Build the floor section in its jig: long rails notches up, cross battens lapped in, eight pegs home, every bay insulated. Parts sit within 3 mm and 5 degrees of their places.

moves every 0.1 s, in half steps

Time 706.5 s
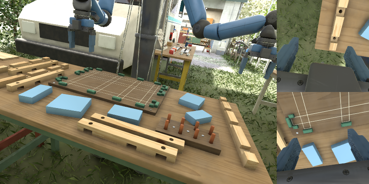C522 R440539456500600500594500467094e449503532 L635539437500600500406500533094e587498498

L500500500500500500460
L512510497500494500460
L529526492500484500460
L538544489500478500500
L540558486500476500460
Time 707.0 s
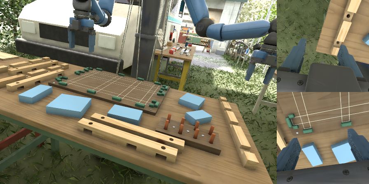C522 R440539456500600500594500467094e449503532 L642546435500600500402500521059e590496496

L536550487500480500500
L529528492499484498500
L517512495499490498500
L506502498
hold
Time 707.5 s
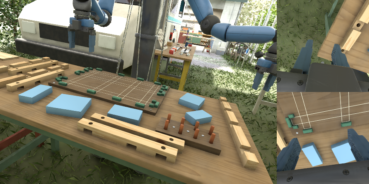C522 R440539456500600500594500467094e449503532 L647552433500600501401500511040e595491493

hold
hold
B502498494
B506494479
B511490462
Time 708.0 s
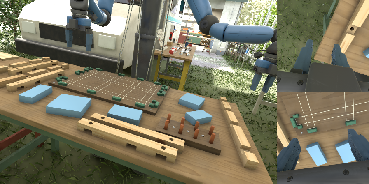C522 R434538458499600500593501463094e447503533 L640553426499600500401499515040e591492490

B514487452
B514487453
B511489463
B506494480
hold
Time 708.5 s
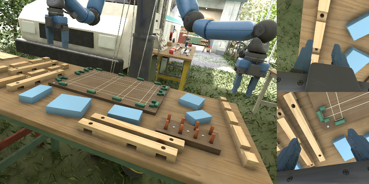C522 R409540465501600500587499451094e433503539 L609552407501600501404501528040e569492476

hold
hold
hold
hold
hold
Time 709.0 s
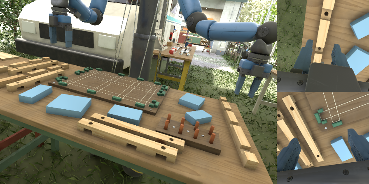C522 R412539465500600500587500451094e434503539 L612552408500600501404500528040e571492476

hold
hold
hold
hold
R500506500e500506500 L500506500e500506500
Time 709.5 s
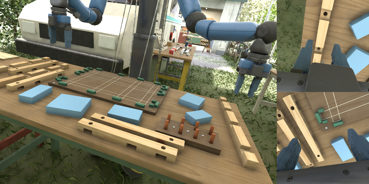C522 R412539466500600500587500451094e434503539 L612552408500600500404500528040e570492476

R497522499e500520500 L497520499e500520500
R496538500e500534500 L496534500e500534500
R498546501e501542502 L498544501e500540500
R501548502e501542502 L502548499e500540500
R503544501e501542502 L503546501e500540500
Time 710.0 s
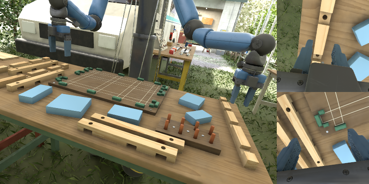C522 R412550466500600500587500451094e434512539 L611564408500600500404500528040e570500476

R503538501e500540500 L503538501e500540500
R500530500e499538498 L500532500e500540500
R498518501e498532496 L498518501e500534500
L498504501
R500500500
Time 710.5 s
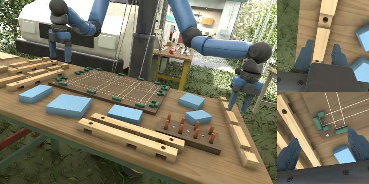C522 R412556466500600500587500451094e434521539 L611569408500600500404500528040e570509476

hold
hold
hold
L500522500
L500542500
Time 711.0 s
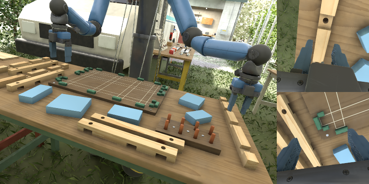C522 R412556466500600500587500451094e434520539 L611573408500600501404500528040e570509476

L501540502
L501526502
L500512500
L500504500
hold
hold
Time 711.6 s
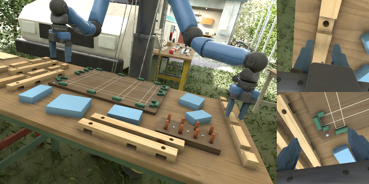C522 R412556466500600500587500451094e434520539 L611578408500600500404500528040e571508476

hold
hold
L500498500
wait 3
L501502497
L500508496
L501526497
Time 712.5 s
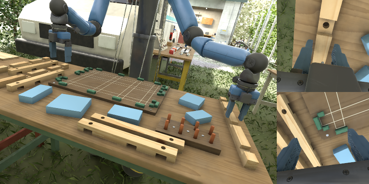C522 R412556466500600500587500451094e434520539 L612579407500600500404500528040e571508475

L500540500
L500534500
L500520500
L500508500
hold
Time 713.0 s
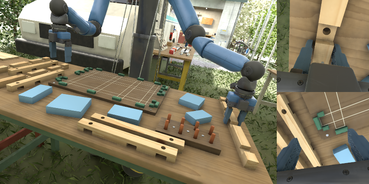C522 R412556466500600500587500451094e434520539 L612586407500600501404500528040e572506473

hold
L500500500500500500478
L500500500
hold
hold
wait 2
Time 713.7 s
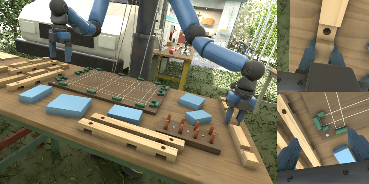C522 R412556466500600500587500451094e434520539 L612586407500600501404500528029e572506473

hold
hold
L500486500
L500472500
L500460500
L497452504500502500500
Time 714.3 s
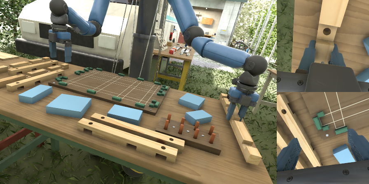C522 R412556466500600500587500451094e434520539 L612580407500600500404500528029e571507474

L482448513500506500500
L465448528500514500500
L436458551500524500500
L414472569500532500500
L402486577501538502500
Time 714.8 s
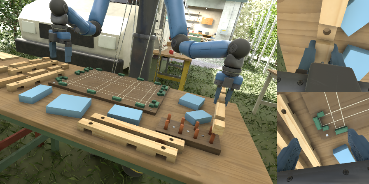C522 R412556466500600500587500451094e434520539 L596569420501600500412501548029e560519488

L398494579501538502500
L401498580501538502500
L401500580503538501500
L400502578503538501500
L400502578501538502500
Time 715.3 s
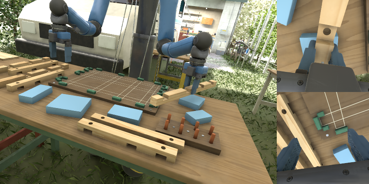C522 R412556466500600500587500451094e434520539 L568568441500600500435500576029e545529512

L401500580501538502500
L401500580500538500500
L400502578500538500500
L398502579501538502500
L400500578501540502500
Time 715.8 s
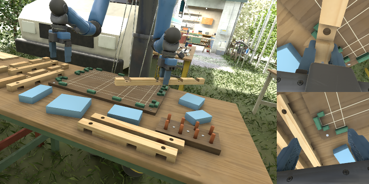C522 R412556466500600500587500451094e434520539 L540568463501600500467500594029e539530538

L400500578501540502500
L400502578501538502500
L400502578501538502500
L402502577502538504500
L404502576502538504500
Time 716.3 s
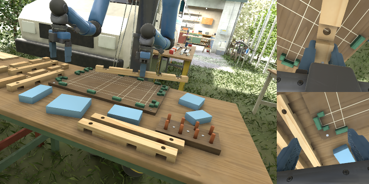C522 R412556466500600500587500451094e434520539 L513568485501600500504500600029e553526551

L404506576501536502500
L405510573501536502500
L417518563502532504500
L433528550503524501500
L458532532503514501500
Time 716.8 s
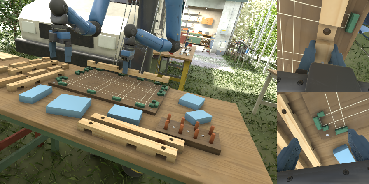C522 R412556466500600500587500451094e434520539 L492573501501600500531500595029e561527538

L480530514501508502500
L494518505
hold
hold
L500500500
hold
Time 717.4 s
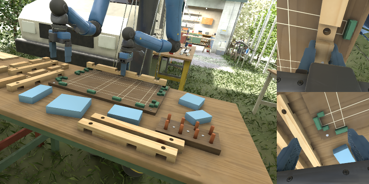C522 R412556466500600500587500451094e434520539 L490576502500600500533500594029e562527537

L500506500
L500512500
L500516500499500498500
L500520500
L497518499
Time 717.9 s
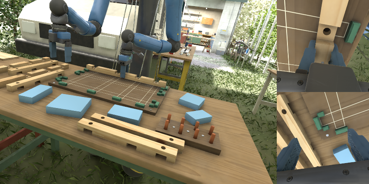C522 R412556466500600500587500451094e434520539 L490580502501600500534500594029e562527537

L495512498
L492504497
L493502499500500500511
hold
hold
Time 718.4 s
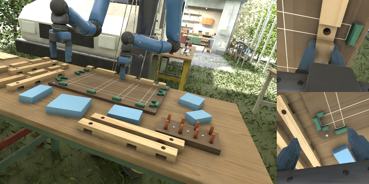C522 R412556466500600500587500451094e434520539 L490582502501600500533500594036e561528537

L497500499
hold
hold
hold
hold
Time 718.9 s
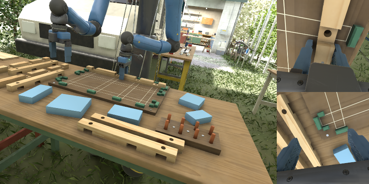C522 R412556466500600500587500451094e434520539 L489582502501600500533500594040e561528537

R475500508496498502460 L500486500
R445502520493496504460 L500472500
R418508533496494502460 L497462499
R399512543502490499500 L501458497
R390518547504490498460 L516456483
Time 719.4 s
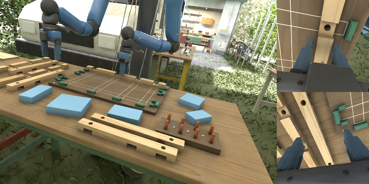C522 R395558472499600498590500456072e428521543 L490574502501600500533500594040e560528537

R387522547504490500469 L536456465
R385526547504490500500 L560466440497500499500
R385526547503490501500 L579480421
R385526547501490502500 L588492412
R386526549500490500500 L592498410497500499500
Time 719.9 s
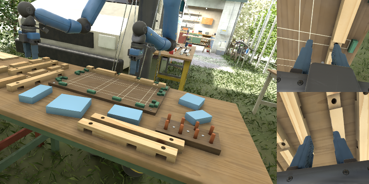C522 R363565486500600500594500465041e415518545 L507567484500600500533500594040e555528545

R387526546500492500500 L591500409
R391528542499492503500 L589500409496500497500
R408532536499492503500 L589500409496500497500
R431532527501494502500 L591502409
R461530515501496502500 L591502409496500497500
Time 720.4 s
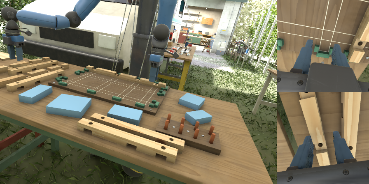C522 R336574497501600500596499472041e400510545 L532567459500600498533502594040e541530537

R487526504 L588500412
R498516501 L577500425497500499500
L563500438497500499500
L542500455
L524500472
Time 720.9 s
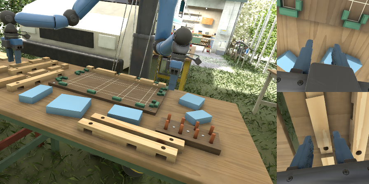C522 R334577497500600500596500472041e398509545 L551567440500600496533504594040e541530519

L512500488
hold
hold
hold
hold
R502502499
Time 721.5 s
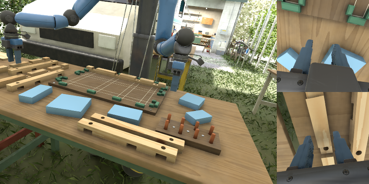C522 R334577497500600500596500472041e398509545 L552567439501600496533504594040e541530517

R502510499
R500528500
R500542500
R500536500
R500520500
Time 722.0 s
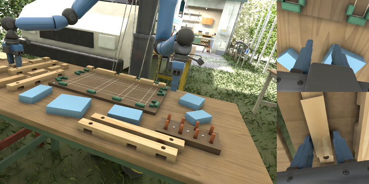C522 R335585497500600500596500472041e397507543 L552567439501600496533504594040e541530518

R501508502
hold
hold
R500498500500500500477
hold
R500500500
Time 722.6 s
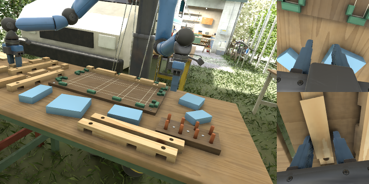C522 R335586497500600500596500472041e397507543 L552567439501600496533504594040e541530518

hold
hold
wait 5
R498498501
hold
hold
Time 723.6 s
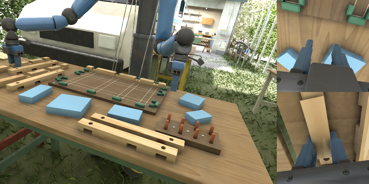C522 R334586498500600500596500472030e397507543 L552567439501600496533504594040e541530518

hold
R500482500
R500464500
R500450500
R506444499500502500500
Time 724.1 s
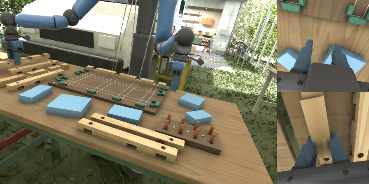C522 R334578498500600500596500472030e398509544 L552567439501600496533504594040e541530517

R525444492500508500500
R549450483500516500500
R579464470500526500500
R601480461499534498500
R613490458499538498500
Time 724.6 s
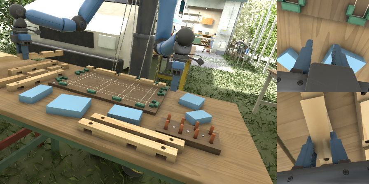C522 R354568490500600500587500450030e409516546 L552567439501600496533504594040e541530518

R614494455500538500500
R612498456500538500500
R611500459499538498500
R613500458499536498500
R612500456499536498500
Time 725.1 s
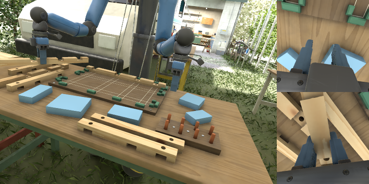C522 R385568478499600500563500422030e425522546 L552567439501600496533504594040e541530517

R612500456499538498500
R613500458499538498500
R613500458500538500500
R612498456500538500500
R612498456499536498500
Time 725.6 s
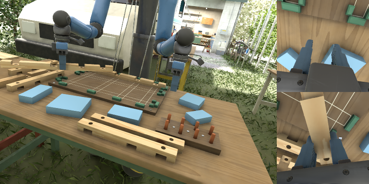C522 R417568467499600500529500404030e436523543 L552567439501600496533504594040e541530518

R612498456499536498500
R612500456499538498500
R612498456499538498500
R612498456499536498500
R612500456499536498500
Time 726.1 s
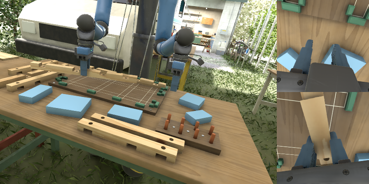C522 R448568455500600500493500400030e446519535 L552567439501600496533504594040e541530518

R610502457500536500500
R603506461500534500500
R583516468499528498500
R558526478499520498500
R528530489
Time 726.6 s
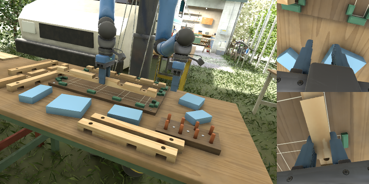C522 R471573446500600501467501406030e456512525 L552567439501600496533504594040e541530518

R507526496497502499500
R498514501
R498504501500500500500
hold
hold
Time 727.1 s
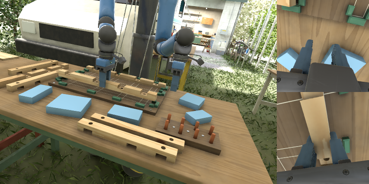C522 R471576446500600500467500406030e456511524 L552567439501600496533504594040e541530518

R498508501
R498518501
R498522501
R500520500
R497516499
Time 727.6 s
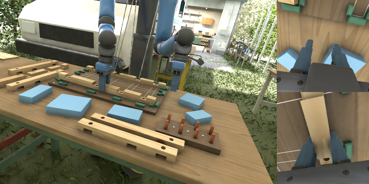C522 R470581446499600501467500406030e456511524 L552567439501600496533504594040e541530518

R495512498
R492510497
R493510499499500498511
hold
hold
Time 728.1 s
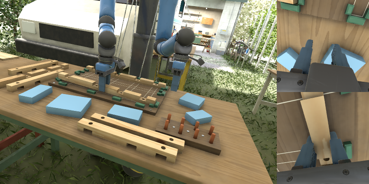C522 R470581446500600500467500406030e456510523 L552567439501600496533504594040e541530518

hold
hold
hold
hold
hold
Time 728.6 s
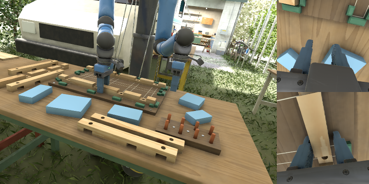C522 R469582446500600500467500406041e456511523 L552567439501600496533504594040e541530517

L501498502
hold
hold
hold
hold
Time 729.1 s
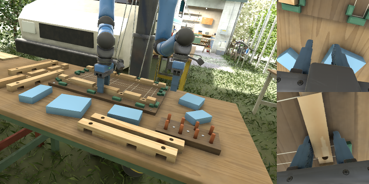C522 R469582446500600500467500406041e456511523 L552567439501600496533504594040e541530518

R501486502
R501472502
R500462500
R495458503501498502500
R471460510501486502500
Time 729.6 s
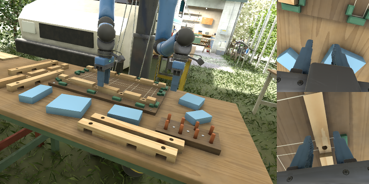C522 R468573446500600500469500405041e455512525 L552567439501600496533504594040e541530518

R442468517500472500500
R411478523500460500500
R388488530502450499500
R379494535502444499500
R379498535500442500500
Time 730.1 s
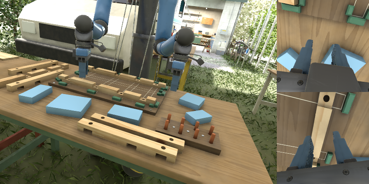C522 R440569454501600500513500401041e445518532 L552567439501600496533504594040e541530518

R379500535501442502500
R379500535501444502500
R378500533500444500500
R378502533501442502500
R378500533501442502500
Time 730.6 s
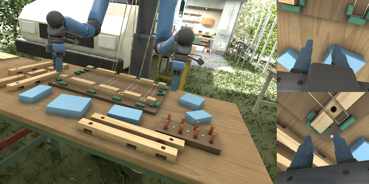C522 R406569463500600500563500422041e433520538 L552567439501600496533504594040e541530518

R379500535500442500500
R381506534498444501500
R386512531499446503500
R404520527501454502500
R427528520501464502500
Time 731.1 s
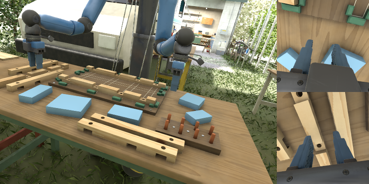C522 R376573472501600500592499461041e420517539 L552567439501600496533504594040e541530518

R459530511501478502500
R485526505
R496516502
hold
hold
hold
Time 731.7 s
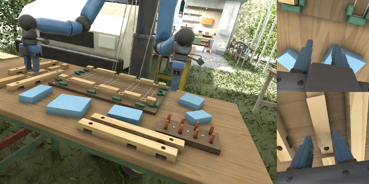C522 R373578473500600500594500467041e418516538 L552567439501600496533504594040e541530518

R503502501
R504508500
R504526498
R502540499
R500534500
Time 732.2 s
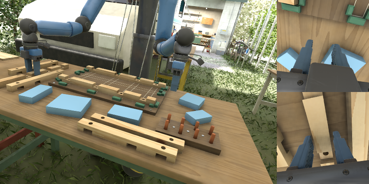C522 R373583473500600501594500467041e418516538 L552567439501600496533504594040e541530518

R498520501
R498508501
hold
hold
R500500500498500501477
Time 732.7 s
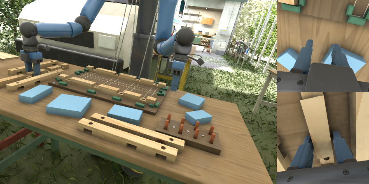C522 R373586473500600500594500467041e417515538 L552567439501600496533504594040e541530518

hold
hold
hold
hold
hold
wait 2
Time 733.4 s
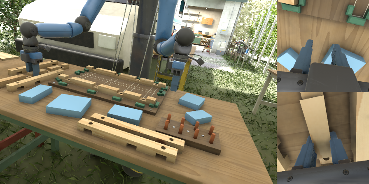C522 R373586473500600500594500467030e418516538 L552567439501600496533504594040e541530518

R501482502
R501464502
R500452500
R504446500
R526446503502510499500
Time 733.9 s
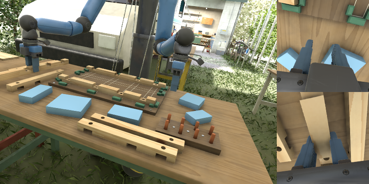C522 R373576473500600500594500466030e418517539 L552567439501600496533504594040e541530518

R553452503502522499500
R580466505500532500500
R603480510500540500500
R612490510500544500500
R611496508499544498500
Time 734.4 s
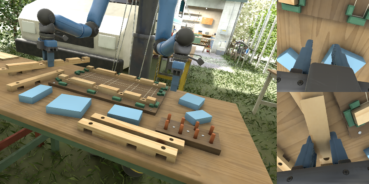C522 R396568475499600500578501437030e430523546 L552567439501600496533504594040e541530518

R611498508499544498500
R611500508499544498500
R612500510501544497500
R612500510501544497500
R613500507500544500500
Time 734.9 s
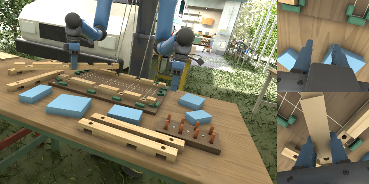C522 R427568477500600500544500410030e441527554 L552567439501600496533504594040e541530518

R613500507500544500500
R613500507499544498500
R611500508499544498500
R611500508499544498500
R613500507501544497500
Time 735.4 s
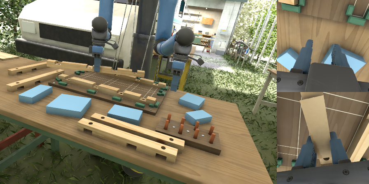C522 R458568480499600500501500400030e449528557 L552567439501600496533504594040e541530518

R611504508501542497500
R604508507499540498500
R580520505499532498500
R555528502500522500500
R530530501500510500500
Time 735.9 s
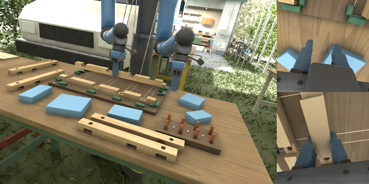C522 R482573482499600500468500405030e455527555 L552567439501600496533504594040e541530518

R509526500499502498500
R500516500
hold
hold
hold
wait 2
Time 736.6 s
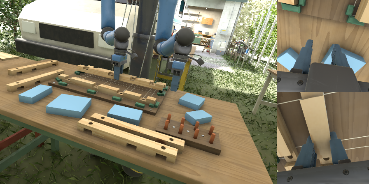C522 R483576481500600500467500406030e455527556 L552567439501600496533504594040e541530518

R500498500
hold
R500498500
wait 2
R498506501501500502500
R498514501
R500518500
R498520501
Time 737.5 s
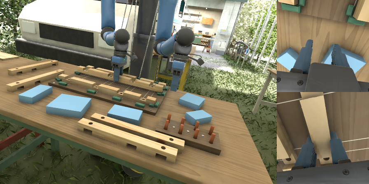C522 R483579481499600500467500406030e455527556 L552567439501600496533504594040e541530518

R496518500
R494512496
hold
R493512499500500500511
hold
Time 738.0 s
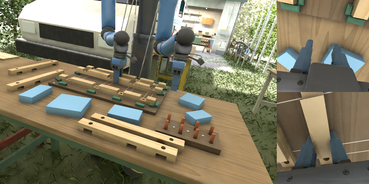C522 R483581481499600500467500406030e455527555 L552567439501600496533504594040e541530518

hold
hold
hold
hold
hold
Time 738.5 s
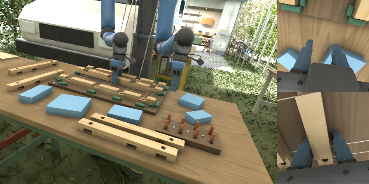C522 R482583481499600501467500406041e455527556 L552567439501600496533504594040e541530517

hold
hold
hold
R500484500
R500470500
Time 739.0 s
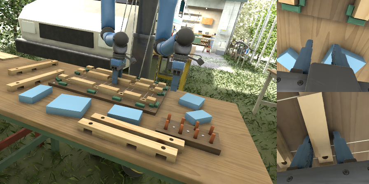C522 R482581481499600500467500406041e455527556 L552567439501600496533504594040e541530518

R500462500
R496458502
R473460509500510500500
R446466517500522500500
R416478528500532500500
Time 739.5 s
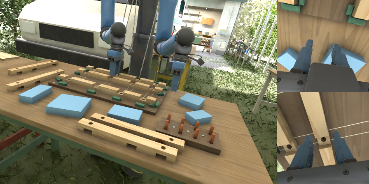C522 R476571483499600500459500409041e453528558 L552567439501600496533504594040e541530518

R392488535500540500500
R385494538500544500500
R384498537500546500500
R383502538501546502500
R383502538501546502500
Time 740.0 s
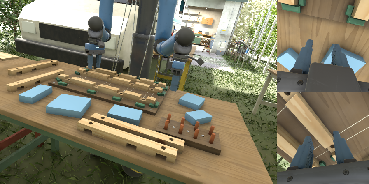C522 R445569493500600500426500433041e446530570 L552567439501600496533504594040e541530518

R383500538501544502500
R383500538501544502500
R383500538499546503500
R383500538499546503500
R383502538501546502500
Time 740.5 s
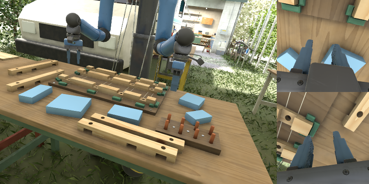C522 R412569503500600500404500471041e444531574 L552567439501600496533504594040e541530518

R383502538501544502500
R380500537500544500500
R380500537500546500500
R384506537501544502500
R390514534501542502500
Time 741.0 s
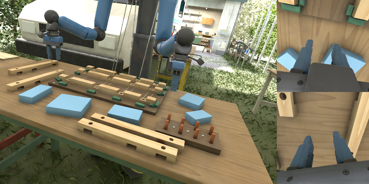C522 R380570514501600500401501514041e435529569 L552567439501600496533504594040e541530518

R405522529501536502500
R428530522501528502500
R460530513501516502500
R484526503
R496516500
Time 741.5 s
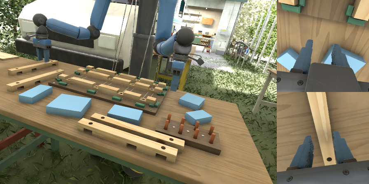C522 R364577519501600500406501534041e427528566 L552567439501600496533504594040e541530518

hold
hold
R495502489
R487510478
R484528468
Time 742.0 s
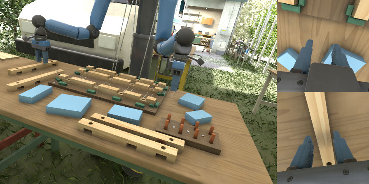C522 R362579517500600500406500534041e426527564 L552567439501600496533504594040e541530518

R484542463
R489534474
R496518487
R500508496
hold
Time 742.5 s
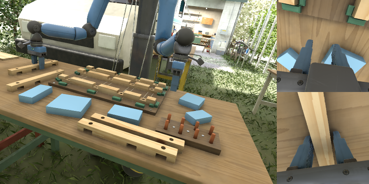C522 R360586511500600500406500534041e422526561 L552567439501600496533504594040e541530518

hold
R500500500500500500477
hold
hold
R500498500
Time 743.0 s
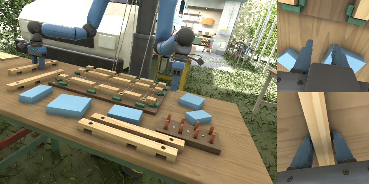C522 R360586511500600500406500534041e422526561 L552567439501600496533504594040e541530518

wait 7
R499502503
hold
hold
hold
R500488500
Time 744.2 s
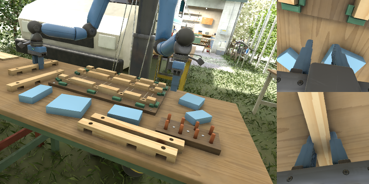C522 R360586511500600500406500534030e422526561 L552567439501600496533504594040e541530518

R500472500
R500460500
R502454499
R510446497500490500500
R517444494500476500500
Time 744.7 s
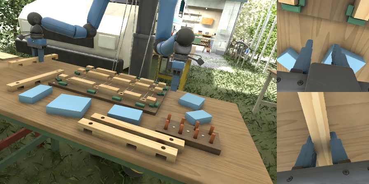C522 R361574511500600500404500529030e423526561 L552567439501600496533504594040e541530518

R530456490500462500500
R540472487500450500500
R544486485500444500500
R546494484500442500500
R546498484500444500500
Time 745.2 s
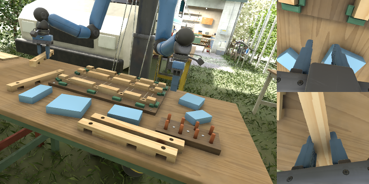C522 R373568506499600500402499479030e427527561 L552567439501600496533504594040e541530518

R547500486499444498500
R545500487499444498500
R544500485500444500500
R546498484500442500500
R546498484500442500500
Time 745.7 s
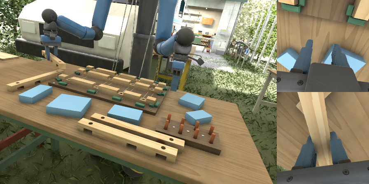C522 R386568502500600500428500430030e433528563 L552567439501600496533504594040e541530518

R546500484500444500500
R547500486499444498500
R544498485499444498500
R544498485500444500500
R547500486500444500500
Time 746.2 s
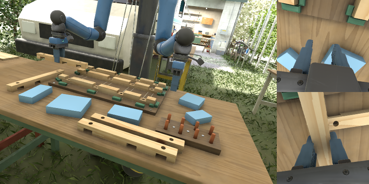C522 R398568498499600500476500403030e437529565 L552567439501600496533504594040e541530518

R547500486500444500500
R546498484500442500500
R544498485502442499500
R544498485501444497500
R546500484499444498500
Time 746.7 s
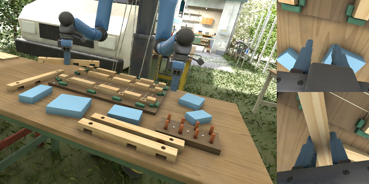C522 R411568494500600500531500405030e440529565 L552567439501600496533504594040e541530518

R546500484500444500500
R545498487500444500500
R545498487500444500500
R544500485500444500500
R544502485499444498500
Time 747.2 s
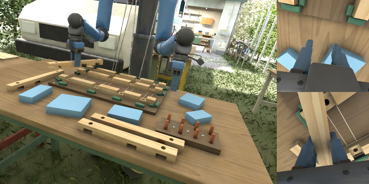C522 R424568490499600500576500435030e442529565 L552567439501600496533504594040e541530518

R544504485499446498500
R539508488500454500500
R529512490500462500500
R517516494500476500500
R510520497500488500500
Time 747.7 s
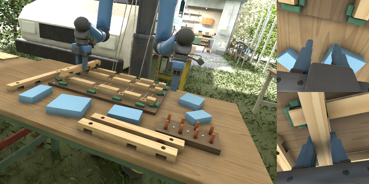C522 R432572487500600500594500466030e444529564 L552567439501600496533504594040e541530518

R504512500
hold
hold
R501504502
R502512504
R502520504
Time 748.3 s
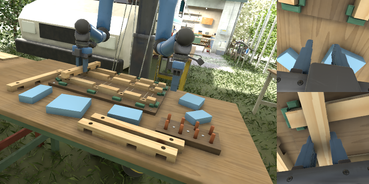C522 R432575487500600500594500467030e444530565 L552567439501600496533504594040e541530518

R501526502
R500526500
R500522500
R501520502
R501518502500500500500
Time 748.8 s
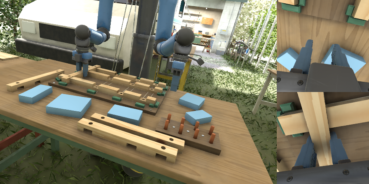C522 R432582487500600500594500467030e444530566 L552567439501600496533504594040e541530518

hold
hold
R500504500
hold
R500504500502500499511
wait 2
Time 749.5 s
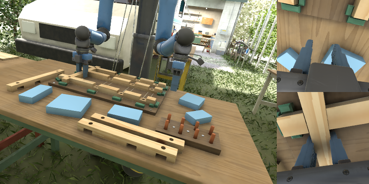C522 R432582487500600500594500467030e444530566 L552567439501600496533504594040e541530518

R499504498
R499498498
R500484500
R501470502
R501460502
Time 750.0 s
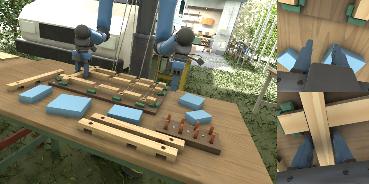C522 R432580487500600500594500467041e444530566 L552567439501600496533504594040e541530518

R497458499
R480462486
R457468467
R435478449
R420488437
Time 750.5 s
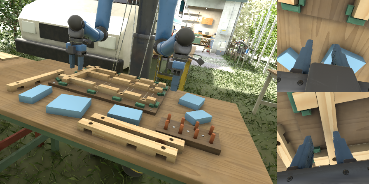C522 R424570481500600500594500467041e441528557 L552567439501600496533504594040e541530518

R412494430
R409496429
R408498431498498501500
R411502432
R414508433
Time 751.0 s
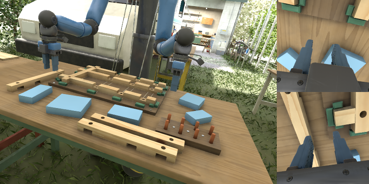C522 R399570461501600500595499468041e428517535 L552567439501600496533504594040e541530518

R420512437
R434522448
R452530461
R475530481
R493524495
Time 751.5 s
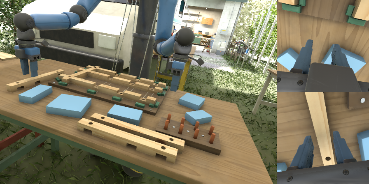C522 R383576449501600500595500468041e417501519 L552567439501600496533504594040e541530518

hold
R502502499
hold
hold
hold
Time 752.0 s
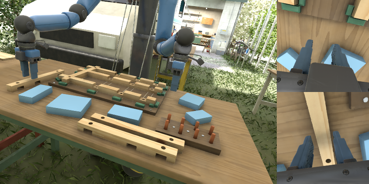C522 R383578449500600500595500468041e417501519 L552567439501600496533504594040e541530518

hold
R506502513
R511506526
R515506544
R518504556
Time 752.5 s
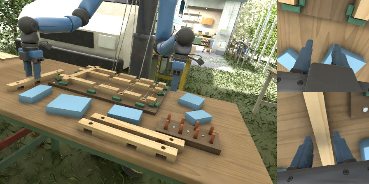C522 R385579454500600500595500468041e419508525 L552567439501600496533504594040e541530518

R519522557
R518542551
R511538532
R504522513
hold
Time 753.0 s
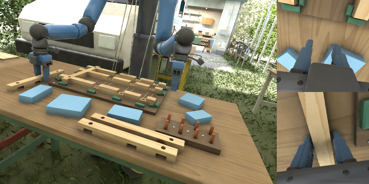C522 R388586465500600500595500468041e424516536 L552567439501600496533504594040e541530518

R501502502
R500500500500500500478
hold
hold
hold
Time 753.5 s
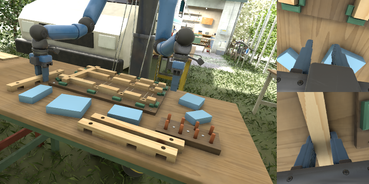C522 R389586465500600500595500468030e424516536 L552567439501600496533504594040e541530518

hold
hold
hold
hold
R500488500
R500474500
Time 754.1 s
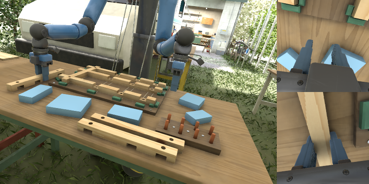C522 R389584465500600500595500468030e424517536 L552567439501600496533504594040e541530518

R500462500
R501454502500498500500
R510446502500488500500
R521444503500478500500
R535456503502464499500
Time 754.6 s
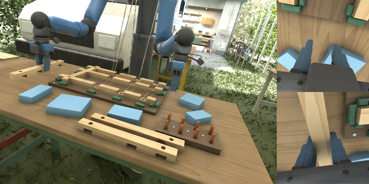C522 R392571465500600500598500480030e425518537 L552567439501600496533504594040e541530518

R546472504502450499500
R550486507500444500500
R552494506500442500500
R552498506500444500500
R552498506500444500500
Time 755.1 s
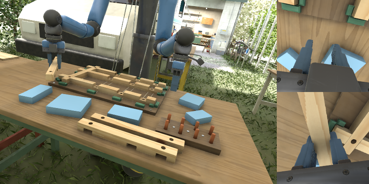C522 R406568467500600500594500534030e432521541 L552567439501600496533504594040e541530518

R552500506500444500500
R550498507500444500500
R550498507500444500500
R552498506499444498500
R552500506499444498500
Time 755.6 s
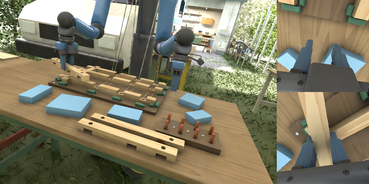C522 R420568468500600500563500578030e437523545 L552567439501600496533504594040e541530518

R552500506500444500500
R552498506500444500500
R550500507500444500500
R550500507500444500500
R552498506500444500500
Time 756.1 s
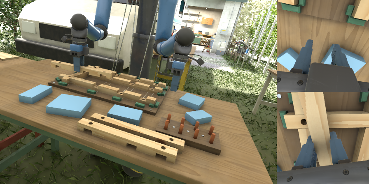C522 R435568470499600500512500599030e442525548 L552567439501600496533504594040e541530518

R552498506502444499500
R552498506502444499500
R552498506499444498500
R550500507499442498500
R550500507500444500500
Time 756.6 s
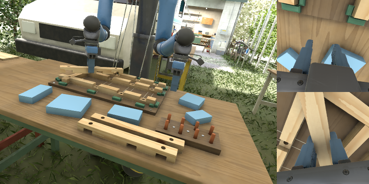C522 R449568472500600500458500591030e446526550 L552567439501600496533504594040e541530518

R552498506500444500500
R552498506500444500500
R552500506499444498500
R549502505499444498500
R547504506500446500500
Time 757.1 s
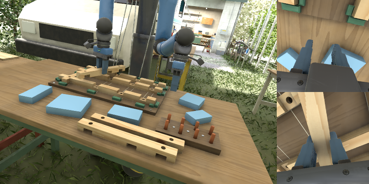C522 R463569473500600500417500555030e450526551 L552567439501600496533504594040e541530518

R543508506500454500500
R533512504502464499500
R521516503502478499500
R512518501500488500500
R503514501
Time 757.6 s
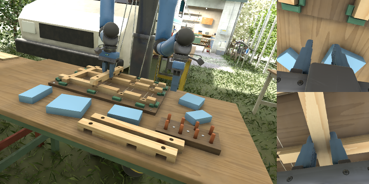C522 R470573474500600501405499533030e453526551 L552567439501600496533504594040e541530518

hold
hold
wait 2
R500502500
R500506500499502498500
R500516500
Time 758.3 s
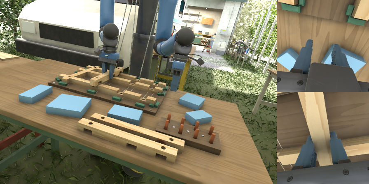C522 R470574474500600500406500534030e452526551 L552567439501600496533504594040e541530518

R500524500
R501524502
R501520502
R500520500
R500518500
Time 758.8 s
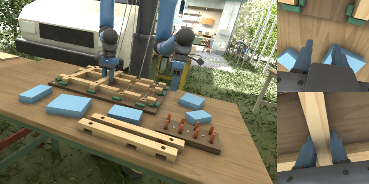C522 R470581474500600500406500534030e452526552 L552567439501600496533504594040e541530518

R500510500
hold
hold
hold
R499502498498500501511
hold
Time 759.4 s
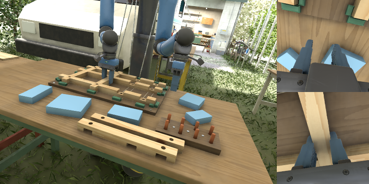C522 R470582474500600500406500534031e452526551 L552567439501600496533504594040e541530518

hold
hold
R500492500500500500500 L510500488500494500500
R501480502 L528500471500484500500
R501468502 L548502448501470502500
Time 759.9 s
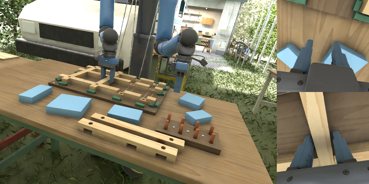C522 R470579474500600500406500534041e452526552 L556567435501600496525504597040e542530514

R501462502 L566504425501458502500
R498456505 L579504412501452502500
R493454517 L586506407503450501500
R481460543497500499500 L586506407503448501500
R470472570 L584504408503448501500
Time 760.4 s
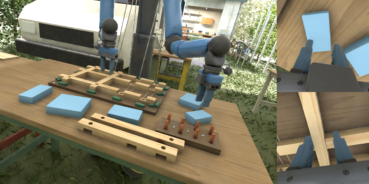C522 R467568481501600498406501534041e451527556 L579569410500600499478501597040e552521488

R462484586496500500500 L578502417500452500500
R463494587496500500500 L566500430499460498500
R467500578497500499500 L548500448499470498500
R473500562 L532500464500480500500
R480500545498500501500 L516500479500490500500
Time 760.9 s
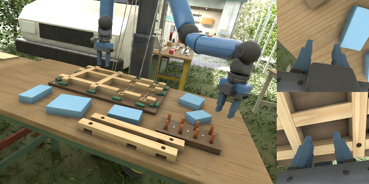C522 R458566501501600495406503534041e446531578 L593570395499600501450499587040e563506469

R488500530 L506500490
R493500517
hold
hold
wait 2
B500500499
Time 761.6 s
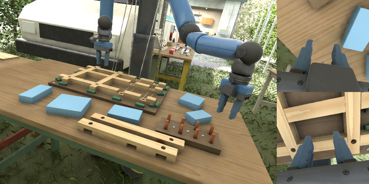C522 R457566504501600495406502534041e445531583 L593570394500600500449500586040e563505468

B499502494
B495507485
B491513474
B488518463
B486523454
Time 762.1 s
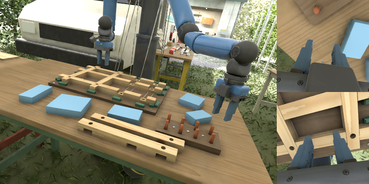C522 R457566508501600495409503541041e453531588 L585569388500600500456500590040e561505464

B483527446
B481531439
B479533433
B478536428
B478537425
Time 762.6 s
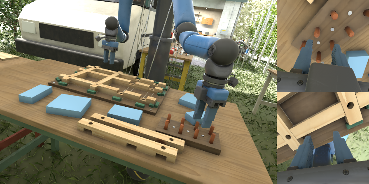C522 R465566521499600495421503562041e479531599 L559570373500600500479500598040e554505452

B478538423
B477538423
B477538425
B479536428
R500500500 B480534432
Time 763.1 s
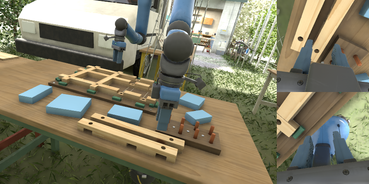C522 R477566532497600495443502582041e513531603 L524570364500600500509500600040e542505441

B481531438
B483527445
B486522453
B488518462
B491513473
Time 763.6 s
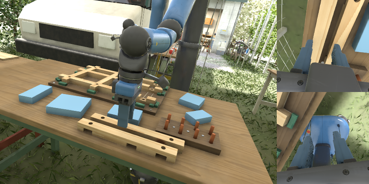C522 R486566538497600496460502592041e536531601 L499570363500600500529500596040e532505436

B495508483
hold
hold
hold
hold
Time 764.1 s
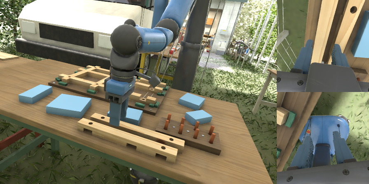C522 R487566539497600496463502593041e539531600 L494570364500600500531500595040e530505435

hold
hold
hold
hold
hold
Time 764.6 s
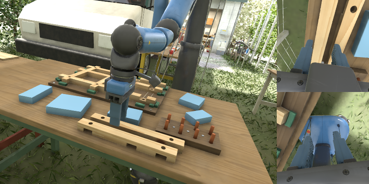C522 R487566539496600496463502593041e539531600 L495570364500600500531500595040e531505435

L488510505500502500500
L479522509
L475530508500502500500
L478530506500504500500
L486524506
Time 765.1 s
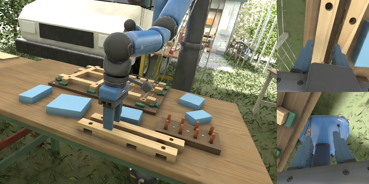C522 R487566539497600496463502593041e539531600 L490576365500600500534500594040e527503434

L493516504
hold
hold
hold
L500500500
L502500499
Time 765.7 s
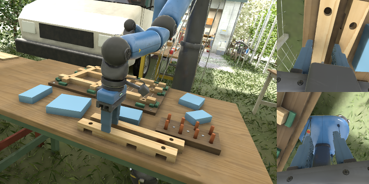C522 R487566539497600496463502593041e539531600 L489578366500600500534500594040e527503434

L510502492
L520508487
L531526484
L539540486
L529534491
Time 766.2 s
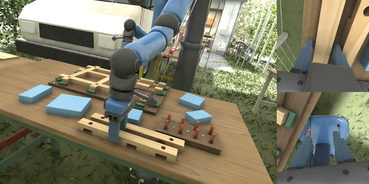C522 R487566539497600496463502593041e539531600 L496584363500600501534499594040e529500431

L514520495
L505508497
hold
hold
L499500502500500500477
hold
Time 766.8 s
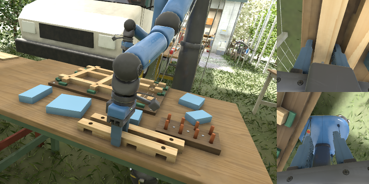C522 R487566539497600496463502593041e539531600 L497586362500600500534500594040e529499429

hold
hold
hold
hold
hold
hold
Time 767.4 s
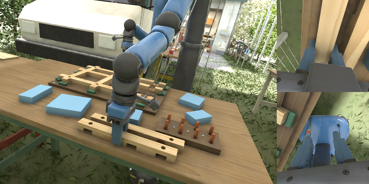C522 R487566539497600496463502593041e539531600 L497586362500600500534500594029e529499429

L500484500
L500466500
L501452498
L501446504500498500500
L501444527500488500500
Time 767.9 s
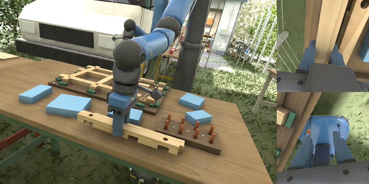C522 R487566539497600496463502593041e539531600 L497577362500600500533500594029e531504433

L501450558500474500500
L502466590500460500500
L505480611500452500500
L506490624502446499500
L505496626502444499500
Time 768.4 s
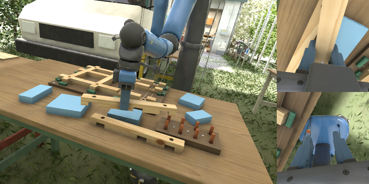C522 R487566539497600496463502593041e539531600 L498568387500600500495500600029e538521456

L505500626502444501500
L505502626502444501500
L505502626500442500500
L505502628500442500500
L505500628502444501500
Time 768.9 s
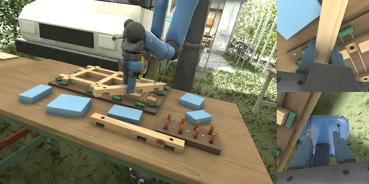C522 R487566539497600496463502593041e539531600 L499568422500600499444501583029e550530481

L505500628502444501500
L503504625502444501500
L503506619502446501500
L505510605502452501500
L504516586502460501500
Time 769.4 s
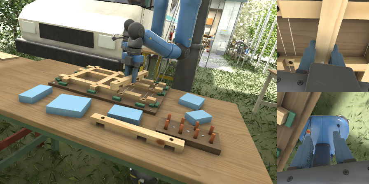C522 R487566539497600496463502593041e539531600 L500569455500600499411500545029e566530496

L502520554502474501500
L499522527502488501500
L499516510
hold
hold
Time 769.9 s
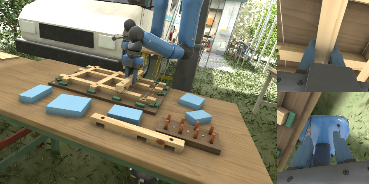C522 R487566539497600496463502593041e539531600 L501573463500600500406500534029e571530498

hold
hold
L499504498
L499510498
L499518498
L500526500
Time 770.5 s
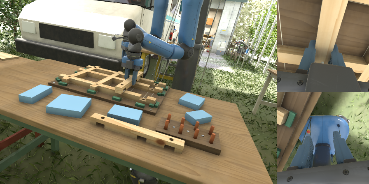C522 R487566539497600496463502593041e539531600 L500576462500600500406500534029e571530498

L500526500500498500500
L500522500
L500518500
L500516500
L500512500
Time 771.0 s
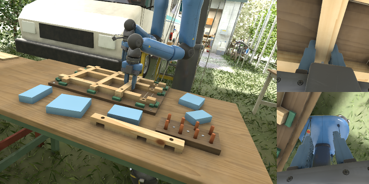C522 R488566539496600496463503593041e539531600 L500582463500600500406500533029e572530498

L501506498
hold
hold
L500502500498500499511
hold
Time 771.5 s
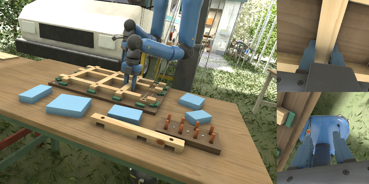C522 R487566539497600496463502593041e539531600 L500582462500600501406500533029e571530498

hold
hold
hold
hold
L500496500
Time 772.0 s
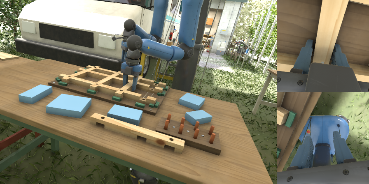C522 R487566539497600496463502593041e539531600 L500583462501600500406500533040e572530498

L500484500
L500472500
L500464500
L500458494500504500500
L500460471500516500500
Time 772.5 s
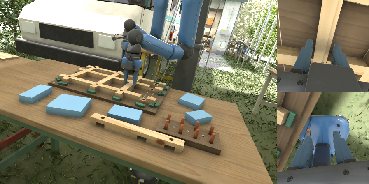C522 R487566539497600496463502593041e539531600 L500575462500600500406500534040e571530497

L497468441500530500500
L494478407500548500500
L495488382500560500500
L493494374500564500500
L493498372498566499500
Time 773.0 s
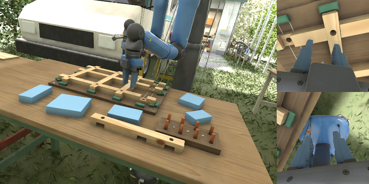C522 R487566539497600496463503593041e539531600 L499569436500600501432499573040e556531488

L495500372498568499500
L495500372498568499500
L495500372498566499500
L493500372498566499500
L493506374498566499500
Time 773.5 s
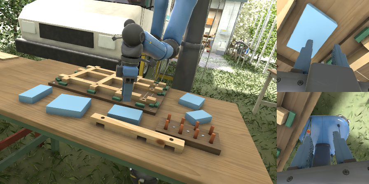C522 R487566539497600496463503593041e539531600 L498569400500600501489499599040e541525465

L493512380498564499500
L494520399498552499500
L496528424498540499500
L498532456498524501500
L498528483499510502500
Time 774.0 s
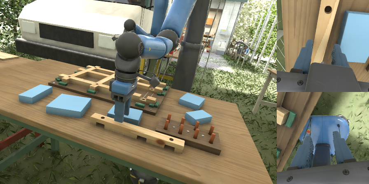C522 R487566539497600496463502593041e539531600 L497576376500600500532499595040e535515446

L499516498
L498506501498500499500
hold
hold
hold
hold
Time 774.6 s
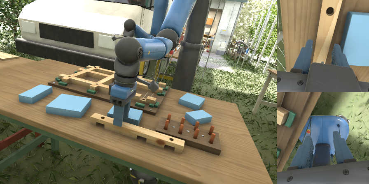C522 R487566539497600496463502593041e539531600 L497578375500600500533500594040e534514446

L502500501
hold
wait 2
L512502495
L525508492
L534526489
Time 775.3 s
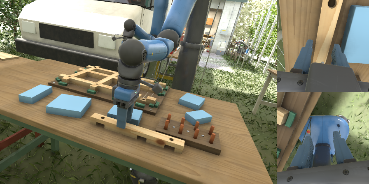C522 R487566539497600496463502593041e539531600 L500580374500600500533500594040e536515446

L537540487
L528534489
L514520495
L504508499
hold
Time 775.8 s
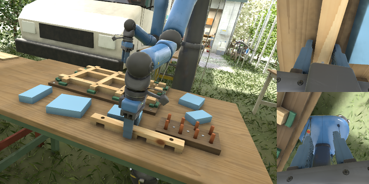C522 R487566539497600496463502593041e539531600 L505586372500600500533500594040e538515444

hold
L500498500500500500478
hold
L500500500
hold
hold
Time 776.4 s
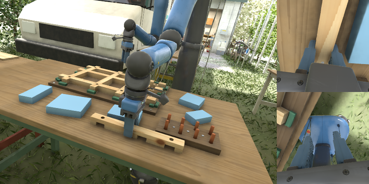C522 R487566539497600496463502593041e539531600 L505586372500600500533500594029e538515444

hold
hold
hold
L500474500
L500444500
L501422498
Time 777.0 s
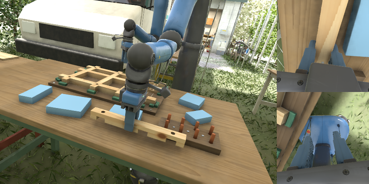C522 R487566539497600496463502593041e539531600 L505578372500600500533500594029e538515445

L500418508500498500500
L499444549500484500500
L497478596502470501500
L496494621502462501500
L496498628501460498500
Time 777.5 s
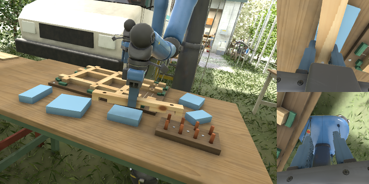C522 R487566539497600496463502593041e539531600 L505568394500600499510501599029e542523460

L496500629501458498500
L496502628502458501500
L496502628502460501500
L496502629502460501500
L496502629502458501500
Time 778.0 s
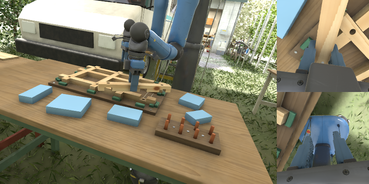C522 R487566539497600496463502593041e539531600 L503568429500600500471500596029e553530485

L496500628502458501500
L497500626502460501500
L495502623502462501500
L496502607502466501500
L497502586502472501500
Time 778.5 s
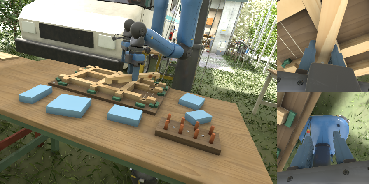C522 R487566539497600496463502593041e539531600 L503568461500600500439500580029e569530497

L498502562502480501500
L498500539502488501500
L499500518500494500500
hold
hold
L500500500
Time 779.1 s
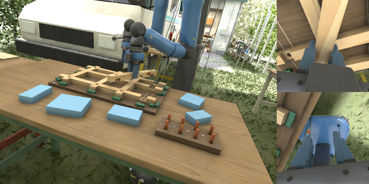C522 R487566539497600496463502593041e539531600 L502568468500600500433500574029e574529498

B500500501
B502498508
B505495521
B508493535
B512490547
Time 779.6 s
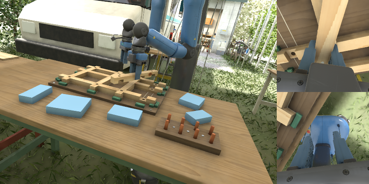C522 R486566534497600496456502590041e534531599 L506568465500600500427500569029e575529499

B515488557
B516487565
B517487569
B517486570
B516486568
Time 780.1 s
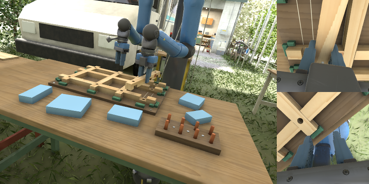C522 R481566519498600495434502575041e511531594 L518568457500600500412500548029e576529507

B515488562
B513490554
B510492542
B506494529
B503497515
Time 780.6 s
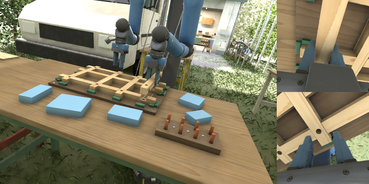C522 R480566508499600495423502563041e496531586 L527568453500600500405500533029e576529513

hold
hold
hold
hold
hold
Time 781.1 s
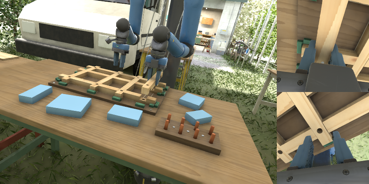C522 R480566508499600495423502563041e496531586 L528568453500600500405500533029e576529514

L493512504
L489522506500502500500
L493518504
L497510503
L499508501
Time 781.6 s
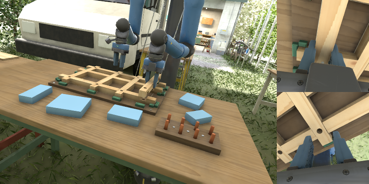C522 R480566508499600495423502563041e496531586 L526572454500600500406500533029e577529514

L500508500
hold
hold
hold
L501502499
L501508499
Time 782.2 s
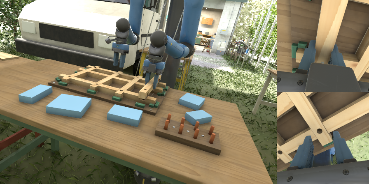C522 R480566508499600495423502563041e496531586 L526574454500600500406500533029e577529514

L501518499
L500526500
L500526500
L500520500
L500518500
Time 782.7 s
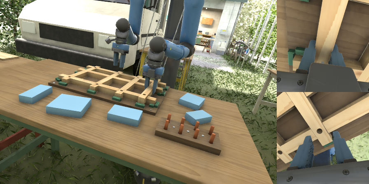C522 R480566508499600495423502563041e496531586 L526580453500600500406500533029e577529515

L500518500
hold
L500502500
hold
hold
L500502500500500500511
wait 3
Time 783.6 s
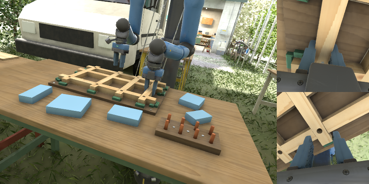C522 R480566508499600495423502563041e496531586 L526582453500600500406500533031e577529515

hold
hold
R497498503500508500500 L500490500
R492498506500520500500 L500478500
R486498509500536497500 L500466500
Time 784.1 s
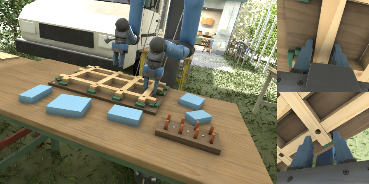C522 R479566509499600495430503571041e496531586 L526579453500600500406500533040e577529515

R478500512500552497500 L501460501
R473500513500560497500 L506458489500500500485
R473500516500564497500 L517460466
R473500516500566497500 L532468436
R472500514500566497500 L544480409497500500500
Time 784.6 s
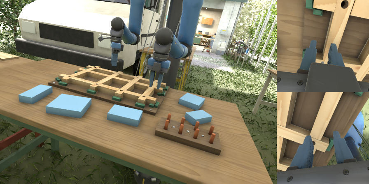C522 R472566513499600495483505598041e497531588 L532569443499600500406500533025e573530511

R472498514500566497500 L551488393
R472498514500566497500 L555496389497500500500
R472500514501566499500 L557500390499500499500
R473500516501566499500 L557500390501500499500
R473500516499566499500 L555498389503500497500
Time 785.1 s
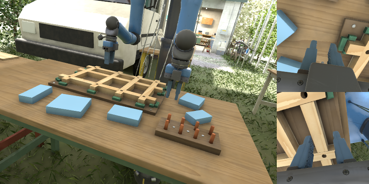C522 R464566517499600496546504589041e498531588 L547568413499600500406499533025e564530491

R473500516499566499500 L555498389
R473500513500566497500 L555500389
R473500513500566497500 L555500389
R473500516500566497500 L555500389
R473498516501566499500 L554500393
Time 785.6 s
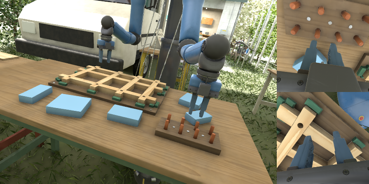C522 R456566521499600496590503543041e499531588 L562568382500600501406500533025e564523464

R472498514501566499500 L548502402
R472500514499566499500 L541502417
R473500516499566499500 L530504440
R472500517500566497500 L517510466
R472500517500566497500 L505510483
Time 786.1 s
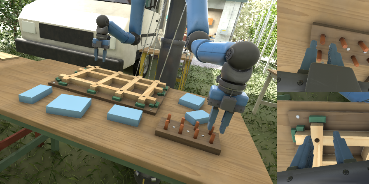C522 R449566525499600497598500481041e498531586 L571570366500600500406500533025e568512446

R473500516500566500500
R472500514500566500500
R472498514499566499500
R473498516499566499500
R473500516499566499500
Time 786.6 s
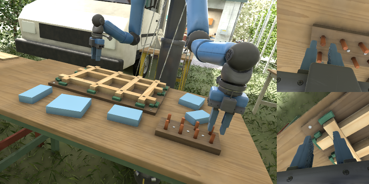C522 R441566529498600497567499426041e497531584 L571570365500600500406500533025e568511445

R472500514499566499500
R472500514499566499500
R473500516499566499500
R473498516499566499500
R472498514500566500500
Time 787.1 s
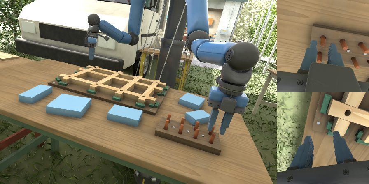C522 R433566534498600497509497400041e495531582 L571570365500600500406500533025e568512445

R472500514500566500500
R473500516499566499500
R473500516499568499500
R472500514499568499500
R472498514499566499500
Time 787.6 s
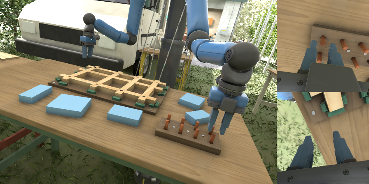C522 R425566538497600498446496416041e492531580 L571570365500600500406500533025e568512445

R473498516499566499500
R473500516499566499500
R473500516499566499500
R472500514500566500500
R472500514500566500500
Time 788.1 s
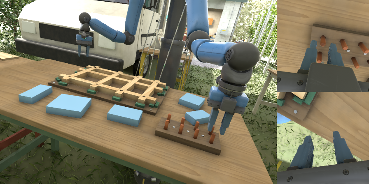C522 R417566542497600498407497465041e488530578 L571570365500600500406500533025e568512445

R473498516499566499500
R473498516499566499500
R472500514499566499500
R480500512500550500500
R492500506500524500500
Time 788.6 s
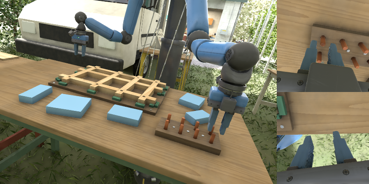C522 R411566546498600499402498519041e483530577 L571570365500600500406500533025e568511445

hold
hold
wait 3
R501498499
hold
hold
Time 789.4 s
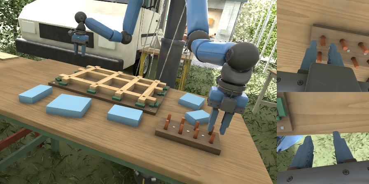C522 R411566545498600499402498519041e483530577 L571570365500600500406500533025e568512445

R501500501
hold
R499500501500504500500
R489500506500528500500
R479498513500552500500
R476498513499554499500
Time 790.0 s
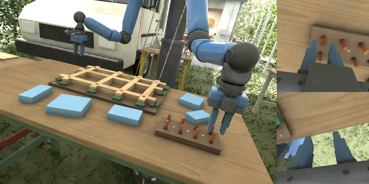C522 R408566547497600499410498544041e481529577 L571570365500600500406500533025e568512445

R480500512499546499500
R486500509500534500500
R493500504500520500500
R497500503500510500500
hold
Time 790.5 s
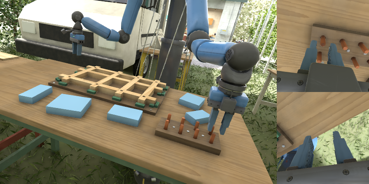C522 R405566549498600499423499564041e479529576 L571570365500600500406500533025e568512445

hold
L500506500
L500516500
L501528501
L500534500
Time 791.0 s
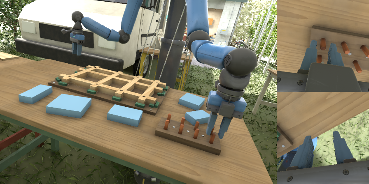C522 R405566549498600499423499563041e479529576 L571575365500600500406500533025e568511445

L500526500
L500512500
hold
hold
L500500503500500500475
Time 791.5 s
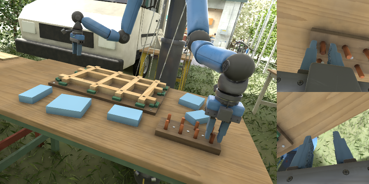C522 R405566549498600499423499563041e479529576 L571577365500600500406500533025e568511445

hold
L500500500
hold
hold
hold
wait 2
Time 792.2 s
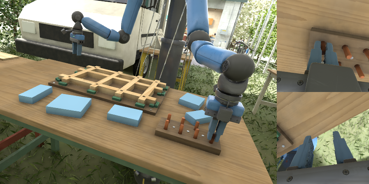C522 R405566549498600499423499563041e479529576 L571578365500600500406500533010e568511445

L500474500
L500446500
L500430500
L494428506
L461446526
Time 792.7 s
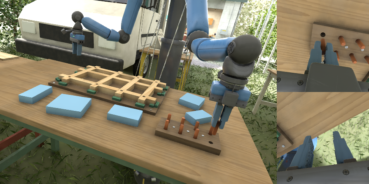C522 R405566549498600499423499563041e479529576 L570564365500600499406500533010e568512445

L426472548
L405488563
L396496569
L396500569
L396500569499500501500
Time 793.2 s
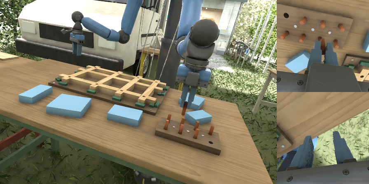C522 R405566549498600499423499563041e479529576 L545559382501600499406501533010e558520459

L395502568497500503500
L395502568496500504500
L395500568496500504500
L395500568
L395502568500500503500
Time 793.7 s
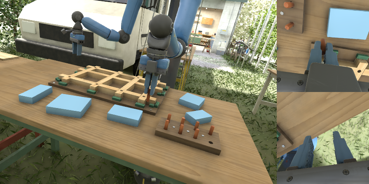C522 R405566549498600499423499563041e479529576 L516559401499600496406500533010e551525472

L395502568
L396500569
L396500569503500503500
L396500569504500501500
L395500568504500499500
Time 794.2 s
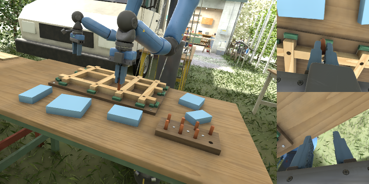C522 R405566549498600499423499563041e479529576 L487560420498600497406499533010e542524477

L395500568506500497500
L396500569506500497500
L396498569
L396498569
L396500569
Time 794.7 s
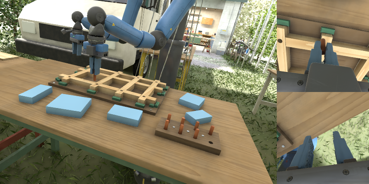C522 R405566549498600499423499563041e479529576 L458560440501600500406501533010e525518478

L395500568
L396500566
L400500565
L412502556
L430506543
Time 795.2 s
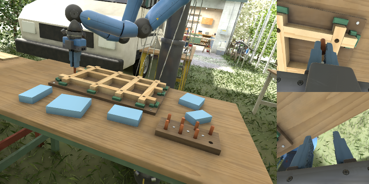C522 R405566549498600499423499563041e479529576 L430560458501600500406501533010e506505482

L455512529
L478514514
R501498499 L492508503
L499502499
hold
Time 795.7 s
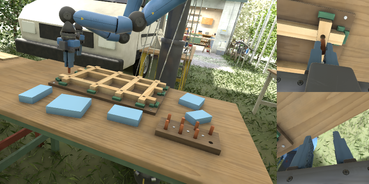C522 R405566549498600499423499563041e479529576 L423563462500600500406500533010e500500483

hold
L501512501
L501526501
L501526501
L500520500
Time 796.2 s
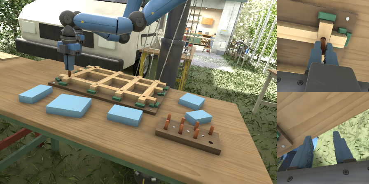C522 R405566549498600499423499563041e479529576 L424567462500600500406500533010e500500483

L500524500
L500526500
L501526501
L503526500
L503520500
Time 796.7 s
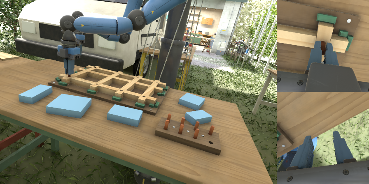C522 R406566549498600499423499563041e479529576 L423572462500600500406500533010e499499483

hold
hold
L503508500
hold
L503508500500500500511
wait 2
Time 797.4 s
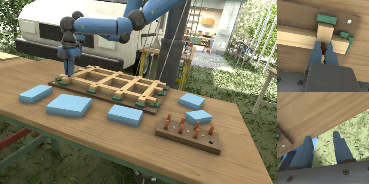C522 R406566549498600499423499563041e479529576 L423573462499600500406499533010e499499483

hold
hold
hold
L501492501
L500468500
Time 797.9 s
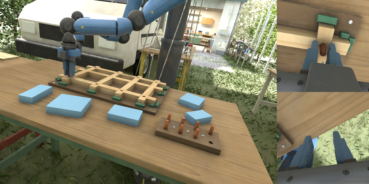C522 R405566549498600499423499563041e479529576 L424574462500600500406500533021e500499483

L499448499
L499462499
L501486499
hold
L500500500501500499478
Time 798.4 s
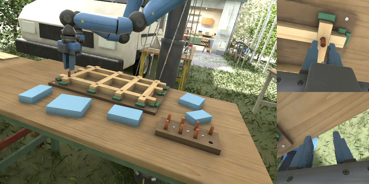C522 R405566549498600499423499563041e479529576 L423566462500600500406500533021e501500483

hold
hold
hold
hold
hold
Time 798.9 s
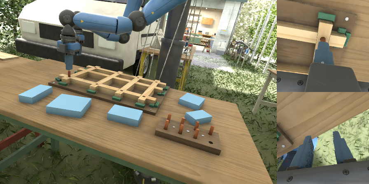C522 R405566549498600499423499563041e479529576 L423566462500600500406500533000e500500483

L500502500
L500512500
L500522500
L500526500
L501528501
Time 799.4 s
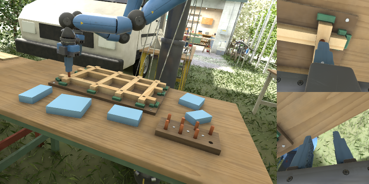C522 R405566549498600499423499563041e479529576 L423569462500600500406500533000e499499483

L504534501
L503534500
R497502497500500500500 L503534500
hold
hold
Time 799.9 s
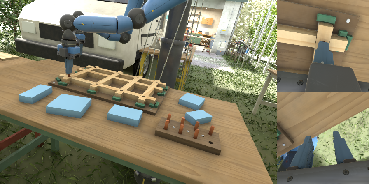C522 R406565549497600499423498563041e479529576 L423571462499600500406499533000e498497482

L503510500
R494502497 L507488496499500499525
L528478480500500500500
L558478461
L583486447
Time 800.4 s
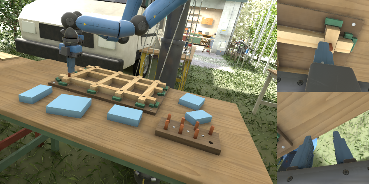C522 R405566549498600499423499563041e479529576 L429568458500600500406500533000e506505482

L595492437
L600498432
L598502431
L597502432
L597500432
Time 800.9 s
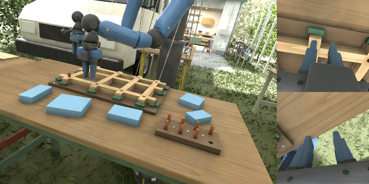C522 R405566549498600499423499563041e479529576 L456567439499600500406499533025e526518478

L598498431
L600500432
L598500434
L597500432
L595500431
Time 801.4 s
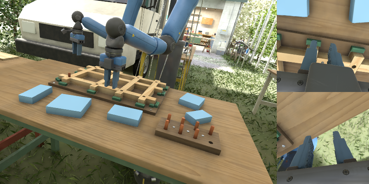C522 R405566549498600499423499563041e479529576 L484567420499600500406499533025e540523475

L597500432
L597500432
L597500432
L597500432
L595500431
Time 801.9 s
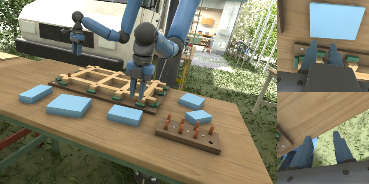C522 R405566549498600499423499563041e479529576 L511567401500600501406499533025e549523470

L595498431
L597498432
L595500434
L595500434
L594500432
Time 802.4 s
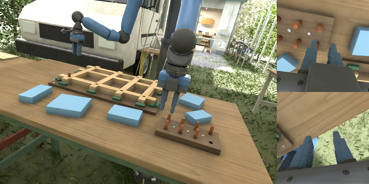C522 R405566549498600499423499563041e479529576 L538567382500600501406499533025e556520459

L590502437
L577504447
L560506458
L538510473
L520514486
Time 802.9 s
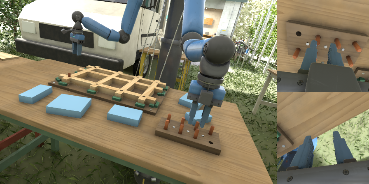C522 R405566549498600499423499563041e479529576 L557569369500600501406500533025e562514448

L507510496
hold
hold
hold
L506506506
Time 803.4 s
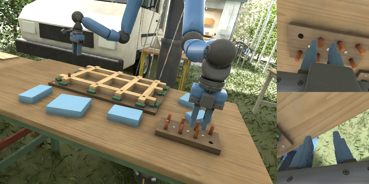C522 R405566549498600499423499563041e479529576 L557570368500600500406500533025e563514448

L511516508
L510528507
L503534503
L500526500
L500512500
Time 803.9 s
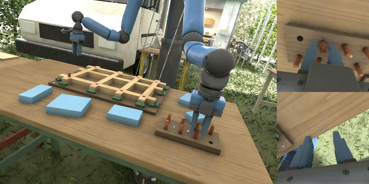C522 R405566549498600499423499563041e479529576 L559577369500600500406500533025e563514449

L500504500
hold
hold
L500498500500500500475
hold
L500500500
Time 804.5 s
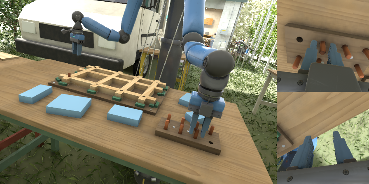C522 R405566549498600499423499563041e479529576 L559577369500600500406500533018e563514449

hold
hold
hold
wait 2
L500476500
L500448500
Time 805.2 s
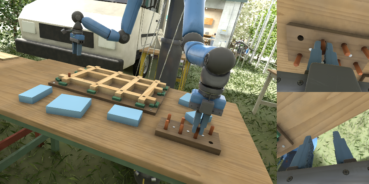C522 R405566549498600499423499563041e479529576 L559574369500600500406500533010e563514449

L501430501
L496426507
L472446537
L446472570500500500500
L430488589496500501500
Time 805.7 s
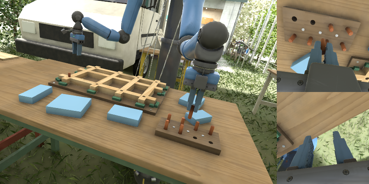C522 R405566549498600499423499563041e479529576 L551560379500600499406500533010e561518455

L423494596493500501500
L422498597492500503500
L422502597490500504500
L422502597492500506500
L422502597494500506500
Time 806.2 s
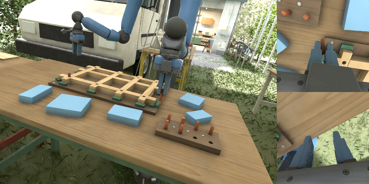C522 R405566549498600499423499563041e479529576 L530559406497599490406501533010e558528480

L422502597496500507500
L422502600499500507500
L422502600501502507500
L422502600501502507500
L422502600501500507500
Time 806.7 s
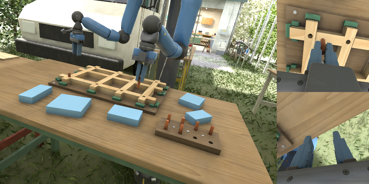C522 R405566549498600499423499563041e479529576 L508559434491599488406496534010e562530496

L422500600504500507500
L422500600506500506500
L419502600506502506500
L421502601507502504500
L422502600509500503500
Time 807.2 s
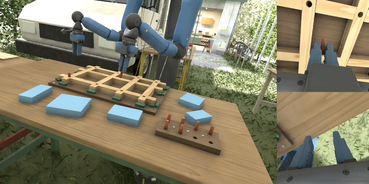C522 R405566549498600499423499563041e479529576 L487559461488599493406491534010e561531499

L421500601507500501500
L422500603507500501500
L423502601507500499500
L423502601507500496500
L423500601506502494500
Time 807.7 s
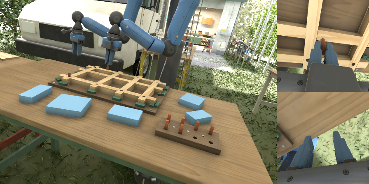C522 R405566549498600499423499563041e479529576 L466559489490599498406491533010e548529498

L423500601504502493500
L425502600504500490500
L428502597503500489500
L437504584501500490500
L450508568
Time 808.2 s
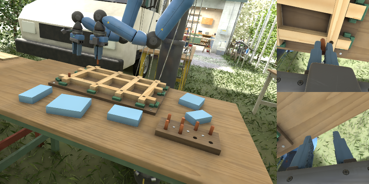C522 R405566549498600499423499563041e479529576 L447560514500600500406500533010e526521505

L467512546501500499500
L483514523
L494510509
hold
hold
hold
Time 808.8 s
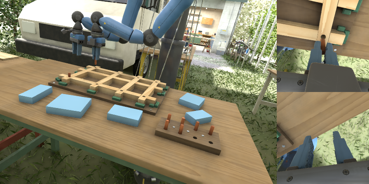C522 R405566549498600499423499563041e479529576 L444563519500600500406500533010e522519507

L499512501
L499524504
L500526503
L500522500
L500524500
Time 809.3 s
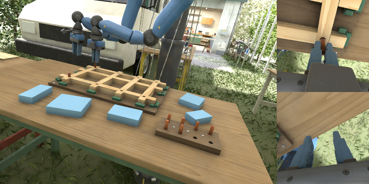C522 R405566549498600499423499563041e479529576 L443568519500600500406500533010e522519508

L500526500
L500526500
L503524500
L503516500
hold
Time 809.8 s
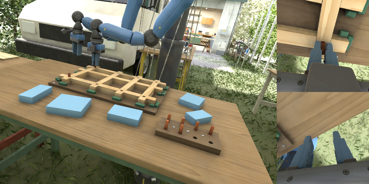C522 R406566549497600499423499563041e479529576 L443573519500600500406500533010e522519507

hold
L500504500
L500504500500500500511
hold
hold
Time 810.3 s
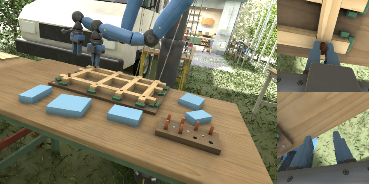C522 R405566549498600499423499563041e479529576 L444574519500600500406500533021e522519507

hold
L500494500
L500472500
L501452499
L500464500
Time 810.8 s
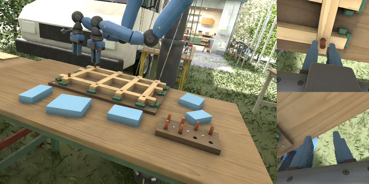C522 R405566549498600499423499563041e479529576 L443567519500600500406499533021e522519507

L500488500
hold
L500500500500500500478
hold
hold
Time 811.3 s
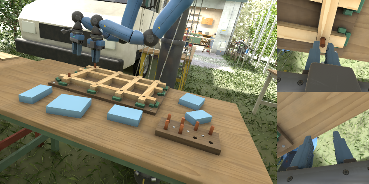C522 R405566549498600499423499563041e479529576 L443567519500600500406500533008e522519508

hold
hold
hold
L500502500
L500512500
L500522500
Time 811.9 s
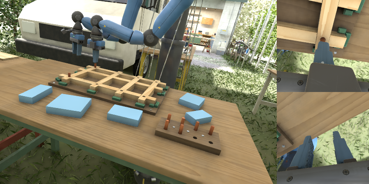C522 R405566549498600499423499563041e479529576 L443568519500600500406500533000e522519508

L500526500
L501526499
L503528500
L503530500
L503532500
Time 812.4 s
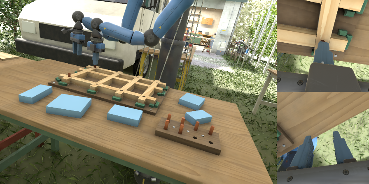C522 R406565549497600499423498563041e479529576 L443571519499600500406499533000e522519507

hold
hold
R494498500 L503528500
R496484499e500484500 L503516500500500497500e504486499
R496472499e501468501 L503500500e504470499
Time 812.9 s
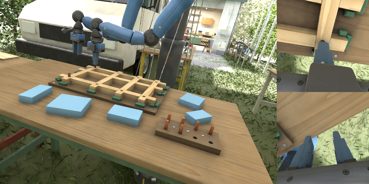C522 R406564549498600499423499563041e479528576 L443571519500600500406500533000e522518508

R497468500e501464501 L503486500e503466500
R501478501e501474501 L500480500e501476499
R503490500 L500488500
hold
hold
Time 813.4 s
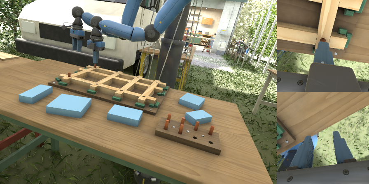C522 R406559549498600499423499563041e479522576 L444568519500600500406500533000e522513507

hold
L514494480500500500525
L531490457
L546492433
L558494412
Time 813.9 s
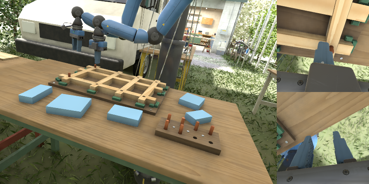C522 R405559549498600499423499563041e479522576 L449567510500600500406500533003e529516504

L565496402
L568498399
L568500399
L568502399
L567502397
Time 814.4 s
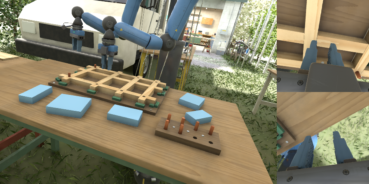C522 R405559549498600499423499563041e479522576 L468566482500600501406499533025e545522497

L567500397
L567500397
L568500396
L568500396
L567500397
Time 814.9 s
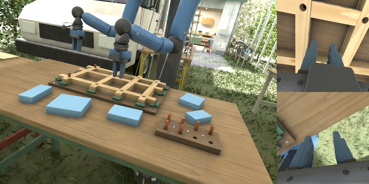C522 R405559549498600499423499563041e479522576 L487566454500600501406499533025e554523494

L567500397
L568500396
L567500395
L567500395
L568500396
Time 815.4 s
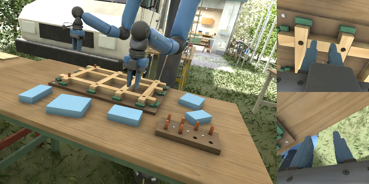C522 R405559549498600499423499563041e479522576 L506566425500600501406499533025e555522487

L568500396
L567498395
L567498395
L565498396
L562500402
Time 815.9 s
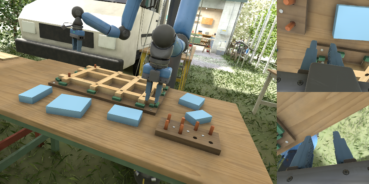C522 R405559549498600499423499563041e479522576 L524566397500600501406499533025e554518470

L556500414
L546498430
L531496449
L519498469
L510498484
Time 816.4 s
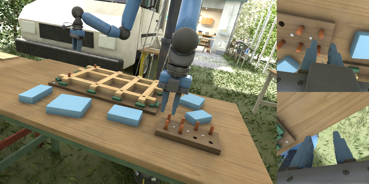C522 R405559549498600499423499563041e479522576 L536566380500600500406500533025e555512457

hold
hold
hold
L500500500 B499502505
B495508519
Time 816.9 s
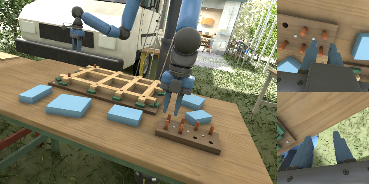C522 R406560547498600499422499562041e479522576 L538566379500600500405500532025e556512457

B491515537
B489520548
B489520547
B492516536
B496507518
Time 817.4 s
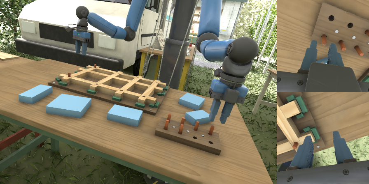C522 R421558521497600499413498550041e487522562 L578567376499600500401499517025e581512456

hold
hold
hold
hold
hold
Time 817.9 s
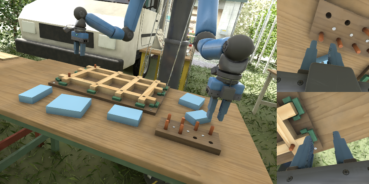C522 R418560523498600499413499550041e486522562 L574566377500600500402500517025e581512457

hold
hold
hold
hold
L492518503
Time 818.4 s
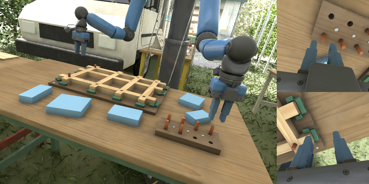C522 R419560522498600499413499550041e487522562 L575567377500600500402500517025e582512457

L491540501
L496546501
L500538500
L500526500
L498512501
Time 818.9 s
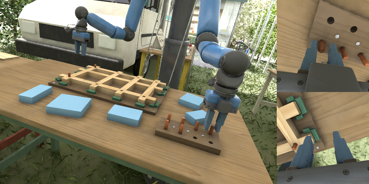C522 R419559522498600499413499550041e487522562 L574577377500600500402500517025e581512457

L498502501
hold
L500500500500500500475
hold
hold
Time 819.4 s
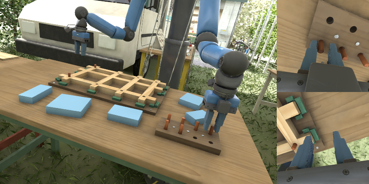C522 R419559522498600499413499550041e487522562 L574577377500600500402500517025e581512457

hold
hold
hold
hold
hold
L497474502
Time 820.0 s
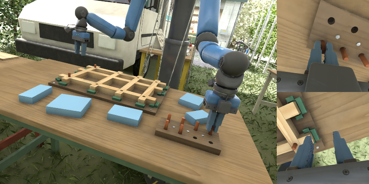C522 R419559522498600499413499550041e487522562 L575577377501600500401501517011e581512457

L496446501
L497428500
L495426506
L466446532
L436472559
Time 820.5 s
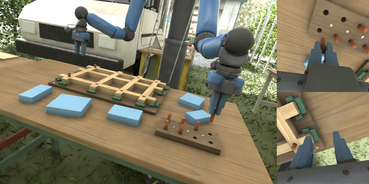C522 R419559522498600499413499550041e487522562 L571561380500600500402500517011e580513459

L418488575
L410494583
L407498586
L408500584
L410502583
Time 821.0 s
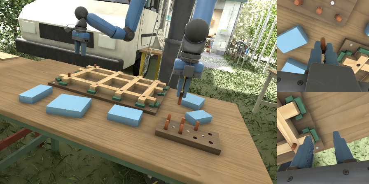C522 R419559522498600499413499550041e487522562 L546559402501600500402501517011e575519475

L410502583
L409502582500500503500
L413504578
L426506569
L440508556502500499500
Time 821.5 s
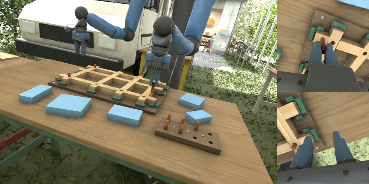C522 R419559522498600499413499550041e487522562 L523560424500600499402500517011e572521485

L460514534
L479516515
L494510505
L501502502501500502500
L500500500
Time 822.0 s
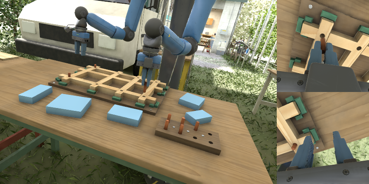C522 R419559522498600499413499550041e487522562 L517562429500600500402500517011e570522486

L500500500
hold
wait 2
L502498499
hold
hold
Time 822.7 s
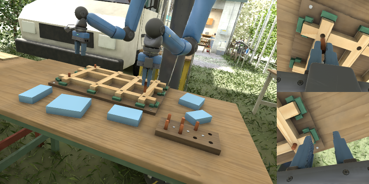C522 R419559522498600499413499550041e487522562 L518562429500600500402500517011e570522486

hold
L500516500
L502530499
L503528500
L503522500
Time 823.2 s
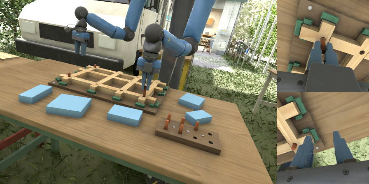C522 R419559522498600499413499550041e487522562 L518568429500600500402500517011e571522487

L500524500
L500528500
L501528502
L501526502
L501520502
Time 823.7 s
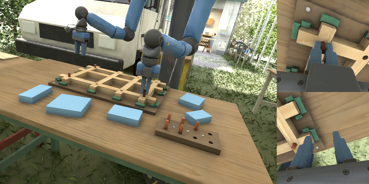C522 R419559523498600499413499550041e487522562 L518572429500600500402500517011e572522487

hold
hold
hold
L503508500500500500511
hold
hold
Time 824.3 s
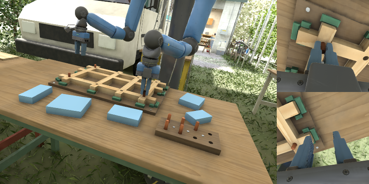C522 R419559523498600499413499550041e487522562 L518573429500600500402500517013e572522487

hold
hold
hold
L498482501
L499454498
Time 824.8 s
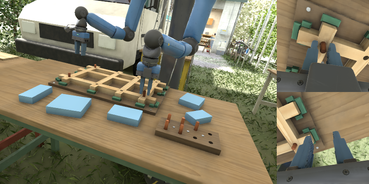C522 R419559522498600499413499550041e487522562 L518571429500600500402500517022e572522487

L499452498
L500476500
hold
hold
L500500500500500500478
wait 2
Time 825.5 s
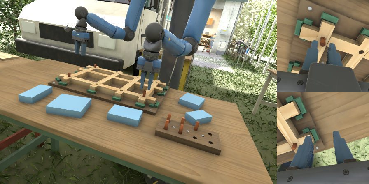C522 R419559522498600499413499550041e487522562 L518566429500600500402500517022e571522487

hold
hold
hold
hold
hold
L500506500
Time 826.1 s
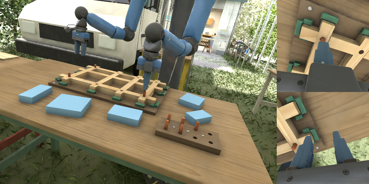C522 R419559522498600499413499550041e487522562 L518566429500600500402500517000e571522487

L500518500
L500526500
L501526502
L503530500
L503534500
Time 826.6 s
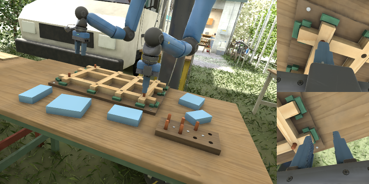C522 R419559523498600499413499550041e487522562 L518571429499600500402500517000e571522487

L502532499
L502534499
hold
hold
L502510499
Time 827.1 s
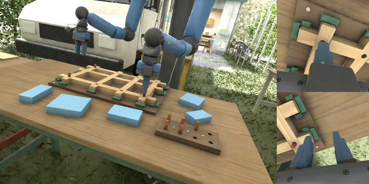C522 R419559523498600498413499550041e487522562 L517571429499600499402499517000e571522487

L505488494503500498525
L518478464502500499500
L535476432
L550484409
L557492394
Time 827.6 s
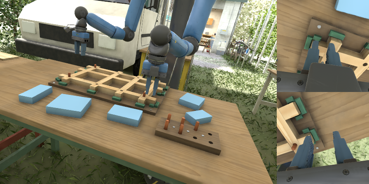C522 R419559522498600499413499550041e487523562 L524567415500600500402500517025e570520480

L558498386
L558500383
L557502384
L556502390
L549502407
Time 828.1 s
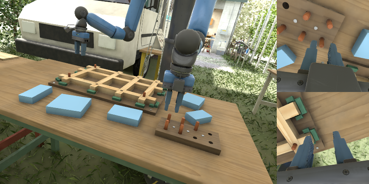C522 R419559522498600499413499550041e487522562 L541567384500600501402500517025e569511458

L539504424
L523510451
L512514476
L504510492
hold
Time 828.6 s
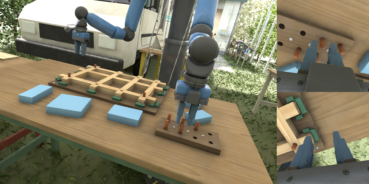C522 R419559522498600499413499550041e487522562 L547570372500600501402500517025e569505448

hold
hold
hold
L502508506
L504516512
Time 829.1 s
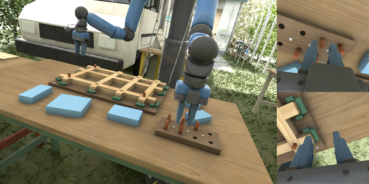C522 R419559522498600499413499550041e487522562 L547571372500600500402500517025e570505449

L501526509
L500532503
L501526502
L502514499
hold
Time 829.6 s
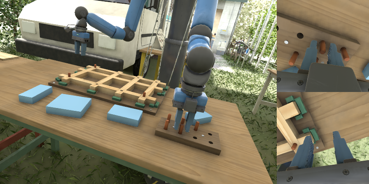C522 R419559522498600499413499550041e487522562 L547577373500600500402500517025e570506449

L500500500
L500500503500500500475
hold
L500498500
hold
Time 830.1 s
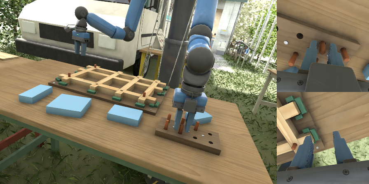C522 R419559522498600499413499550041e487522562 L547577374500600500402500517018e570506449

hold
hold
hold
hold
L500474500
L500448500
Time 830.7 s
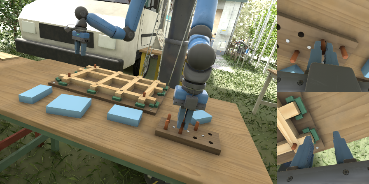C522 R419559522498600499413499550041e487522562 L547573373500600500402500517011e570506449

L501432502
L496428508
L472446533
L446472562
L430488581
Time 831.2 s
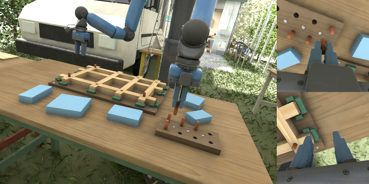C522 R419559522498600499413499550041e487522562 L539560383500600500402500517011e568510455

L423496588
L424500590
L424500590
L423500588
L423500588
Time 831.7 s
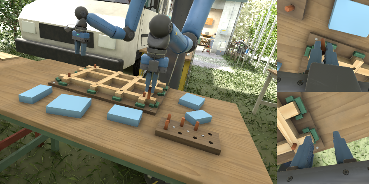C522 R419559522498600499413499550041e487522562 L518559408500600500402500517011e564516470

L423502588
L423502588
L426500586
L431502582
L440506571
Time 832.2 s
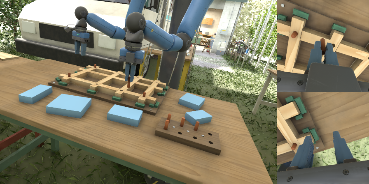C522 R419559522498600499413499550041e487522562 L497560431501600500402501517011e559517480

L453508554
L470512534
L485514516
L495510506
hold
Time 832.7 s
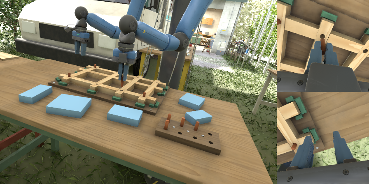C522 R419559522498600499413499550041e487522562 L492563438500600500402500517011e557517482

hold
hold
L502512499
L502524499
L503526500
L500522500
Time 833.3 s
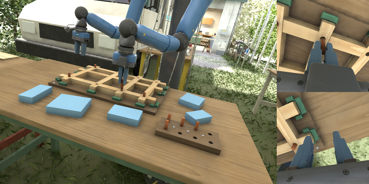C522 R419559522498600499413499550041e487522562 L492567438500600500402500517011e557518483

L500524500
L500526500
L501526502
L501524502
hold
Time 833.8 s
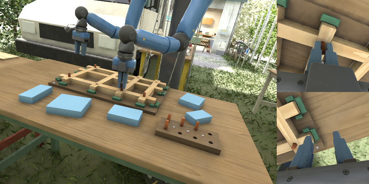C522 R419559522498600499413499550041e487522562 L492573438500600500402500517011e558518483

hold
hold
L502504499500500500511
hold
hold
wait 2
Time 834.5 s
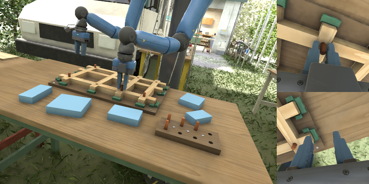C522 R419559522498600499413499550041e487522562 L492574438500600500402500517022e558518483

hold
L500494500
L498470501
L500450500
L500464500
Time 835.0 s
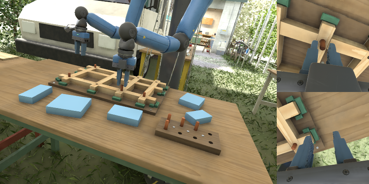C522 R419559522498600499413499550041e487522562 L492568438500600500402500517022e557518483

hold
hold
L500500500500500500478
hold
hold
hold
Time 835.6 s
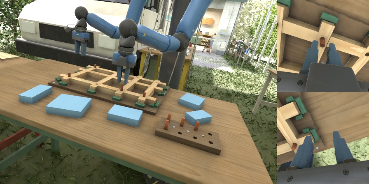C522 R419559522498600499413499550041e487522562 L492567438500600500402500517014e557518483

hold
hold
L501502502
L501512502
L500524500
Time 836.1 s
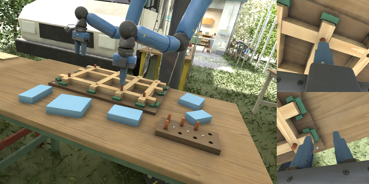C522 R419559522498600499413499550041e487522562 L492569438500600500402500517000e557518483

L500526500
L502524499
L502528499
L502530499
L503532500
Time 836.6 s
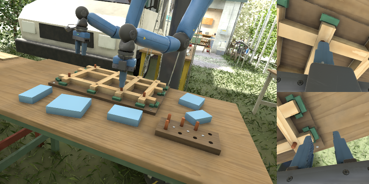C522 R420559523498600498413499550041e487522562 L492571438499600499402499517000e557517483

hold
hold
L502508499
L506488495500500497525
L531478475
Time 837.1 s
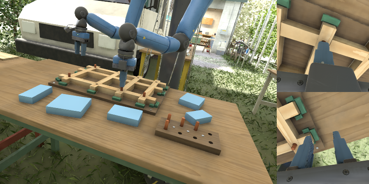C522 R419560522498600499413499550041e487523562 L493569437500600500402500518000e558518483

L559476452
L582484435
L596492425
L600498420
L596500418
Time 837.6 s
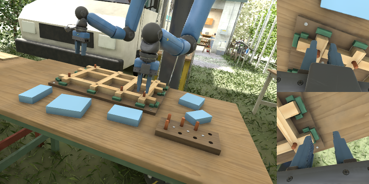C522 R419559522498600499413499550041e487522562 L517567417500600500402500517025e566519480

L596500418
L597500419
L597500419
L597498419
L597500419
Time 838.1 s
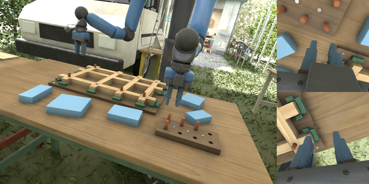C522 R419559522498600499413499550041e487522562 L544567395500600500402500517025e572517470

L594502422
L579504432
L563506447
L541510465
L523512483
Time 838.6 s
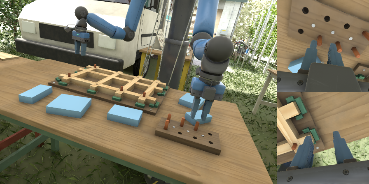C522 R419559522498600499413499550041e487522562 L562569380500600500402500517025e577513459

L508508494
L502504499500500500500
hold
hold
L502506506
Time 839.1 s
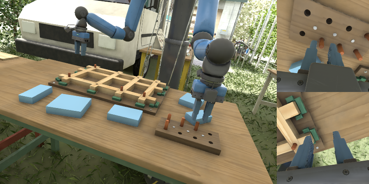C522 R419559522498600499413499550041e487522562 L563570380500600500402500517025e577513458

L504516512
L504526509
L502532503
L500526500
L500514500
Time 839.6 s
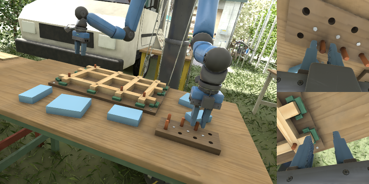C522 R419559522498600499413499550041e487522562 L563577381500600500402500517025e578513460

hold
L500500500
L500498500500500500475
hold
L500500500
hold
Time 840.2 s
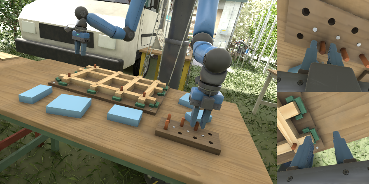C522 R419559522498600499413499550041e487522562 L563577381500600500402500517018e578513460

hold
hold
hold
hold
L500474500
L500448500
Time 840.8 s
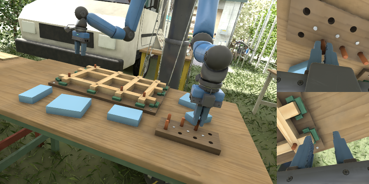C522 R419559522498600499413499550041e487522562 L563573381500600500402500517011e578513460

L501432502
L497428510
L489446545
L479472587
L473488612500500500500
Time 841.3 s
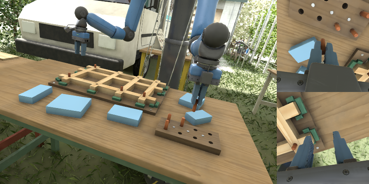C522 R419559522498600499413499550041e487522562 L560560394500600499402500517011e578517468

L471496623498500501500
L470500626497500502500
L469502624495500504500
L469502624497500502500
L469502624500500503500
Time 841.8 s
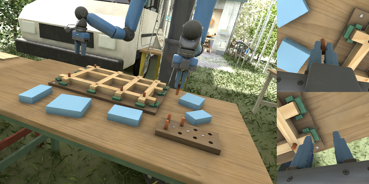C522 R419559522498600499413499550041e487522562 L551559428498600495402499518011e583524498

L469502624
L470502626
L470502626506500501500
L470504626507500500500
L472504624508500497500
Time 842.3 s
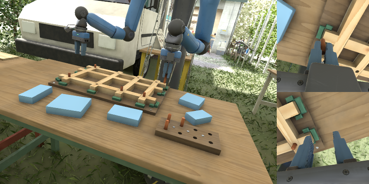C522 R419559522498600499413499550041e487522562 L543559462499600497402499518011e599522516

L473504619506500495500
L477506604
L480510584
L487516557
L494518529
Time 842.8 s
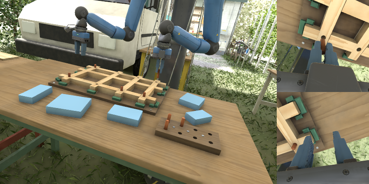C522 R419559522498600499413499550041e487522562 L538562485501600499402501518011e611520511

L498512511
hold
hold
L498514501
L498528501
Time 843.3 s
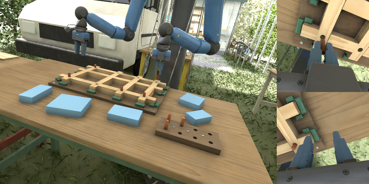C522 R419559522498600499413499550041e487522562 L538565486500600500402501517011e612520511

L500528500
L500522500
L500522500
L500526500
L500528500
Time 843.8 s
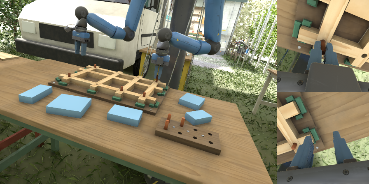C522 R419559522498600499413499550041e487522562 L538571485500600499402500517011e613519511

L500526500
L500520500
hold
hold
hold
L500508500501500502511
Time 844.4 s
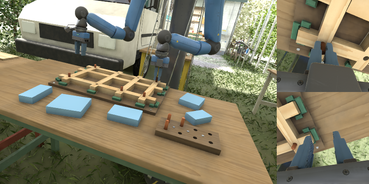C522 R419559522498600499413499550041e487522562 L538573485500600500402500517011e613519511

hold
hold
hold
L500484500
L500454500
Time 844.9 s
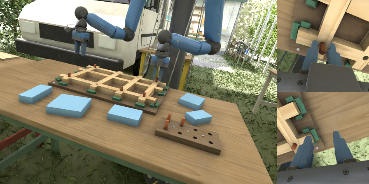C522 R419559522498600499413499550041e487523562 L538571485500600500402500518022e613519512

L500452500
L500476500
hold
hold
L500500500500500500478
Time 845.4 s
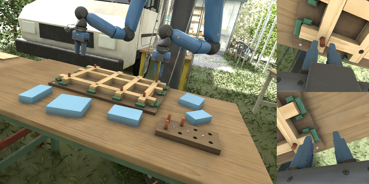C522 R419559522498600499413499550041e487522562 L537566485500600500402500518022e612520511

hold
hold
hold
hold
hold
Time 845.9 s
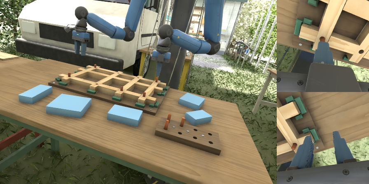C522 R419559522498600499413499550041e487522562 L538566485500600500402500518000e612520511

L500506500
L500518500
L500526500
L500526500
L500532500
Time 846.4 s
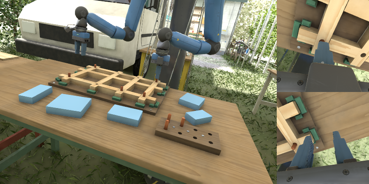C522 R419559523498600499413499550041e487522562 L537571485499600500402500517000e613519512

L500536500
L500534500
hold
hold
hold
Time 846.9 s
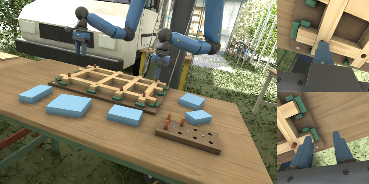C522 R419559523498600499413499550041e487522562 L537571485499600499402499517000e613519511

hold
L502510499
L502488493502500499525
L500478466
L498478432
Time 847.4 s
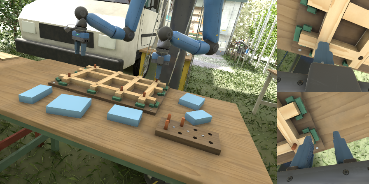C522 R419559522498600499413499550041e487523562 L537568480500600500402500518000e611520512

L497488408
L498494392
L497498384
L497500381499500498500
L497500381
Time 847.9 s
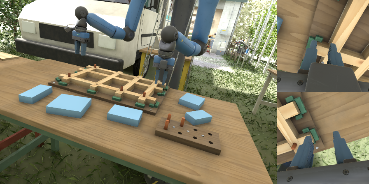C522 R419559522498600499413499550041e487522562 L537567449500600501402500517025e592524508

L497498381
L498498382
L497498384
L497498384
L495498382
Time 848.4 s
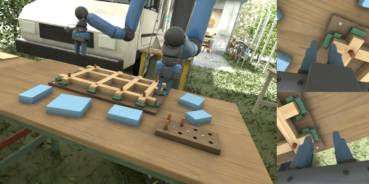C522 R419559522498600499413499550041e487522562 L536567417500600501402500517025e576523487

L495500382
L497500384
L496500386
L497500391
L497502408
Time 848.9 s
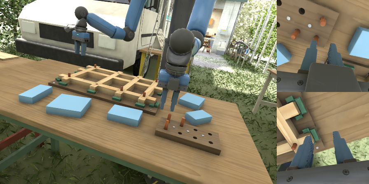C522 R419559522498600499413499550041e487522562 L535568386500600501402500517025e567512461

L497506428
L497510455
L499512478
L500508493
hold
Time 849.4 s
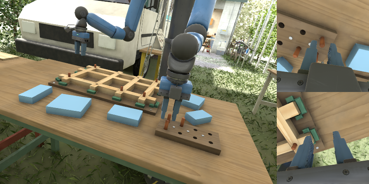C522 R419559522498600499413499550041e487522562 L535570377500600500402500517025e565506451

hold
hold
L501508504
L502516506
L504528505
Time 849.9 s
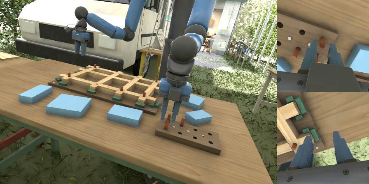C522 R419559522498600499413499550041e487522562 L535573378500600500402500517025e565506451

L501534502
L500526500
L500512500
L500504500
hold
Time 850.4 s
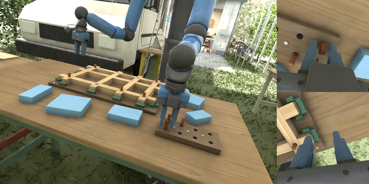C522 R419559522498600499413499550041e487522562 L535578378500600500402500517025e565506451

hold
L500498500500500500475
hold
hold
hold
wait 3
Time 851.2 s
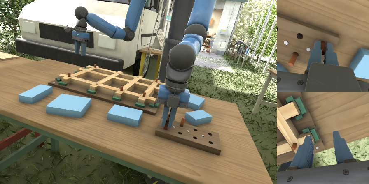C522 R419559522498600499413499550041e487522562 L535578378500600500402500517011e565506451

hold
L500474500
L500448500
L501432502
L496428508
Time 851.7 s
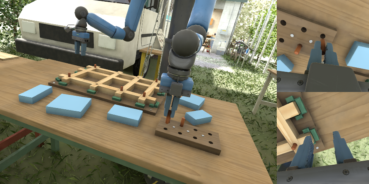C522 R419559522498600499413499550041e487522562 L535566378500600500402500517011e565507452

L468448531
L436472559
L418488577
L413496584
L412498587
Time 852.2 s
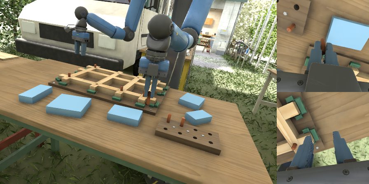C522 R419559522498600499413499550041e487522562 L516560396501600500402501517011e560511461

L414500585
L414502583
L413500584
L413500584
L413500584
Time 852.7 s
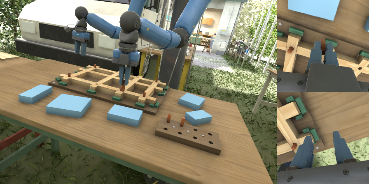C522 R419559522498600499413499550041e487522562 L492560420501600500402501517011e552512471

L413498584
L411498585
L414500583
L419502579
L429504569
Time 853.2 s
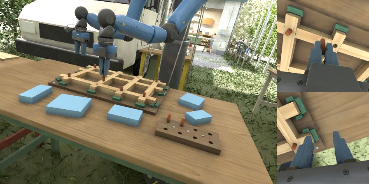C522 R419559522498600499413499550041e487522562 L468560442501600500402501517011e540508478

L443508554
L465512533
L485514516
L495510506
hold
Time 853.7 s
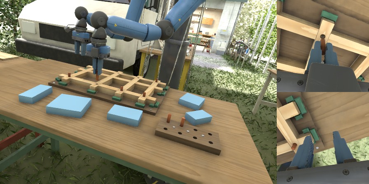C522 R419559522498600499413499550041e487522562 L461563449500600500402500517011e534506480

hold
hold
L502510499
L500522497
L499524498
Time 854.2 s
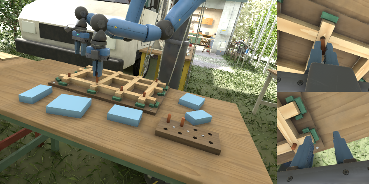C522 R419559522498600499413499550041e487522562 L461566449500600500402500517011e534505480

L500522500
L501524502
L501526502
L500524500
L502522499
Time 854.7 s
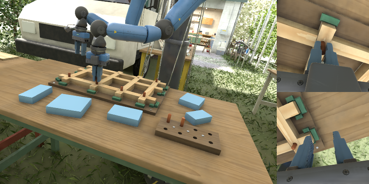C522 R419559522498600499413499550041e487522562 L461572449500600500402500517011e534505480

L503516500
hold
hold
hold
L500502500500500500511
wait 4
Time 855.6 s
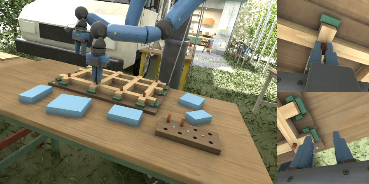C522 R419559522498600499413499550041e487522562 L461573449500600500402500517011e534505480

hold
hold
hold
L500496500
L503472500
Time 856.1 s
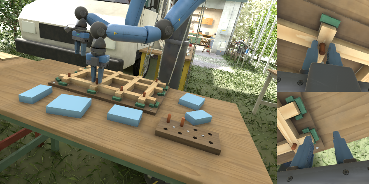C522 R419559522498600499413499550041e487522562 L461573449500600500402500517022e534505480

L503452500
L500464500
L500488500
hold
L500500500500500500478
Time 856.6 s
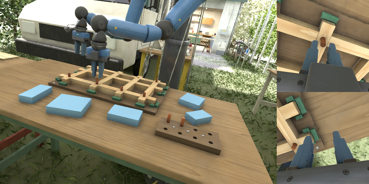C522 R419559522498600499413499550041e487522562 L461567449500600500402500517022e535506480

hold
hold
hold
hold
hold
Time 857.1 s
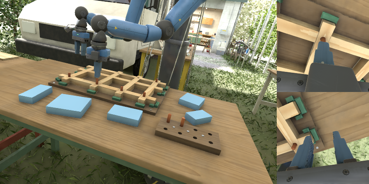C522 R419559522498600499413499550041e487522562 L461567449500600500402500517000e535506480

L500502500
L500512500
L500522500
L500524500
L500524500
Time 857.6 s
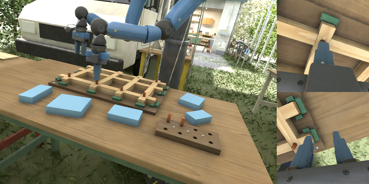C522 R419559522498600499413499550041e487522562 L461571449500600500402500517000e534505480

L502528499
L502530499
L502532499
hold
hold
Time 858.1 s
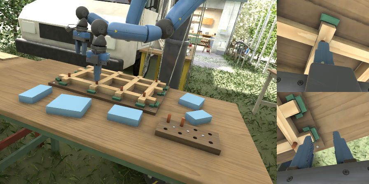C522 R420559523497600499413498550041e487522562 L461571449499600500402499517000e534505480

L502508499
L506486495502500499525
L527476480
L556478461
L583488447
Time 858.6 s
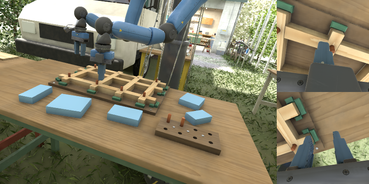C522 R419560522498600499413499550041e487523562 L469567443500600500402500517001e539508479

L594492436
L595496430
L594500429
L595502430
L594502432
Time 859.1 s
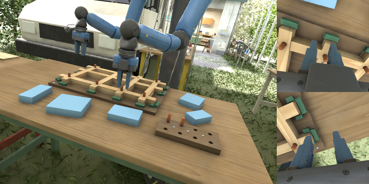C522 R419559522498600499413499550041e487522562 L496567423500600501402499517025e555515476

L594500432
L596500432
L595498430
L595500430
L595500430
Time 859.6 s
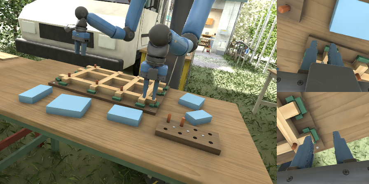C522 R419559522498600499413499550041e487522562 L523567404500600501402499517025e565516471

L594500432
L592502433
L587502436
L576504445
L560508456
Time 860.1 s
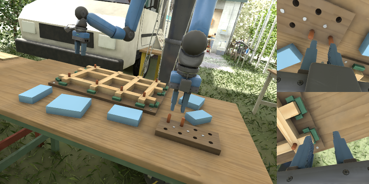C522 R419559522498600499413499550041e487522562 L546568387500600501402499517025e571514463

L537512473
L519514489
L506508495
hold
hold
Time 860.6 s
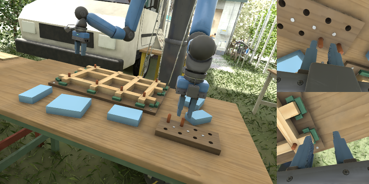C522 R419559522498600499413499550041e487522562 L550570384500600500402500517025e573513460

L505506506
L508516511
L506526508
L502532503
L501526502
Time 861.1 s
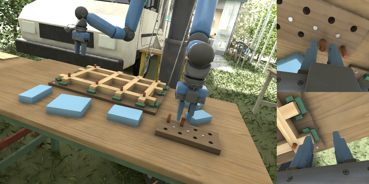C522 R419559522498600499413499550041e487522562 L551576385500600500402500517025e574514462

L500514500
hold
L500500500
L500500500500500500475
hold
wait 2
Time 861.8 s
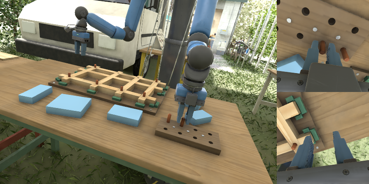C522 R419559522498600499413499550041e487522562 L551577385500600500402500517013e574514462

hold
hold
hold
hold
L500474500
L500446500
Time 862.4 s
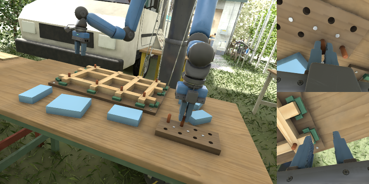C522 R419559522498600499413499550041e487522562 L551573385500600500402500517011e574514462

L500430500
L499428508500500500500
L485446543
L470472581
L462488604500500500500
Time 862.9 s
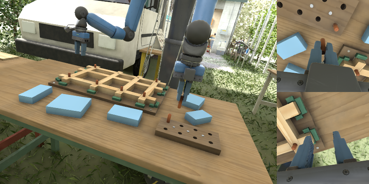C522 R419559522498600499413499550041e487522562 L547560397500600499402500517011e574517469

L459496614
L459500617498500501500
L458502615495500504500
L457502613496500505500
L458502615498500504500
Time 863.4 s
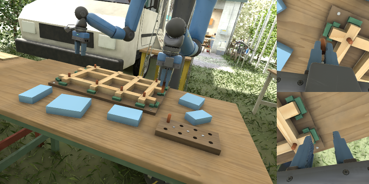C522 R419559522498600499413499550041e487522562 L535559429498600496402499517011e579523492

L456502616501500504500
L456502616
L459502617502500503500
L459502617
L458502615504500502500
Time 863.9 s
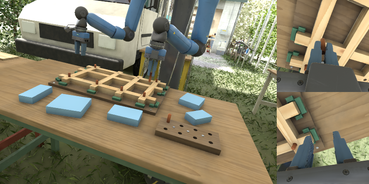C522 R419559522498600499413499550041e487522562 L524559461496600496402497517011e589524505

L456502616
L458502615506500501500
L460504611
L466508596504500499500
L474510576503500498500
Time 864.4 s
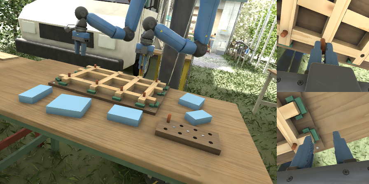C522 R419559522498600499413499550041e487522562 L513560490496600498402496517011e592524503

L484512549504500495500
L493516525502500493500
L498512511
L500504503502500499500
hold
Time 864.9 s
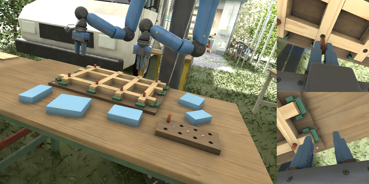C522 R419559522498600499413499550041e487522562 L512563495500600500401500517011e589524502

hold
L498514501
L498526501
L500526500
L502522499
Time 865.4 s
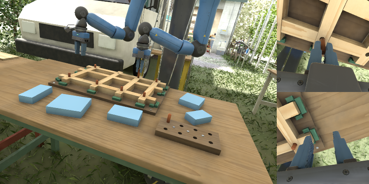C522 R419559522498600499413499550041e487522562 L511568495500600500402500517011e590524502

L502524499
L501526502
L501526502
L501524502
L500516500
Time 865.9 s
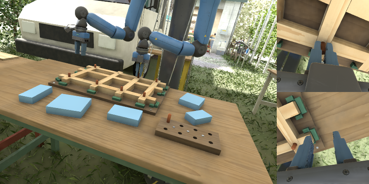C522 R419559522498600499413499550041e487522562 L512573495500600500402500517011e591524503

hold
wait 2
L502502499500500500511
hold
hold
L500502500
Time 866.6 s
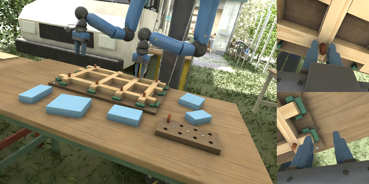C522 R419559522498600499413499550041e487522562 L512574495500600500402500517022e591524503

hold
hold
L500484500
L500458500
L500456500
hold
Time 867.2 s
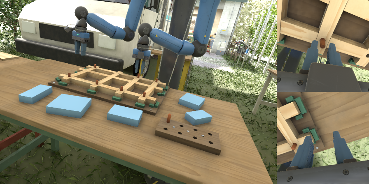C522 R419559522498600499413499550041e487522562 L512567495499600500402499517022e590524502

L500496500
hold
L500500500500500500478
hold
hold
hold
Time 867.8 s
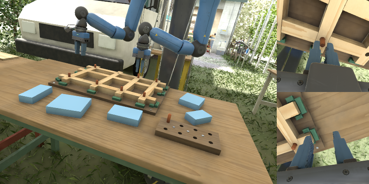C522 R419559522498600499413499550041e487522562 L512567495500600500402500517006e590524502

hold
hold
L500506500
L500518500
L500526500
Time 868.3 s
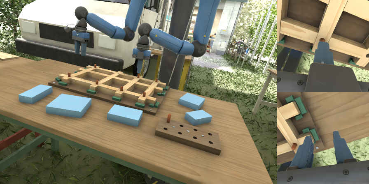C522 R419559522498600499413499550041e487522562 L511569495500600500402500517000e590524502

L500524500
L503524500
L503528500
L503532500
L503532500500500497500
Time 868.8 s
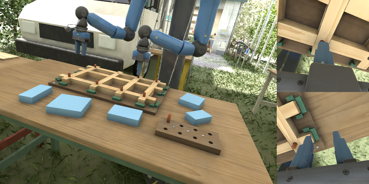C522 R420559523498600499413499550041e487522562 L511571495499600500402499517000e590524502

hold
hold
hold
L502508499
L504488495502500499525
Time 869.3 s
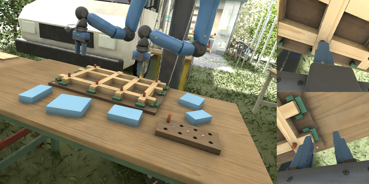C522 R419559523498600499413499550041e487523562 L512571495500600500402500517000e590524502

L508478467
L517478435
L526486410
L531494393
L529496384
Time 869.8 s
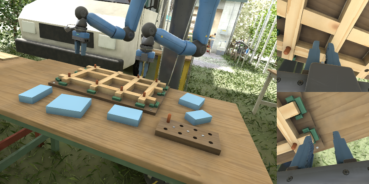C522 R419559522498600499413499550041e487522562 L517567476499600501402499517023e590524504

L528498386
L528500386
L528500386
L529498384
L529498384
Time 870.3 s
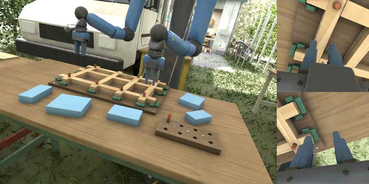C522 R419559522498600499413499550041e487522562 L525567444499600501402499517025e581524498

L529500384
L528500383
L528498383
L529498384
L529498387
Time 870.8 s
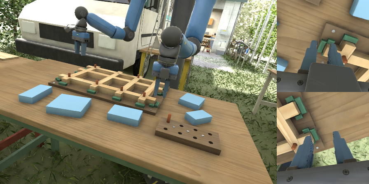C522 R419559522498600499413499550041e487522562 L533567412499600501402499517025e573521480

L527500394
L523502409
L517506428
L510510453
L505512476
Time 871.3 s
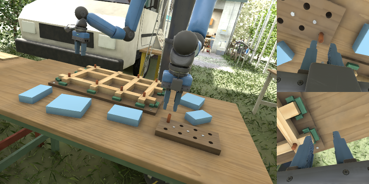C522 R419559522498600499413499550041e487522562 L539569390500600501402500517025e569514464

L501508492
hold
hold
L502506503
L504516505
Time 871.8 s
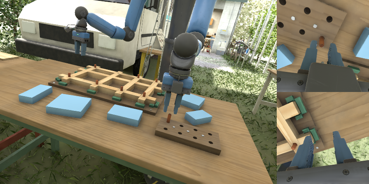C522 R419559522498600499413499550041e487522562 L539571389500600500402500517025e569514463

L504526505
L501532502
L500526500
L500512500
L500504500
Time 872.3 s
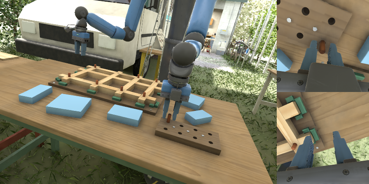C522 R419559522498600499413499550041e487522562 L540577390500600500402500517025e570514464

hold
hold
L500498500500500500475
hold
hold
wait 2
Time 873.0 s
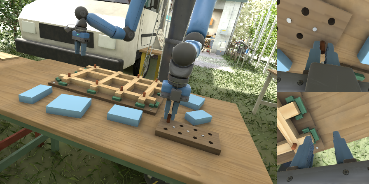C522 R419559522498600499413499550041e487522562 L539577390500600500402500517011e570514464

hold
hold
hold
L500474500
L500446503
L489432523
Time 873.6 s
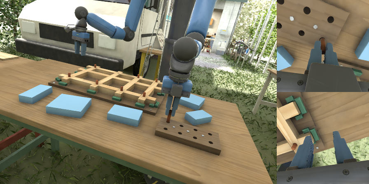C522 R419559522498600499413499550041e487522562 L539571390500600500402500517011e570514464

L477432547
L462448577
L449468604
L442486614
L442496614500500500500
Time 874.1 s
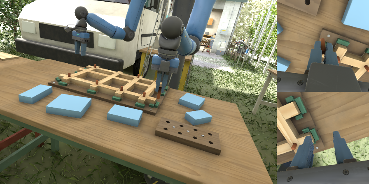C522 R419559522498600499413499550041e487522562 L528559412500600499401500517011e570520478

L442500614498500501500
L442502614498500504500
L443502616
L443502616501500504500
L441502615
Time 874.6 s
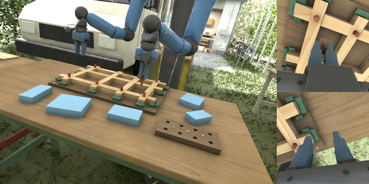C522 R419559522498600499413499550041e487522562 L512559443498600497401498517011e574523493

L441502615
L442500617
L443500616504500502500
L443502616
L441502615504500499500
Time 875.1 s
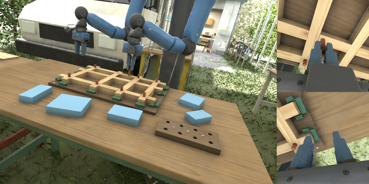C522 R419559522498600499413499550041e487522562 L496559475497600498402497517011e572523498

L442502614503500498500
L447504611502500496500
L452506597502500496500
L461508578
L476512552502502499500
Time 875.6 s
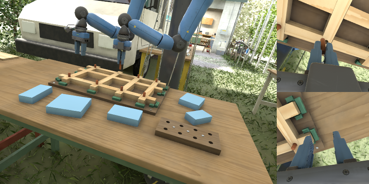C522 R419559522498600499413499550041e487522562 L483560502500600499401500517011e561521502

L488516528
L495510511
hold
L500500500
hold
L500502500
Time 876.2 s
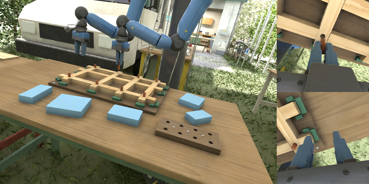C522 R419559522498600499413499550041e487522562 L481563506500600500402500518011e559520503

L500514500
L500526500
L500526500
L500522500
L500522500
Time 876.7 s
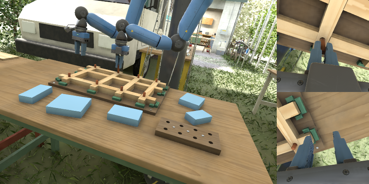C522 R419559522498600499413499550041e487522562 L481568506500600500402500518011e560521503

L500526500
L500526500
L503524500
L502516499
L502514499
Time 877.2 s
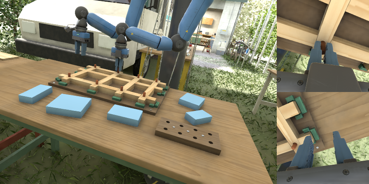C522 R419559522498600499413499550041e487522562 L481572506500600500402500518011e560521503

hold
hold
L502512499502500499511
hold
hold
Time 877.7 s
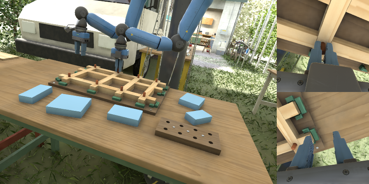C522 R419559522498600499413499550041e487522562 L481573506500600501402500518014e561521503

hold
hold
hold
L498492501
L497468500
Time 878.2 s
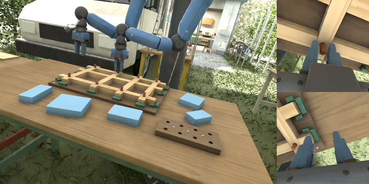C522 R419559522498600499413499550041e487522562 L481572506500600500402500518022e561521503

L499446498
L499460498
L500486500
hold
L500500500500500500478
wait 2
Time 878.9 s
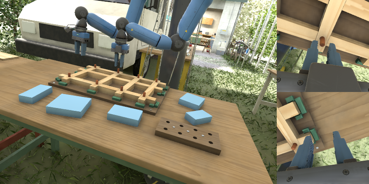C522 R419559522498600499413499550041e487522562 L481566505500600500402500518022e559520503

hold
hold
hold
L500502500
L500512500
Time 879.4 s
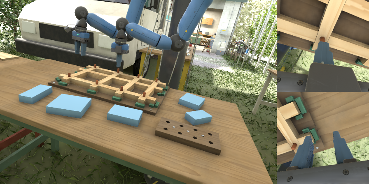C522 R419559522498600499413499550041e487522562 L481566505500600500402500518000e559520503

L500524500
L501528502
L501526502
L503532500
L502532499
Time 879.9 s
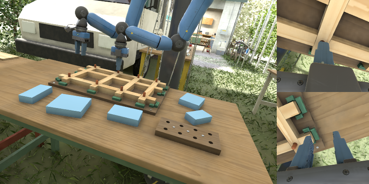C522 R419559522498600499413498550041e487522562 L481571505500600500402500518000e560520503

L502532499
hold
hold
L502508499
L502488493499502498540
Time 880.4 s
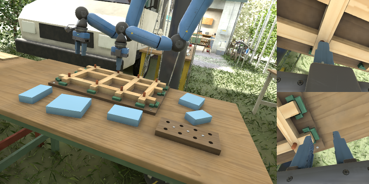C522 R419560522498600499413499550041e487523562 L481571505500600500402500518000e560521503

L504478465500514500540
L509478431500528500540
L516486404500540500540
L519492387500548500540
L517498381500552500540
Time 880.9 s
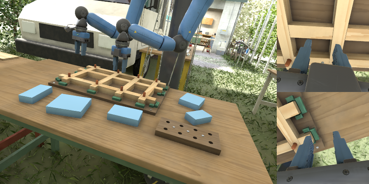C522 R419559522498600499413499550041e487522562 L484567482500600501413500550052e561521498

L513500379498552501540
L513500379498552501534
L516498379499552498500
L516498379499552498500
L516498379498552501500
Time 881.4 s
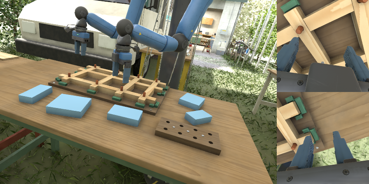C522 R419559522498600499413499550041e487522562 L488567448500600501448499586093e558519488

L518500378498552501500
L516500379497552500500
L516500379497552500500
L516502379500552500500
L514508381500550500500
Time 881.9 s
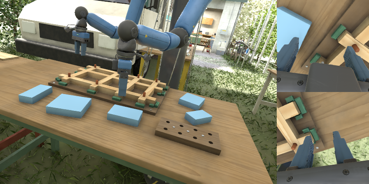C522 R419559522498600499413499550041e487522562 L493568415500600501496499600093e552512471

L513516389498546501500
L511528410498538501500
L508536437497528500500
L504534465497516500500
L499526488
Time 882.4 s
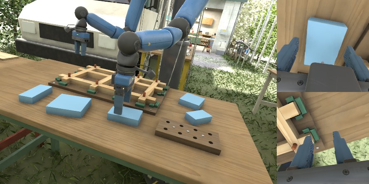C522 R419559522498600499413499550041e487522562 L496576396500600501523499597093e546501456

L499514498
hold
hold
L505504504
L508510507
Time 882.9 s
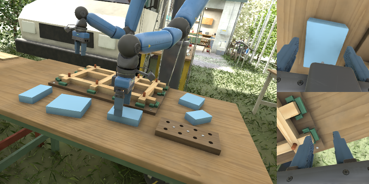C522 R419559522498600499413499550041e487522562 L496578397500600500522500597093e546501456

L505516504
L503518500
L500516500
L500510500
hold
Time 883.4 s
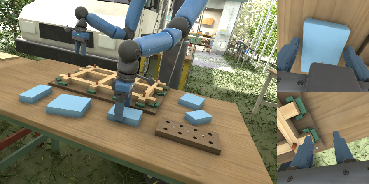C522 R419559522498600499413499550041e487522562 L497582397500600500522500597093e546501456

hold
L500500500500500500482
hold
hold
hold
hold
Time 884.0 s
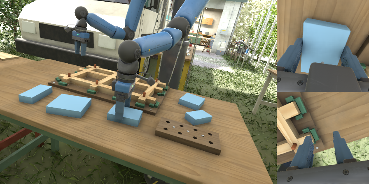C522 R419559522498600499413499550041e487522562 L497582397500600500522500597078e546501456

hold
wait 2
L501486502500500500495
L500470500
L500462500
L501456502
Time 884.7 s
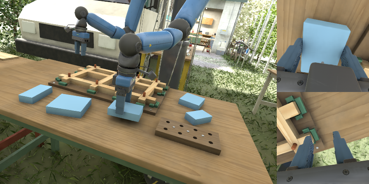C522 R419559522498600499413499550041e487522562 L497575397500600500522500597078e547503457

L503448510500492500500
L505442524500482500500
L512450543500466500500
L515464561502452499500
L516480570502444499500
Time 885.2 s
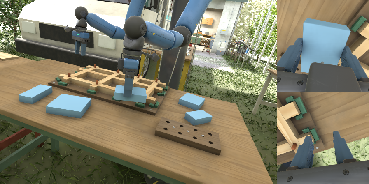C522 R419559522498600499413499550041e487522562 L499563408500600500492500600078e552510465

L517490571500442500500
L519498573500442500500
L519500570503444500500
L518502569503444500500
L518502569500442500500
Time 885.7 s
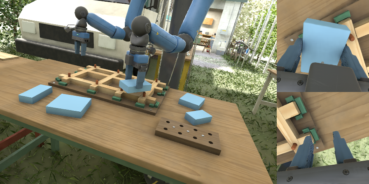C522 R419559522498600499413499550041e487522562 L504562427500600500441500581078e561518479

L517500571500442500500
L517500571502444499500
L518500569502446499500
L518502561500448500500
L511512546500460500500
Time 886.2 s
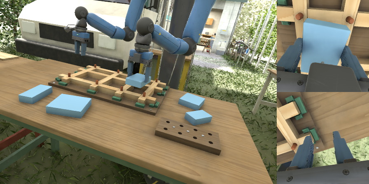C522 R419559522498600499413499550041e487522562 L509563446500600499409501541078e571522491

L507522530501476502500
L503526515501488502500
L502524503
L500514500
L500504500
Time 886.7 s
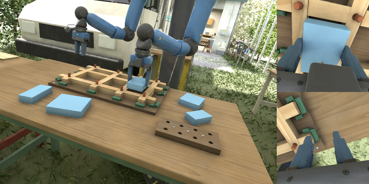C522 R419559522498600499413499550041e487522562 L510568449500600500406500533078e574523494

hold
hold
L500504497492500503500
L499512496486500505500
L500514500490500503500
L501510504
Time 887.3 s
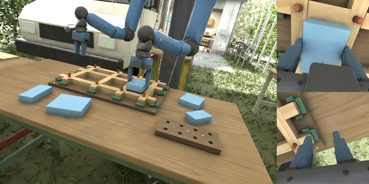C522 R419559522498600499413499550041e487522562 L510570448498600493406500533078e577524496

L504510505504500499500
L502512503509500496500
L499518498509500496500
L498522497508500497510
L500514497
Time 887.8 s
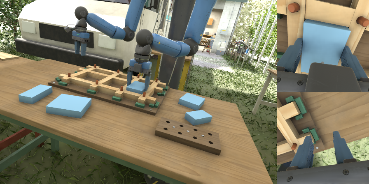C522 R419559522498600499413499550041e487522562 L510575448500600500406500533078e575523495

hold
hold
hold
hold
L500500500
hold
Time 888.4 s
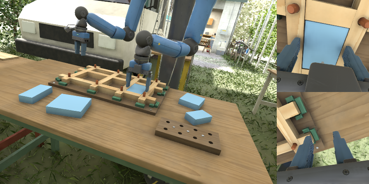C522 R419559522498600499413499550041e487522562 L510575448500600500406500533088e575523495

hold
L500494500
L502486499500502500495
L514474492500506500500
L530466480500510500500
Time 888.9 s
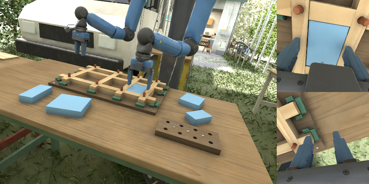C522 R419559522498600499413499550041e487522562 L512571447500600500407500536088e575523495

L558470465500518500500
L584478449500528500500
L597486439500532500495
L603494437500534500500
L604498436499536498495
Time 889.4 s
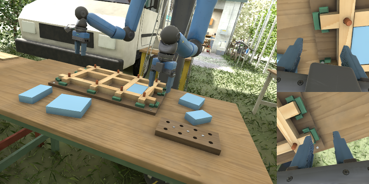C522 R419559522498600499413499550041e487522562 L537567432499600500421499561073e581524496

L603500435499536498500
L603502435499536498500
L603504435499534498500
L602508436499534498500
L597518439499532498500
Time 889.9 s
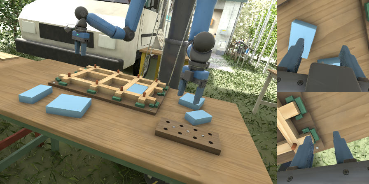C522 R419559522498600499413499550041e487522562 L565568414499600500445499583073e583524492

L576530452499526498500
L554538465499518498500
L530536480499510498500
L510528493499504498500
L502516499
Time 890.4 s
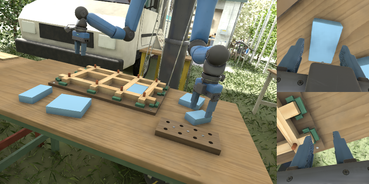C522 R419559522498600499413499550041e487522562 L575577408500600500455500590073e584523487

hold
hold
hold
L500504503
L499508506
L501514504
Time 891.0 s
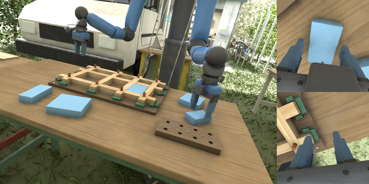C522 R419559522498600499413499550041e487522562 L575578408500600500455500589073e584523488

L501518502
L500516500
L500510500
L500504500
hold
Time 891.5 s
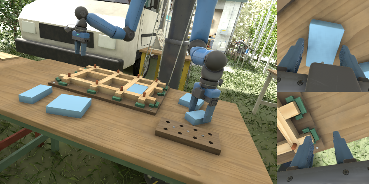C522 R419559522498600499413499550041e487522562 L575582409500600500455500589073e584523488

L500500500
L500500500500500500495
hold
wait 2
L500498500500500500495
hold
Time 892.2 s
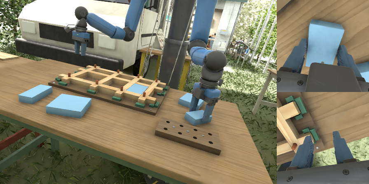C522 R419559522498600499413499550041e487522562 L575582409500600500455500589062e584523488

L500500500500500500495
hold
L500500500500500500497
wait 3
L500484500500500500495
L500464500
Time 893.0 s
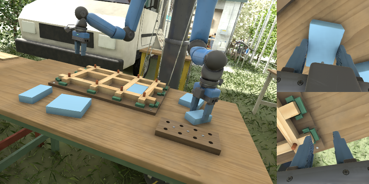C522 R419559522498600499413499550041e487522562 L575580409500600500455500589058e584523488

L500452500
L497448502500498500500
L481444514500490500500
L458444528500482500500
L430458546500470500500
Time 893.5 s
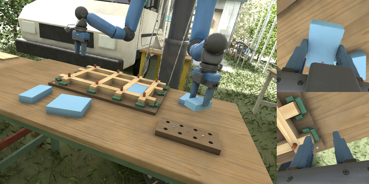C522 R419559522498600499413499550041e487522562 L570566412500600499449501586058e583523489

L409474562500460500500
L399488569501456502500
L396496568500454503500
L395500569500454503500
L396502571501454502500
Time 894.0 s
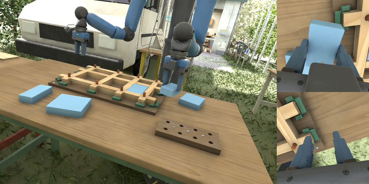C522 R419559522498600499413499550041e487522562 L543562430500600498418501558058e582524497

L398502570502454503500
L396500568502454503500
L395500569501454502500
L395502569503454500500
L396500568503454500500
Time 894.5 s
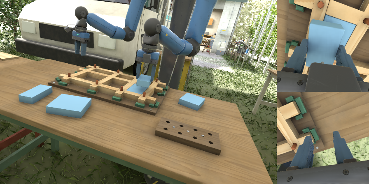C522 R419559522498600499413499550041e487522562 L514562449501600499402501517058e576523495

L401500565501456502500
L414500555501462502500
L430500546501470502500
L450500534501478502500
L470500520501486502500
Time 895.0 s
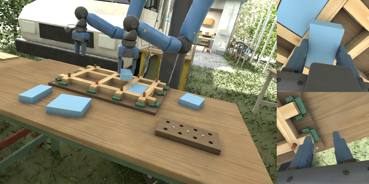C522 R419559522498600499413499550041e487522562 L493562463501600500401501485058e565521493

L486500508
L495500504500498500500
hold
hold
B500500501
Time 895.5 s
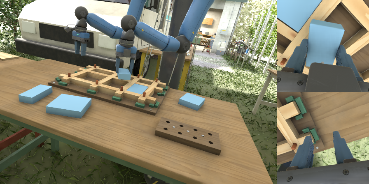C522 R419559522498600499413499550041e487522562 L491562465500600500402500482058e563521493

B499498504
L502500499 B499493510
B498487517
B497482524
B496477530
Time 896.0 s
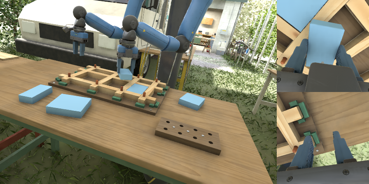C522 R417559518498600499410498544041e483522562 L493562465500600501403500475058e563521498

B496472536
B496467542
B495464547
B495461552
B495457557
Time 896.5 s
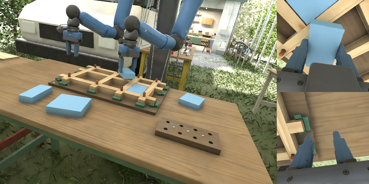C522 R411559508498600498404499527041e469522563 L495562469500600500409500458058e559521513

B495454561
B494452563
B494450566
B494448568
B494447569
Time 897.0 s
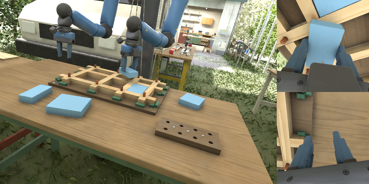C522 R406559492499600498400499502041e449522559 L497562475500600500423500437058e548521533

B494447570
B494447570
B494447569
B494449567
B494451564
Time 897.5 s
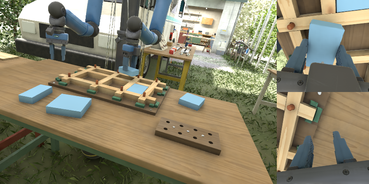C522 R405559473499600498403499475041e428522550 L497562482500600500442500418058e531521551

B495454561
B495456558
B495459554
B495463549
B495467544
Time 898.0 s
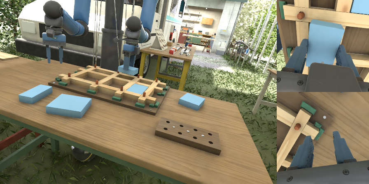C522 R408559459500600498410499456041e414522538 L496562487500600500461500408058e514521562

B496471538
B496476532
B497481526
B497486520
B498490513
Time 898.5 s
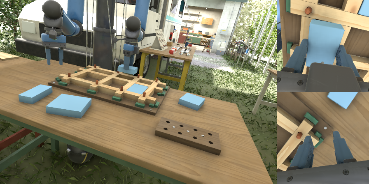C522 R411559452500600498416499446041e408522531 L495562489500600501470500404058e504521566

hold
hold
hold
hold
hold
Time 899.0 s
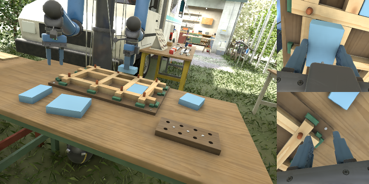C522 R411559452500600497416499446041e407522531 L496562489500600500471500404058e504521567

hold
L488512496500504500500
L482524496500508500500
L488522496500506500500
L496514498
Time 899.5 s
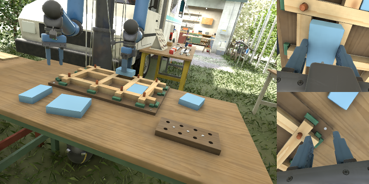C522 R411559452500600497416499446041e407522530 L493567488500600501467501406058e503521566

L500510500
L502508501
L500504500
hold
hold
hold
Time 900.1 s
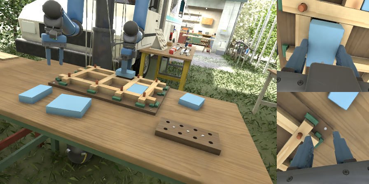C522 R411559452500600497416499446041e407522530 L493568488500600501467500406058e503521567

L503500504498500495500
L504502506495500491500
L502506505496500489500
L501510503496500489500
L497512501
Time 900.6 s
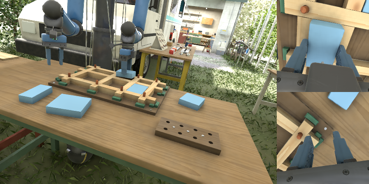C522 R411559452500600497416499446041e407522530 L494569489507600498467500406058e502522569

L495512502
L495510502502500505500
L497512501503500513500
L502518501503500513500
L502524501503500508510
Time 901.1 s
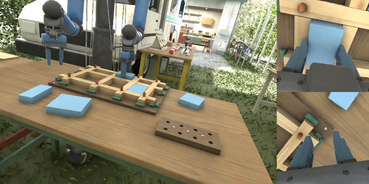C522 R411559452500600497416499446041e407522530 L493573490502600499467500406058e503522569

L502516501503500504500
hold
hold
hold
hold
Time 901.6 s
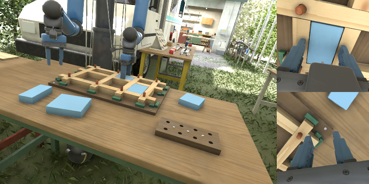C522 R411559452500600497416499446041e407522531 L493576490500600500467500406068e503522569

hold
hold
R476500495500494500540 L498494499
R448500488500488500540 L500488500
R420504481502482501540 L505476509
R399506475502476501540 L512466521
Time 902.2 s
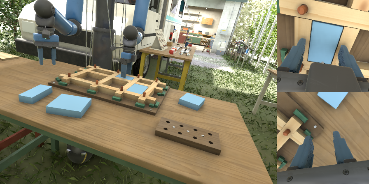C522 R400560450500600498421499439041e405522528 L494573490500600500467500406068e503522569

R386510473500474500540 L524468545
R383512471499474502537 L538474572
R382512473501474503500 L546484587
R382512473501472503500 L550492594
R383514471501472503500 L549498591
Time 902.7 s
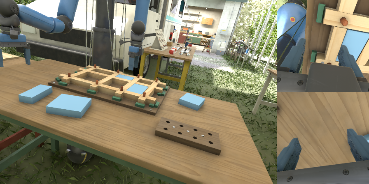C522 R368563442500600499439500421093e395518516 L504566510500600500467500406068e506524588

R383516471502474501500 L543500584
R384520472500474500500 L537502570
R391526473499474502500 L529502554
R413534477499480502500 L519500538
R439540483499486502500 L513500524
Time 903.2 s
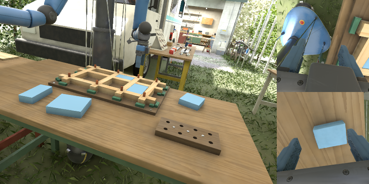C522 R338570435501600500459501409093e379507503 L513566527500600500467500406068e504523605

R469536491499492502500
R490528497
R498516499
hold
hold
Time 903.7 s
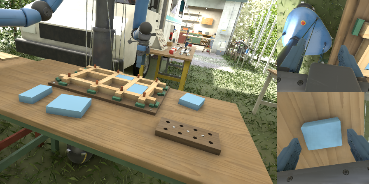C522 R334577434500600500462500407093e376504500 L514567529500600500467500406068e504523606

hold
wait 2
R503498499
R502498496
R501500498
hold
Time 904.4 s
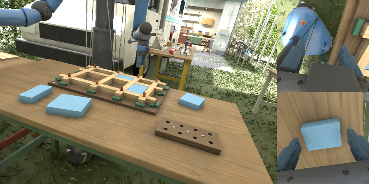C522 R334577433500600500462500407093e376504500 L514567528500600500467500406068e504523606

hold
hold
R496506503
R495512506
R497518505
R499520502
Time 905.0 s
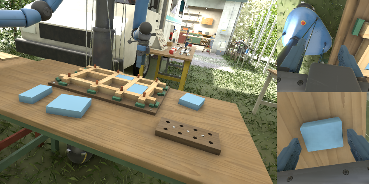C522 R334579434500600500462500407093e376504500 L514567529500600500467500406068e504523606

R500514500
R500510500
hold
hold
R500498500500500500483
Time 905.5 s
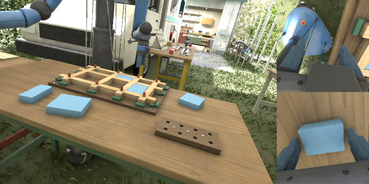C522 R334582434500600500462500407093e375503499 L514567529500600500467500406068e504523606

hold
hold
hold
hold
hold
R500486500500500500495
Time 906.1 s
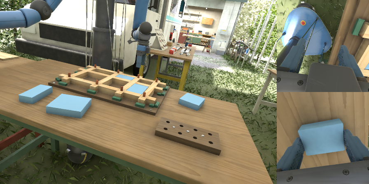C522 R334582434500600500462500407078e375503499 L514567528500600500467500406068e504523606

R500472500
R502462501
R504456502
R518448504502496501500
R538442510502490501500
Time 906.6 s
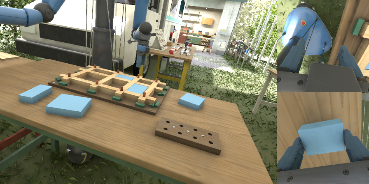C522 R336569435499600500465500407078e378506502 L514566528500600500467500406068e504523606

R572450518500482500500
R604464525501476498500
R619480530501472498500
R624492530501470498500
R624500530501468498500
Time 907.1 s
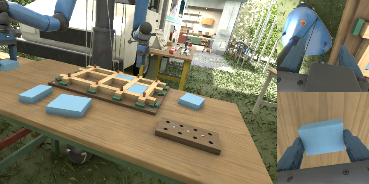C522 R366562442500600500489500401079e393516514 L514567529500600500467500406068e504523606

R624502530501468498500
R624502530501470498500
R623502532500470500500
R624502530500470500500
R625500531501468498500
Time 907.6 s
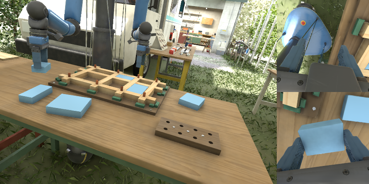C522 R400562450499600500518500402078e405522527 L514567529500600500467500406068e504523606

R625500531501468498500
R624502530501470498500
R624502530501470498500
R624502530501470498500
R624502530501468498500
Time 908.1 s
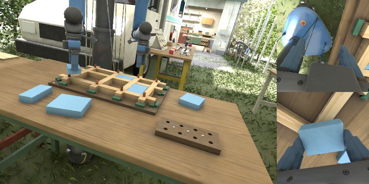C522 R434562459499600500546500411078e411523533 L514566529500600500467500406068e504523606

R625502531501468498500
R626500529501470498500
R626500529501470498500
R624500530501468498500
R624502530501470498500
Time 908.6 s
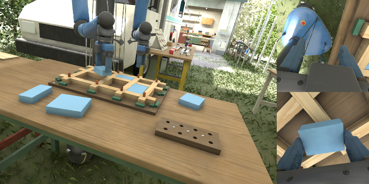C522 R468562467499600500570501429078e420521529 L514567528500600500467500406068e504523606

R626502529501470498500
R626500529501468498500
R625500531499468497500
R625500531499470497500
R624500530501470498500
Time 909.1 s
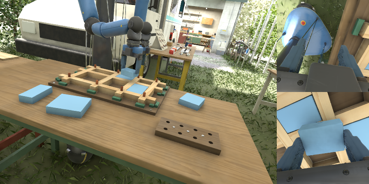C522 R502562475499600500588501452078e437515524 L514567529500600500467500406068e504523606

R618500527501470498500
R598508524500476500500
R572516518500484500500
R538524510499492497500
R510526503
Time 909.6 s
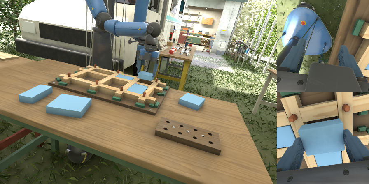C522 R521567480500600500594500467078e453507521 L514567529500600500467500406068e504523606

R500518500
hold
R500500500
hold
hold
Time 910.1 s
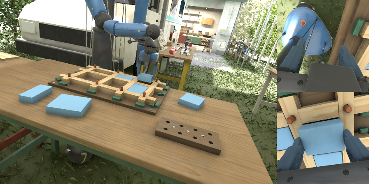C522 R521568480500600500594500467078e452507521 L514567529500600500467500406068e504523606

hold
R499506497492498503500
R497514496484498505500
R499512502488500505500
R502506505
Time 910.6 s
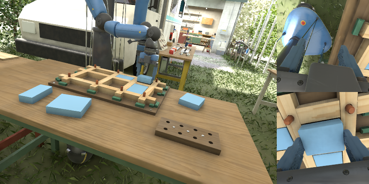C522 R521571480497600493594501467078e453507523 L514566529500600500467500406068e504523606

R503508504505500498500
R502514501512500495500
R498522499511500496500 L500500500
R499524497508500497510
R499516497
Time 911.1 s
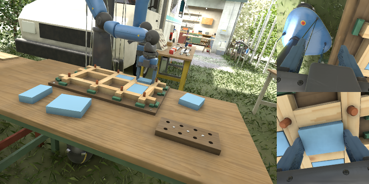C522 R521575479500600500594500467078e453506520 L514567528500600500467500406068e504523606

hold
R499498502
hold
hold
hold
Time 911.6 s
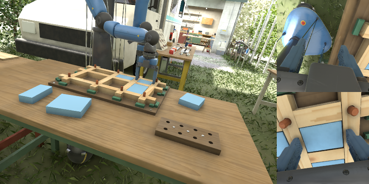C522 R521575480500600500594500467088e453506520 L514567529500600500467500406068e504523606

hold
R500494500
R498486499500500500495
R486474493
R469466482500498500500
R439468465500496500500
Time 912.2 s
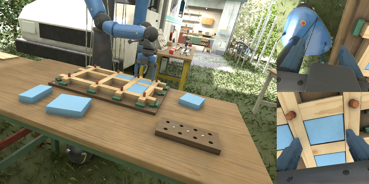C522 R518570478500600500595500468088e450508520 L514567529500600500467500406068e504523606

R410478451500496500500
R397488442500496500495
R393494441500496500500
R393498441499496502495
R393500441501494503500
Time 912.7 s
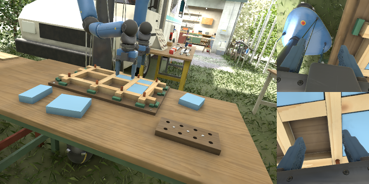C522 R490567462500600500596500472073e434515519 L514567529500600500467500406068e504523606

R393500441
R393500441499496502500
R393500441497494501500
R391500440500494500500
R391500440500496500500
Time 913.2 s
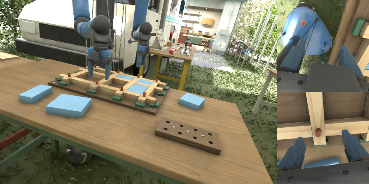C522 R460567446501600501597500477073e423517516 L514567529500600500467500406068e504523606

R393500441499496502500
R393500441499496502500
R393500441499496502500
R393500441499494502500
R395502441
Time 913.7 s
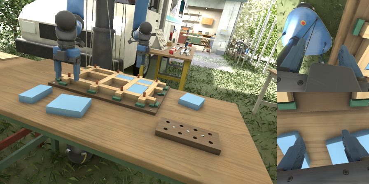C522 R430567429500600501598500481073e415514507 L514567529500600500467500406068e504523606

R398508441499496502500
R402516445500496500500
R419528456500496500500
R443536467
R470536483
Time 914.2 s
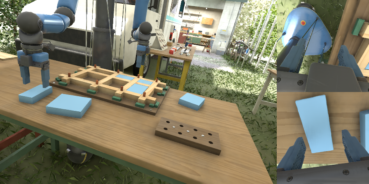C522 R406574416500600501599500485073e406507495 L514567529500600500467500406068e504523606

R490528493
R500516500
hold
hold
hold
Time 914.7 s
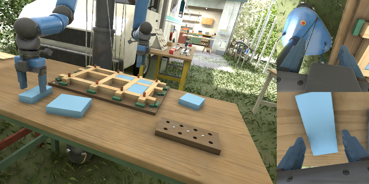C522 R405577415500600501599500485073e406506493 L514567529500600500467500406068e504523606

hold
hold
R499504502
R496508503
R496514503
R499518502
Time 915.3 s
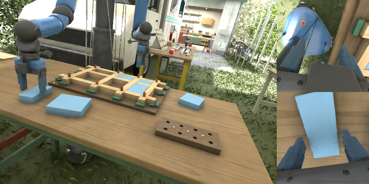C522 R404580415500600501599500485073e406506493 L514567529500600500467500406068e504523606

R500516500
R500510500
hold
hold
R500498500498500499495
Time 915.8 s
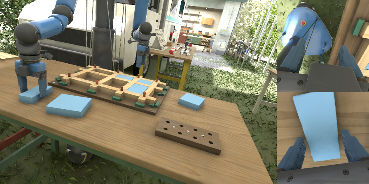C522 R404582415500600501599500485073e406506493 L514567529500600500467500406068e504523606

R500500500
hold
hold
R500498500500500500495
hold
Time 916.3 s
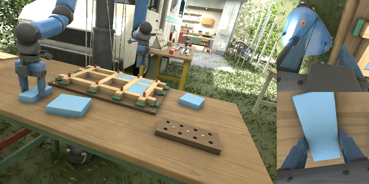C522 R404582415500600500599500485063e406506493 L514567529500600500467500406068e504523606

R500500500500500500495
hold
R500500500500500500497
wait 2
R500486500502500501495
R499472502
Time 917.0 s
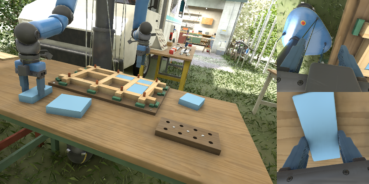C522 R404581415500600501599500485058e406506493 L514567529500600500467500406068e504523606

R500462500
R503456504
R508448515500506500500
R516444530500516500500
R533452559500534500500
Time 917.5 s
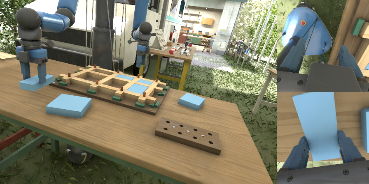C522 R406568419500600500598500479058e406510499 L514567529500600500467500406068e504523606

R551464587500550500500
R557478602500558500500
R560490605500560500500
R560498605503560499500
R560502603503560499500
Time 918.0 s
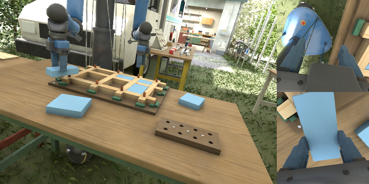C522 R421562445500600500574500432058e410520523 L514567529500600500467500406068e504523606

R559502603501560498500
R560502605501560498500
R560500605501560498500
R560500605500560500500
R560502605501560498500
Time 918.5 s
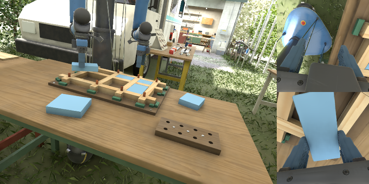C522 R438562474499600499525499403058e408524545 L514567529500600500467500406068e504523606

R560502603501560498500
R560502601503560499500
R555502596503556499500
R542510577501544498500
R528520552501530498500
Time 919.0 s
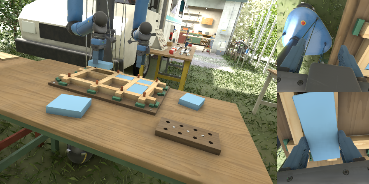C522 R452563500500600499474499403058e399523556 L514567529500600500467500406068e504523606

R514528525503516499500
R505528507
R502516501
hold
hold
hold
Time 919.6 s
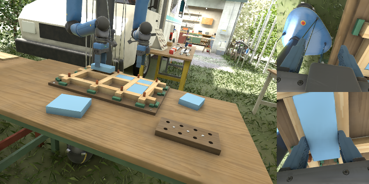C522 R454568503500600501467501405058e397523557 L514567529500600500467500406068e504523606

hold
R503506499496500494500
R504514500494500486500
R499514502
R496512503
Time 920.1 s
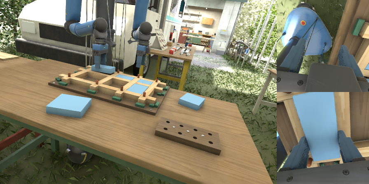C522 R455570503506600498467500405058e395523560 L514567529500600500467500406068e504523606

R496510503501500503500
R497510501503500508500
R501516498504500511500
R503522499503500508510
R503514499
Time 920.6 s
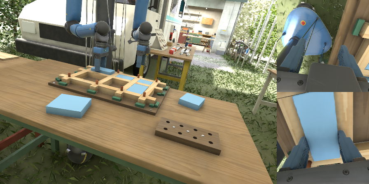C522 R454575503500600500467500405058e396523558 L514567529500600500467500406068e504523606

R500504500
hold
hold
hold
hold
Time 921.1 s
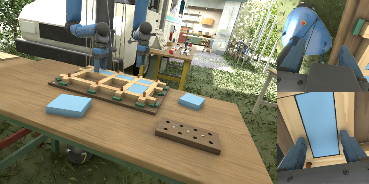C522 R454575503500600500467500406068e396523558 L514567529500600500467500406068e504523606

hold
R500494500 L520496492501512503495
R503484499500500500495 L541494480501528507500
R516472499500494500500 L563494467499542511500
R536462500499484497500 L583496458496552512500
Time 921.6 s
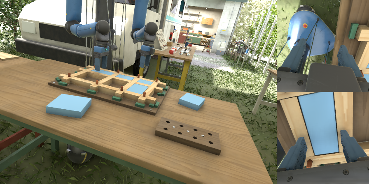C522 R456572503500600500469500405068e397523557 L522566525495600501449498414063e503524599

R572464500497468492500 L595498453493558510495
R605470500496452489500 L597500452489562508500
R621482499495442488495 L597500452490564506495
R627492500493440488500 L597500452490564506500
R630496499490440488495 L597498452491562509495
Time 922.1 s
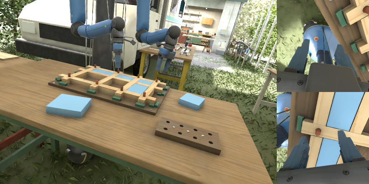C522 R484565503510599497514496401058e411524545 L549566511485599498411486457053e514523578

R630498499488440488500 L596498454494562513500
R629500501487440487495 L594498455497562516495
R629500501486440488500 L588498457497558519500
R630498499484442488495 L575498466497548521495
R630498499483442489500 L560500474497538519500
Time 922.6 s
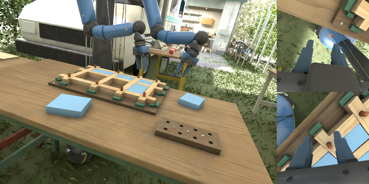C522 R520565503523597494564480426043e433520537 L574565499469595506406468510038e538510555

R627498500480442490495 L540500482498528513495
R621498499480444490500 L523500489497516505500
R603500499482452491495 L509500495497508501495
R585500500484462492500
R559500498487474494495 L499500502
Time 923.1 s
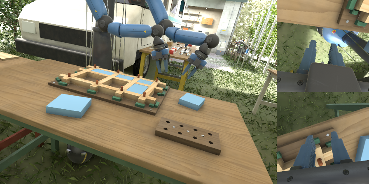C522 R551565504533594491588466468033e455509533 L580565496464593510411463525028e546503548

R535500497493484496500
R517502497496492498500
hold
hold
hold
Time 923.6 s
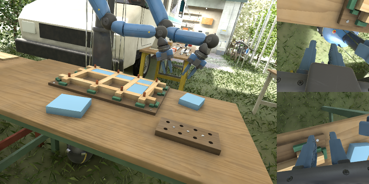C522 R556565503535593490590463476028e458506532 L580566496464593510410463524028e546503548

hold
B500501499
B504507493
B510517482
B518529470
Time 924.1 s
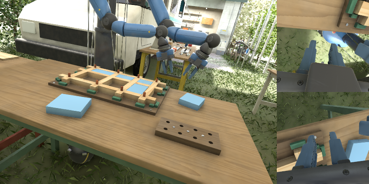C522 R557564499536593489589463472028e461506532 L581565491465593511411464528028e549503545

B524539459
B529545452
B532549448
B532549447
B530546449
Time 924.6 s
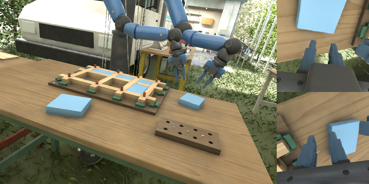C522 R570566472532593482582464456028e479506524 L592566460467593518418463544028e568503521

B526540455
B521532464
B514522475
B507512487
hold
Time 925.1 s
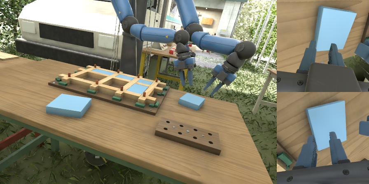C522 R573566457530593480577464448028e490506517 L594566443469593521423463552028e578503503

hold
hold
hold
hold
hold
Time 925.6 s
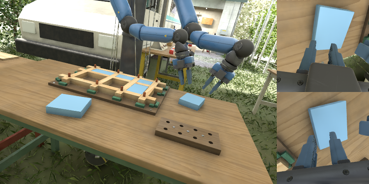C522 R572565458530593479577463448028e489506517 L593565444470593521423463552028e578503504

hold
hold
hold
R498500502 L498500502
R499518496 L494516501
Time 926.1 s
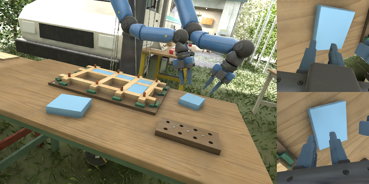C522 R572566458530593479577463448028e490506517 L593566444470593521423463552028e578503504

R499536492 L488534498
R499546490 L484544498
R497546490 L484546500
R497540494 L488540500
R498532500 L496530501
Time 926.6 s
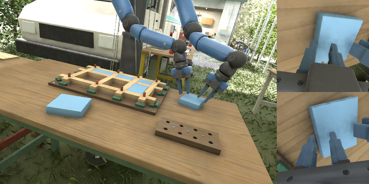C522 R572578456530593479577463448028e492504515 L590578443469593521423463552028e577503502

R500520502 L500520500
R502510500 L500512500
R504504497 L496504503
R507500495 L491500507
R507500495 L491498507
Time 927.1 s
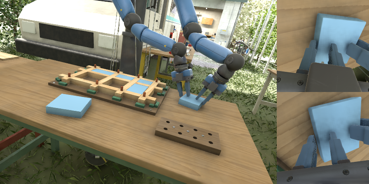C522 R573580455530593479577463448028e493502513 L588580444469593521423463552028e576503503

R509498495 L491498505
L496500503
hold
hold
hold
R502484498 L496486501
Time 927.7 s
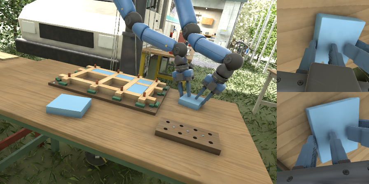C522 R573580455530593480577464448029e495501512 L588580445470593520423464552028e576504504

R502470498 L496472501
R502460498 L496462503
R500454498 L494456503
R489448493 L484452498
R473446487498498498500 L467450492502498502500
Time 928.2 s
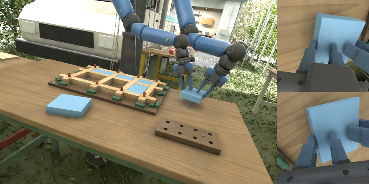C522 R572570454530593479577464448029e492504514 L587569444470593520423464552028e574506506

R449454475498496498500 L442456482502496502500
R425464468500494498500 L420466476502494502500
R411476469500494498500 L406478476502494502500
R407484472500494498500 L402486477502494502500
R406492476498494500500 L401492483502494502500
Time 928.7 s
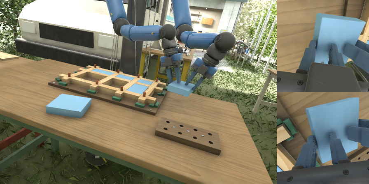C522 R551561447531593481579463451029e478512516 L567561438469593519420464548028e566507504

R406496482498492500500 L403498490500494502500
R405498488500492500500 L400500495500492502500
R404498494500494500500 L399500501502492502500
R403498502498494498500 L398500507502494502500
R404498506498492498500 L399500513502494502500
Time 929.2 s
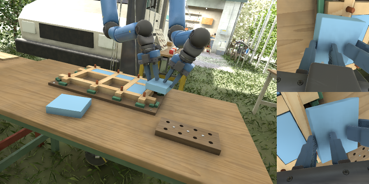C522 R525561444533593483582463457029e463518521 L540561436468593517417464543028e556509506

R405498514500492500500 L401500520500492502500
R407498520500492500500 L402500526500492502500
R410498527498492500500 L405498532502494502500
R411500531498492500500 L406500538502494502500
R413500537500494500500 L408500545500492502500
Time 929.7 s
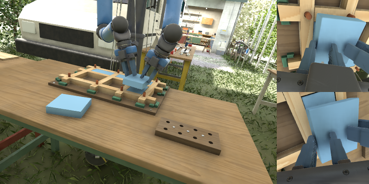C522 R498561450534593486586463464029e452522532 L515561443467593514414464537029e547513513

R414500541500494500500 L409502549500494502500
R420500546500492498500 L415502552502494502500
R425504547500494498500 L421504552502494502500
R443512539498496500500 L436512544502496502500
R460518529498496500500 L456518533502498502500
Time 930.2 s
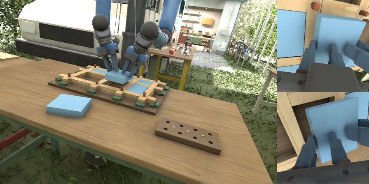C522 R477562462535593487587463468029e446524547 L494562456467593512412464532029e541517523

R482520516 L476520517
R497520506 L489522507
R502512500 L496514501
hold
L498500502500500502500
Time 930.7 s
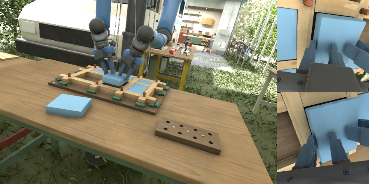C522 R474566464534593488588463469029e446524550 L491566458466593513412464531028e541517525

hold
R504500501498500500500 L498500502500500502500
R506506499492500503500 L498506502491500505500
R506510501483498504500 L500512502485498508500
R505510505 L501514506489500507500
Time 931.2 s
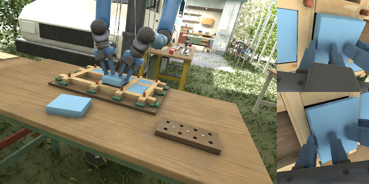C522 R474568464532593482589464472029e445524553 L491568458464593507413464533029e542519529

R507510507 L499510508
R505510505504500497500 L497512506504500499500
R504512501511500495500 L498514502510500497500
R502516496511500495500 L496518499512500498500
R502516496507500495500 L498518498510500499500
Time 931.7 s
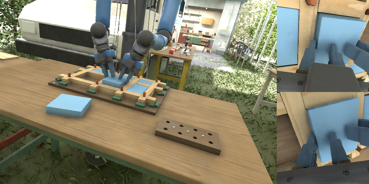C522 R474572465534593487588464470029e446524552 L491572459465593510412464531029e542519527

R500508500 L500510498
R496502503 L504502501502500500500
R493494505 L508494499
R491490505 L511490495
hold
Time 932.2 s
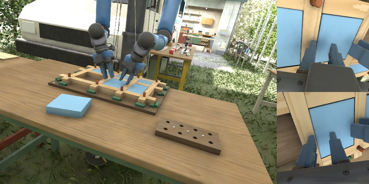C522 R473572465535593487588463470028e446524552 L493572458465593512412463530028e542518526

R498500500502500500500
R500500500
hold
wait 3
R500500502
hold
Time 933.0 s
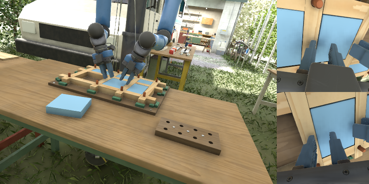C522 R473572465535593488588463469028e446524552 L493572458465593512412463530028e542518526

hold
hold
R500492500 L498492500
R500482500500500500506 L500484500500500500506
R500466498 L502468498
R501452490498498500500 L505450491500498500500
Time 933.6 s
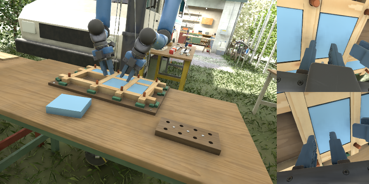C522 R473566465535593488588463470029e446524551 L493567458465593512412463530028e542518525

R508436471498494500500 L514434468498492500500
R513428445498488500500 L528428441494486499500
R518442420496484501500 L541442415494480499500
R523462400494480501500 L549464397494476499500
R526480390494478501500 L552482390492474499500
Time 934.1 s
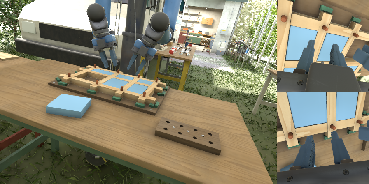C522 R478551445536593489591462484034e448522530 L503552436464593501408465516034e542513514

R526490388492478501500 L554494390490474499500
R526496390492478501500 L552498394490474501500
R524498392492478501500 L549498397490474503500
R524498394492480501500 L543498413492478503500
R523500400492480501500 L535500430492482501500
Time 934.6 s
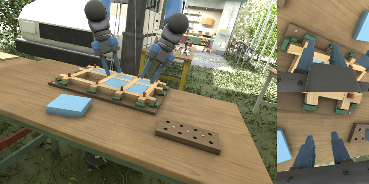C522 R485551414537592491593463506034e452510501 L517551409465592486407464498034e546503498

R519500414492482499500 L524500451494488501500
R515500431494488499500 L514500470496492501500
R510500455496492501500 L506498487498496500500
R508500473496494501500
R504500488
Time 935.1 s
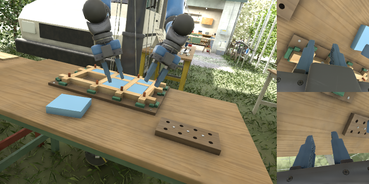C522 R488551400538592491592464517034e455497485 L519551403465592482407463494034e548499493

hold
hold
hold
B500499499
B498493490
B495481474
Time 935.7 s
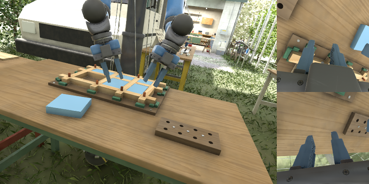C522 R486551400538592490592464516034e453497485 L517551403465592482407463495034e545499493

B491469458
R484498503 B488462449
B487462449
B490468457
B494479471
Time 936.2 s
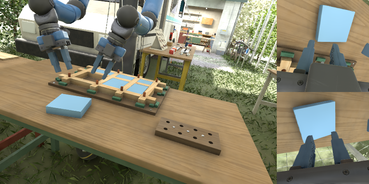C522 R434551411537592484593463499034e419497500 L465551408463592489407464512034e512499492

hold
hold
hold
hold
hold
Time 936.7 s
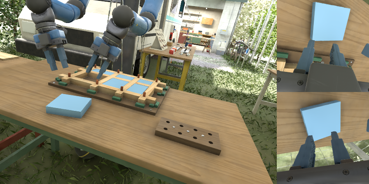C522 R434551411535592484593464498034e417497501 L465552408461592489408463513034e509499492

hold
hold
hold
R508500499500500500500
R508500497
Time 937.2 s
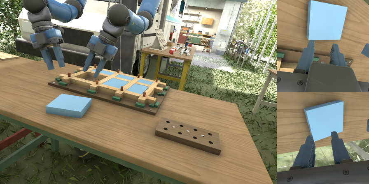C522 R431551412536592483593463498034e416497502 L462551409462592489408464513034e508499492

R502502498 L502502500 B500500500
R496510502e500512500 L496510502e500512500
R494526502e500530500 L494526502e500528500
R496540502e500540500 L496540502e500540500
R502546500e500542500 L502546498e500540500
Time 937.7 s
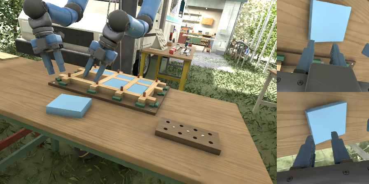C522 R430557412536592483593463498034e416502502 L462557409462592489408464513034e508504492

R504546498e500540500 L504546498e500540500
R504536500e500540500 L502536500e500540500
R500518500e500530500 L500520502e500532500
R498504502
hold
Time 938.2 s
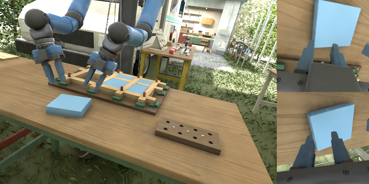C522 R431565412536592483593463498034e416511502 L462565409462592489408463513034e509513492

hold
hold
hold
R504520500 L496518502
R506540502 L492536505
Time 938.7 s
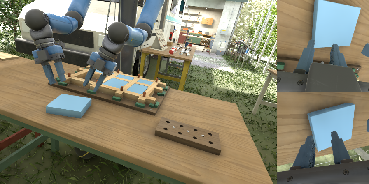C522 R431566412536592483593463498034e416510502 L462566409462592489408463513034e508513492

R506548504 L490546505
R504548504 L490546505
R504542502 L494542504
R502532500 L498532502
R500520500 L500520500
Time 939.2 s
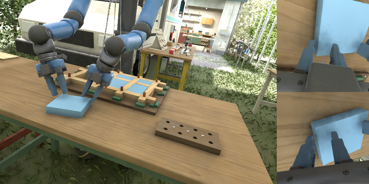C522 R433579413536592483593463498034e416510501 L460578410462592490408464513034e507512491

R500512500 L498510500
R504504500 L494504500
R510500501 L490500501
R510498499 L490498501
R510500499 L492498503
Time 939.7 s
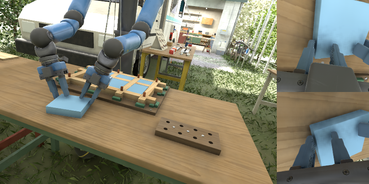C522 R434580413536592483593463497034e417509501 L458580410462592489408464513034e506511491

L494500502
hold
hold
R507500507502500500500 L498500506502500502500
R509500515506500500500 L501500514506500502500
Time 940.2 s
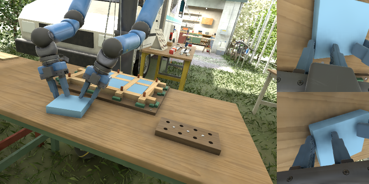C522 R434580413535592484593464497035e418510501 L458580411462592490408464513034e506511491

R514500525510498497500 L506500526510500499500
R517500531512498497500 L509500533512500499500
R519500535514500497500 L511500535514500501500
R519500535514500497500 L511502535514502501500
R516500527512500497500 L508500527512502501500
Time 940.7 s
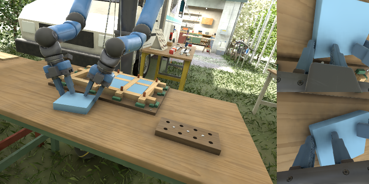C522 R438580421536593494593464493035e419512503 L461580419464593500407464509035e508514494

R510500519508500497500 L506500520508500501500
R499500512 L509500509
R490502503502498498494 L512502501502500502494
R486502481 L511500481
R489500463 L505500461
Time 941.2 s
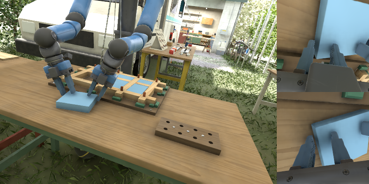C522 R437581422537593497593463493031e418510501 L464580419463593503408463508034e509514493

R491500461 L503500460
R493500468 L501500468
R497498484 L501500484
hold
hold
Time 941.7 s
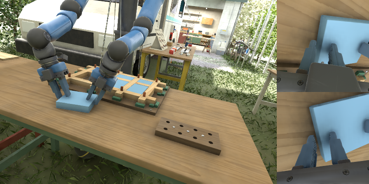C522 R435581415537593497593463493029e417498491 L464581412463593503408463507028e508505485

hold
hold
hold
hold
hold
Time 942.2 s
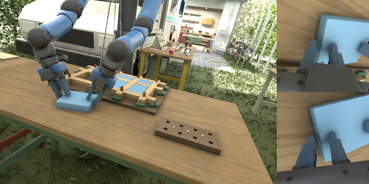C522 R435581415537593497593463493029e417498492 L464580412463593503408463507028e508505485

hold
L498498500
hold
hold
hold
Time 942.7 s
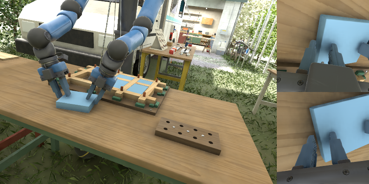C522 R435581415537593497593463493029e417498492 L464580412463593503408463507028e508505485

R506498500 L496500502
R510498501500502500500 L490500503
R510498501 L488498503
R508500501 L490498501
R506498500
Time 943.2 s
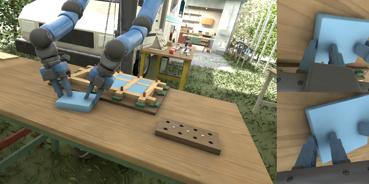C522 R437580415537593497593463492029e418499492 L462580413463593503407463508029e507504485

hold
R504500500 L496500502500500500500
hold
hold
R504486502 L496486502
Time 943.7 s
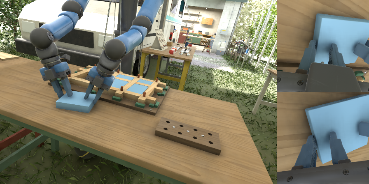C522 R437580415536593497593464492029e418499492 L462580413464593503407464508029e506504485

R504470502 L496470500
R504460502 L498460500
R504456502 L498456504
R505452514 L497450514500502502500
R504448530500504498500 L496448528500504502500
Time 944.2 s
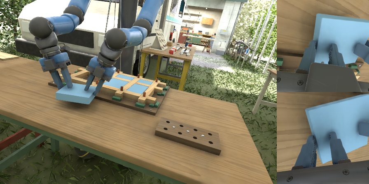C522 R437570416536593497593464492030e418506497 L462570414464593503407464508029e507509488

R504454556500506498500 L496456550500508502500
R504464578500508498500 L494466571500510502500
R503476592500510498500 L493476585502510500500
R504486598500512498500 L493484591502512500500
R504494602502512498500 L495492593500512502500
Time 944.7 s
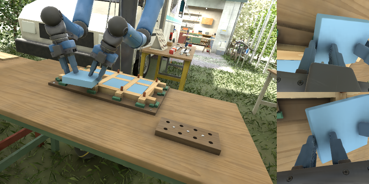C522 R437561437535593493592464483030e419524519 L462561432465593506408464516029e509521503

R504498602502510498500 L496498595502512502500
R504500600500510498500 L493500593502512502500
R504500600500510498500 L493502593502512502500
R504502600502510498500 L493502593502512502500
R506504596502510498500 L495504589502512502500
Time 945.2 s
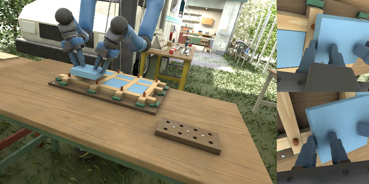C522 R437561464534593490590464474030e420535545 L461561457466593510410464526029e513531521

R504510578500510498500 L496510573500510502500
R504518556500506498500 L494518553500508502500
R504522530 L496522530
R505522508 L497522510502502502500
R504516500500500498500 L496516502
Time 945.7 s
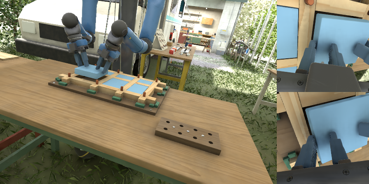C522 R437566478534593488588464469030e420538560 L461566469466593512412464531029e516534530

hold
hold
hold
R500506500492500501500 L494504502494500504500
R498512500486500501500 L492512503487500507500
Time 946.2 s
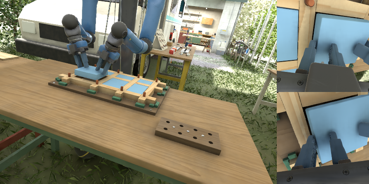C522 R437567478533593486588464470030e420538561 L461567469465593510412464531029e516535531

R502512502490500501500 L495514506
R504510504 L497510508
R504510504502500498500 L498510506504500500500
R504512500508500495500 L498512502510500499500
R504516498510500495500 L496516500510502499500
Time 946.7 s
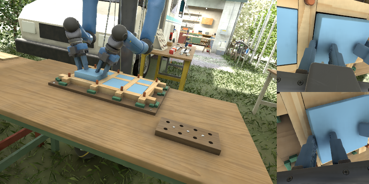C522 R437571478533593485588464470030e420538564 L460570470465593509412464532029e517535533

R502518496506500496500 L496518498508502499500
R500510498 L500510498504500500500
R496502502 L504502500
R492494505 L508496499
R490492503 L510492497
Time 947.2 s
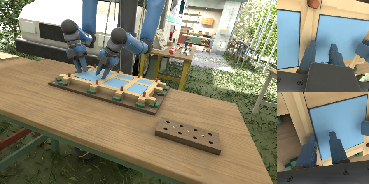C522 R436572478534593487588463469029e420538563 L461572469466593512412463531028e517535531

R494494500 L506494498
R498498500
hold
hold
R500492502 L500492500498500502500
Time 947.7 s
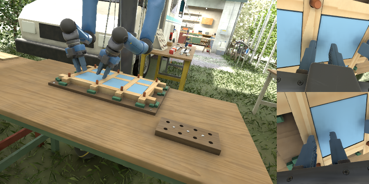C522 R435572479535593487588463469029e420538563 L462572469465593512412463531028e517535531

R500480500500500500540 L502480498494500502540
R496462498496500502540 L512462495490500503540
R488448501490498505540 L527448488486498503540
R470442504485496511540 L570444472480494498540
R450448506482496520540 L613450459475490490540
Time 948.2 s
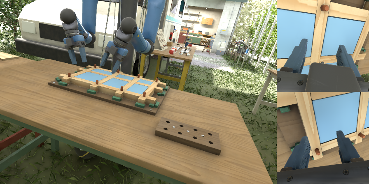C522 R430559479529594480591467474061e420538563 L473559464465594498411468533068e520536533

R440468507484496523540 L637468455475488484533
R436486505490496523500 L645486454476486482500
R436496503494496523500 L647498458482486479500
R436500501496496522500 L647502460488486477500
R434500499500496522500 L650504464492486477500
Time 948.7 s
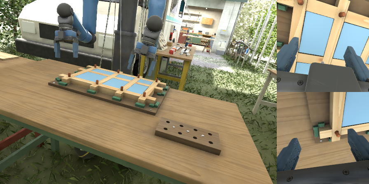C522 R412556480509596473597485480094e420538565 L513556452484596478404489525094e526537536

R434500497502496522500 L650502468496488478500
R436500497504496520500 L648502472500488478500
R440500497505494518500 L645502476504488480500
R445500494503496516500 L625502482507490483500
R455498492499496512500 L601500488507492487500
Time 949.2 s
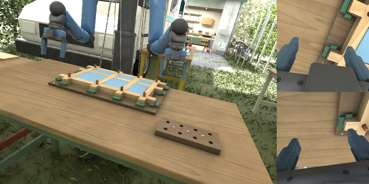C522 R395556479495597475599502484094e419538561 L551557446502598480401505515094e532535529

R469498494497498508500 L572500492505494492500
R480498498498498506500 L546500494504496494500
L522500498
R498500500
hold
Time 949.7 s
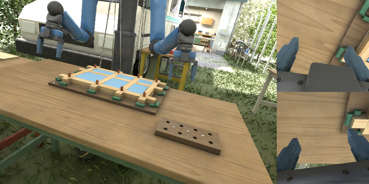C522 R392556478492596474599505486094e418538560 L559557445506598482401508513094e535533525

hold
hold
hold
hold
hold
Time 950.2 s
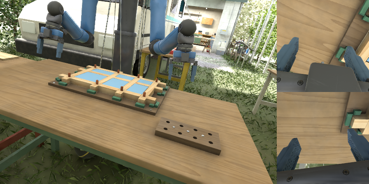C522 R392556478492596474599505486094e418538560 L559557445506598482401508513094e535533525

done
